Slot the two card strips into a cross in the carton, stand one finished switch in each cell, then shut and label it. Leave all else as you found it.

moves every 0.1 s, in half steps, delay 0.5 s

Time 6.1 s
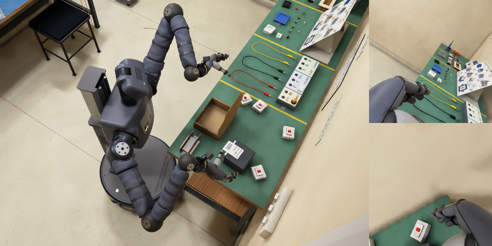C560 R557816389563544564552537423096t515488623i521606624m504606625r487607622l472604602e475840333 L562801515592540502502500400096t515512623i521394624m504394625r487393622l472396602e495759557

hold
Lm500502500
Li498500500m500519499r500511501l500502501
Li496500500m500544485r500542494l502524507
Li495500500m501555462r502563467l506554496
Lm502541456r503551448l507561468
Li498500500m502518469l504538454
Lm501504487l502511463
Lm501501493l500500483
Lr500500495l501500494
Rm500498500
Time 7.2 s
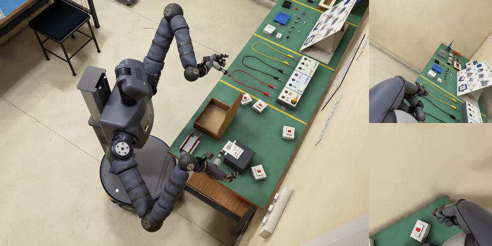C560 R557816389563544564552537423096t515488623i521606624m504606625r487607622l472604602e475840333 L562801515592540502502500400073t515512623i516395624m505452591r489456591l477450598e495759557

Ri498500500m500481499r500489501l500498501 Lm500500499
Ri496500500m500456485r500458494l502476507
Ri495500500m502445462r502437467l506446496
Rm502458456r503449447l507439468
Ri498500500m502482469r502476456l505461455
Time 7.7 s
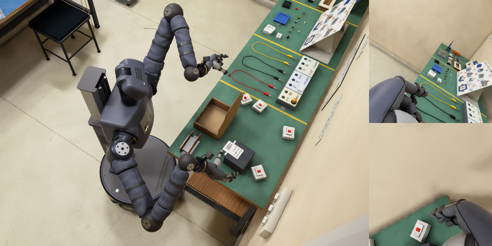C560 R557816389562544564552537423096t515488623i521606624m504606625r487607622l472604602e475840333 L562801515592540502502500400072t515512623i516394624m507456575r490460567l479461560e495759557

Rr501496479l501489465
Rm500499494l500501483
Rm500500495r500500498
R500498500r500501496l501500497 L500498500
R500490500e500490500 L500490500e500490500
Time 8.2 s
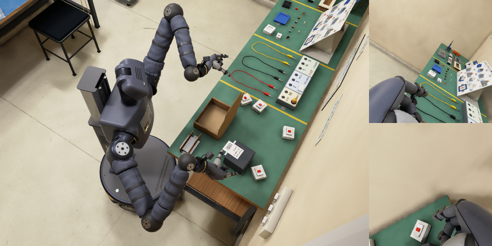C560 R557816389562544564552537423071t515488623i516604624m506544580r490539572l479538570e475840333 L562801515592540502502500400072t515512623i516394624m507456575r490460567l479461559e495759557

R500480500r500500498e500480500 L500480500e500480500
R500472500r500500499e498472499 L500472500e500470500
R500464500e500464500 L500464500e500464500
R500456500e502458501 L500456500e499460502
R499450502e506454501 L497448501e495458501
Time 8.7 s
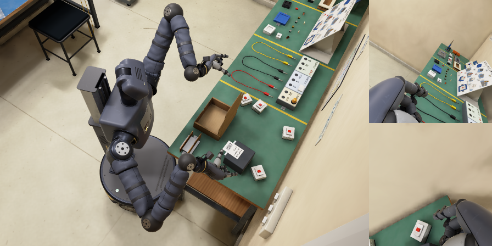C560 R557814389562544564552537423072t515488623i516605624m506544574r490540567l479539560e475839333 L562800515592540502502500400072t515512623i515394624m507456575r490460567l479461559e495758557

R499450502e503456502 L499450502e495458501
R498456499e500458500 L500458500e500458500
R500460500e498460499 L500462500e503460499
R500460500e498460499 L500462500e501460498
R500458500e500460500 L500460500e500460500
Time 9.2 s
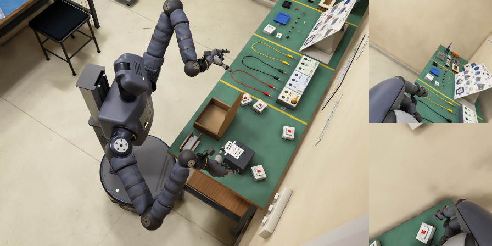C560 R557803389562544564552537423072t515488623i516605624m506544574r490540566l479539560e475829333 L562788515592540502502500400072t515512623i515394624m507456575r490460567l479461559e494748558

R500460500e500460500 L500460500e501460498
R500460500e500460500 L500458500e500460500
R500462500e500462500 L500460500e500460500
R500458500e500460500 L500460500e500460500
R500460500e500460500 L500460500e500460500
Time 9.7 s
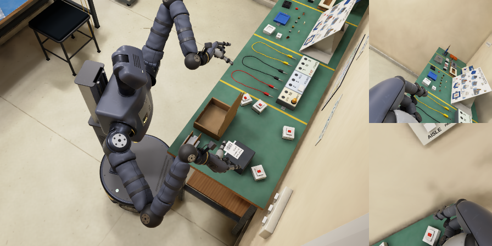C560 R557791389562544564552537423072t515488623i516605624m506544574r490540566l479539560e476817333 L562776515592540502502500400072t515512623i515394624m507456575r490460567l479461559e494737558

R500462500e498462499 L500462500e501460498
R500462500e500460500 L498460499e500460500
R500462500e500460500 L498462499e500460500
R500460500e500460500 L500462500e500460500
R500460500e500460500 L500460500e500460500
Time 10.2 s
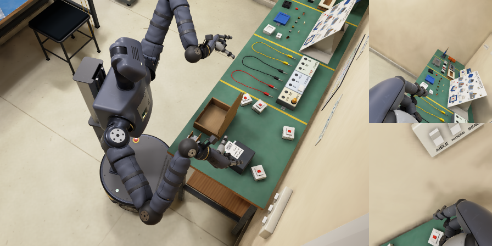C560 R557781389562544564552537423072t515488623i516605624m506544574r490540566l479539560e476806333 L562766515592540502502500400072t515512623i515394624m507456575r490460567l479461559e494725558

R500460500e500460500 L500460500e500460500
R499462502e500462500 L500462500e502462501
R498462499e500462500 L500462500e500462500
R500462500e500462500 L500462500e500462500
R500462500e500462500 L500462500e500462500
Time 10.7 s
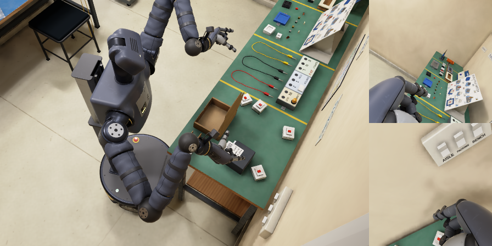C560 R557769389562544564552537423072t515488623i516605624m506544574r490540566l479539560e476795333 L562754515592540502502500400072t515512623i515394624m507456575r490460567l479461559e494714557

R500462500e500462500 L499462502e500462500
R500464500e498464499 L499464502e502462501
R500470500e494466499 L500470500e505462499
R500480500e494476499 L500480500e506470497
R498490499e497488501 L500490500e503484499
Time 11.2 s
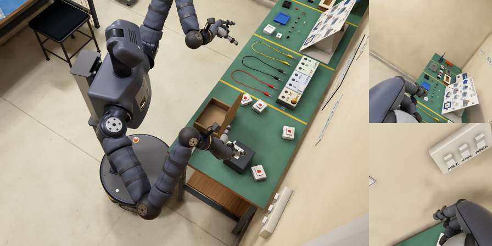C560 R557760389562544564552537423072t515488623i516605624m506544574r490540566l479539560e476785333 L562745515592540502502500400072t515512623i515394624m507456575r490460567l479461559e494704557

Re500496500
hold
hold
hold
hold
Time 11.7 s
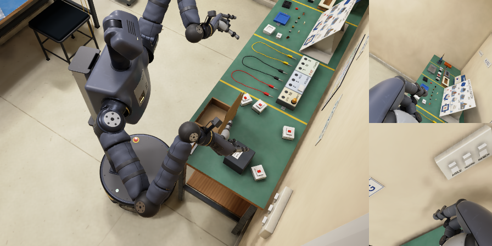C560 R557753389562544564552537423072t515488623i516605624m506544574r490540566l479539560e475777333 L562738515592540502502500400072t515512623i515394624m507456575r490460567l479461559e495695557

B500500499
B500500495
B500500488
R500500500 B500500481
L499498497 B500500476
B500500470
R498500499 L499498497 B500500465
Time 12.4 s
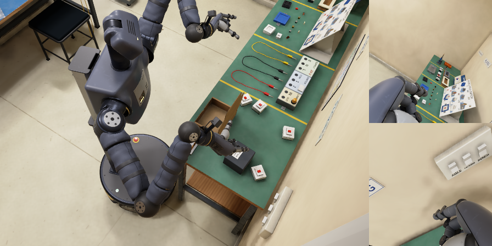C560 R556753389563544564552537423072t515488623i516605624m506544574r490540566l479539560e474777333 L562738514592540502502500400072t515512623i515394624m507456575r490460567l479461559e495696557

B500500459
R498498499 B500500454
B500500449
L499500497 B500500445
R499500497 B500500440
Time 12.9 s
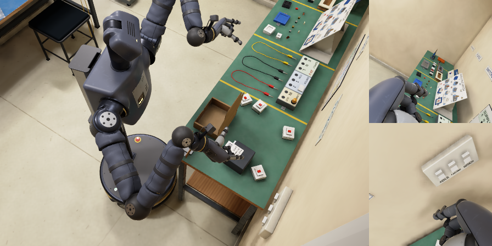C560 R548753377569544557544537418072t515488623i516605624m506544574r490540566l479539560e461777330 L567738501591540492492500400072t515512623i515394624m507456575r490460567l479461559e504696550

B500500436
R498500499 B500500432
B500500429
B500500426
B500500423
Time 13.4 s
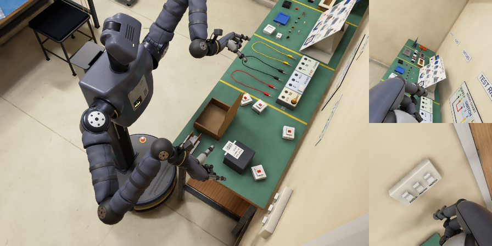C560 R531753358578544544529537412072t515488623i516605624m506544574r490540566l479539560e434777327 L572738477589540476474500403072t515512623i515394624m507456575r490460567l479461559e520695534

B500500420
B500500419
R497498501 B500500417
B500500416
B500500415
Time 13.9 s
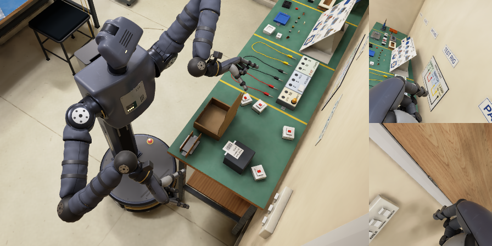C560 R496753333588544519502537407072t515488623i516605624m506544574r490540566l479539560e396777332 L570738435578540451447500415072t515512623i515394624m507456575r490460567l479461559e537695507

B500500416
R500500500 B500500416
L500500500 B500500417
B500500417
B500500419
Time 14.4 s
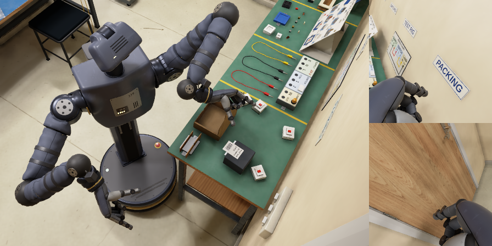C560 R452753320589544491472537411072t515488623i516605624m506544574r490540566l479539560e357777350 L554738393558540429423500436072t515512623i515394624m507456575r490460567l479461559e545695472

B500500421
B500500424
B500500427
B500500430
B500500434
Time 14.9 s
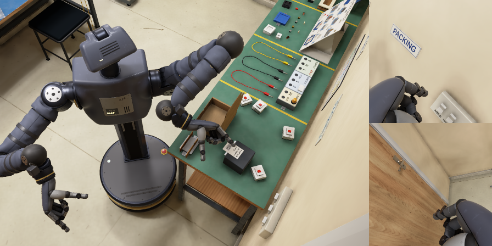C560 R410753320583544466448537423072t515488623i516605624m506544574r490540566l479539560e325777380 L529738361536540416408500461072t515512623i515394624m507456575r490460567l479461559e543695436

B500500438
B500500442
L502498501 B500500447
R503500499 B500500452
L502500501 B500500457
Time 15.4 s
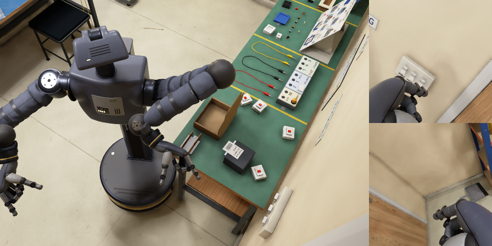C560 R368753334569544442427537442072t515488623i516605624m506544574r490540566l479539560e307777412 L494738337509540409400500491072t515512623i515394624m507456575r490460567l479461559e531695407

B500500461
L502500501 B500500467
B500500473
B500500479
R503498499 L503500499 B500500485
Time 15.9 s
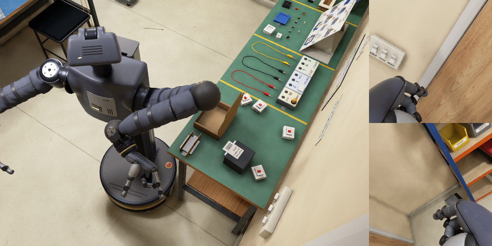C560 R346753348557544431418537456072t515488623i516605624m506544574r490540566l479539560e299777438 L470738328492540409400501509072t515512623i515394624m507456575r490460567l479461559e519695389

R504498498 L504500500 B500500491
B499500497
B494500500
B484500501
B472500500
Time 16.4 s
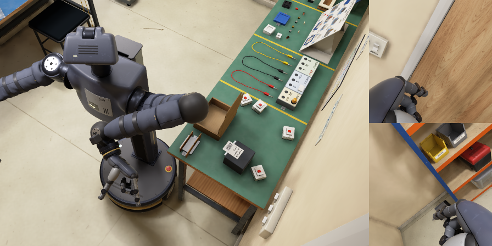C560 R334753358549544425414537466072t515488623i516605624m506544574r490540566l479539560e298777451 L455738325482540410402500520072t515512623i515394624m507456575r490460567l479461559e511696381

B462500500
R506494513 B454500500
B447500500
B440500499
L500500500 B436500499
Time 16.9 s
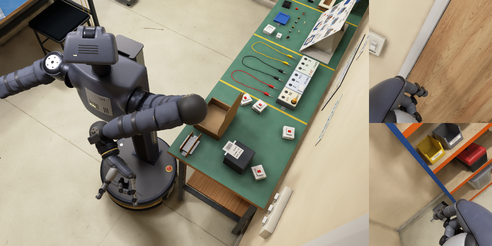C560 R335754362548544425414538467072t515488623i516605624m506544574r490540566l479539560e301777457 L456739328481540410402501521072t515512623i515394624m507456575r490460567l479461559e514696387

B435500499
B434500500
B435500500
B439500499
B445500499
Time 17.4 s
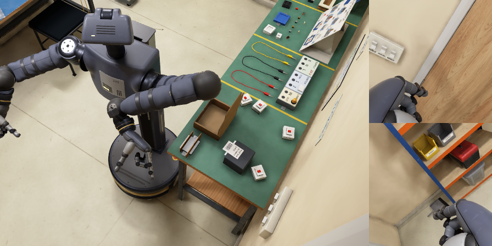C560 R349753388548544424413537467072t515488623i516605624m506544574r490540566l479539560e315777484 L469738354481540410402500521072t515512623i515394624m507456575r490460567l479461559e528696413

B451500499
B459500500
B469500500
B480500500
B490500500
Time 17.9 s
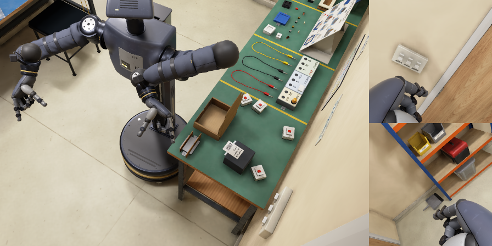C560 R365753420548544424413537467072t515488623i516605624m506544574r490540566l479539560e331777515 L486738386481540410402500521072t515512623i515394624m507456575r490460567l479461559e544696444

B498500503
B501500508
B500500516
B500500525
L506498506 B500500533
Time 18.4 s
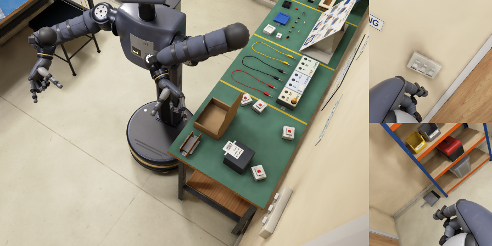C560 R374753436548544424413537467072t515488623i516605624m506544574r490540566l479539560e338777529 L494738402480539410402500521072t515512623i515394624m507456575r490460567l479461559e551696457

R504498500 B500500539
B500500545
L501500498 B500500552
R501500498 B500500558
L503500502 B500500563
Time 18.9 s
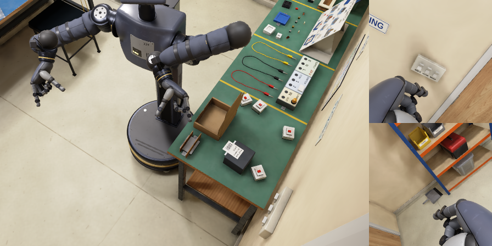C560 R379753430552544427415537462072t515488623i516605624m506544574r490540566l479539560e339777519 L501738402486540409401501516072t515512623i515394624m507456575r490460567l479461559e557696463

B500500567
B500500572
B500500575
B500500578
R502500501 B500500580
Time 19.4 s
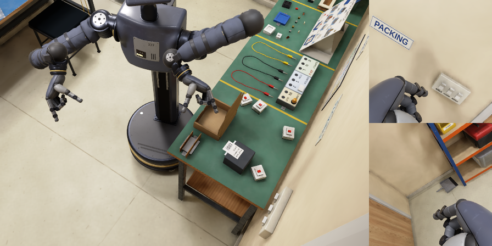C560 R402753413565544439424537446072t515488623i516605624m506544574r490540566l479539560e346777491 L527738411504540408400501496072t515512623i515394624m507456575r490460567l479461559e571696481

B500500582
B500500582
B500500582
B500500582
B500500580
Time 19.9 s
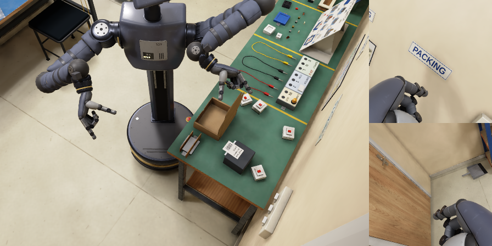C560 R440753398580544460443537427072t515488623i516605624m506544574r490540566l479539560e365777457 L562738431529540413405500468072t515512623i515394624m507456575r490460567l479461559e583696512

B500500578
B500500575
B500500571
B500500566
B500500561
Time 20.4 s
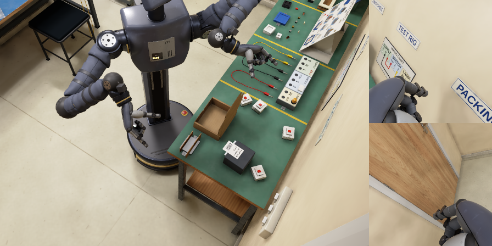C560 R486753395589544486468537413072t515488623i516605624m506544574r490540566l479539560e396777427 L591738464555540426420500441072t515512623i515394624m507456575r490460567l479461559e586696547

B500500556
B500500550
R498500499 B500500544
B500500537
R497500498 B500500529
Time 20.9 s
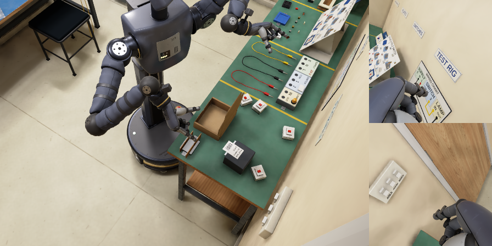C560 R527753405589544513495537407072t515488623i516605624m506544574r490540566l479539560e428777411 L607738502574540446441500420072t515512623i515394624m507456575r490460567l479461559e580696577

B500500522
L499498497 B500500515
R497500498 L498500496
L499500497
R498500499
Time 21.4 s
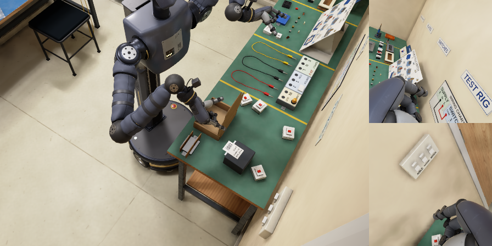C560 R546753415586544526509537408072t515488623i516605624m506544574r490540566l479539560e448777405 L611738522581540457453500412072t515512623i515394624m507456575r490460567l479461559e572696593

hold
hold
hold
hold
L502502501499500502500
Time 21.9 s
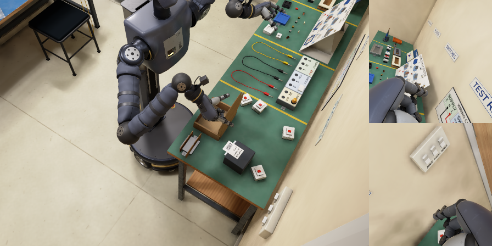C560 R550753417585544529512537408072t515488623i516605624m506544574r490540566l479539560e452777405 L612738527583540460456500410072t515512623i515394624m507456575r490460567l479461559e571696595

L505508503498500503500
L510516506496500507500e499504509
L517526510494498510500e497504512
L521532512489498515500e499508518
L521540515487498518500e500510523
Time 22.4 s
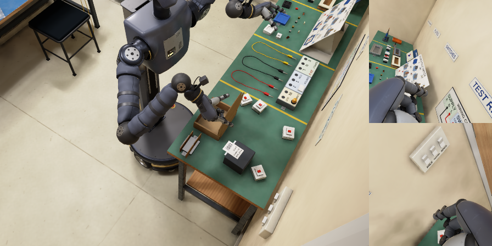C560 R550753417585544529512537408072t515488623i516605624m506544574r490540566l479539560e451777405 L612738527583540460456500410072t515512623i515394624m507456575r490460567l479461559e571696595

L525548517483498520500e500514528
L526556520480496523500e501518531
L526564522478496526500e501522533
L525570521474496529500e499524537
L521576519470494531500e501526538
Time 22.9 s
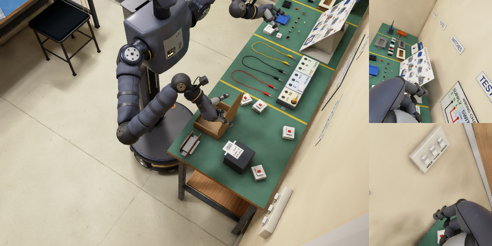C560 R550753417585544529512537408072t515488623i516605624m506544574r490540566l479539560e451777405 L616745529579545458458490410072t515512623i515394624m507456575r490460567l479461559e571698600

L517582519466494534500e500530539
L512584516462492533500e501534542
L506586513458490536500e501538542
L501588510456490537500e502540540
L496586507454488536500e502544540
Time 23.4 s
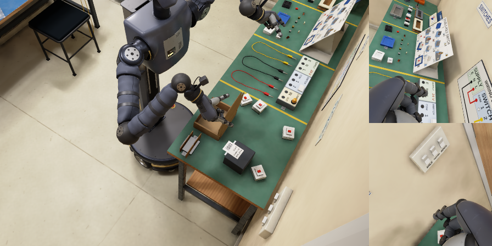C560 R550753417585544529512537408072t515488623i516605624m506544574r490540566l479539560e452777405 L623763534569553450467462414072t515512623i515394624m507456575r490460567l479461559e572704609

L490584501451486536500e503548539
L486580496448486537500e502550536
L482574492448484534500e502550532
L479570488448482534500e504552528
L478566487448480534500e506554525
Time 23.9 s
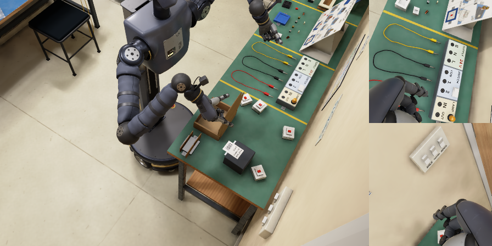C560 R550753417585544529512537408072t515488623i516605624m506544574r490540566l479539560e452777405 L624789537555550433496421439072t515512623i515394624m507456575r490460567l479461559e572715620

L478560487450478531500e506554522
L477554489451478529500e506554517
L477548489453478528500e505554515
L476544490456476528500e507552511
L475544492459476527500e508552507
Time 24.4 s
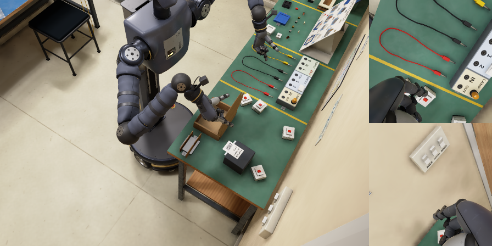C560 R550753417585544529512537408072t515488623i516605624m506544574r490540566l479539560e452777405 L620807534553533422529406481072t515512623i515394624m507456575r490460567l479461559e573729629

L475540495461478523500e510544503
L479536497465478521500e509546501
L479532500470478520500e507542500
L478530501473480519500e508536498
L479528504477482516500e508536493
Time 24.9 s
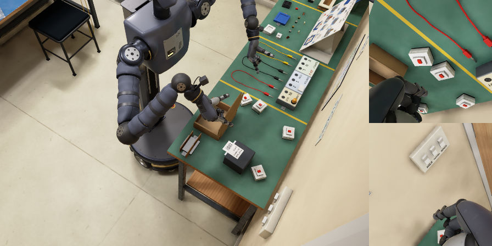C560 R550753417585544529512537408072t515488623i516605624m506544574r490540566l479539560e452777405 L614820531564514425553421531072t515512623i515394624m507456575r490460567l479461559e575744632

L484524504479484513500e509530496
L485522505481486512500e507524495
L485518505485488510500e506522494
L487516506491490508500
L490512506492492507500
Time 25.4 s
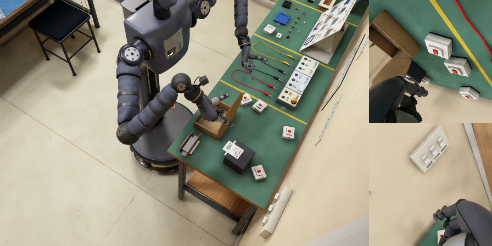C560 R550753417585544529512537408072t515488623i516605624m506544574r490540566l479539560e452777405 L608830532578506438556448565072t515512623i515394624m507456575r490460567l479461559e578755632

L492508502493494505500
L495506501496496502500
hold
L499500502
hold
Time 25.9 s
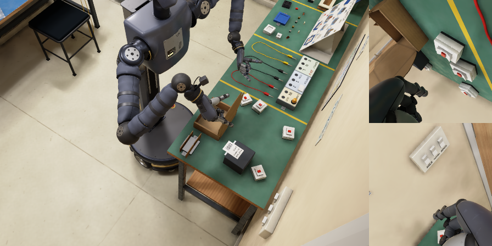C560 R550753417585544529512537408072t515488623i516605624m506544574r490540566l479539560e452777405 L605834534584505445552461576072t515512623i515394624m507456575r490460567l479461559e579761630

hold
hold
R476534490492490514500t500508501i500492501 L474502469492484518500t500492502i500508502
R450568482483480525500t500512501i500489501 L448506438484470535500t500488501i500511501
R439580478479476527500t500512501i500487501 L434506422481466540500t500489501i500512501
R439580478479476527500t500513500i500487500 L431502420481466540500t500489500i500512500
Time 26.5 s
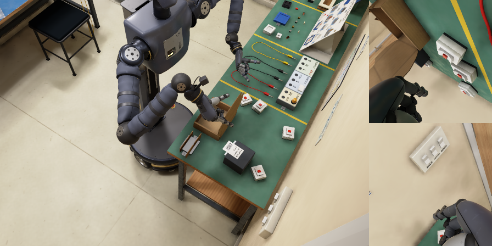C560 R550753417585544529512537408072t515488623i516605624m506544574r490540566l479539560e452777405 L604835534585505447551464578072t515512623i515394624m507456575r490460567l479461559e579762630

R442580480478476529500t500513500i500486500 L432500421480466542500t500489500i500513500
R444580481477478528500t500513500i500487500 L435500421482466543500t500488500i500512500
R444580481476478525500t500512500i500487500 L433500420483466541500t500489500i500512500e496624400
R444580481476478525500t500511500i500488500 L430496418481466540500t500490500i500512500e483622386
R442582480476480525500t500509500i500488500 L429494415481466540500t500490500i500512500e464616379
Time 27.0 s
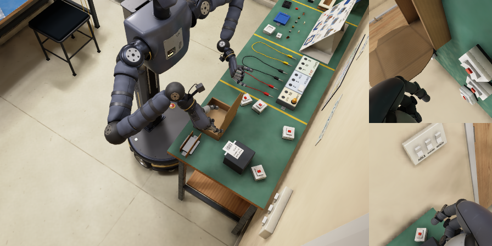C560 R538770413569564534521527406050t515502624i516590625m506544574r490540566l479539560e434779406 L592837519591525467537489592051t515499625i516409625m507456575r490460567l479461559e583781622

R441582482476480525500t500509500i500490500 L431496416483466541500t500491500i500511500e448606375
R442580485473480526500t500509500i499496500 L433496420481466540500t500491500i500505500e435590377
R444580486473480526500t500502499i500497499 L433496420481466540500t500499500e424574380
R444580486473480526500t501514496i502484495m500500498r500500498l500500498 L435496421481466540500t500490498i501512497m500500498r500499498l500499499e418558387
R441582486471480527500t500502500i500498500m501500500r500500499l500500499 L437498422481466540500t500497500i500502500m499500500r500500499l500500501e413544396
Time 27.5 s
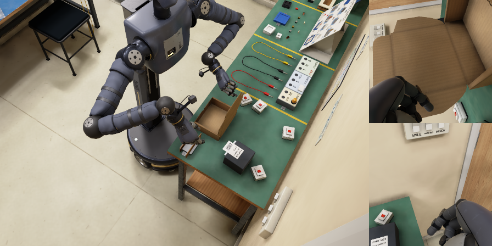C560 R521794408543586528536513407022t515520624i516570625m506544574r490540566l479539560e414775412 L573838498582556489504514599025t515482625i516429626m507456575r490460567l479461559e579814594

R441582491471480527500t501514497i502489497m500500499r500500498l500500499 L439502423481466540500t500496500l500500501e413532407
R441580491468480528500t499496502i498508503m500500501r500500501l500500501 L443504427480468539500t500493499i500505499m499500500l500500501e415520420
R440580493467480529500t500505499i500496499m499500500r500501500l501500500 L446508434480468539500t502480494i503519493m500500497r500500497l500500498e418514434
R439582497467480529500t499493502i498508502m500500501r500500501l500500501 L450514439480466542500t499500500i499498500m501500500r500500501l500500499e435502441
R439582497464482530500 L456518444480466542500t499506502r500500501l500500501e470490448
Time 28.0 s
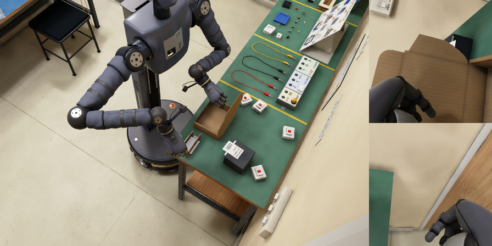C560 R502819403513599507553499415003t516532623i516558624m507544573r490540565l479539559e402766417 L552838474553585500461525589009t515472624i516439625m506456574r490460565l479461559e558833562

R441578498464482530500 L464524451481466540500m500500502l500500501e496486456
R452564500469486526500 L470534460481466540500t500504501i499495501e508488470
R465546500476490521500 L476540470481466540500e514492485
R480524502486494513500 L488546481481468537500e517496503
L496546491484474532500e517500515
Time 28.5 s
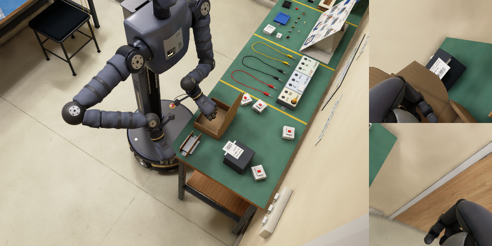C560 R484842400487596476569491428007t515531624i515562625m506544574r490540566l479539560e399765420 L537843457518598495427517566005t515468624i516439625m507456574r490460566l479461559e540835543

R502500501 L499528497491484520500e512502512
L500508500
hold
hold
L498518496e512496500
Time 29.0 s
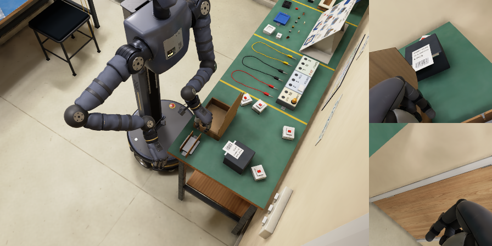C560 R477850400477589460575490435009t515529624i515563625m506544574r490540566l478539560e399770420 L531854450488597481409497541008t515470624i515437625m506456575r490460566l479461560e543833540

L497536494498502499500t500495500i500503500e521494500
L499538495i500504500e516498505
R500500500 L498530499t500495500e504502505
L499516502t500495500i501504500
L499506502t500496500i501504500
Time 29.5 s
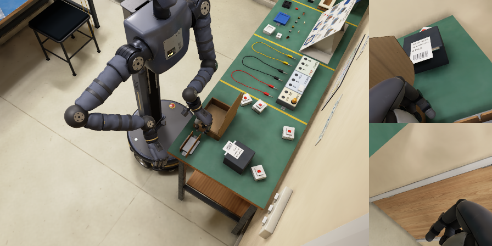C560 R477850400477589461575490435009t515529624i515563625m506544574r490540566l478539560e399770420 L531857449487597480409496540008t515470624i515437625m506456575r490460566l479461560e544833541

Lt500495500i501504500
Lt500495500i500504500
Lt500495500i500504500
Lt500498500i500501500
R504498505 L500496500t501494498i501506498m500500499r500500499l500500499
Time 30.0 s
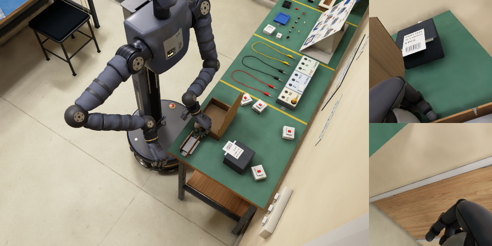C560 R477850399477589461575491435009t515529624i515563625m506544574r490540566l478539560e399770420 L531863449487597479409497541000t515462625i516443625m506456575r490460566l479461560e546833542

R527496529 L500482500t501489495i502511495m500500497r500500497l501500497
R550492557503500499500 L502462501t501485494i502514494
R561486570 L506438506m500500497r500500497l501499497
R563480571503500499500e550582497 L511422513t502486495m500500497r500500497l501500497e516488484
R561476570503500499500 L523420532m500500497l500500498e527488497
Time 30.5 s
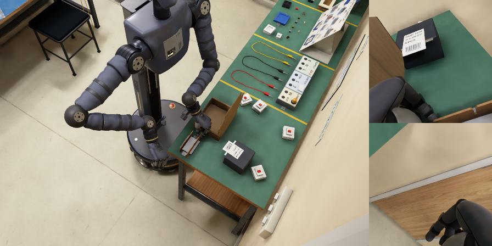C560 R478850400477589461575491435009t515529624i515563625m506544574r490540566l478539560e399771420 L530862449487597479409497541000t515459625i516445626m506456574r490460565l479461559e546833542

R562476568503500499500 L536428549m500500497r500500497l500500498e534492513
R561484570503500499500 L547442562e539496532
R561494570503498499500 L554456571m500500497r500500497l500499498e542498547
R554518562504498500500 L557470577e544500560
R543542548 L559480578e542500571
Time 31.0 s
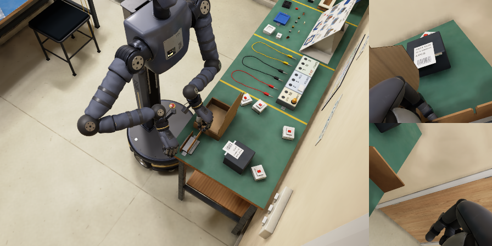C560 R495845419478590463575492435009t515529624i515563625m506544574r490540566l478539560e411792420 L534843454487597479409497541000t515459624i516446625m506456569r491460561l479461555e550831539

R525552528 L560492579m500500497r499499499l500499499e539496583
R509548512 L557506577
R501528503 L550530569
R499508502503500499500 L541550556m500499498r500498499l500499499
L525556536501500498500
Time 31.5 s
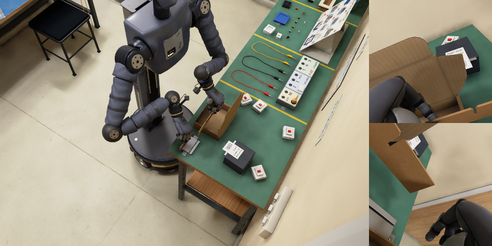C560 R509849435478591465576493435009t515529624i515563625m506544574r490540566l478539560e431812425 L550834474487597479409497541000t515459624i516446625m506456566r491460558l479460552e561830553

L512550516
L503530502
L498510499
hold
R500500500
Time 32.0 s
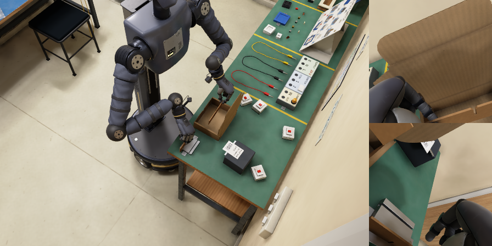C560 R509854436478592466576494435009t515529624i515563625m506544574r490540566l478539560e431815427 L560843488487597479409497541000t515458624i516446625m506455563r490458556l478458551e566829579

R500504500 L500502500
R500520500 L500518500494500499500
R501536498t500505500i500497500 L499534502488502497500e495494541
R502536501t500506500i500496500 L496540502489502498500e492494537
R502528501i500495500 L495540497e489500519
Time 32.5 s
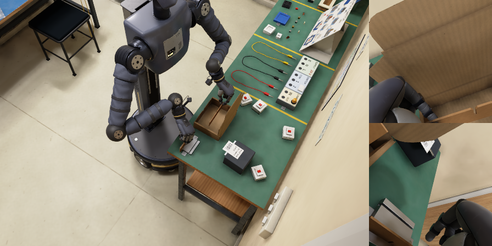C560 R509854436478592466576494435009t515529624i515563625m506544574r490540566l478539560e431815427 L561847489488597480409497541000t515458624i516446625m506455562r490458556l478458551e565829582

R500516500t500505500i500495500 L494542494497500501500e488504509
Rt500504500i500495500 L495538493
Rt500504500i501495500 L498530496
R500500500t500505500i501495500 L500520500
Rt500505500i501495500 L502510501
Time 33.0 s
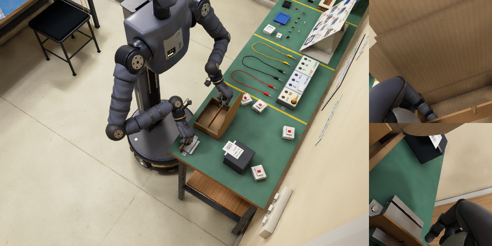C560 R510862436478592466576494435001t515535624i516559625m506544574r490540566l478539560e430816429 L560856488488596473409501542000t515458624i516446625m506455562r490458556l478458551e563828588

Rt500503499i500496499
Rt501507497i501491496m500500498r500501498l500500498 L500500500
Rt502513494i502487494m500500497r500500497l501500497
Rt502517494i502489495m500500497
Rt503518493i502491495m500500497r500500497l501501497
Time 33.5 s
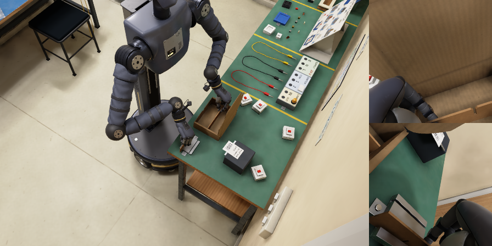C560 R510863436478592466576494435000t515539625i516554626m506544574r490540566l478539560e430816429 L559862487488595473409501542000t515458624i516446625m506455562r490458556l478458551e561829589

R500496500t503516494m500500497r500500497
R500480500t503516494m500500497l500500498
R500458500502498501500t502513495i502488494m500500497r500500497l500500498
R507438504508484509500
R518426508513468517500i502487495m500500497r500501497l500501498
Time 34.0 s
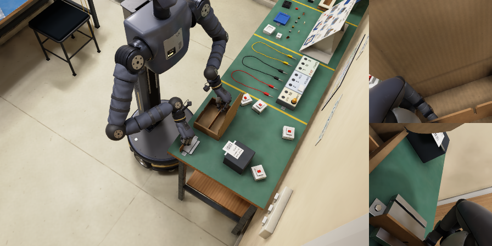C560 R510863436478592466576494435000t515539624i517552626m506544570r490540562l479540556e430816429 L560862487488596473409501542000t515458624i516446625m506455562r490458556l478458551e561829590

R533438519517456519500
R547458530519450516500m500500497l500501498 L500500500
R564476542519448511500r499501499e553488480
R575488550518446506500
R580496558514446499500m500501499r500501499l500501499
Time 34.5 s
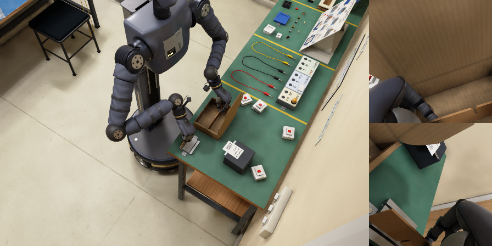C560 R511850437477592469583502445000t515541624i517553625m506544567r490540559l479540553e433812425 L559862487488596473409501542000t515458624i516446625m506455562r490458556l478458551e561829590

R582498562513446494500
R579494562512446488500
R575492562506446485500t503512496r499501499
R568492558503446483500
R559494553502446480500
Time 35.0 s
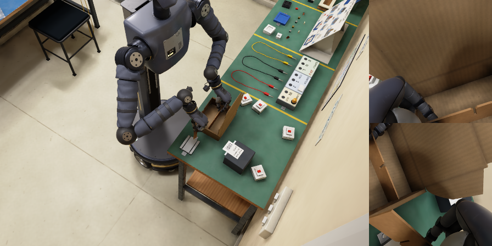C560 R532844451485595473599515498000t515541624i518553625m506544563r490542557l478542551e448810421 L559862487488596473409501542000t515458624i516446625m506455562r490458556l478458551e561829589

R547504543499446478500
R534516534494448478500
R519530523491452479500
R509540512492460482500
R502530504495476488500
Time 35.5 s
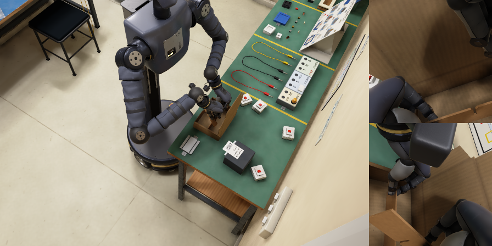C560 R551842467512596475588501548000t515541624i518553625m506545563r489543556l478542551e460810422 L559862488488596473409501542000t515458624i516446625m506455562r490458556l478458551e561829589

hold
hold
hold
R495510497507498492500
R492522493513498486500
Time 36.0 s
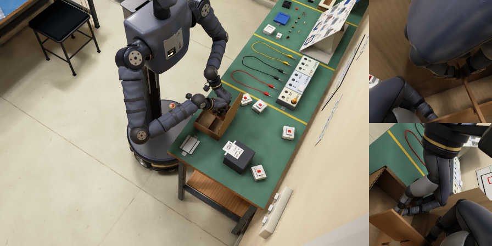C560 R556848471534591477566494575000t515541624i518553625m506545563r489543556l478542551e458809420 L559862487488596473409501542000t515458624i516446625m506455562r490458556l478458551e561829589

R493530492
R498530496502500497500
R500532500
R500532500
R500530500
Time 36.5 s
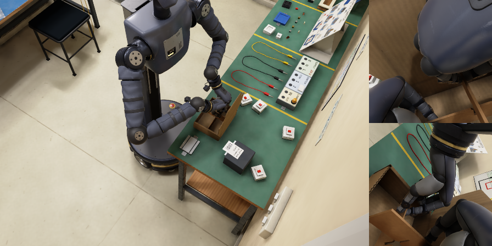C560 R556852470540590483564486575000t515541624i518553625m506545563r489543556l478542551e454810420 L559862487488596473409501542000t515458624i516446625m506455562r490458556l478458551e561829590

R497530501
R497526501 L500502500
R500518500t503509497i501490496 L500506500t502489496i502510496r500499499
Rt501503499i500496499 Lt501496499i501503499r500499500
Rt500499500i500501500 Lt500501500i500499500r500501500
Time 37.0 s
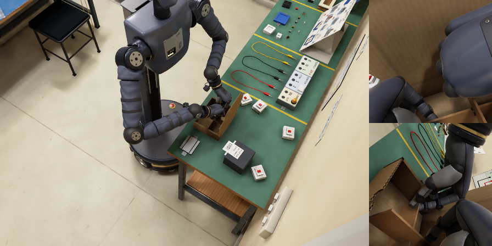C560 R555860470541590483564485575000t516541624i518553625m506545563r489543556l478542551e452812422 L559862487488596473409501542000t515458624i516446625m506455562r490458556l478458551e561829590

Rt500498500i500502500 Lt500502500i500498500r500501500
Rt500497500i500503500 Lt500503500i499497500
Rt500496500i500504500 Lt500504500i499496500
Rt500494500i499506500m500498503r500500503l500498504 Lt500507500i499494500m500501505r500501502l500502504
Rm500498505r500499504l500499503 Li499497500m500500505r500501506l500501503
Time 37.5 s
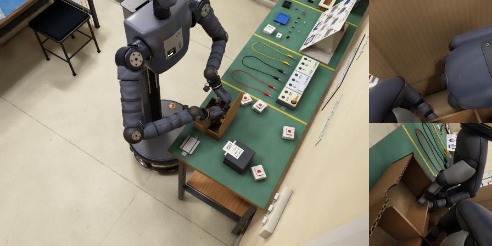C560 R555863470541590483564485575000t515540624i517554626m506545563r489543556l478542551e451813423 L559863487488596473409501542000t515459624i517445625m506455562r490458556l478458551e561829590

Rm500499507r501498507l501498506 Lm500500506r500501505l501502506
Ri499501500r500499504l501500503 Lt500502500i500499500m500500503l500500503
Rm500500503r500500504l500500503 Lm500502505r500499504l500500503
Rm500500502r500500502l500500502 Lm500502504l500500502
Rm500500502r500500502 Lm500501504r500500502
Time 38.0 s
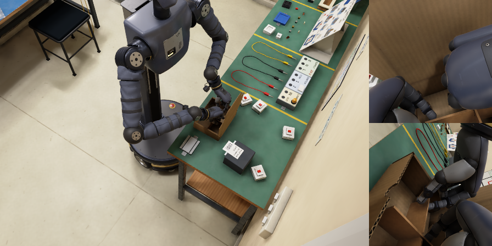C560 R555863470541590483564485575004t515533624i517561626m506543567r490542559l478541554e451813423 L559863487488596473409501542005t515467624i515439625m506455567r490459560l478459554e561829590

Rm500500502r500500502 Lr500500502
Rm500500502r500500502l501500501 Lm500499502r500501501l500500501
R500496500 L500496500r500501501
R500474500m500501502r500499501 L500472500l501501501
R498450496500502500500t500495501i499504500l500499501 L502448504502502497500t500505500i499496500
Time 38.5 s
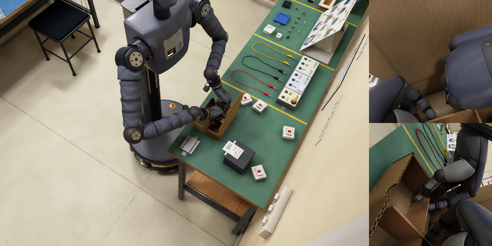C560 R555863470541590483564485575005t515533624i516562626m506543572r490541565l478540558e451813423 L559863487488596473409501542005t515468624i516438625m506457573r490459565l478460558e561829590

R485438475504512498500 L511440520512514484500t500514500i499487500
R469438450509524496500 L522446541522526471500t500521500i499479500e553466505
R454460427512528495500t500498500i500502500 L536476561527534469500t500523500i500477500
R446484413514528496500 L555504572529536470500
R445490408518528501500 L573512570531536471500
R446482406521528503500 L585504557531536471500
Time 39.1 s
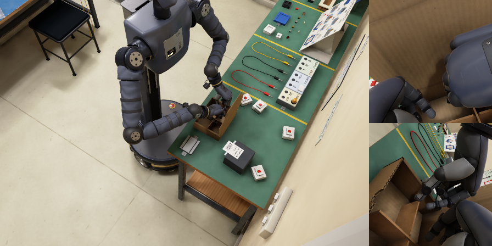C560 R554854468541590482567484573010t515529625i515564626m507544575r490540566l478539560e449811421 L561854490492597477411504546013t515473624i515433625m506456574r490460566l479461559e564828588

R450468406525530508500 L593494531531538474500
R454460408530532513500 L593492510530540476500
R456460405533532519500 L573514498527536481500
R459464404534530522500 L544534496522530485500e518482489
R467472418529524522500 L518526497511518493500e509492492
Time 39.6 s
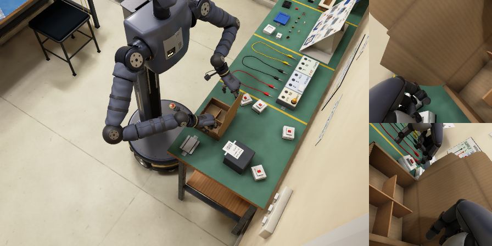C560 R538846442536592487585473546013t515527625i515566626m507544575r490540566l478539560e427799416 L581852509520598505437509577047t515496624i515411625m506456574r490460566l479461559e579810602

R474482437524518519500 L505508499504506498500
R483490465515510511500 L500502500
hold
hold
hold
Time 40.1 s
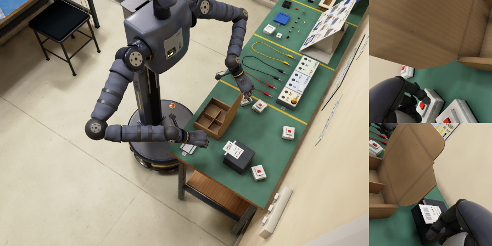C560 R528837421520598505597479516013t515527625i515566626m507544575r490540566l478539560e417782413 L595856509535592516460500592048t515496624i515410625m506456574r490460566l479461559e586801602

hold
hold
hold
R502500501
hold
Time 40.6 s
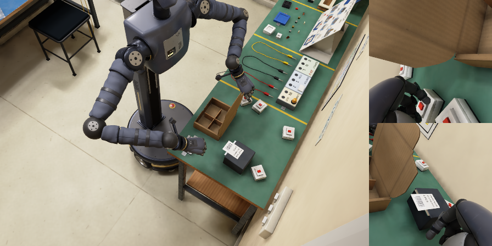C560 R525836416516598511598483511013t515527625i515566626m507544575r490540566l478539560e416781412 L595856509536592516460499592048t515496624i515410625m506456574r490460566l479461559e586801602

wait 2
L500514500t500497500i500503500
L502530501498500499500t501491500i501509500m500500498r500499499l500500499
L501534503t500497500i500504500m500501500r499500500l500499500
L501532503i500501500l500500501
L502528501i500497500m500500501r500500501l500500501
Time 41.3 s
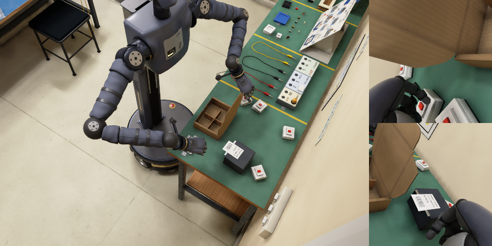C560 R526836416516598511598483511013t515527625i515566626m507544575r490540566l478539560e417781412 L595856509536592516460500592048t515496624i515410625m506456574r490460566l479461559e586801602

L502522501i500498500
hold
L500502500
hold
Lt500492500i500509500
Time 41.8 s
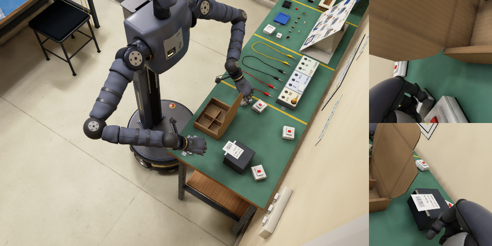C560 R526836416516598511598483511013t515527625i515566626m507544575r490540566l478539560e417781412 L596865509536592515460500592041t515492624i515415625m506457574r490460566l479461560e584804602

Lt500488500i500512500
Lt500489500i500511500
Lt500499500i500502500l500500499
Lt501493499i501508499m500500497r500500497l500500498
Lt502485498i502515498l501500497
Lt501484498i501515498m500500497r500500497
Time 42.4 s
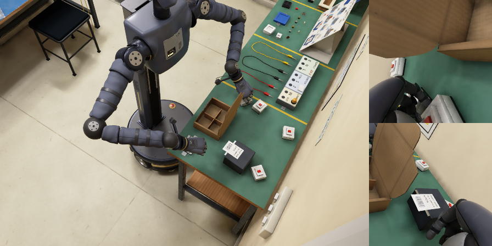C560 R526836416516598511598483511013t515527625i515566626m507544575r490540566l478539560e417781412 L596866509536592515460500592034t515487625i515420626m506456574r490460566l479461560e584805602

Lt501481497i501518497m500500497r500500497l501499497
L500492500m500500497r500500497
L500480500i502519497m500500497r500500497l500500498
L500476500m500500497r500500497l500500498
hold
L500496500m500500497r500499497l500499498
hold
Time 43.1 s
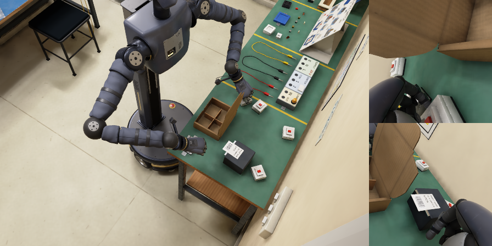C560 R526836416516598511598483511013t515527625i515566626m507544575r490540566l478539560e417781412 L596866509536592515460500592033t515486624i515421625m506456570r490460562l479460556e584804602

Lm500500497l500499498
L493480500499510502500m500499498r499499499
L480448502498526503500
R499500502 L458434501496538502500
L431444492495546504500t500482497m500499499r500499499l500499499
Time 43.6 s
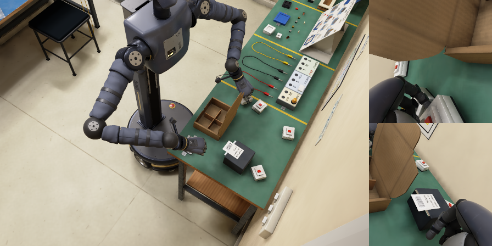C560 R526836416516598511598483511013t515527625i515566626m507544575r490540566l478539560e417781412 L596862509536592515460500592032t515486624i515421625m506456565r491459558l479459553e584803603

L415464478497550505500
L415478460496550502500
L425482442497548501500e516516453
L438482427498546499500e521520431
L453482417499544497500e524516419
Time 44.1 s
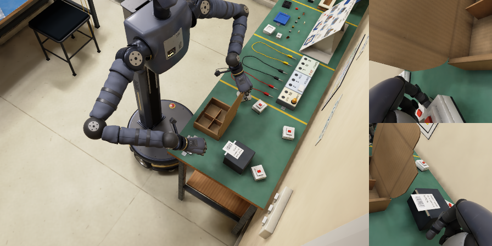C560 R526836417516598511598483511013t515527625i515566626m507544575r490540566l478539560e417781412 L589852509537593505481502598033t515486624i515421625m506455563r490458557l478459551e587795608

L468484412500546496500
L481498426500544496500
L490526453502534497500
L496532479502522497500
L500516496
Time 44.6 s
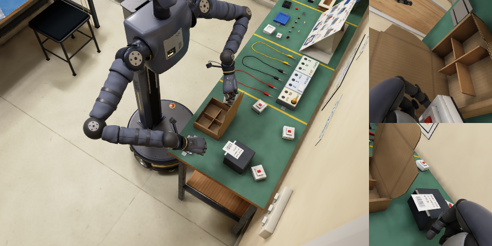C560 R526836416516598511598483511013t515527625i515566626m507544575r490540566l478539560e417781412 L568845491534593486530503595033t515486624i515421625m506455562r490458556l478458551e591799594

hold
hold
L500500500
L500508500499500502500
L500522500
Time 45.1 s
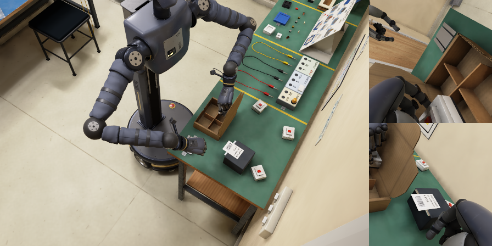C560 R526836416516598511598483511013t515527625i515566626m507544575r490540566l478539560e417781412 L565849479533592478555500584033t515486624i515421625m506454562r490458556l478458551e594799582

L499536502501500503500
L497542501
L500544500
L500542500
L499536502
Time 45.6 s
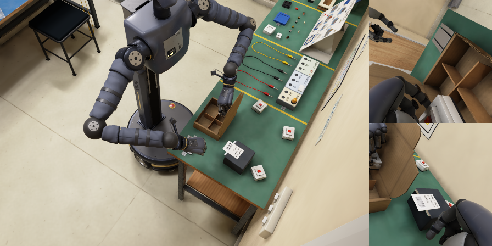C560 R526836416516598511598483511013t515527625i515566626m507544575r490540566l478539560e417781412 L565852479532592478555501584033t515486624i515421625m506454562r490458556l478458551e594800582

L500526500
L500516500t501491499i501510499
Lt500499500i500501500
Lt500501500i500498500
Lt500502500i500497500
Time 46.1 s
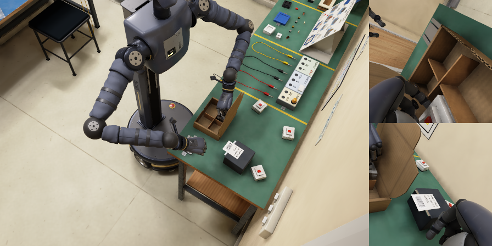C560 R526836416516598511598483511013t515527625i515566626m507544575r490540566l478539560e417781412 L565862479531593478555501584033t515486624i515421625m506455562r490458556l478458551e591804583

Lt500503500i500497500
hold
Lm500501502r500501502l500501501
L500500500t501501500m500501506r500501504l500501503
Lt501500500r500502507l501502506
Lm500500506r500501506l501501504
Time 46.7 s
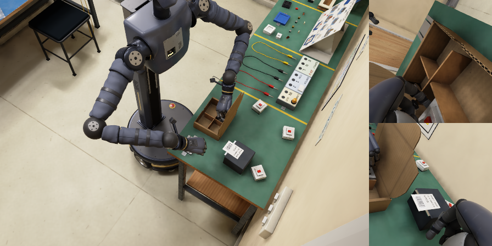C560 R526836416516598511598483511013t515527625i515566626m507544575r490540566l478539560e417781412 L565865479531593478555502584037t514488624i515418625m506455562r490458556l478458551e590805582

Lm500500506r500500504
Lm500501505r500500502l500500502
Lr500500502
R524504495496498500500t500492500i500508500 L500486500m500500502r500500502
R564510489487496502500t500484500i500516500 L500464500r500500502l500500502
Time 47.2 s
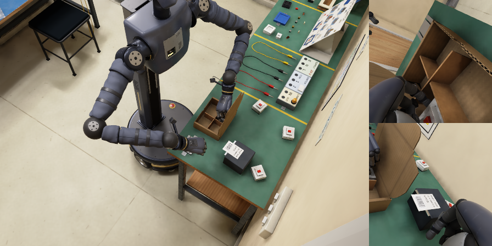C560 R526836416516598511598483511013t515527625i515566626m507544575r490540566l478539560e417781412 L565865479531593478555501584039t515490624i515416625m506456568r490460561l478460555e590805582

R595512484485496503500t500478500i500522500e592538482 L501444510498490503500t500506500i500494500
R606510481483498502500 L503434530493474512500
R603506482482498503500 L506444557491460520500l500501501
R601500485483496502500 L513464581491454523500
R601498485481496501500 L525486593492454525500l501501500
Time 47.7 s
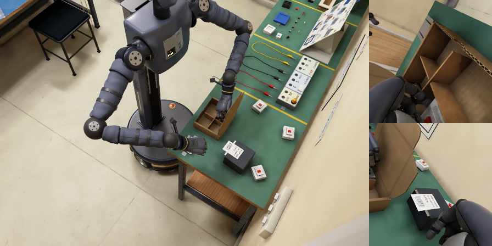C560 R532837415515599507598484513023t515520625i515573626m507544575r490540566l478539560e423785411 L565861479531592478555502584039t515490624i515416625m506456574r490460565l478460558e591804583

R602502483483498502500 L541502589492454525500
R603504482483498502500 L562508573495454525500
R603506482483496502500 L580508554497454526500
R602512481481496501500 L594504529498456527500
R599520481480496502500 L603496507499458525500
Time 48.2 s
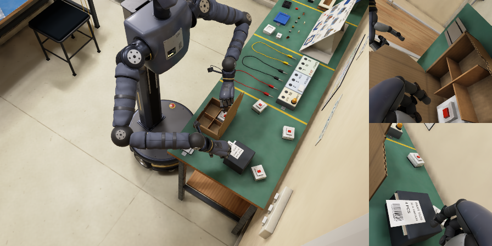C560 R560839410513599492598489518048t515504625i515589626m507544575r490540566l478539560e452792409 L568850496521596481521515597048t515496624i515411625m506456574r490460566l478461560e587798604

R592534482480496502500 L604490489500460523500
R583552481478496501500 L602490476501462522500e521504468
R560562484479496500500 L598494467503462523500
R533560491484496500500 L592502461505460524500
R510548494490498501500 L572518468506460522500
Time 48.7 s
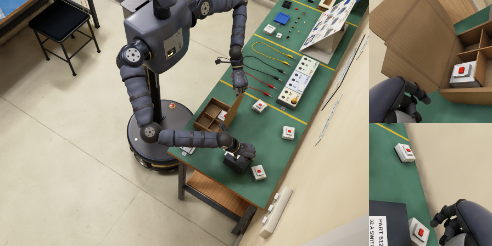C560 R586841405511597478597494523048t515504625i515589626m507544575r490540566l478539560e482792417 L587851508506598483479518596048t515496624i515411625m506456574r490460566l479461559e585787617

R500524496496500500500 L544536477506464517500
L520536489505476512500
L505518496502490504500
hold
hold
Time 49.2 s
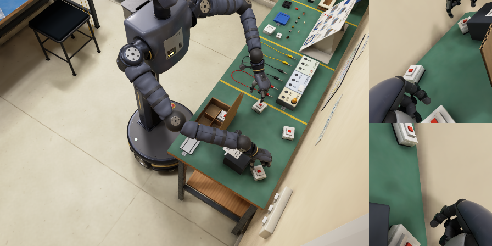C560 R602855400510592463596501527048t515504625i515589626m507544575r490540566l478539560e500793430 L614851500488598485439505579048t515496624i515411625m506456574r490460566l479461559e590792605

hold
hold
hold
hold
R499498497
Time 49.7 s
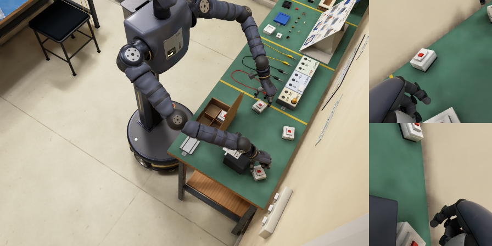C560 R602856400510592462596500527048t515504625i515589626m507544575r490540566l478539560e500793430 L617856498485598486431500572048t515496624i515411625m506456574r490460566l479461559e590796601

hold
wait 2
L502516501t500496500i500503500
L502530501t500490500i500509500m500500498r500500498l500500499
L499534502t500495500i500504500m500501500r500500499l500499500
L498530499t500499500r499500500l500500501
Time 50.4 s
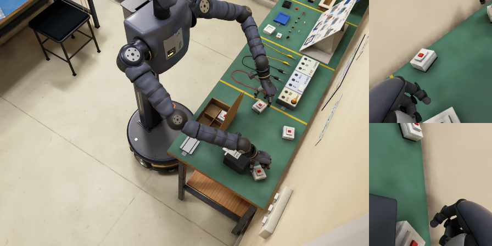C560 R602856400510592462596500527048t515504625i515589626m507544575r490540566l478539560e500793430 L617856498485598486431500572048t515496624i515411625m506456574r490460566l479461559e590796601

L498526499t500503500i500497500m500500501r500500501l500500501
L498522499
hold
hold
L498500499
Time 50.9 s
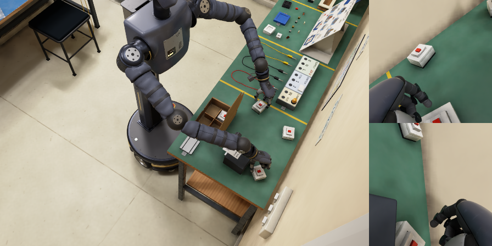C560 R602856400510592462596500527048t515504625i515589626m507544575r490540566l478539560e500793430 L617863498485598486431500572039t515490624i515416625m506457574r490460565l479461559e589799600

Lt500491500i500508500
Lt500487500i500512500
Li500511500
Lt500497500i500503500m500500499
Lt501491499i501509499m500500497r500500497l500500498
Lt501484498i502516498l501500497
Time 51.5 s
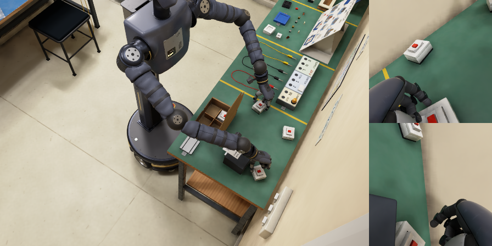C560 R602856400510592462596500527048t515504625i515589626m507544575r490540566l478539560e500793430 L617866498485598486431500572036t515488624i515418626m506456574r490460566l479461560e588801599

Lm500500497r500500497
Lt501481497i502518497m500500497r500500497l501499497
L500492500m500500497r500500497
L500480500m500500497r500500497l500500498
L502476501i501518497m500500497r500500497l500500498
R499500502 L502486501
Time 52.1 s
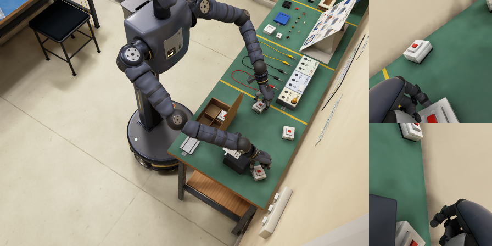C560 R602856400510592462596500527048t515504625i515589626m507544575r490540566l478539560e500793430 L617866498485598486431500572033t515486624i515420626m506456571r490460563l479461557e588801599

L500494500m500500497r500499497l500499498
R500500500
Lm500500497l500499498
Lm500499498r499499499
L494480503497510501500
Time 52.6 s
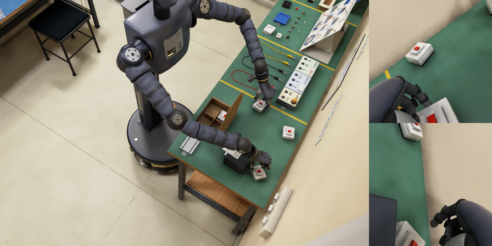C560 R602856400510592462596500527048t515504625i515589626m507544575r490540566l478539560e500793430 L617862498485598486431500572032t515486624i515420626m506456567r491460559l479460554e588799600

L482448511495528504500
L461436523496542507500r500498499l500499499
L434448538496550507500
L413466542495552504500
L402480540495550504500
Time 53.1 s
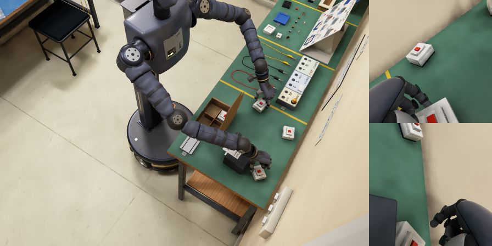C560 R602856400510592462596500527048t515504625i515589626m507544575r490540566l478539560e500793430 L616859499483598486435500576033t515486624i515420626m506455563r490458557l478459551e589798601

L397486530496546502500
L393488516497544501500
L391486501497544501500
L393482484498544499500e509514477
L399480467498544499500
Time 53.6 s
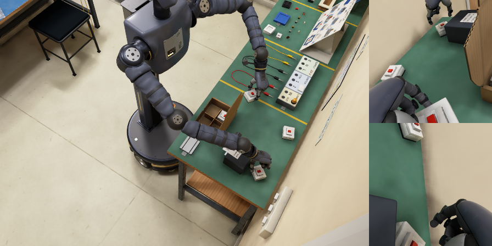C560 R602856400510592462596500527048t515504625i515589626m507544575r490540566l478539560e500793430 L595849509474596492475502597033t515486624i515420626m506455563r490457556l478458550e589785612

L406480450499544497500
L413486435500544496500
L423496422501546494500
L439514430501544494500
L461536452501538494500
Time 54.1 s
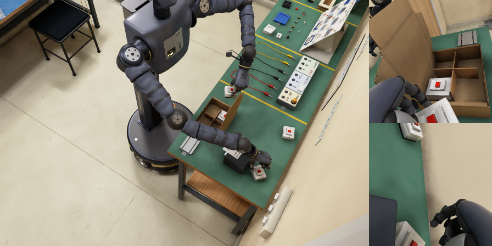C560 R602856400510592462596500527048t515504625i515589626m507544575r490540566l478539560e500793430 L569845507474597499512504599033t515486624i515420626m506455563r490457556l478458550e590787609

L482536476503526495500
L495518493
L500502500
hold
hold
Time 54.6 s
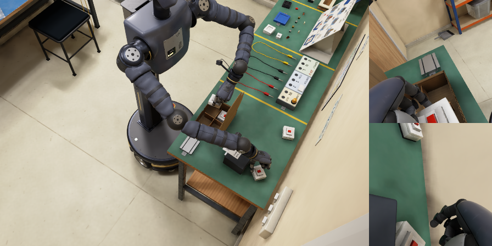C560 R602856400510592462596500527048t515504625i515589626m507544575r490540566l478539560e500793430 L550848489482598511554500584033t515486624i515420626m506455563r490457556l478458550e593802581

R500516500t500501500i500498500m500500499 L498514499500502500500
R500530500t500507500i500493500m500500498r500500498l501500499 L498530499
R500536500t500502500i500498500m500500499r500500499l501500500 L500540500499502502500
R501532498t500508500i500493500m500500498r500501498l500500498 L502542501
R501526498t500499500i500501500m500500501r500500501l500500501 L503542499
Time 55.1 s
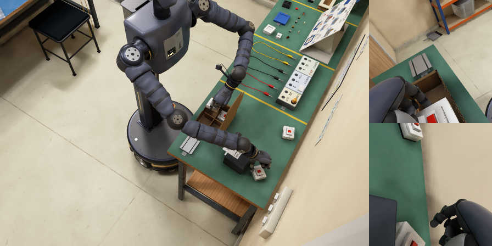C560 R602856400510592462596500527048t515504625i515589626m507544575r490540566l478539560e500793430 L550850489483598512555500583033t515486624i515420626m506455563r490457556l478458550e592803579

R501520498t500502500i500497500l500500501 L503540499
R501512498t500508500i500490500 L501532498
Rt500510500 L500522500
Rt500509500i500499500 L500510500
R499496502t500504499i500495499m500500499r500500499l500500499 Lt500486498i502514498
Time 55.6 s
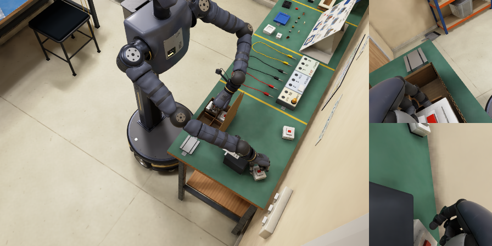C560 R602864400510592462596500527038t515510625i515583626m507544573r490540565l479539559e504795436 L550860489482598512557500582033t515486624i515420626m506455563r490457556l478458550e590806579

R499486502t501510499i501488498m500500497r500500497l501500497 Lt500495500i501505500
R500476500t501513498i502480497 Lt500501500i500499500
R499480497t501515498i502483497m500500497r500500497l501501497 Lt500502500i500498500
R500490500t501519497i502481497m500500497r500500497l501500497 Lt500503500i500497500
Rt500519497m500500497r500500497l501500498 Lt500503500i500497500
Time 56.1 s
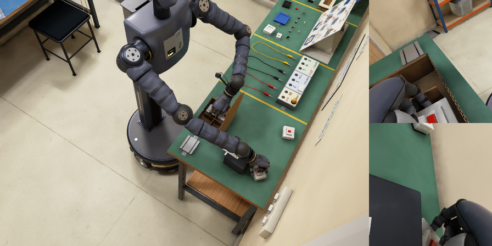C560 R602866400510592462596500527034t515514625i515581626m507544574r490540566l479539560e506795437 L550865488482598512557500582033t515486624i515420626m506455563r490457556l478458550e589808578

Rm500500497r500500497l500500498
Rm500500497r500500497l500500498 Lm500501504r500502504l500502503
R497494498 L500496500m500502507l500501503
R489462487495492509500m500500497r500501498l500501498 L500472500m500502508r500502507l501502505e513486498
R477430473492484518500e486458460 L501446503501496498500t500505500i500495500m500500506l501501503
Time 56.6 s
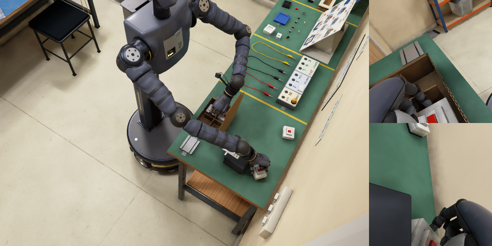C560 R603862400510592462596500527033t515513624i515578625m507544569r490540561l479539555e504795435 L550865488483598512557500582039t515490625i515416626m506455563r490457556l478458550e589808578

R453422461492480518500 L510434519500474496500m500499504l501502503
R426434459493480517500m500501498r500501499l500501499 L522432541500452493500m500499503r500500502l501501503
R406448471495482516500 L543444562500444493500t500502500i500498500r500500502
R399454487497484512500 L559460574497444494500r500500502l500500502
R395466506498486511500t501518498r499501499l500501499 L577478575496446495500r500500502
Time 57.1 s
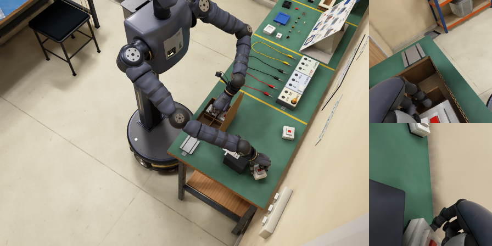C560 R600855396507591460594507532033t515513624i515578625m507544565r490540558l479540552e502790430 L551859489483598512556500583040t515492625i515415626m506457571r490459562l479460555e591805579

R394474524499486509500e394490455 L589490566498450496500l500500501
R394480538500486507500e394488464 L598500550498452496500
R399486550501486505500e400488474 L604504535497452498500
R407490564502488504500 L608506514497454498500
R416490573504488505500 L610508494497456498500
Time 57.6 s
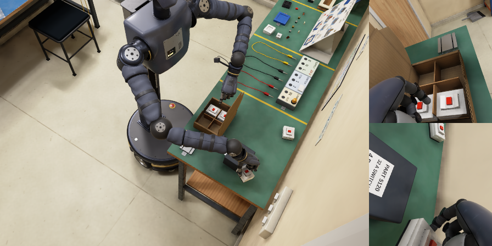C560 R576841390502590455586521546034t515513624i515578625m507545563r490541557l478541551e478786413 L565846504486599501509500600048t515496625i515410626m506456574r490459565l479461559e590791606

R424494583505488503500 L606508476497460498500
R435496592506488501500 L604506461497462501500
R447498599506486501500 L600504447497462501500
R460500604505486499500 L592502438498464499500
R476504609506486497500 L587500430498466499500
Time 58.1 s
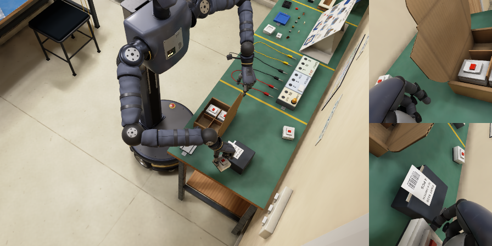C560 R547836407504590456578524558034t515513625i515578625m507545563r490542556l478542551e452783406 L596847510489599492462503592048t515496625i515410626m506456574r490459566l479461559e587783616

R494508610509486496500 L582500423497468501500e517540411
R516512607510486494500 L578500418497470501500e516534401
R537518600509484492500 L574500413497470501500e513530394
R555528585512482488500 L568502410499468502500e509524385
R563538567511482485500 L566504407499466502500e503516376
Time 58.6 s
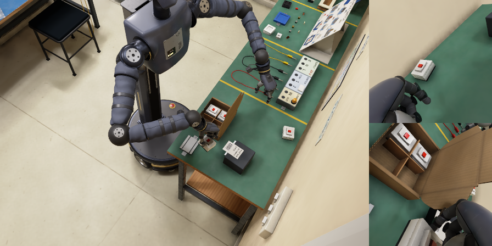C560 R536836432510591461571521567034t515513625i515578625m507545563r490542556l478542551e442785407 L620848497491599486435505576048t515496625i515410626m506456574r490459566l479461559e591795600

R550546541510482483500 L561510404498462503500e494508367
R532548521509486484500 L554516407500460504500e486498362
R515530506506492490500 L537528424500460504500e480494380
R503510499 L521536448500464504500
L510524476500478500500
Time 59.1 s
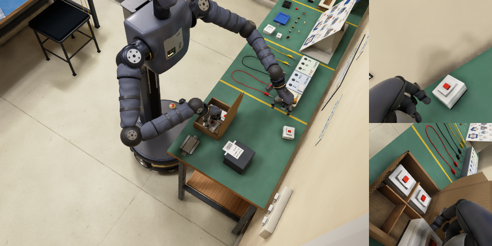C560 R548843458524593472561508579034t515513625i515578625m507545563r490542556l478542551e455796411 L641848473493598482415504553048t515496625i515410626m506456574r490459566l479461559e594802571

L501506491
hold
Rt502519497r500501499 L498500499500500500500
L498500499
hold
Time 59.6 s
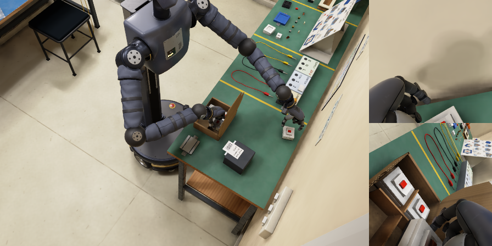C560 R553850460533592478555500583034t515513625i515578625m507545563r490542556l478542551e455800414 L651856457495598479403500523048t515496625i515410626m506456574r490459566l479461559e590801543

hold
R500516500499500497500 L500516500t500499500i500501500
R500530500 L500532500t500493500i500507500m500500499r500500498l500499499
R504532505 L498536499t500498500i500501500m499500500r500501500l500499500
R509526512 L499530497t500492500i500507500m500500498r500500498l500500499
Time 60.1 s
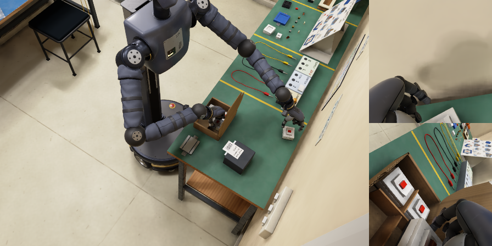C560 R553850460533592478555500583034t516513624i515578625m507545563r490543556l478542550e455799413 L650856456495598479403500523048t515496625i515410626m506456574r490459566l479461559e589801543

R515516522 L498526499t500499500i500501500m500500501r500500501l500500501
R518506529 L499522502t500494500i500507500m500500499r500500499l500500499
R519502532 L499514502i500504500m500500501r500500501l500500501
R516502528 Lt500495500i500506500
R511502518 L500500500t500495499l501500500
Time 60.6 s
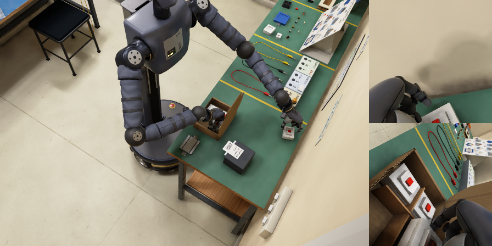C560 R554856462534592478555500583034t516513624i515578625m507545563r490543556l478542550e456803416 L650862456495598479403500523041t515492625i515414626m506456574r490460565l479461559e587802540

R502502504 Lt500489499i501511499m500500497r500500497l501500497
R490504485 Lt501484498i502516498
R483506474 Lm500500497
R485518478 Lt501481497i501518497m500500497r500500497l500500498
R491532488 Lm500500497l500500498
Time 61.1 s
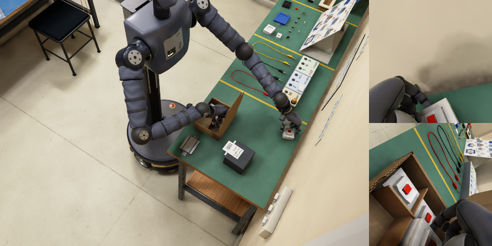C560 R558858469534592478555500583034t516513624i515578625m507545563r490543556l478542550e462807419 L650866456495598479403500523034t515487625i515419626m506456574r490460566l479461559e586803539

R496532495 Lm500500497r500500497l501499498
R498522499t500514498i501486498 L500498500m500500497r500500497l501499498
R499510502t500505500i500495500 L500486500
Rt500499500i500501500 L500474500m500500497r500499497l500500498
R500500500t500498500i500502500 L500478500
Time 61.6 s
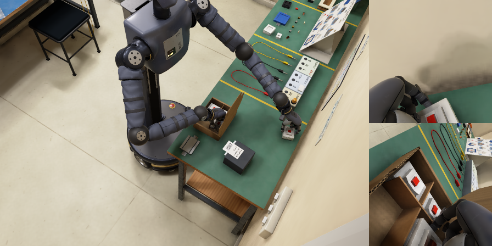C560 R555863464533592478555500583034t516513624i515578625m507545563r490543556l478542550e458806418 L650866456495598479403500523032t515486624i515421626m506456569r490460561l479461555e586803539

Rt500497500i500503500
Rt500497500i500503500 Lm500499498r499499499l500499499
hold
Rt500500499i500502500m500499505r500499502l500499501
R499494502t500501500 L496494502502504501500r500498499l500499499
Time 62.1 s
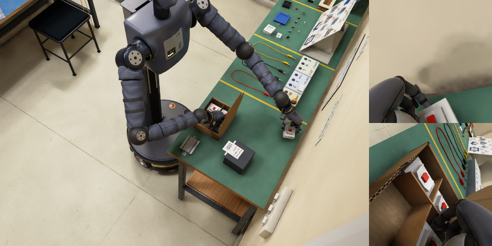C560 R555865464534591478555500583037t515510624i515580626m507545563r490543556l478542550e457807419 L650862456495598479403500523032t515486624i514421626m506456565r491459557l479460552e587802540

R499474502i500502500l500499501 L484470519503520502500
R497452498501502498500t500505501i500496500m500499508r500498509l501498508 L469446537504536505500
R479438485506514490500t500512500i500489500l501498508 L451446560503540506500
R458436469512528484500i500489500 L433458575503540506500e522498617
R439462446519534483500t500510500i500488500 L423472580501538505500e514496619
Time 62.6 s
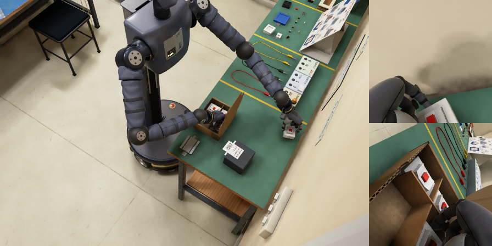C560 R555864464534592478555500583040t515509624i515583626m507544567r490542557l478541551e457807419 L649861456494598480403499526033t515486624i514421626m506455563r490458556l478458551e587802541

R431486427523536488500t500509500i500494500 L419478580501534505500e505494611
R437490413529538494500t500501500 L420482578501532505500e499488606
R451478409534538501500t500504499i500493499m500501499 L419484575500532507500e495482599
R462466406534538508500t500502500i500498500m500501500 L417488574500530507500e491478594
R467458406534538513500t500505499i500495499 L414488572500530504500e490472589
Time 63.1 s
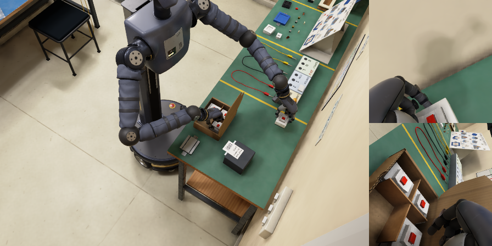C560 R545851455539590480571485569020t515521625i515570626m507543574r490540566l478539559e441803416 L633850475484598487418495558033t515486624i514421626m506455563r490457556l478458551e593802568

R466456408533534519500t500511498i501490497m500500497r500501498l500501498 L410486568500532504500e488466584
R464458412532532521500t500501500i500501500m499500500r500501500l501500500 L405486563499534506500
R467464425526526520500 L402484554499536506500
R474474445520520517500m500500502r500500501l500500501 L398484545497538505500
R485486470511510509500 L392484530498540503500
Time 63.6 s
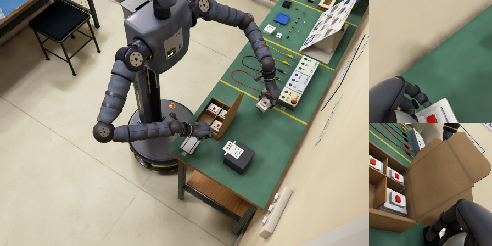C560 R533843431529596497591473532012t516527624i515564625m507544574r490540566l478539559e421788413 L611846495478597493438492578033t515486624i514421626m506455563r490457556l478458551e592797595

L391484513498540503500
R500500500499500502500 L389484491497542505500
L394484471496544502500
L400488449495544501500
L408492435495544501500
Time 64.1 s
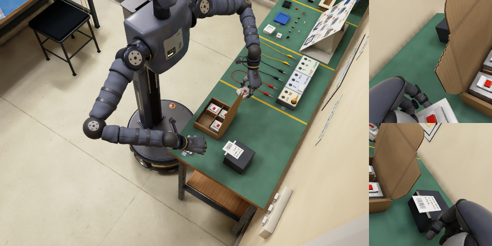C560 R526836416517598511598482511012t515528624i515566625m506544574r490541566l479539559e416779412 L586842507474597499466492594033t515486624i514421626m506455563r490457556l478458551e588789610

L417498424496542500500
L424504416497542498500
L431516411495544497500
L441528415492546498500
L456540437493544496500
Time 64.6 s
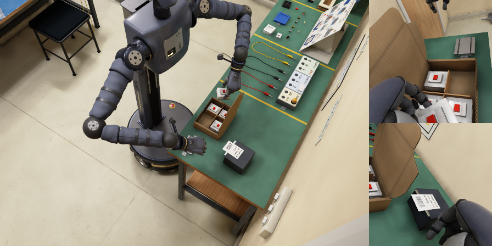C560 R526836416516598511598483511012t515528624i515566625m507544574r490541566l478539559e416779412 L557839497473596506506496600033t515486624i514421626m506455563r490457556l478458551e590799596

L474544462493538496500
L489528482497522498500
L498510496
hold
hold
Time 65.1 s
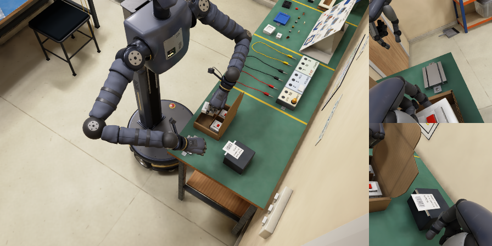C560 R525836416516598511598483511012t515528624i515566625m507544574r490541566l478539559e417779412 L540845476480597512547499588033t515486624i514421626m506455563r490457556l478458551e588810565

L503514499497500501500
L503530499
L503538499
L504540498
L504542498e493506500
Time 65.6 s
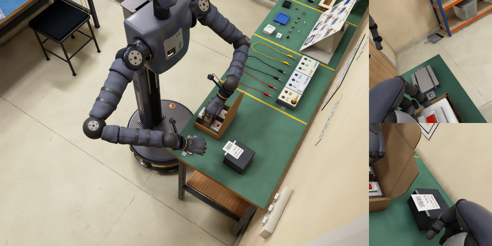C560 R526836416516598511598483511012t515528624i515566625m507544574r490541566l478539559e417779412 L539849474482598512555500583033t515486624i514421626m506455563r490457556l478458551e586811561

L504540498
L503532499t500482497i503519497
L502522501t500486498i502514498
Lt500495500i500505500
R500498500 Lt501501500i499499500
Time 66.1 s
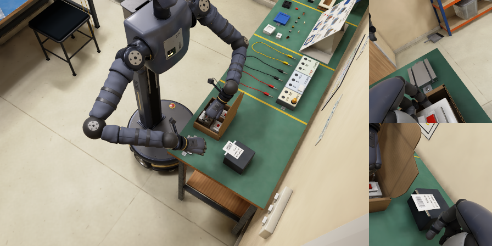C560 R526836416516598511598483511012t515528624i515566625m507544574r490541566l478539559e417779412 L540860473482598511555501583033t515486624i514421626m506455563r490457556l478458551e584814563

L500500500t500502500i499498500
Lt501503500i500497500
Lt501503500i500497500
hold
Lt500501500m500501504r500502504l500501503
Lm500500506
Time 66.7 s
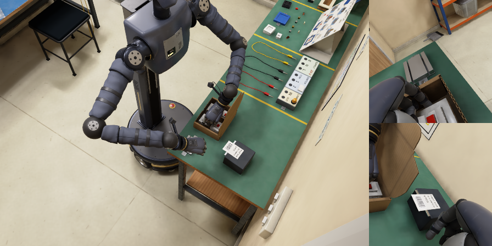C560 R526836416516598511598483511012t515528624i515566625m507544574r490541566l478539559e417779412 L540865473482598511555501583038t515489624i514417626m506455563r490457556l478458551e583815563

Lm500500506r500502507l501502506
Li501500500m500500506l500501503
Lm500501505
Lm500501504r500500502l500500502
L500496500r500500502
L500472500m500500501r500500502
L502448501497500498500t500496500i500503500r500500502l501501502
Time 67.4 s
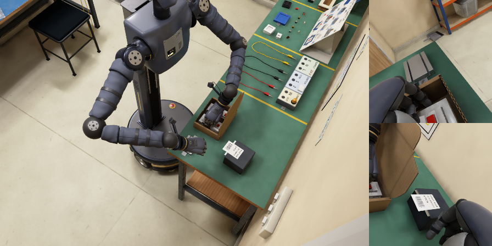C560 R526836416516598511598483511012t515528624i515566625m507544574r490541566l478539559e417779412 L540865473482598511555501583040t515491624i514416626m506456569r490459562l479460555e583815563

L508440509479496488500t500488500i500511500
L515444522459492479500
L523458532451490474500t500490500i500512500
L530476536449488473500t500491500i500506500
L531498534447488472500t500498500i500506500
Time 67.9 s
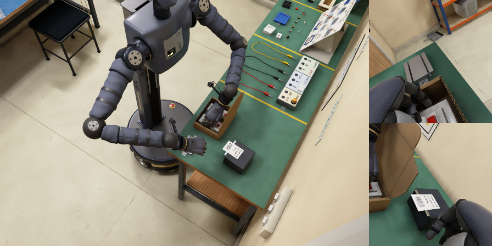C560 R526836416516598511598483511012t515528624i515566625m507544574r490541566l478539559e417779412 L540859473483598510555501583038t515490624i515416626m506457574r490459565l478460558e585813563

L527516529449490473500t500497500i500504500
L517534519459494479500i500505499
L505546507474496485500t501492498i501509497m500500499r500500498l500499499
L497540498486498492500t500498499i500503499m500500501r500501500l500500501
L492528491t499500500i499498500m500500501l500500501
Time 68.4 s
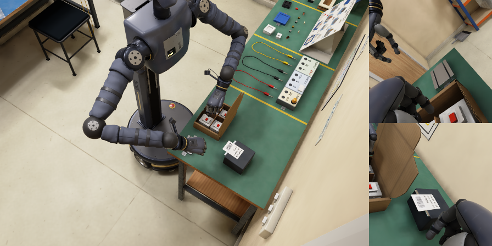C560 R526836416516598511598483511012t515528624i515566625m507544574r490541566l478539559e417779412 L547850478505596471550523583017t515476625i515430626m506457574r490459566l479461559e583812589

L490516485t499502501i499495501m500500501r500500501l500500501
L491504483i499497501
L494498490
L499494497
L503476506
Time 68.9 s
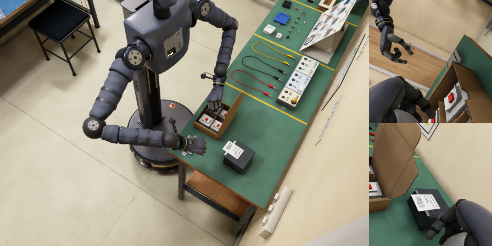C560 R526836416516598511598483511012t515528624i515566625m507544574r490541566l478539559e417779412 L550858480520582447552538577010t515472624i516437624m506457574r490460566l479461560e573817600

L506464510
L503474506
hold
hold
hold
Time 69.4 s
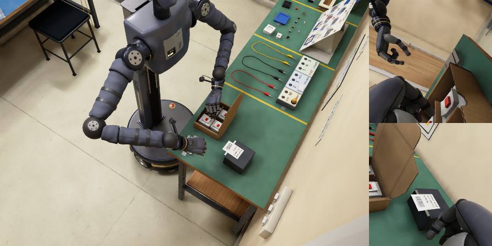C560 R526836416516598511598483511012t515528624i515566625m507544574r490541566l478539559e417779412 L549857478520582447551538577012t515473624i515433625m506457574r490460566l479461560e573818598

R500496500e501490498 L500496500
R500482500e501476498 L500482500e498484499
R500468500e500466500 L500468500e497470501
R499462502e500462500 L499462502e498464499
R499468502e500466500 L499468502e500466500
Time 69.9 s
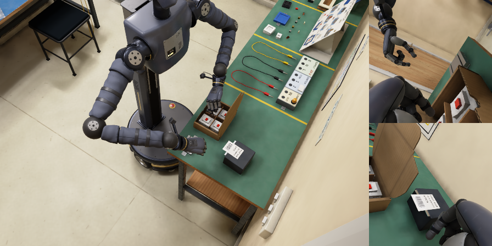C560 R526836416516598511598483511012t515528624i515566625m507544574r490541566l478539559e417779412 L549854479520582447551538577012t515473624i515433625m506457574r490460566l479461560e574817599

R500482500e500480500 L500482500e500480500
Le500494500
hold
L500500500
hold
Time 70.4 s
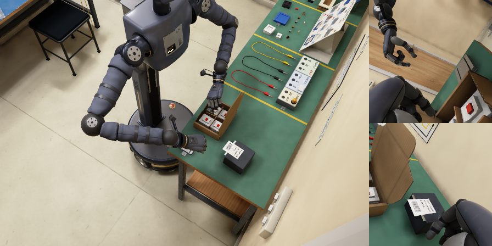C560 R525828416516598510598483511012t515528624i515566625m507544574r490541566l478539559e417771412 L549845479520582447551538577012t515473624i515433625m506457574r490460566l479461560e573809599

Rt500501500i499500500 Lt500499500i500501500
R504496505496484491500 L511500513490510494500
R512494512490462481500 L526502531474526485500
R516494516487452479500 L536496542468534479500
R516494516489452480500 L539484544472536477500
R515490511490454478500 L540474542481536477500e571388497
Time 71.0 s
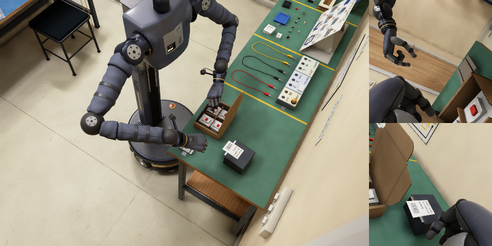C560 R526827417517598510598482513012t515528624i515566625m507544574r490541566l478539559e417770412 L549845479519582446552538576012t515472624i515434626m506457574r490460566l479461560e573809599

R513490510490456478500 L541466540488538477500e552396498
R512490512489456480500 L540460539493540477500e538404499
R514488513487454479500 L554448538495542476500e527406504
R516488512486450476500 L569442540499546474500e519412507
R516488512486448476500 L581442536504550473500e514428499
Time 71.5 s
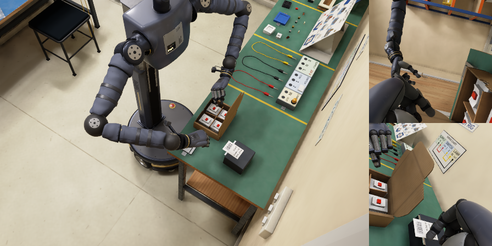C560 R530825420532594511578467554011t516529624i515566625m507544574r490541566l478539559e420775412 L559840489513563423580539545011t515472624i515434626m506457574r490460566l479461560e591784603

R516486512486448476500 L585446529506550474500e515446483
R517488510486446476500 L579458519510552476500
R517490510486446476500 L570470506511552477500
R519490511486448476500 L549492487513548478500
R520492514486448476500 L527510474513544482500
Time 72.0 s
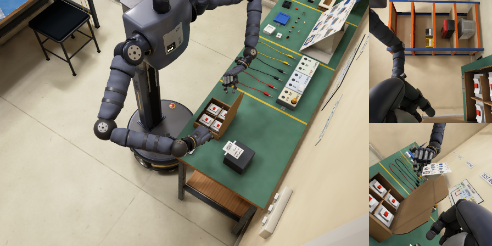C560 R534822424544588517542463583011t516529624i515566625m507544574r490541566l478539559e430783411 L573827498496559420597521510011t515472624i515434626m506457574r490460566l479461560e598760604

R520496514486448476500 L510512478509530489500
R520500514486448476500e567498500
R519504518486448476500e566494502
R522510522486446476500
R525518521486446476500
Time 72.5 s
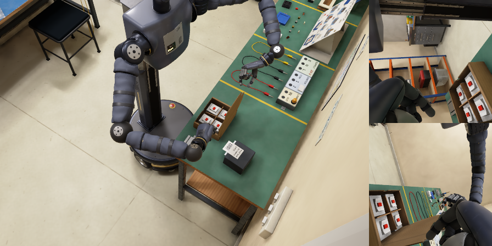C560 R539819427552579531487471595011t516529624i515566625m507544574r490541566l478539559e446787411 L588822499474569433594502466011t515472624i515434626m506457574r490460566l479461560e604753588

R524524519486450476500
R515516514490468485500
hold
hold
R498500499
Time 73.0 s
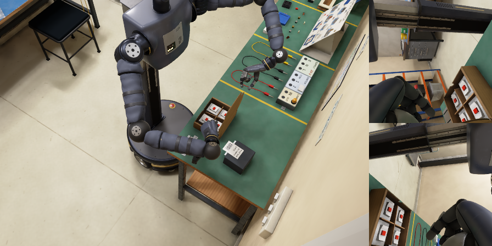C560 R546821433550571550434494575011t516529624i515566625m507544574r490541566l478539559e465787413 L588823499472571435592501461011t515472624i515434626m506457574r490460566l479461560e604753585

hold
R502502501 L499502497
R510516511 L495516485
R518532520t499503500i500497500 L490530473t500497500i500504500
R522534522t500504500i501495500 L489532471t500495500i500505500
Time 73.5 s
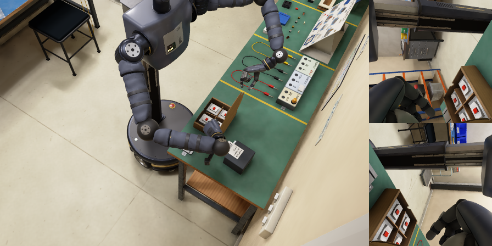C560 R547823435548571552427499568011t516529624i515566625m507544574r490541566l478539559e470787414 L588823498472571435592501462011t515472624i515434626m506457574r490460566l479461560e605753585

R519526518t500504500i501495500 L492526474i501506500
R511516513t500504500i501495500 L493514484t500496500i501506500
R501506505500502500500t499504500i500495500 L496504495501498498500t500496500i501506500
R492500507500520500500i500495500e461506491 L491500504501480498500t500496500i501506500
R486498513500542500500t500504500i500495500e421512484 L483500509500458500500t500496500i501506500
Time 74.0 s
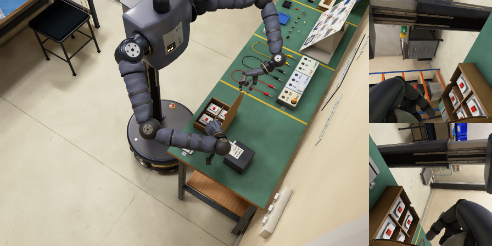C560 R551829438548571552427499568007t515531624i515562625m507544574r490541566l478539559e473789416 L586829493472571435592501461006t515468624i515438626m506457574r490460566l479461560e605756580

R481498517500552500500t501504500i501495500 L478498510500448500500t500495500i501506499
R482498519500554500500t501504500i501495500 L474498508500446500500t500497500i500504499
R486498520500556500500t500502499i500497499 L476498505498446499500t501493497i501508497m500500499r500500499l500500499e487484550
R491498520500554500500t501510496i502490496m500500498r500500498l501500499 L478498501498446499500t502485494i502514494m500500497r500500497l500500497e489482540
R492498521501554498500t502519493i503485493m500500497r500500497l501500497 L477498496500446500500t503478491i504519492l501500497
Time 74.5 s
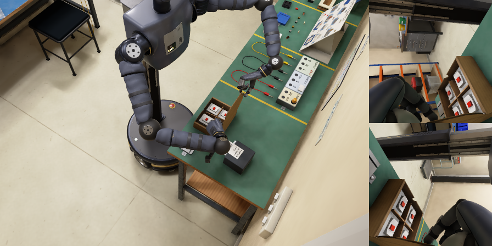C560 R551830440555571544438499579000t515536624i516556626m507544574r490541566l478539559e466791416 L585830492483571432597501476000t515463624i517445626m506457574r490460566l479461560e604756584

R494500522501554498500t503523491i503484492m500500497 L476498493500448500500i503517492m500500497r500500497
R498498524498554499500m500500497r500500497 L476496490498448499500t503477491m500500497r500500497l501499498
R499500525498554499500i501486494m500500497r500500497l500500498 L478494487498446499500t503478491i503515493m500500497l500500498
R501500526500552500500t503521492i501487494m500500497l501500498 L480496486499446497500i503513494m500500497r500500497l500500498e517460424
R504500525500552500500m500500497r500500497l501501498 L483500485501446498500t502479492m500500497r500500497l500500498e513500434
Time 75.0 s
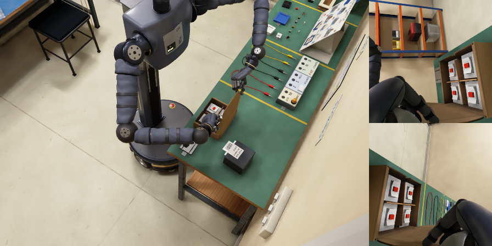C560 R548830445569572507491499600000t515536624i519550625m507544572r490540564l479540557e443794415 L579830493522572434595501532000t515464625i517450625m506457572r490460564l479461557e601753597

R507500527500554500500t504522492m500500497l500501498 L483502485501446498500e510534439
R512498528498554499500 L484500484501446498500t503478492m500500497r500499497l500499498e510552439
R514498524498554499500m500500497r500501497l500500498 L485498482501446498500e504570438
R514498520498556499500 L485498478499448497500e499580434
R515500518498556499500 L488500477501448498500t502479491i503515493m500499498r499499499l500499498e492572419
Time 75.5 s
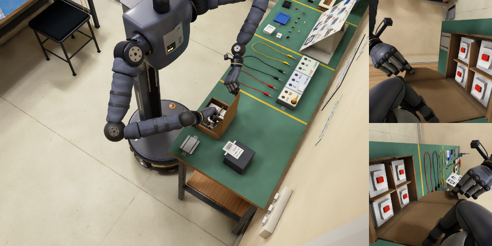C560 R548830449564572472540500592000t514537624i517549624m507544567r490540560l479540554e434795417 L575830491552572453567501575000t515464624i517451624m506456567r491460559l479460554e605744583

R516500516500554500500t502516494i502488495m500501499l500501499 L490500478501448498500t501483494i502512495l500499499
R510500511499536502500t501506498i501495498m500501500l500501500 L491498483499466497500t501494498i501505498m500500499r500499500
Rt500499500i500501500m500500501r500500501l500500501 Lt500501500i500499500m500501501r501501501l500501501
Rt500498500i500502500 Lt500502500i500498500
Rt500498500i499503500 Lt500503500i499497500
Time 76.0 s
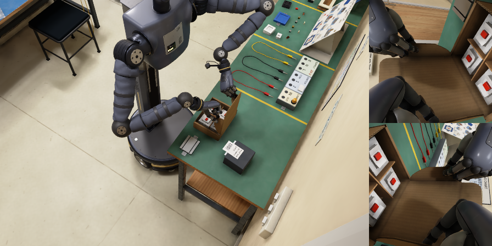C560 R550830454545571447576500564000t515538624i517551625m507544564r490541557l479540552e440815435 L573830488567572482527500596000t515463624i517450625m506456564r490459557l479459552e605761566

R500500500t500498499i499505500 Lt500502499i499495500
Rt501495499i499510500m500500502r500500502l500500502 L499500497t501506499i499489500m500500502r499500503l500500502
Rt501495499i499509501r500500504 Lm500500507r499500504l500500503
Ri499507501m500498505r500499503l501498503 Lt501503499i499492501r500501504l500501503
Ri499504501m500498505r500500502l501498503 Lm500500503r500502503l501502503
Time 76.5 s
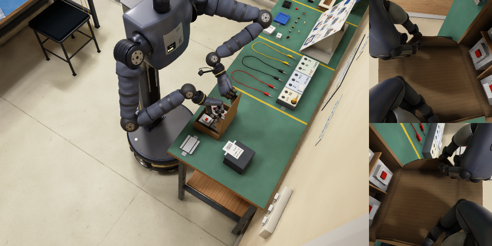C560 R551830455536571440586500552001t515533625i517553625m507544565r490541558l478541553e445821443 L572830487570571492512500599001t515469625i517448625m506457564r491460558l478460552e604766558

R497496501r500500502l501499503 L498498503m500500502r500501503l501501503
R481482501m500500502r500500502l500500502 L493482517t500497500m500500502l501501503
R465464500503502499500t500501500i500501500m500500502l500500502 L484468532501498503500t500502500i500495500
R466454510516512500500t500502500r500500502l500500502 L476478537493494517500t500506500i500492500m500500502r500499501l500500502
R478452517532522500500m499501502 L474504533484490535500m500500502r500499501e501510558
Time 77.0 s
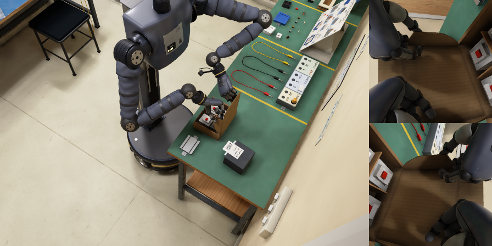C560 R551830454536571440586501552012t515525624i515563625m507543570r490540561l479539556e445821443 L572830486570571491512500599014t515476624i515436625m506457571r490461562l478461556e604766557

R498454515542528499500t500502500r500500502 L488544537482488547500t500501500r500499501e497520593
R511456509544532500500 L503576543481490552500e490522621
R520456502546532501500m500501501 L518584545483492553500r500500501e482508633
R524456495547532499500 L528576544485496554500e473494626
R525460489547532499500 L536560537488498556500e473480609
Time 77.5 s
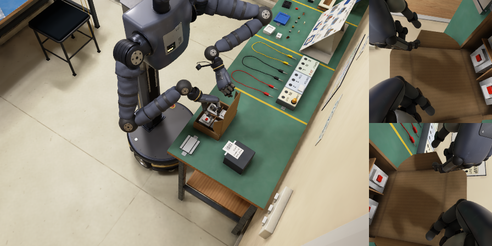C560 R544821456532579447590494544012t515527624i515565626m507542573r491541564l479539559e445821443 L567827493560579490508507599022t515480624i515429626m507457574r490460565l479461559e604766566

R529462487547532499500e562490501 L543542530490500557500e476476581
R534466485547532499500e548474470 L550522522492500558500
R535470483546532501500e534468457 L552506514496500558500
R532476484547532499500e526474467 L550490506496500558500
R530480488545532498500e521484480 L547478499497500556500
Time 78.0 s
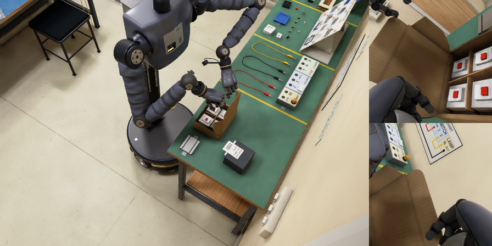C560 R550809458520596482598481506011t516528624i515565626m506544574r491540566l479539559e462824451 L571848505511597479493522597021t515478624i515428626m507457574r490460566l479461560e599767598

R529490494545532498500e511488485 L544468496499500557500
R529500498547532499500e505498503 L542460492502500557500e517476463
R523518504547530499500e493510512 L535458488502500557500e513496470
R519528511542528499500e484518519 L530456485504500556500e509512473
R509520508526518499500e488514516 L525456485505500554500e507520476
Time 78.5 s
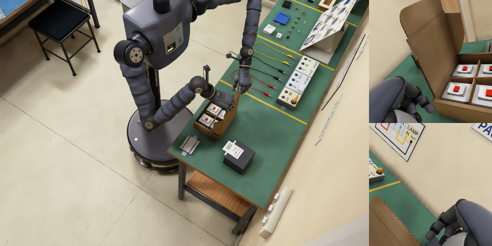C560 R558802455519597516595486472011t516528624i515565626m506544574r491540566l479539559e472818443 L582847507464590475481519596021t515478624i515428626m507457574r490460566l479461560e598758603

R502506504 L521458484507500548500e506518478
R500500500500502500500 L511474490503500530500e505510480
R500500500 L503490495e501502494
hold
L497500501500500500500
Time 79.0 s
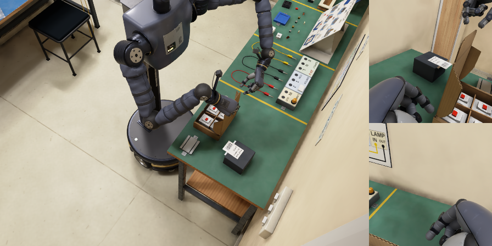C560 R564806458528585545584501446011t516528624i515565626m506544574r491540566l479539559e471820446 L590835504424560477474504597021t515478624i515428626m507457574r490460566l479461560e602758595

hold
hold
R501514510499498497500
R501528522498498496500t499503500i500495500
R504532521t499504500i500494500
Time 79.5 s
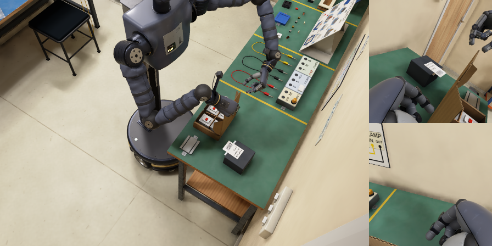C560 R564806458528585545584501445011t516528624i515565626m506544574r491540566l479539559e471820446 L591831503416550478474499597021t515478624i515428626m507457574r490460566l479461560e602759593

R507524516i501494500e485502503
R504514509t500504500i501494500e488496493
R500506500498500496500t500504500i501494500e488502497
R495504501489500480500t500504500i500494500e462516510
R489502507477500461500t500504500i500494499
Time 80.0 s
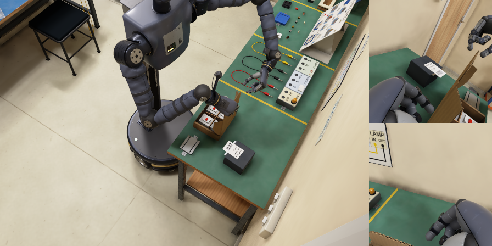C560 R565810461529585544584499446007t515530624i515562626m506544574r491540566l479539559e468822449 L591831503416550478474499597021t515478624i515428626m507457574r490460566l479461560e602759593

R485504510472502453500t500504500
R485508510470502452500t500504500
R486512508470500452500t500504499i501495499
R489518507470500452500t501510496i502487495m500500497r500500498l500501498
R493526505470500452500t502517493i504479491r500500497l501500497
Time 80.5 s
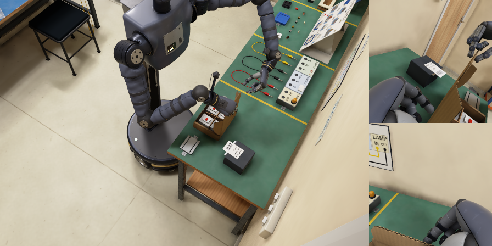C560 R565813462542583536583482447000t515536624i516553626m506544574r491540566l479539559e459825451 L591831503416550478474499597021t515478624i515428626m507457574r490460566l479461560e602759593

R495532504471500455500t501519492i504478490m500500497l501500497
R497538501471502455500i504480491m500500497r499500497l501500498
R503544499472502453500m500500497l500500498
R505546499472500453500t501516494m500500497r500500497l500500498
R506544497472500456500
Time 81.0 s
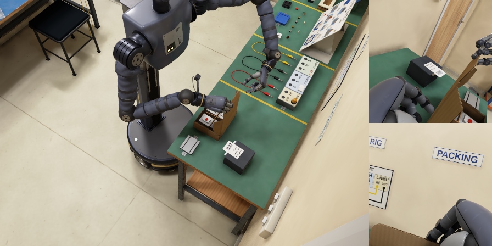C560 R563814464579560512560429462000t516538624i517552625m506544572r490541563l479539557e436829464 L591831503416550478474500597021t515478624i515428626m507457574r490460566l479461560e602759593

R507544495472500456500t501515494m500500497r500501497l500501498
R508540493474500457500t501511496i503484494r500500498l500500498
R507528495483500474500t501504498i501495498m500500501r499500500l501500500
Rt500499500i499501500r500500502l500500501
Rt500498500i499502500l500500502
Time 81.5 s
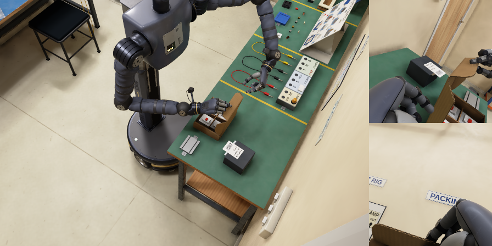C560 R563819464597526501526405483000t515540623i517552626m506544568r490541560l479539554e434831481 L591831503416550478474499597021t515478624i515428626m507457574r490460566l479461560e602759593

Rt500496500i499502499r500500501
Rt500495500i500501499
Rt500492501i499507498m500500502r500500502l500500502
Rt500494501i499507498m500499503r500499505l501499503
Ri499507498m500499504r500499506l501500504
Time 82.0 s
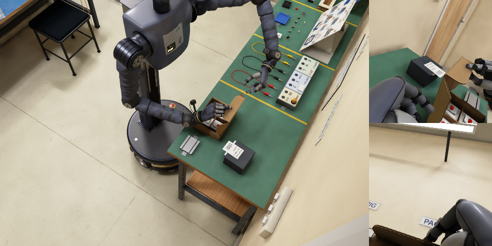C560 R564823464600505499505400497000t515539623i516558627m506544568r490541560l478540554e441832483 L591831503416550478474499597021t515478624i515428626m507457574r490460566l479461560e602759593

Rt500498501r500499505l500500502
R498502496m500500502r500499504l500500502
R476500498t500499500i500498499m500501502
R451498497502498501500t500492500i500504500r500500501
R444496493508490514500i500504500m500500501
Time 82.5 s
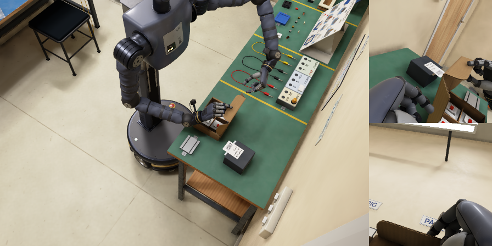C560 R564824464600506499506400497010t515531624i515568625m506543572r490540565l479539558e441832483 L591831503416550478474499597021t515478624i515428626m507457574r490460566l479461560e602759593

R447494488513482529500
R448494481517476538500i500501500r500500499
R451498474520472542500r500500498 L498500496
R452500467520472542500i500498500 L483502478
R453504461519472543500 L468502460498500499500
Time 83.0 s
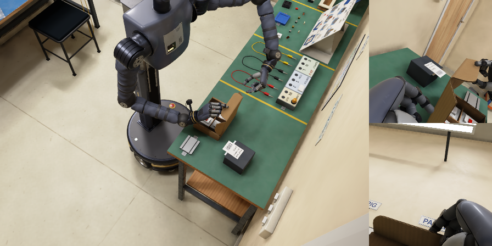C560 R554823463599514504514401493021t515523625i515574625m506544574r490540568l479539560e431831481 L591831503416550478474500597021t515478624i515428626m507457574r490460566l479461560e602759593

R460510458520472544500i500496501 L469500459
R466514455520472544500i500495501 L476500465
R477516456520474542500i501495500 L488500481
R486516457519476539500i500498500e531404407
R495516460517476538500e545422427
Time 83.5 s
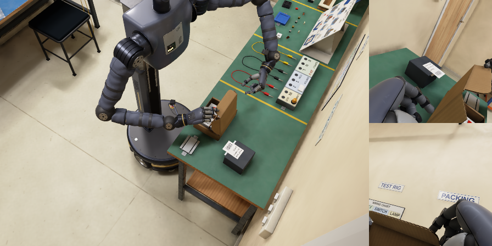C560 R541825456582547534554417486023t515522625i515576625m506543574r490540566l479539560e412814448 L587831497416550478474500597021t515478624i515428626m507457574r490460566l479461560e603760590

R505514464517478535500i500501500
R514514464518478536500 L500500500
R527514465521474540500
R539510465521472543500
R550502474522472545500
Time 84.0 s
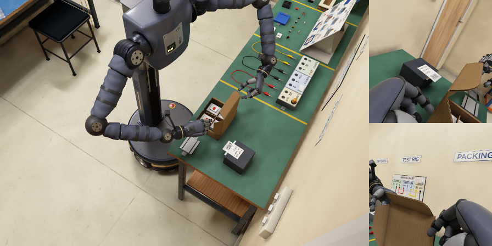C560 R535829446552563557581443489021t515522625i515571626m506543574r490540566l479539560e417787418 L584831494416550477474500597021t515478624i515428626m507457574r490460566l479461560e603760588

R556494487521474543500
R556490507522476538500
R547492518519478532500
R524494514511488518500
R506498506
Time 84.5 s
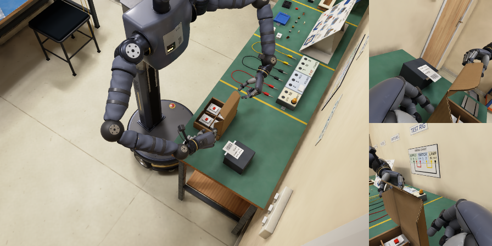C560 R541833438512561578598478503021t515522625i515572625m506543574r490540566l479539560e442778407 L584831494416550477474500597021t515478624i515428626m507457574r490460566l479461560e603760588

hold
hold
R507500511 L491500488
R516502523 L483500474501500498500
R518502529 L480500470
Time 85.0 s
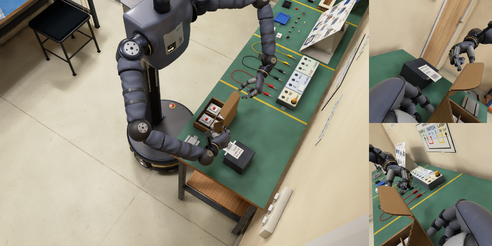C560 R550831440486550585599500516021t515522625i515572625m506543574r490540566l479539560e462777408 L585831494416550477474500597021t515478624i515428626m507457574r490460566l479461560e603760588

R514500527 L482498471
R512498523 L483498474498498499500
R515498522 L484498477
R515500522 L484500479500500500500t500496500
R511500520499500497500t501505499i500499500 L486500480500500500500t500494499i500505499
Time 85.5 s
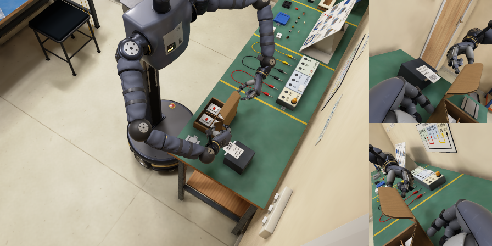C560 R553831444487550585599499516021t515522625i515572625m506543574r490540566l479539560e464777408 L582831489417551478474500597021t515479624i515428626m507457574r490460566l479461560e604760585

R500500516495500493500t501506499 L484500491495500493500t501490499i501509499m500500498r500499498l500499498
R487502514490500485500 L479502504490500485500i501508499m500500497r500500497l501500497
R480502514488500481500t501507499 L477502512489500482500i501505499m500500497l501500497
R478502515488502481500 L475502515488500481500m500500497r500500497l500500497
R478504515487502479500t501507499 L473504514485500478500m500500497r500500497l500500498
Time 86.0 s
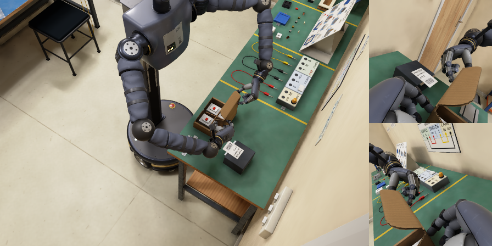C560 R556831450487551585599499516025t514518625i515572625m506543574r490540566l479539560e466778409 L578831483417551477474501596024t514482625i515428625m507457574r490460566l479461560e604762581

R474506517486500476500t501507499 L471506518484502477500t501495499i500503500m500500497l500499498
R474508517485500475500t500507499 L468508519484502477500t500496499i500501500r500499498
R474510517485500475500t500507499 L469512517485500475500t500498499i500501500m500499499
R474512517485500475500i500498499 L469514517485500475500t500498500m500499501r499499500l500500501
R477514516484500477500 L471514518485502475500t500498500i501500500m500500502r499500502
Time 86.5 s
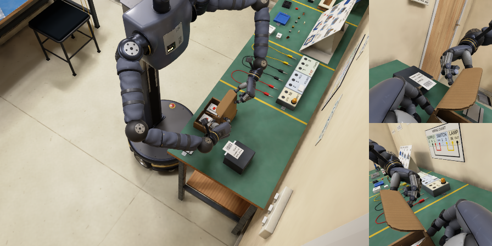C560 R551832454498562578597482517023t515520624i515572626m506543574r490540566l479539560e457778408 L572832486428563470475517595020t515479624i515432625m507457569r490460561l479461555e603764589

R477514516484500477500 L472516516484502477500t500498500l500500502
R478516515485500475500t500505500i500499500 L473520514482500476500t501498500m500500502r500500502
R478518515485500475500t500507499i500494499m500500499r500500499l500500499 L473520514483500474500i500501500l501500502
R479518513485500478500i501493499m500500497r500500497l500500498 L476520514486500476500t501495499i500503500l501500500
R489512507492500486500l501500497 L484514507490500485500t501493499i500504499m500500498r500500499l500500499
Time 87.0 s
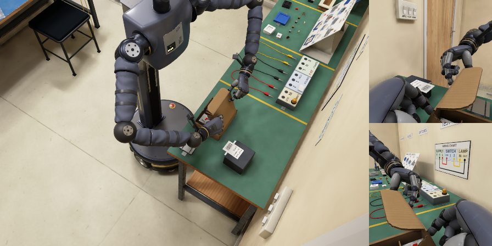C560 R545835458512572569591465521021t515522624i515572625m506543574r490540566l479539560e446782409 L566835490442572461481534592021t514480624i515430625m507456569r490459561l479460555e598771599

R496504502t501507499m500500497r500500497 Lt501494499m500500497r500500497l500500498
Rm500500497r500500497l501501497 Lt501496500i500503500
Rm500500497r500500497 Li500502500
Rt500505499i500497500m500500497 L497502501t500495499i500503500
Rt500503499i500498500r500501499l500501499 Lt500496499i500502500
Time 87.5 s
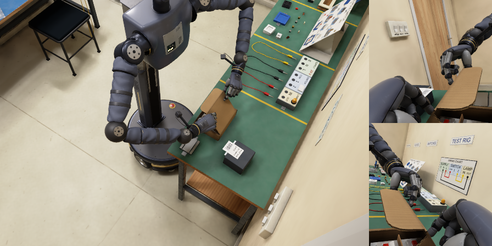C560 R540839461528576559582450526019t515523624i515571625m506543572r490540564l479539557e436787412 L561839493458576451490550586021t514479624i515431625m507456570r490459562l479460556e590781608

R492508502493500492500i500499500m500501500 L493510505495502493500t500497500i500501500m500500501
R480522507487500479500t500502500m500500502r500501501l500500501 L485522514487502479500t501498500i501501500r500500501
R473530507482500471500i500499500l500499502 L480532523480500470500i501500500m500500502r500500502l500500501
R469532505480500467500m500500502r500500502l500499502 L482534527480500467500t500498500m500500502l500500502
R472512493484502477500t500501500m500500502 L490526522486500476500t500499500i500501500m500500502r500500502
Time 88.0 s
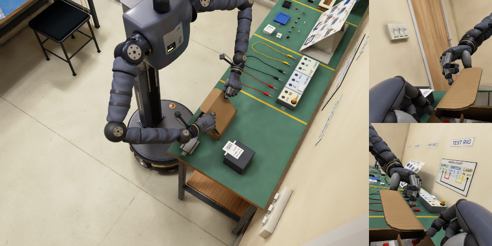C560 R540840461528576559582449526020t515523624i515571625m506543567r490540561l479540554e436787412 L561839493458576450490551586021t514479624i515431625m507456568r490459560l479460555e589782608

R476480477492506491500l500500501 L497514510494498490500m500500502r500500502
R493456477494518503500t500498500i500501500m500500502r500500502l500500502 Li500501500m499500504r500501503l501501503
R514446496490536513500i500501500m500500502 L500502500500500500500r500500502
R529448517490542513500t500498500m500500502r500500502 Lr500500502l500500502
R531464530494534510500m500500502r500500502l500500501 Li500502499m500500501l500500501
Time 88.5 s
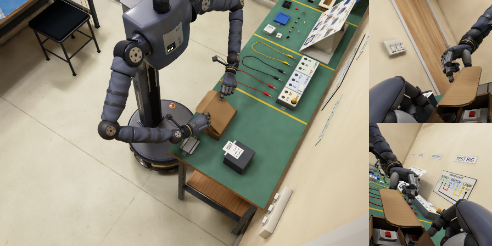C560 R534845461545576547570437534018t515524624i515572625m506544570r490541562l479539556e425794419 L558846498475576440503563578021t515478624i515428626m507456570r490459562l478460557e577792616

R528480535496526511500m500500502 Li500503499r500500501
R527488534495522513500l501500501
R523492536492522514500e571494486 L500502500i500504500
R511492560489526519500e576524500
R498494587488530525500e601548513 Li500504500
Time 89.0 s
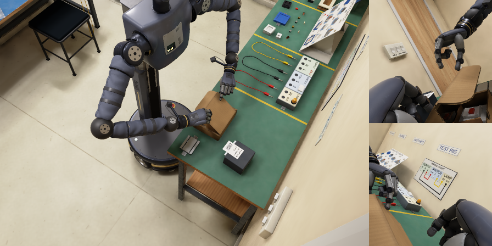C560 R538833461549582528581445518021t515522624i515572625m507543573r490541565l478539558e426781412 L558846498476575439504563577022t515479624i515426626m506457574r490460566l478461560e576792617

R486508587487532530500e620560528
R478528573485532533500e620568544 Lt500499500
R484538544487524527500 L507488508t500491500i500502500
R499538513491512516500 L516470523501502498500t500488500
R506528497 L524458514505508496500t500488500
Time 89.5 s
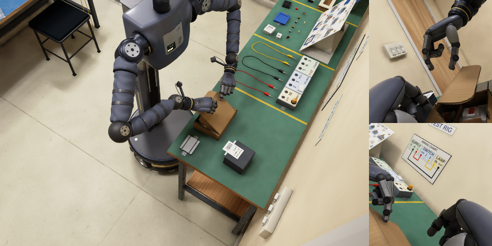C560 R541831478538592509593462498021t515522624i515572625m507543574r490541566l479539559e449782409 L558846498476576439504563577022t515479624i515426626m506457574r490460566l479461560e576792617

R505514496499502502500 L531460486508514491500t500499499i500505499e551448476
L540466468512516488500t500502500i500502500e556454459
L547488447512518488500t500497500i500510500e558474436
L550516425512518488500t500498500i501511500e555498409
Rt499502500 L549534413512516488500t500496500i500509500e548512394
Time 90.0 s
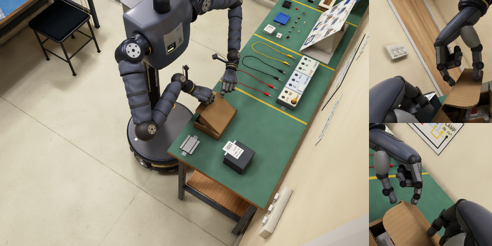C560 R538839485522597497597477487022t515521624i515572625m507543574r490541566l479539559e467794417 L562840501475578442508561578009t515467624i515428626m506457574r490460566l479461560e580785619

Ri500499500 L545544411512516488500t500497500i501506500
L539552414512516488500t501493498i501506498m500500499r500500499l500500499
Rt499502500 L532558417510516487500t500501500i500502500m500500499
L516568428510516487500t500497499i500505499
L496576444513518486500t500492498i501509497m500500498r500500498l501499498
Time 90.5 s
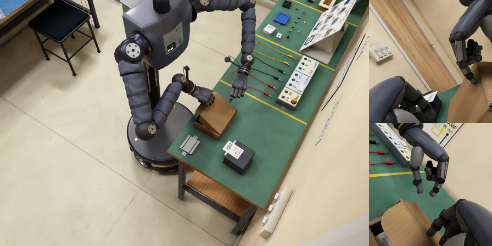C560 R539840485522598497597478487022t516520624i515572625m507543574r490541566l479539559e467794417 L574841486476585453526552581003t515466624i516440626m506457574r490460566l479461560e594781599

R499508497498500487500t499503499 L479564472513516486500t500501501i500499500m500500499r500500499l501500500
R497516498496500472500 L470540499508512491500m500500501r500500501l500500501
R494522499495500465500 L470520515503506495500t500504501m500500502r500500502
R497524498497500466500t498503500e455524511 L474506517l500500501
R503526495497500473500e470516508 L486500513
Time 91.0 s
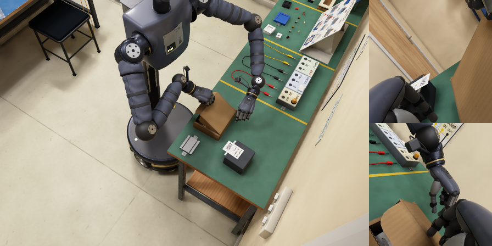C560 R539840485523597496596477487022t515521625i515572625m507543574r490541566l479539559e467794417 L579861465480593468547538580000t515460623i517448624m506457572r490460564l479461558e597788569

R508526493498500483500
R515524490499500495500 L500502500
R518522489501500503500
R515514490501500503500
R510506494t499503499
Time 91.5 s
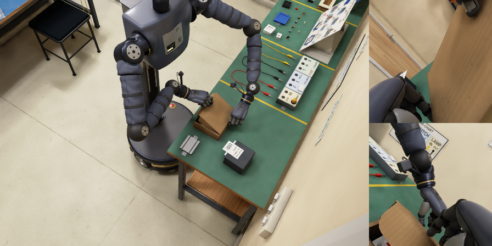C560 R539845484548588493587452488021t515522625i515572625m507543574r490541566l479539559e457800420 L573865468482594471551534579000t515464624i516443625m506456574r490460566l479461560e597788567

hold
hold
R504508498499500502500
R504514498500500504500t499504500 Li500499501
R504516498500500507500
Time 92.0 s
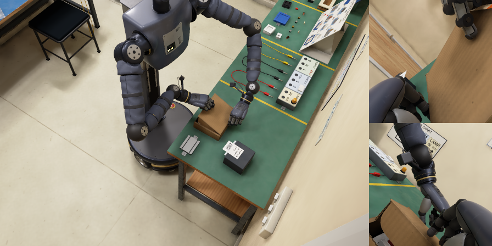C560 R541849483547588494587452487021t515521625i515572625m507543574r490541566l479539559e457801420 L573865468482594471551534579000t515464624i516443625m506456574r490460566l479461560e597788567

R503516499500500512500t499505500
R502514501502500517500 Lt501500501
R501514503504500521500t499504499i500503500
R494512506503500518500e520492498
R485510510502500513500t498506499e512496500 Lt502499500i500501499
R481514512501498510500t498505499
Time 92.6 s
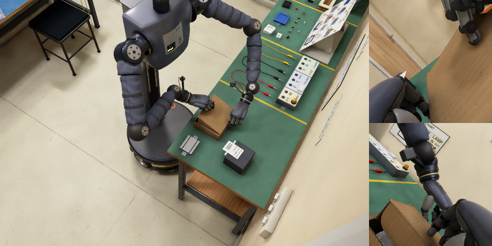C560 R541852483542591494590458487024t515519625i515572625m507543574r490541566l479539559e458801421 L573865468482594471551534579000t515464624i516442626m506456574r490460566l479461560e597788567

R483518513t499501499 L500500500t501499499
R488522509t501497500i501495500
R493524505501500503500i501494500 L501496498t500503499i499496500
R496522502t501497501i501493500 L513474494500496500500t501514499i499487500
R498518503i501492500 L525448494497490501500t500518499i499486500
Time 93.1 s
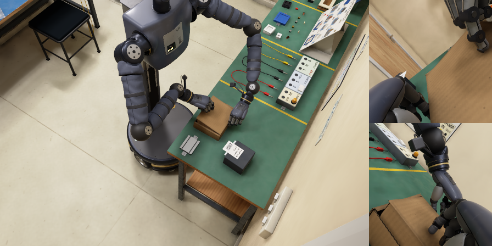C560 R539854485530595496594470486024t514522624i514579625m507543574r490541566l479539559e461800420 L573865468481594471551534579000t515464625i516443626m506456574r490460566l479461560e597788567

R498512503i501492500 L528428516493480500500t499512500
R496502502i501492499 L522422545489470503500
R496474502i501492499e507488492 L516434576488466505500t500500501i500498500
R499442502500502500500t500504500i501491499e511482485 L511456597488466505500
R504430489498510492500t500505500i500495500e502488489 L507470599489468503500
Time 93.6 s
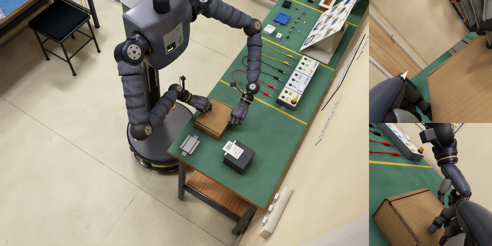C560 R537859486528596496595471486026t515520624i515578626m507543574r490541566l479539559e460802422 L576860467482594470548535580014t516474624i515433625m506456574r490460566l479461560e598784568

R505434475497518482500t500505500e489496496 L506476594491470504500t500499500
R511454458497522477500t500505500e480500498 L506478577492474502500
R518482441495524476500i500498500e476502498 L506478561493480500500
R525502429495526476500i499500500e474506501 L506480550494484503500
R528514419494530471500t500506499i500494499m500500499r500500499e476510505 L506490529496490502500
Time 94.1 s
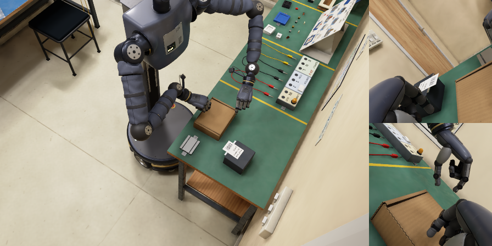C560 R537852486529596495594470485020t515521625i516568625m507543574r490541566l479539559e461800420 L580845484490590457524544587021t515479624i515428625m506456574r490460566l479461560e596776598

R530520413491532467500t500501500i500501500m499500500r499500500e482514511 L502498508
R526512408490534466500e487516514
R522504406489536463500m500500501e494518515
R523506409488534465500e503520515
R526510416489528471500t500499500e512518516
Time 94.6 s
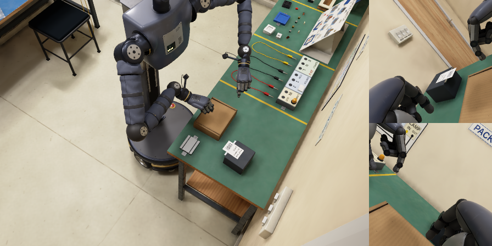C560 R542844470547587483580451467013t515527625i515566625m507543574r490541566l479539559e455801420 L582839502498587450505550587021t515478624i515428625m506456574r490460566l479461560e584776619

R528518435491520479500e519516516
R530524457494512487500
R519516479497506494500
hold
hold
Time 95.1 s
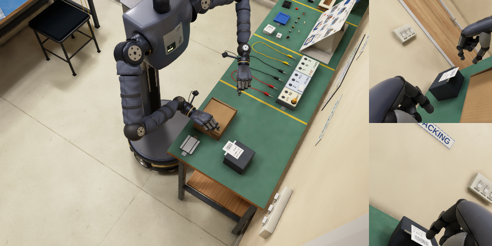C560 R550846442563564456544424452012t515528625i516566625m506543575r490540566l479539559e454805424 L582838502498587450505550586021t515478624i515428625m506456574r490460566l479461560e584776619

R497500501
hold
hold
R515512490
R527520481
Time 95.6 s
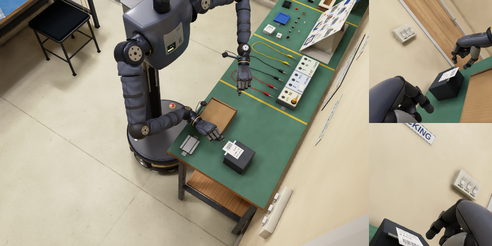C560 R555849436564558451536420452013t515527624i516566625m506543575r490540566l479539559e457807426 L582838502498587450505550586021t515478624i515428625m506456574r490460566l479461560e584776619

R530518480
R525512480t500505500i499497500
R522506483t500506500
R520502486i500496500
Rt500505500i500495500
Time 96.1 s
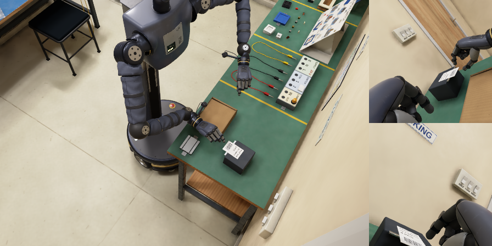C560 R558852433564559451536420452013t515527624i516566625m506543575r490540566l479539559e459808427 L582838502498587450505550586021t515478624i515428625m506456574r490460566l479461560e584776619

R502502497t500505500
Ri500495500
Rt500505500i501495500
Rt500505500i501495500
Rt500505500i501495500
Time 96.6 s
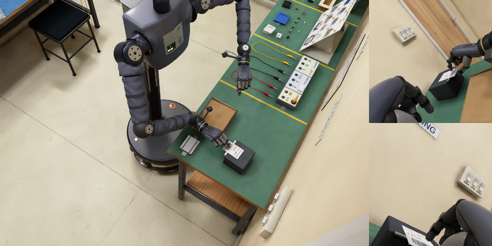C560 R563854430564559451536420452003t515534625i515561625m506543575r490540566l479539559e462808428 L582838502498587450505550586021t515478624i515428625m506456574r490460566l479461560e584776619

R500498500t500504500 L498500496
R501490498t501507497i501493497m500500499r500500499 L481504473497504501500
R504480498t501513494i502486494m500500497r500500497l500500497e503490490 L464508447493506500500
R505470496t502518492i503482492e504484486 L457512435493508500500
R505456496t502516493i503483493m500500497r500500497e500482484 L457510438493508500500
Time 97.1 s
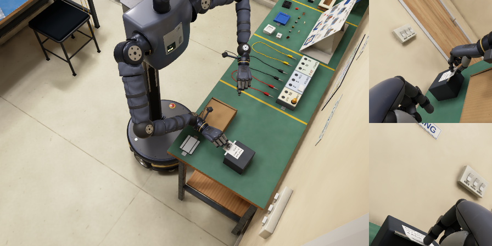C560 R563854430564559451536420452000t515540625i516556626m506543575r490540566l479539559e462808428 L582838502498587450505550586021t515478624i515428625m506456574r490460566l479461560e584776619

R505438499m500500497r500500497l501501498e496478479 L463506448493508500500
R503422502498500499500m500500497l501501498e495476476 L472506461493506500500
R495416525498498496500m500500497r500500497l501501498e492480482 L484504479
R483418553496496495500m500500497r500501497l500500498e496490491
R474436577494496494500m500500497l500500498e503506506 L500500500
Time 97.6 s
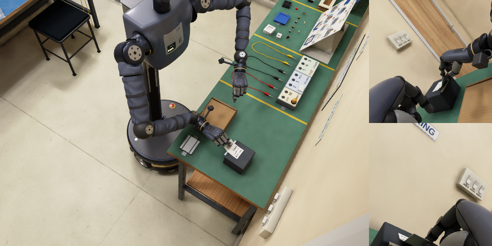C560 R564847429564559451536420452000t515543623i516553625m506543572r490540563l479540557e462805425 L573841489494584446509555583021t515478624i515428625m506456574r490460566l479461560e587785608

R469458593496496495500m500500497r500501497l500500498e511522520
R468478602497496494500e518534533
R467492604497498494500m500500497r500501498l500501498e521540543
R466506605496496495500e517546554
R468520602496496495500e497558568
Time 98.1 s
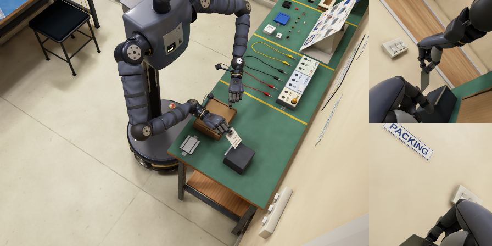C560 R560825442567555451535417456000t515543623i516553625m507544566r490541559l478541553e461802421 L569841483493582443511557581021t515478624i515428625m506456574r490460566l479461560e587789604

R471542590497496494500i503484493m500501499r500501499e476564576
R476560574497496494500e472556572
R483566546498496496500
R492560521497498498500
R499536506498498499500
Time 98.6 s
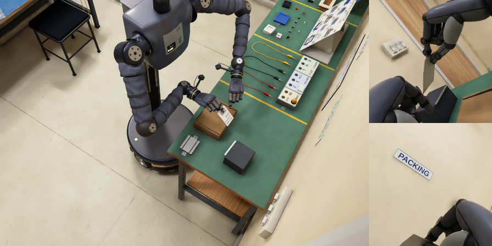C560 R552825467571551451533415459000t515543623i517553625m507544563r490542556l478542551e464814435 L569842483492582443511557581021t515478624i515428625m506456574r490460566l479461560e587789604

R500512500 L500500500
hold
hold
R498518499506508497500 L488510481
R498536499510516494500e494522543 L477522461
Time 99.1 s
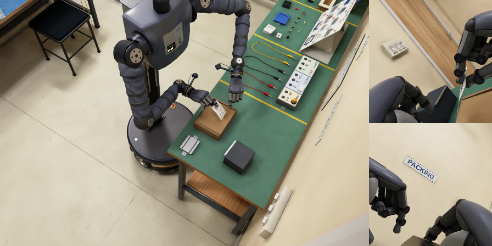C560 R549840479574547452530413462000t516544623i519553625m507545563r490543556l478542551e460822447 L569842483492582443511557581021t515478624i515428625m506456574r490460566l479461560e587789604

R497538501507512495500e484522544 L473526454
R495532501e486512529 L474526457
R493528505e491506516 L474526462
R489528507e496506511 L476526465
R489528507t502514494 L482526471
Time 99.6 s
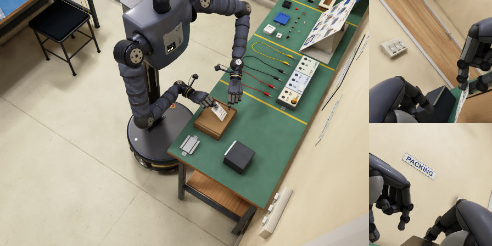C560 R548845479572547449525414456000t516544623i519553625m507545563r490543556l478542551e459825451 L566845478492582443511557581021t515478624i515428625m506456574r490460566l479461560e588792599

R492526507 L485524478
R495516504 L491522488
R496506502 L498520496
hold
R500498500t502511496i501487494 L500510500t499505501
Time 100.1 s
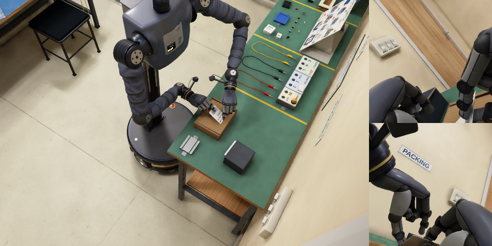C560 R546853480572547449524414456000t516544623i519553625m507545563r490543556l478542551e457827456 L560852468492582443511557581021t515478624i515428625m506456574r490460566l479461560e586800589

R503494495t501504499i500496499 Lt499507501
R508490491t500499500i500501500 Lt499509502
R509490489t499498500i499502500 Lt499511502
R507494488t500496500i500503500 L502504501t499512502
R505498491t500495500i500504500 L503488499t499513502
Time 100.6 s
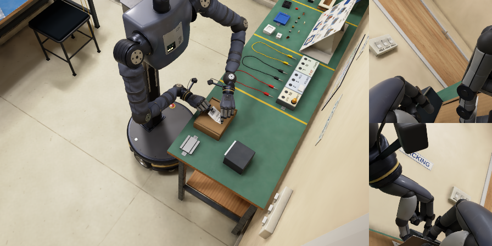C560 R545854480572547449525414456000t516543623i519553625m507545563r490543556l478542551e457827457 L559854467492582443511557581015t516472623i515428625m506456574r490460566l479461560e584803587

Rt499486500i498510500m500499505r500500503l500499504 L499474502t499514502
Rt498484500m500498507r500499504l500499503 L487482511t499510501
Rt498485500i497507500m500499509r500498507l501498506 L476502518t500499500
Rt499490500m500500506r500499504l500500503 L478522515t501494499
Rm500500502r500500504l500500503 L490530506t502494499
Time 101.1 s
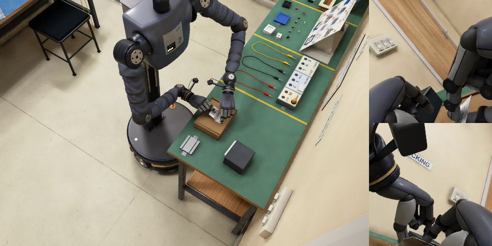C560 R547852478572547449525414455000t517539623i519558625m507545563r490543556l478542551e457827455 L559853467493582443511557581023t515480625i515428625m506456574r490460566l479461560e585802587

Rt500498501m500500502r500500502l500500502 L498522499
Rt500501501r500500502 L501514498
Rt501503501r500500502 Lt502507502
Rt501505500r500500502l501500501 L500508500t502509502
R496500502t501506500r500499501 Lt502511502
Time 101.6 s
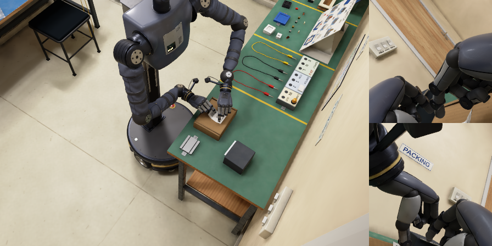C560 R547852478572547449525414456019t514520624i516566625m507543572r490541563l478540557e457827455 L555854470493582443511557581015t514473623i515428625m506456574r490460566l479461560e583804589

R494500503t501506500r500499501 Lt502513502
R491498504t501506499l500499501 Lt502514502
R490498506t501507499 Lt502515503
R489498507 Lt501516503
R488498509t500508498 Lt501517503
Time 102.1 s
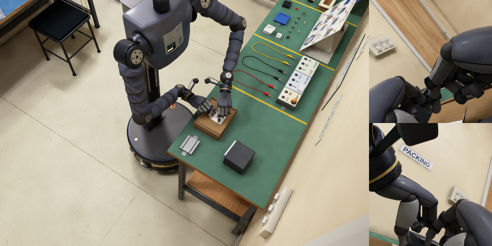C560 R547852478572547449525414456017t515522625i516566625m507543573r490541566l479540559e457827455 L556855470493582443511557581013t515471623i515428625m506456574r490460566l479461560e583804589

R485496510 Lt500518502
R485496510t500508498 Lt499519502
R485498510t500502499 Lt498520501
R490500506t499498501 Lt498521501
Rt499497501 Lt498521501
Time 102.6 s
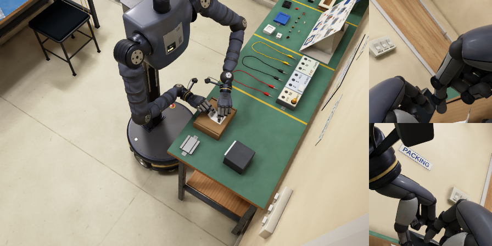C560 R545853479572547449525414456015t516524625i516566625m507543573r490540566l478539560e456827456 L556854470492582443511557581015t517473624i515428625m506456574r490460566l479461560e583804589

L502514501502500501500t498521501
Rt500499500 Lt497522501
Rt500499500 Lt497523501
hold
L503514502t497524501
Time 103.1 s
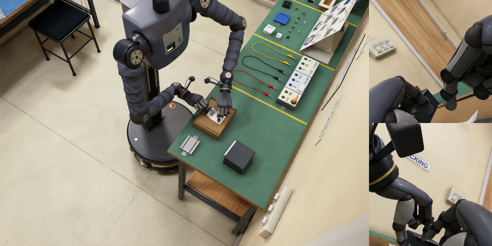C560 R542852481572547449524414455011t515528624i516566625m507543573r490540566l478539560e454827456 L555854470492582443511558581017t516475624i515428625m506456574r490460566l479461560e583804589

hold
R503502499 Lt497525501
hold
Lt497526500
R503500499
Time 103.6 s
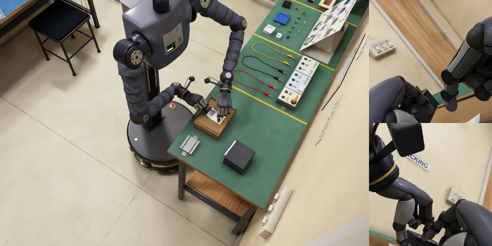C560 R542852481572547449525414456012t515527624i516566625m507543573r490540566l478539560e454827456 L555854469492582443511557581018t516475624i515428625m506456574r490460566l479461560e583804589

hold
L505510503t497526500
L505498503
Rt501500500 L505490503t497525500
L502486504t497520499
L494492506t498513499
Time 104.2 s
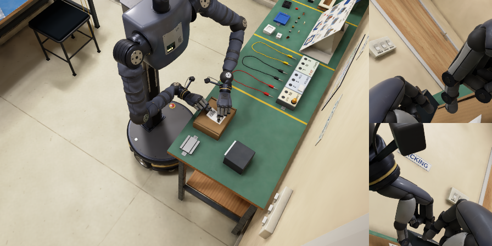C560 R542852481572547449525414455012t515527624i516566625m507543573r490540566l478539560e454827457 L555854469492582443511558581019t516476624i515428625m506456574r490460566l479461560e583804589

L483504513t499505499
R499500502t500499500 L480518514t501498500
R496500502 L488532509t503495501
R495500504e488504509 L495534501t506495501
R494502503e481506512 L498530496t508497501
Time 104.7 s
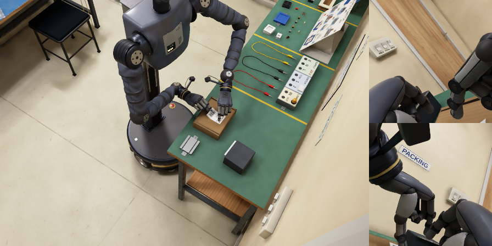C560 R542852481572547449525414455012t515528624i516566625m507543573r490540566l478539560e454828456 L555851470492582444511557581039t513496625i515428625m506456574r490460566l479461560e586800589

R494502499t500501500e485504510 Lt509502501
R494500499 Lt508505502
R494498503 Lt508507502
R493498505 Lt506509502
R494498503
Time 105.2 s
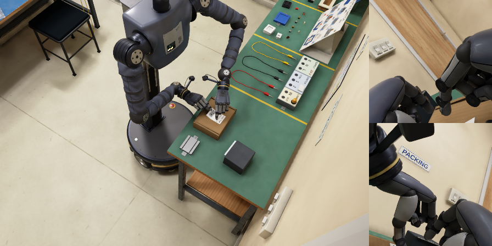C560 R541852483572547449525414456013t515527624i516566625m507543573r490540566l478539560e452828458 L552853473493583444512556582022t510480624i515428625m506456574r490460566l479461560e583803591

Lt505512502
hold
Lt505513502
Lt505514502
Lt504514502
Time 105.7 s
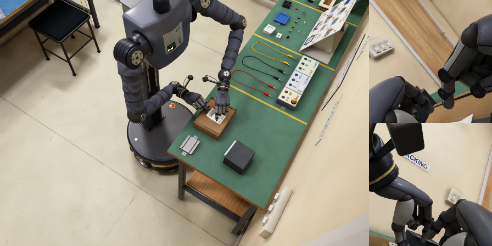C560 R539852484572547449525414456012t515528624i516566625m507543573r490540566l478539560e450828459 L553854472493582444511557582016t515473623i515428625m506456574r490460566l479461560e583804591

Lt504515502
R499500497 Lt504516502
hold
Lt504517501
hold
Lt504518501
R496500500t500495500i500505500 L496512500
R481490505t500487500i500513500 L496502500t504518502
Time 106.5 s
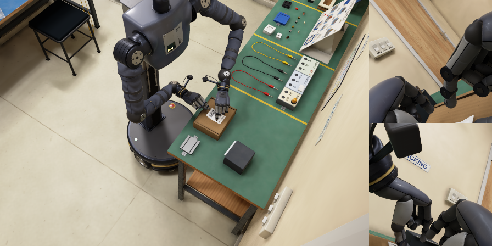C560 R539851483572547449525414456012t515528624i516566625m507543573r490540566l478539560e450828459 L553854472492582443511557581017t516475624i515428625m506456574r490460566l479461560e582804591

R466480506t500479500i500520500e465500500 L496490500e511490497
R461468484t500481500i500518500m500501501e447494488 L498482499t502516501e514486496
R460460458502498501500t500499500i500499500 L496482502e510488499
R461462440501492505500t500498500i500501500 L484494512t498502500e497500510
R461468428501486510500t500492500i500508500 L471510518t497490500e484512516
R460474426504480514500 L476522514t497487499e476520514
R459476427504476516500 L491526504t498488499e477522507
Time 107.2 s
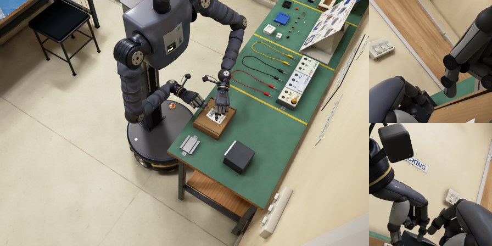C560 R534849484572547449525414455035t515512625i515582626m507543574r490540566l478539560e443828457 L552852472492582444511557581028t519485625i515428625m506456574r490460566l479461560e585802590

R461480428503476518500 L500520500t499493499e485516503
R462480427503476518500 Le492508502
R463480425503474518500
R462480427503474518500 L502502497t499504501
R462480427505474519500 L501484498t499506501
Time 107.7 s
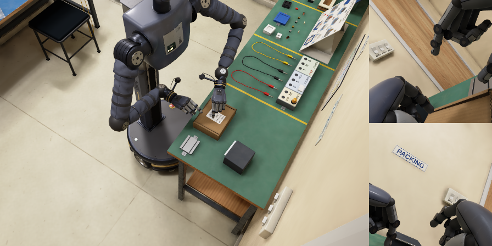C560 R523839467573555459538418457052t515501625i515593626m507544575r490540566l478539560e426811434 L548853475492582444511557581023t516480624i515428625m506456574r490460566l479461560e581804593

R463482432503476518500 L500470500t499507502
R478488459502486513500 L486480508t500503501e510488503
R492496486 L474504517e489506510
L480522514e479518513
L495526504e477520507
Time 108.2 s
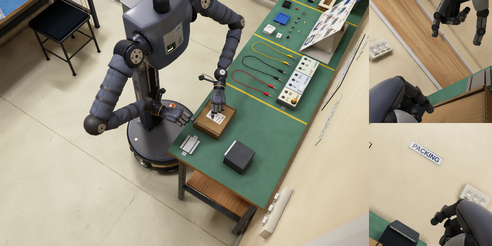C560 R511834446569570481563430468054t515500625i515594626m507544575r490540566l478539560e408778419 L547854475492582444511557582018t515476624i515428625m506456574r490460566l479461560e582804593

L500518500e486512504
Le495506501
hold
L502504497t500510500i500496500
L504482500500498500500t500521500i500488500
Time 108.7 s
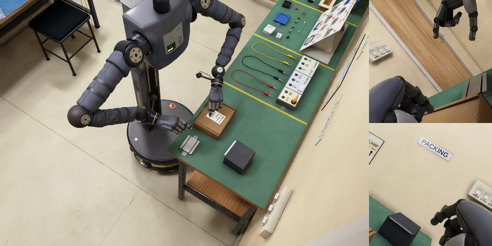C560 R508832441566574486569434471054t515500625i515594626m507544575r490540566l478539560e403768418 L544854477492582443511557581019t515476624i515428625m506456574r490460566l479461560e580805595

L509460508500496500500t500533499i500480500
L532452533501490503500i500482500
L555456557504482505500t500510500e516444560
R501498503 L561460570506478506500t500499501e510436571
L564462570505478507500t500496501e500434572
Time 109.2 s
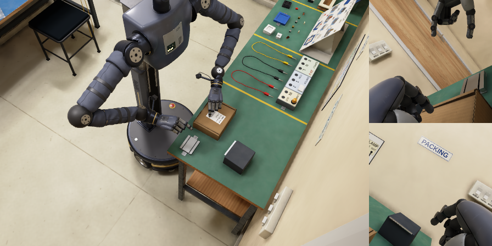C560 R508833441566574486569434471054t515500625i515594626m507544575r490540566l478539560e403768418 L544854477492582444511557582020t515476624i515426625m506456574r490460566l479461560e581804595

L565464568503478506500t500497500e494432570
L563464567504478505500
L562464568506478506500
L559468565506480506500
L535480539502488504500
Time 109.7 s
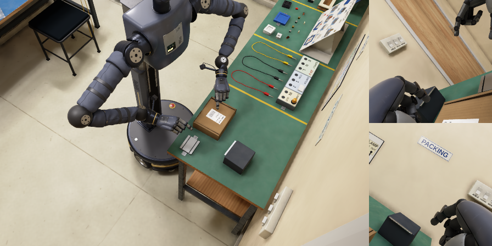C560 R508832441566574486569433471054t515500625i515594626m507544575r490540566l478539560e403768418 L558841492497584446495554584056t515502624i515406625m506456574r490460566l479461560e584788610

L512494512
hold
hold
hold
hold
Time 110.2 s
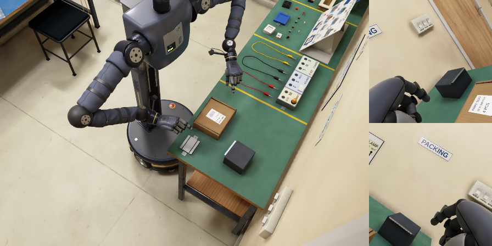C560 R508832441566574486569433471054t515500625i515594626m507544575r490540566l478539560e404768418 L573833508503586450478550584055t515501624i515406625m506456574r490460566l479461560e582769624

hold
hold
hold
hold
hold
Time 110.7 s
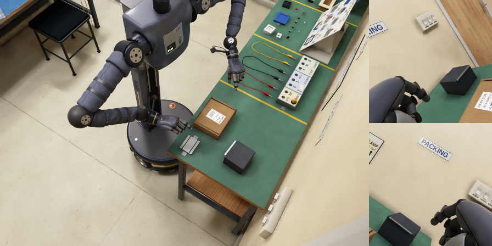C560 R508832441566574486569433471054t515500625i515594626m507544575r490540566l478539560e403768418 L573833509503586449477550584055t515501624i515406625m506456574r490460566l479461560e582769624

hold
hold
hold
hold
hold
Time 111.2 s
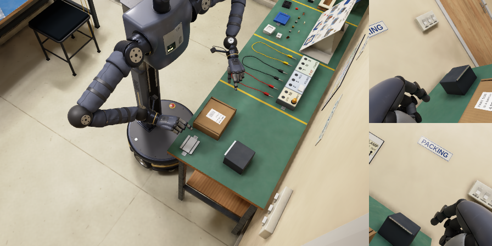C560 R508832440566574486569434471054t515500625i515594626m507544575r490540566l478539560e403768418 L573833509503586449477550584055t515501624i515406625m506456574r490460566l479461560e582769624

hold
hold
hold
hold
hold
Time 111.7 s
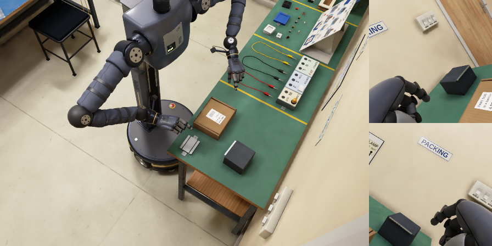C560 R508832440566574486569434471054t515500625i515594626m507544575r490540566l478539560e403768418 L573833509503586449477550584055t515501624i515406625m506456574r490460566l479461560e582769624

done
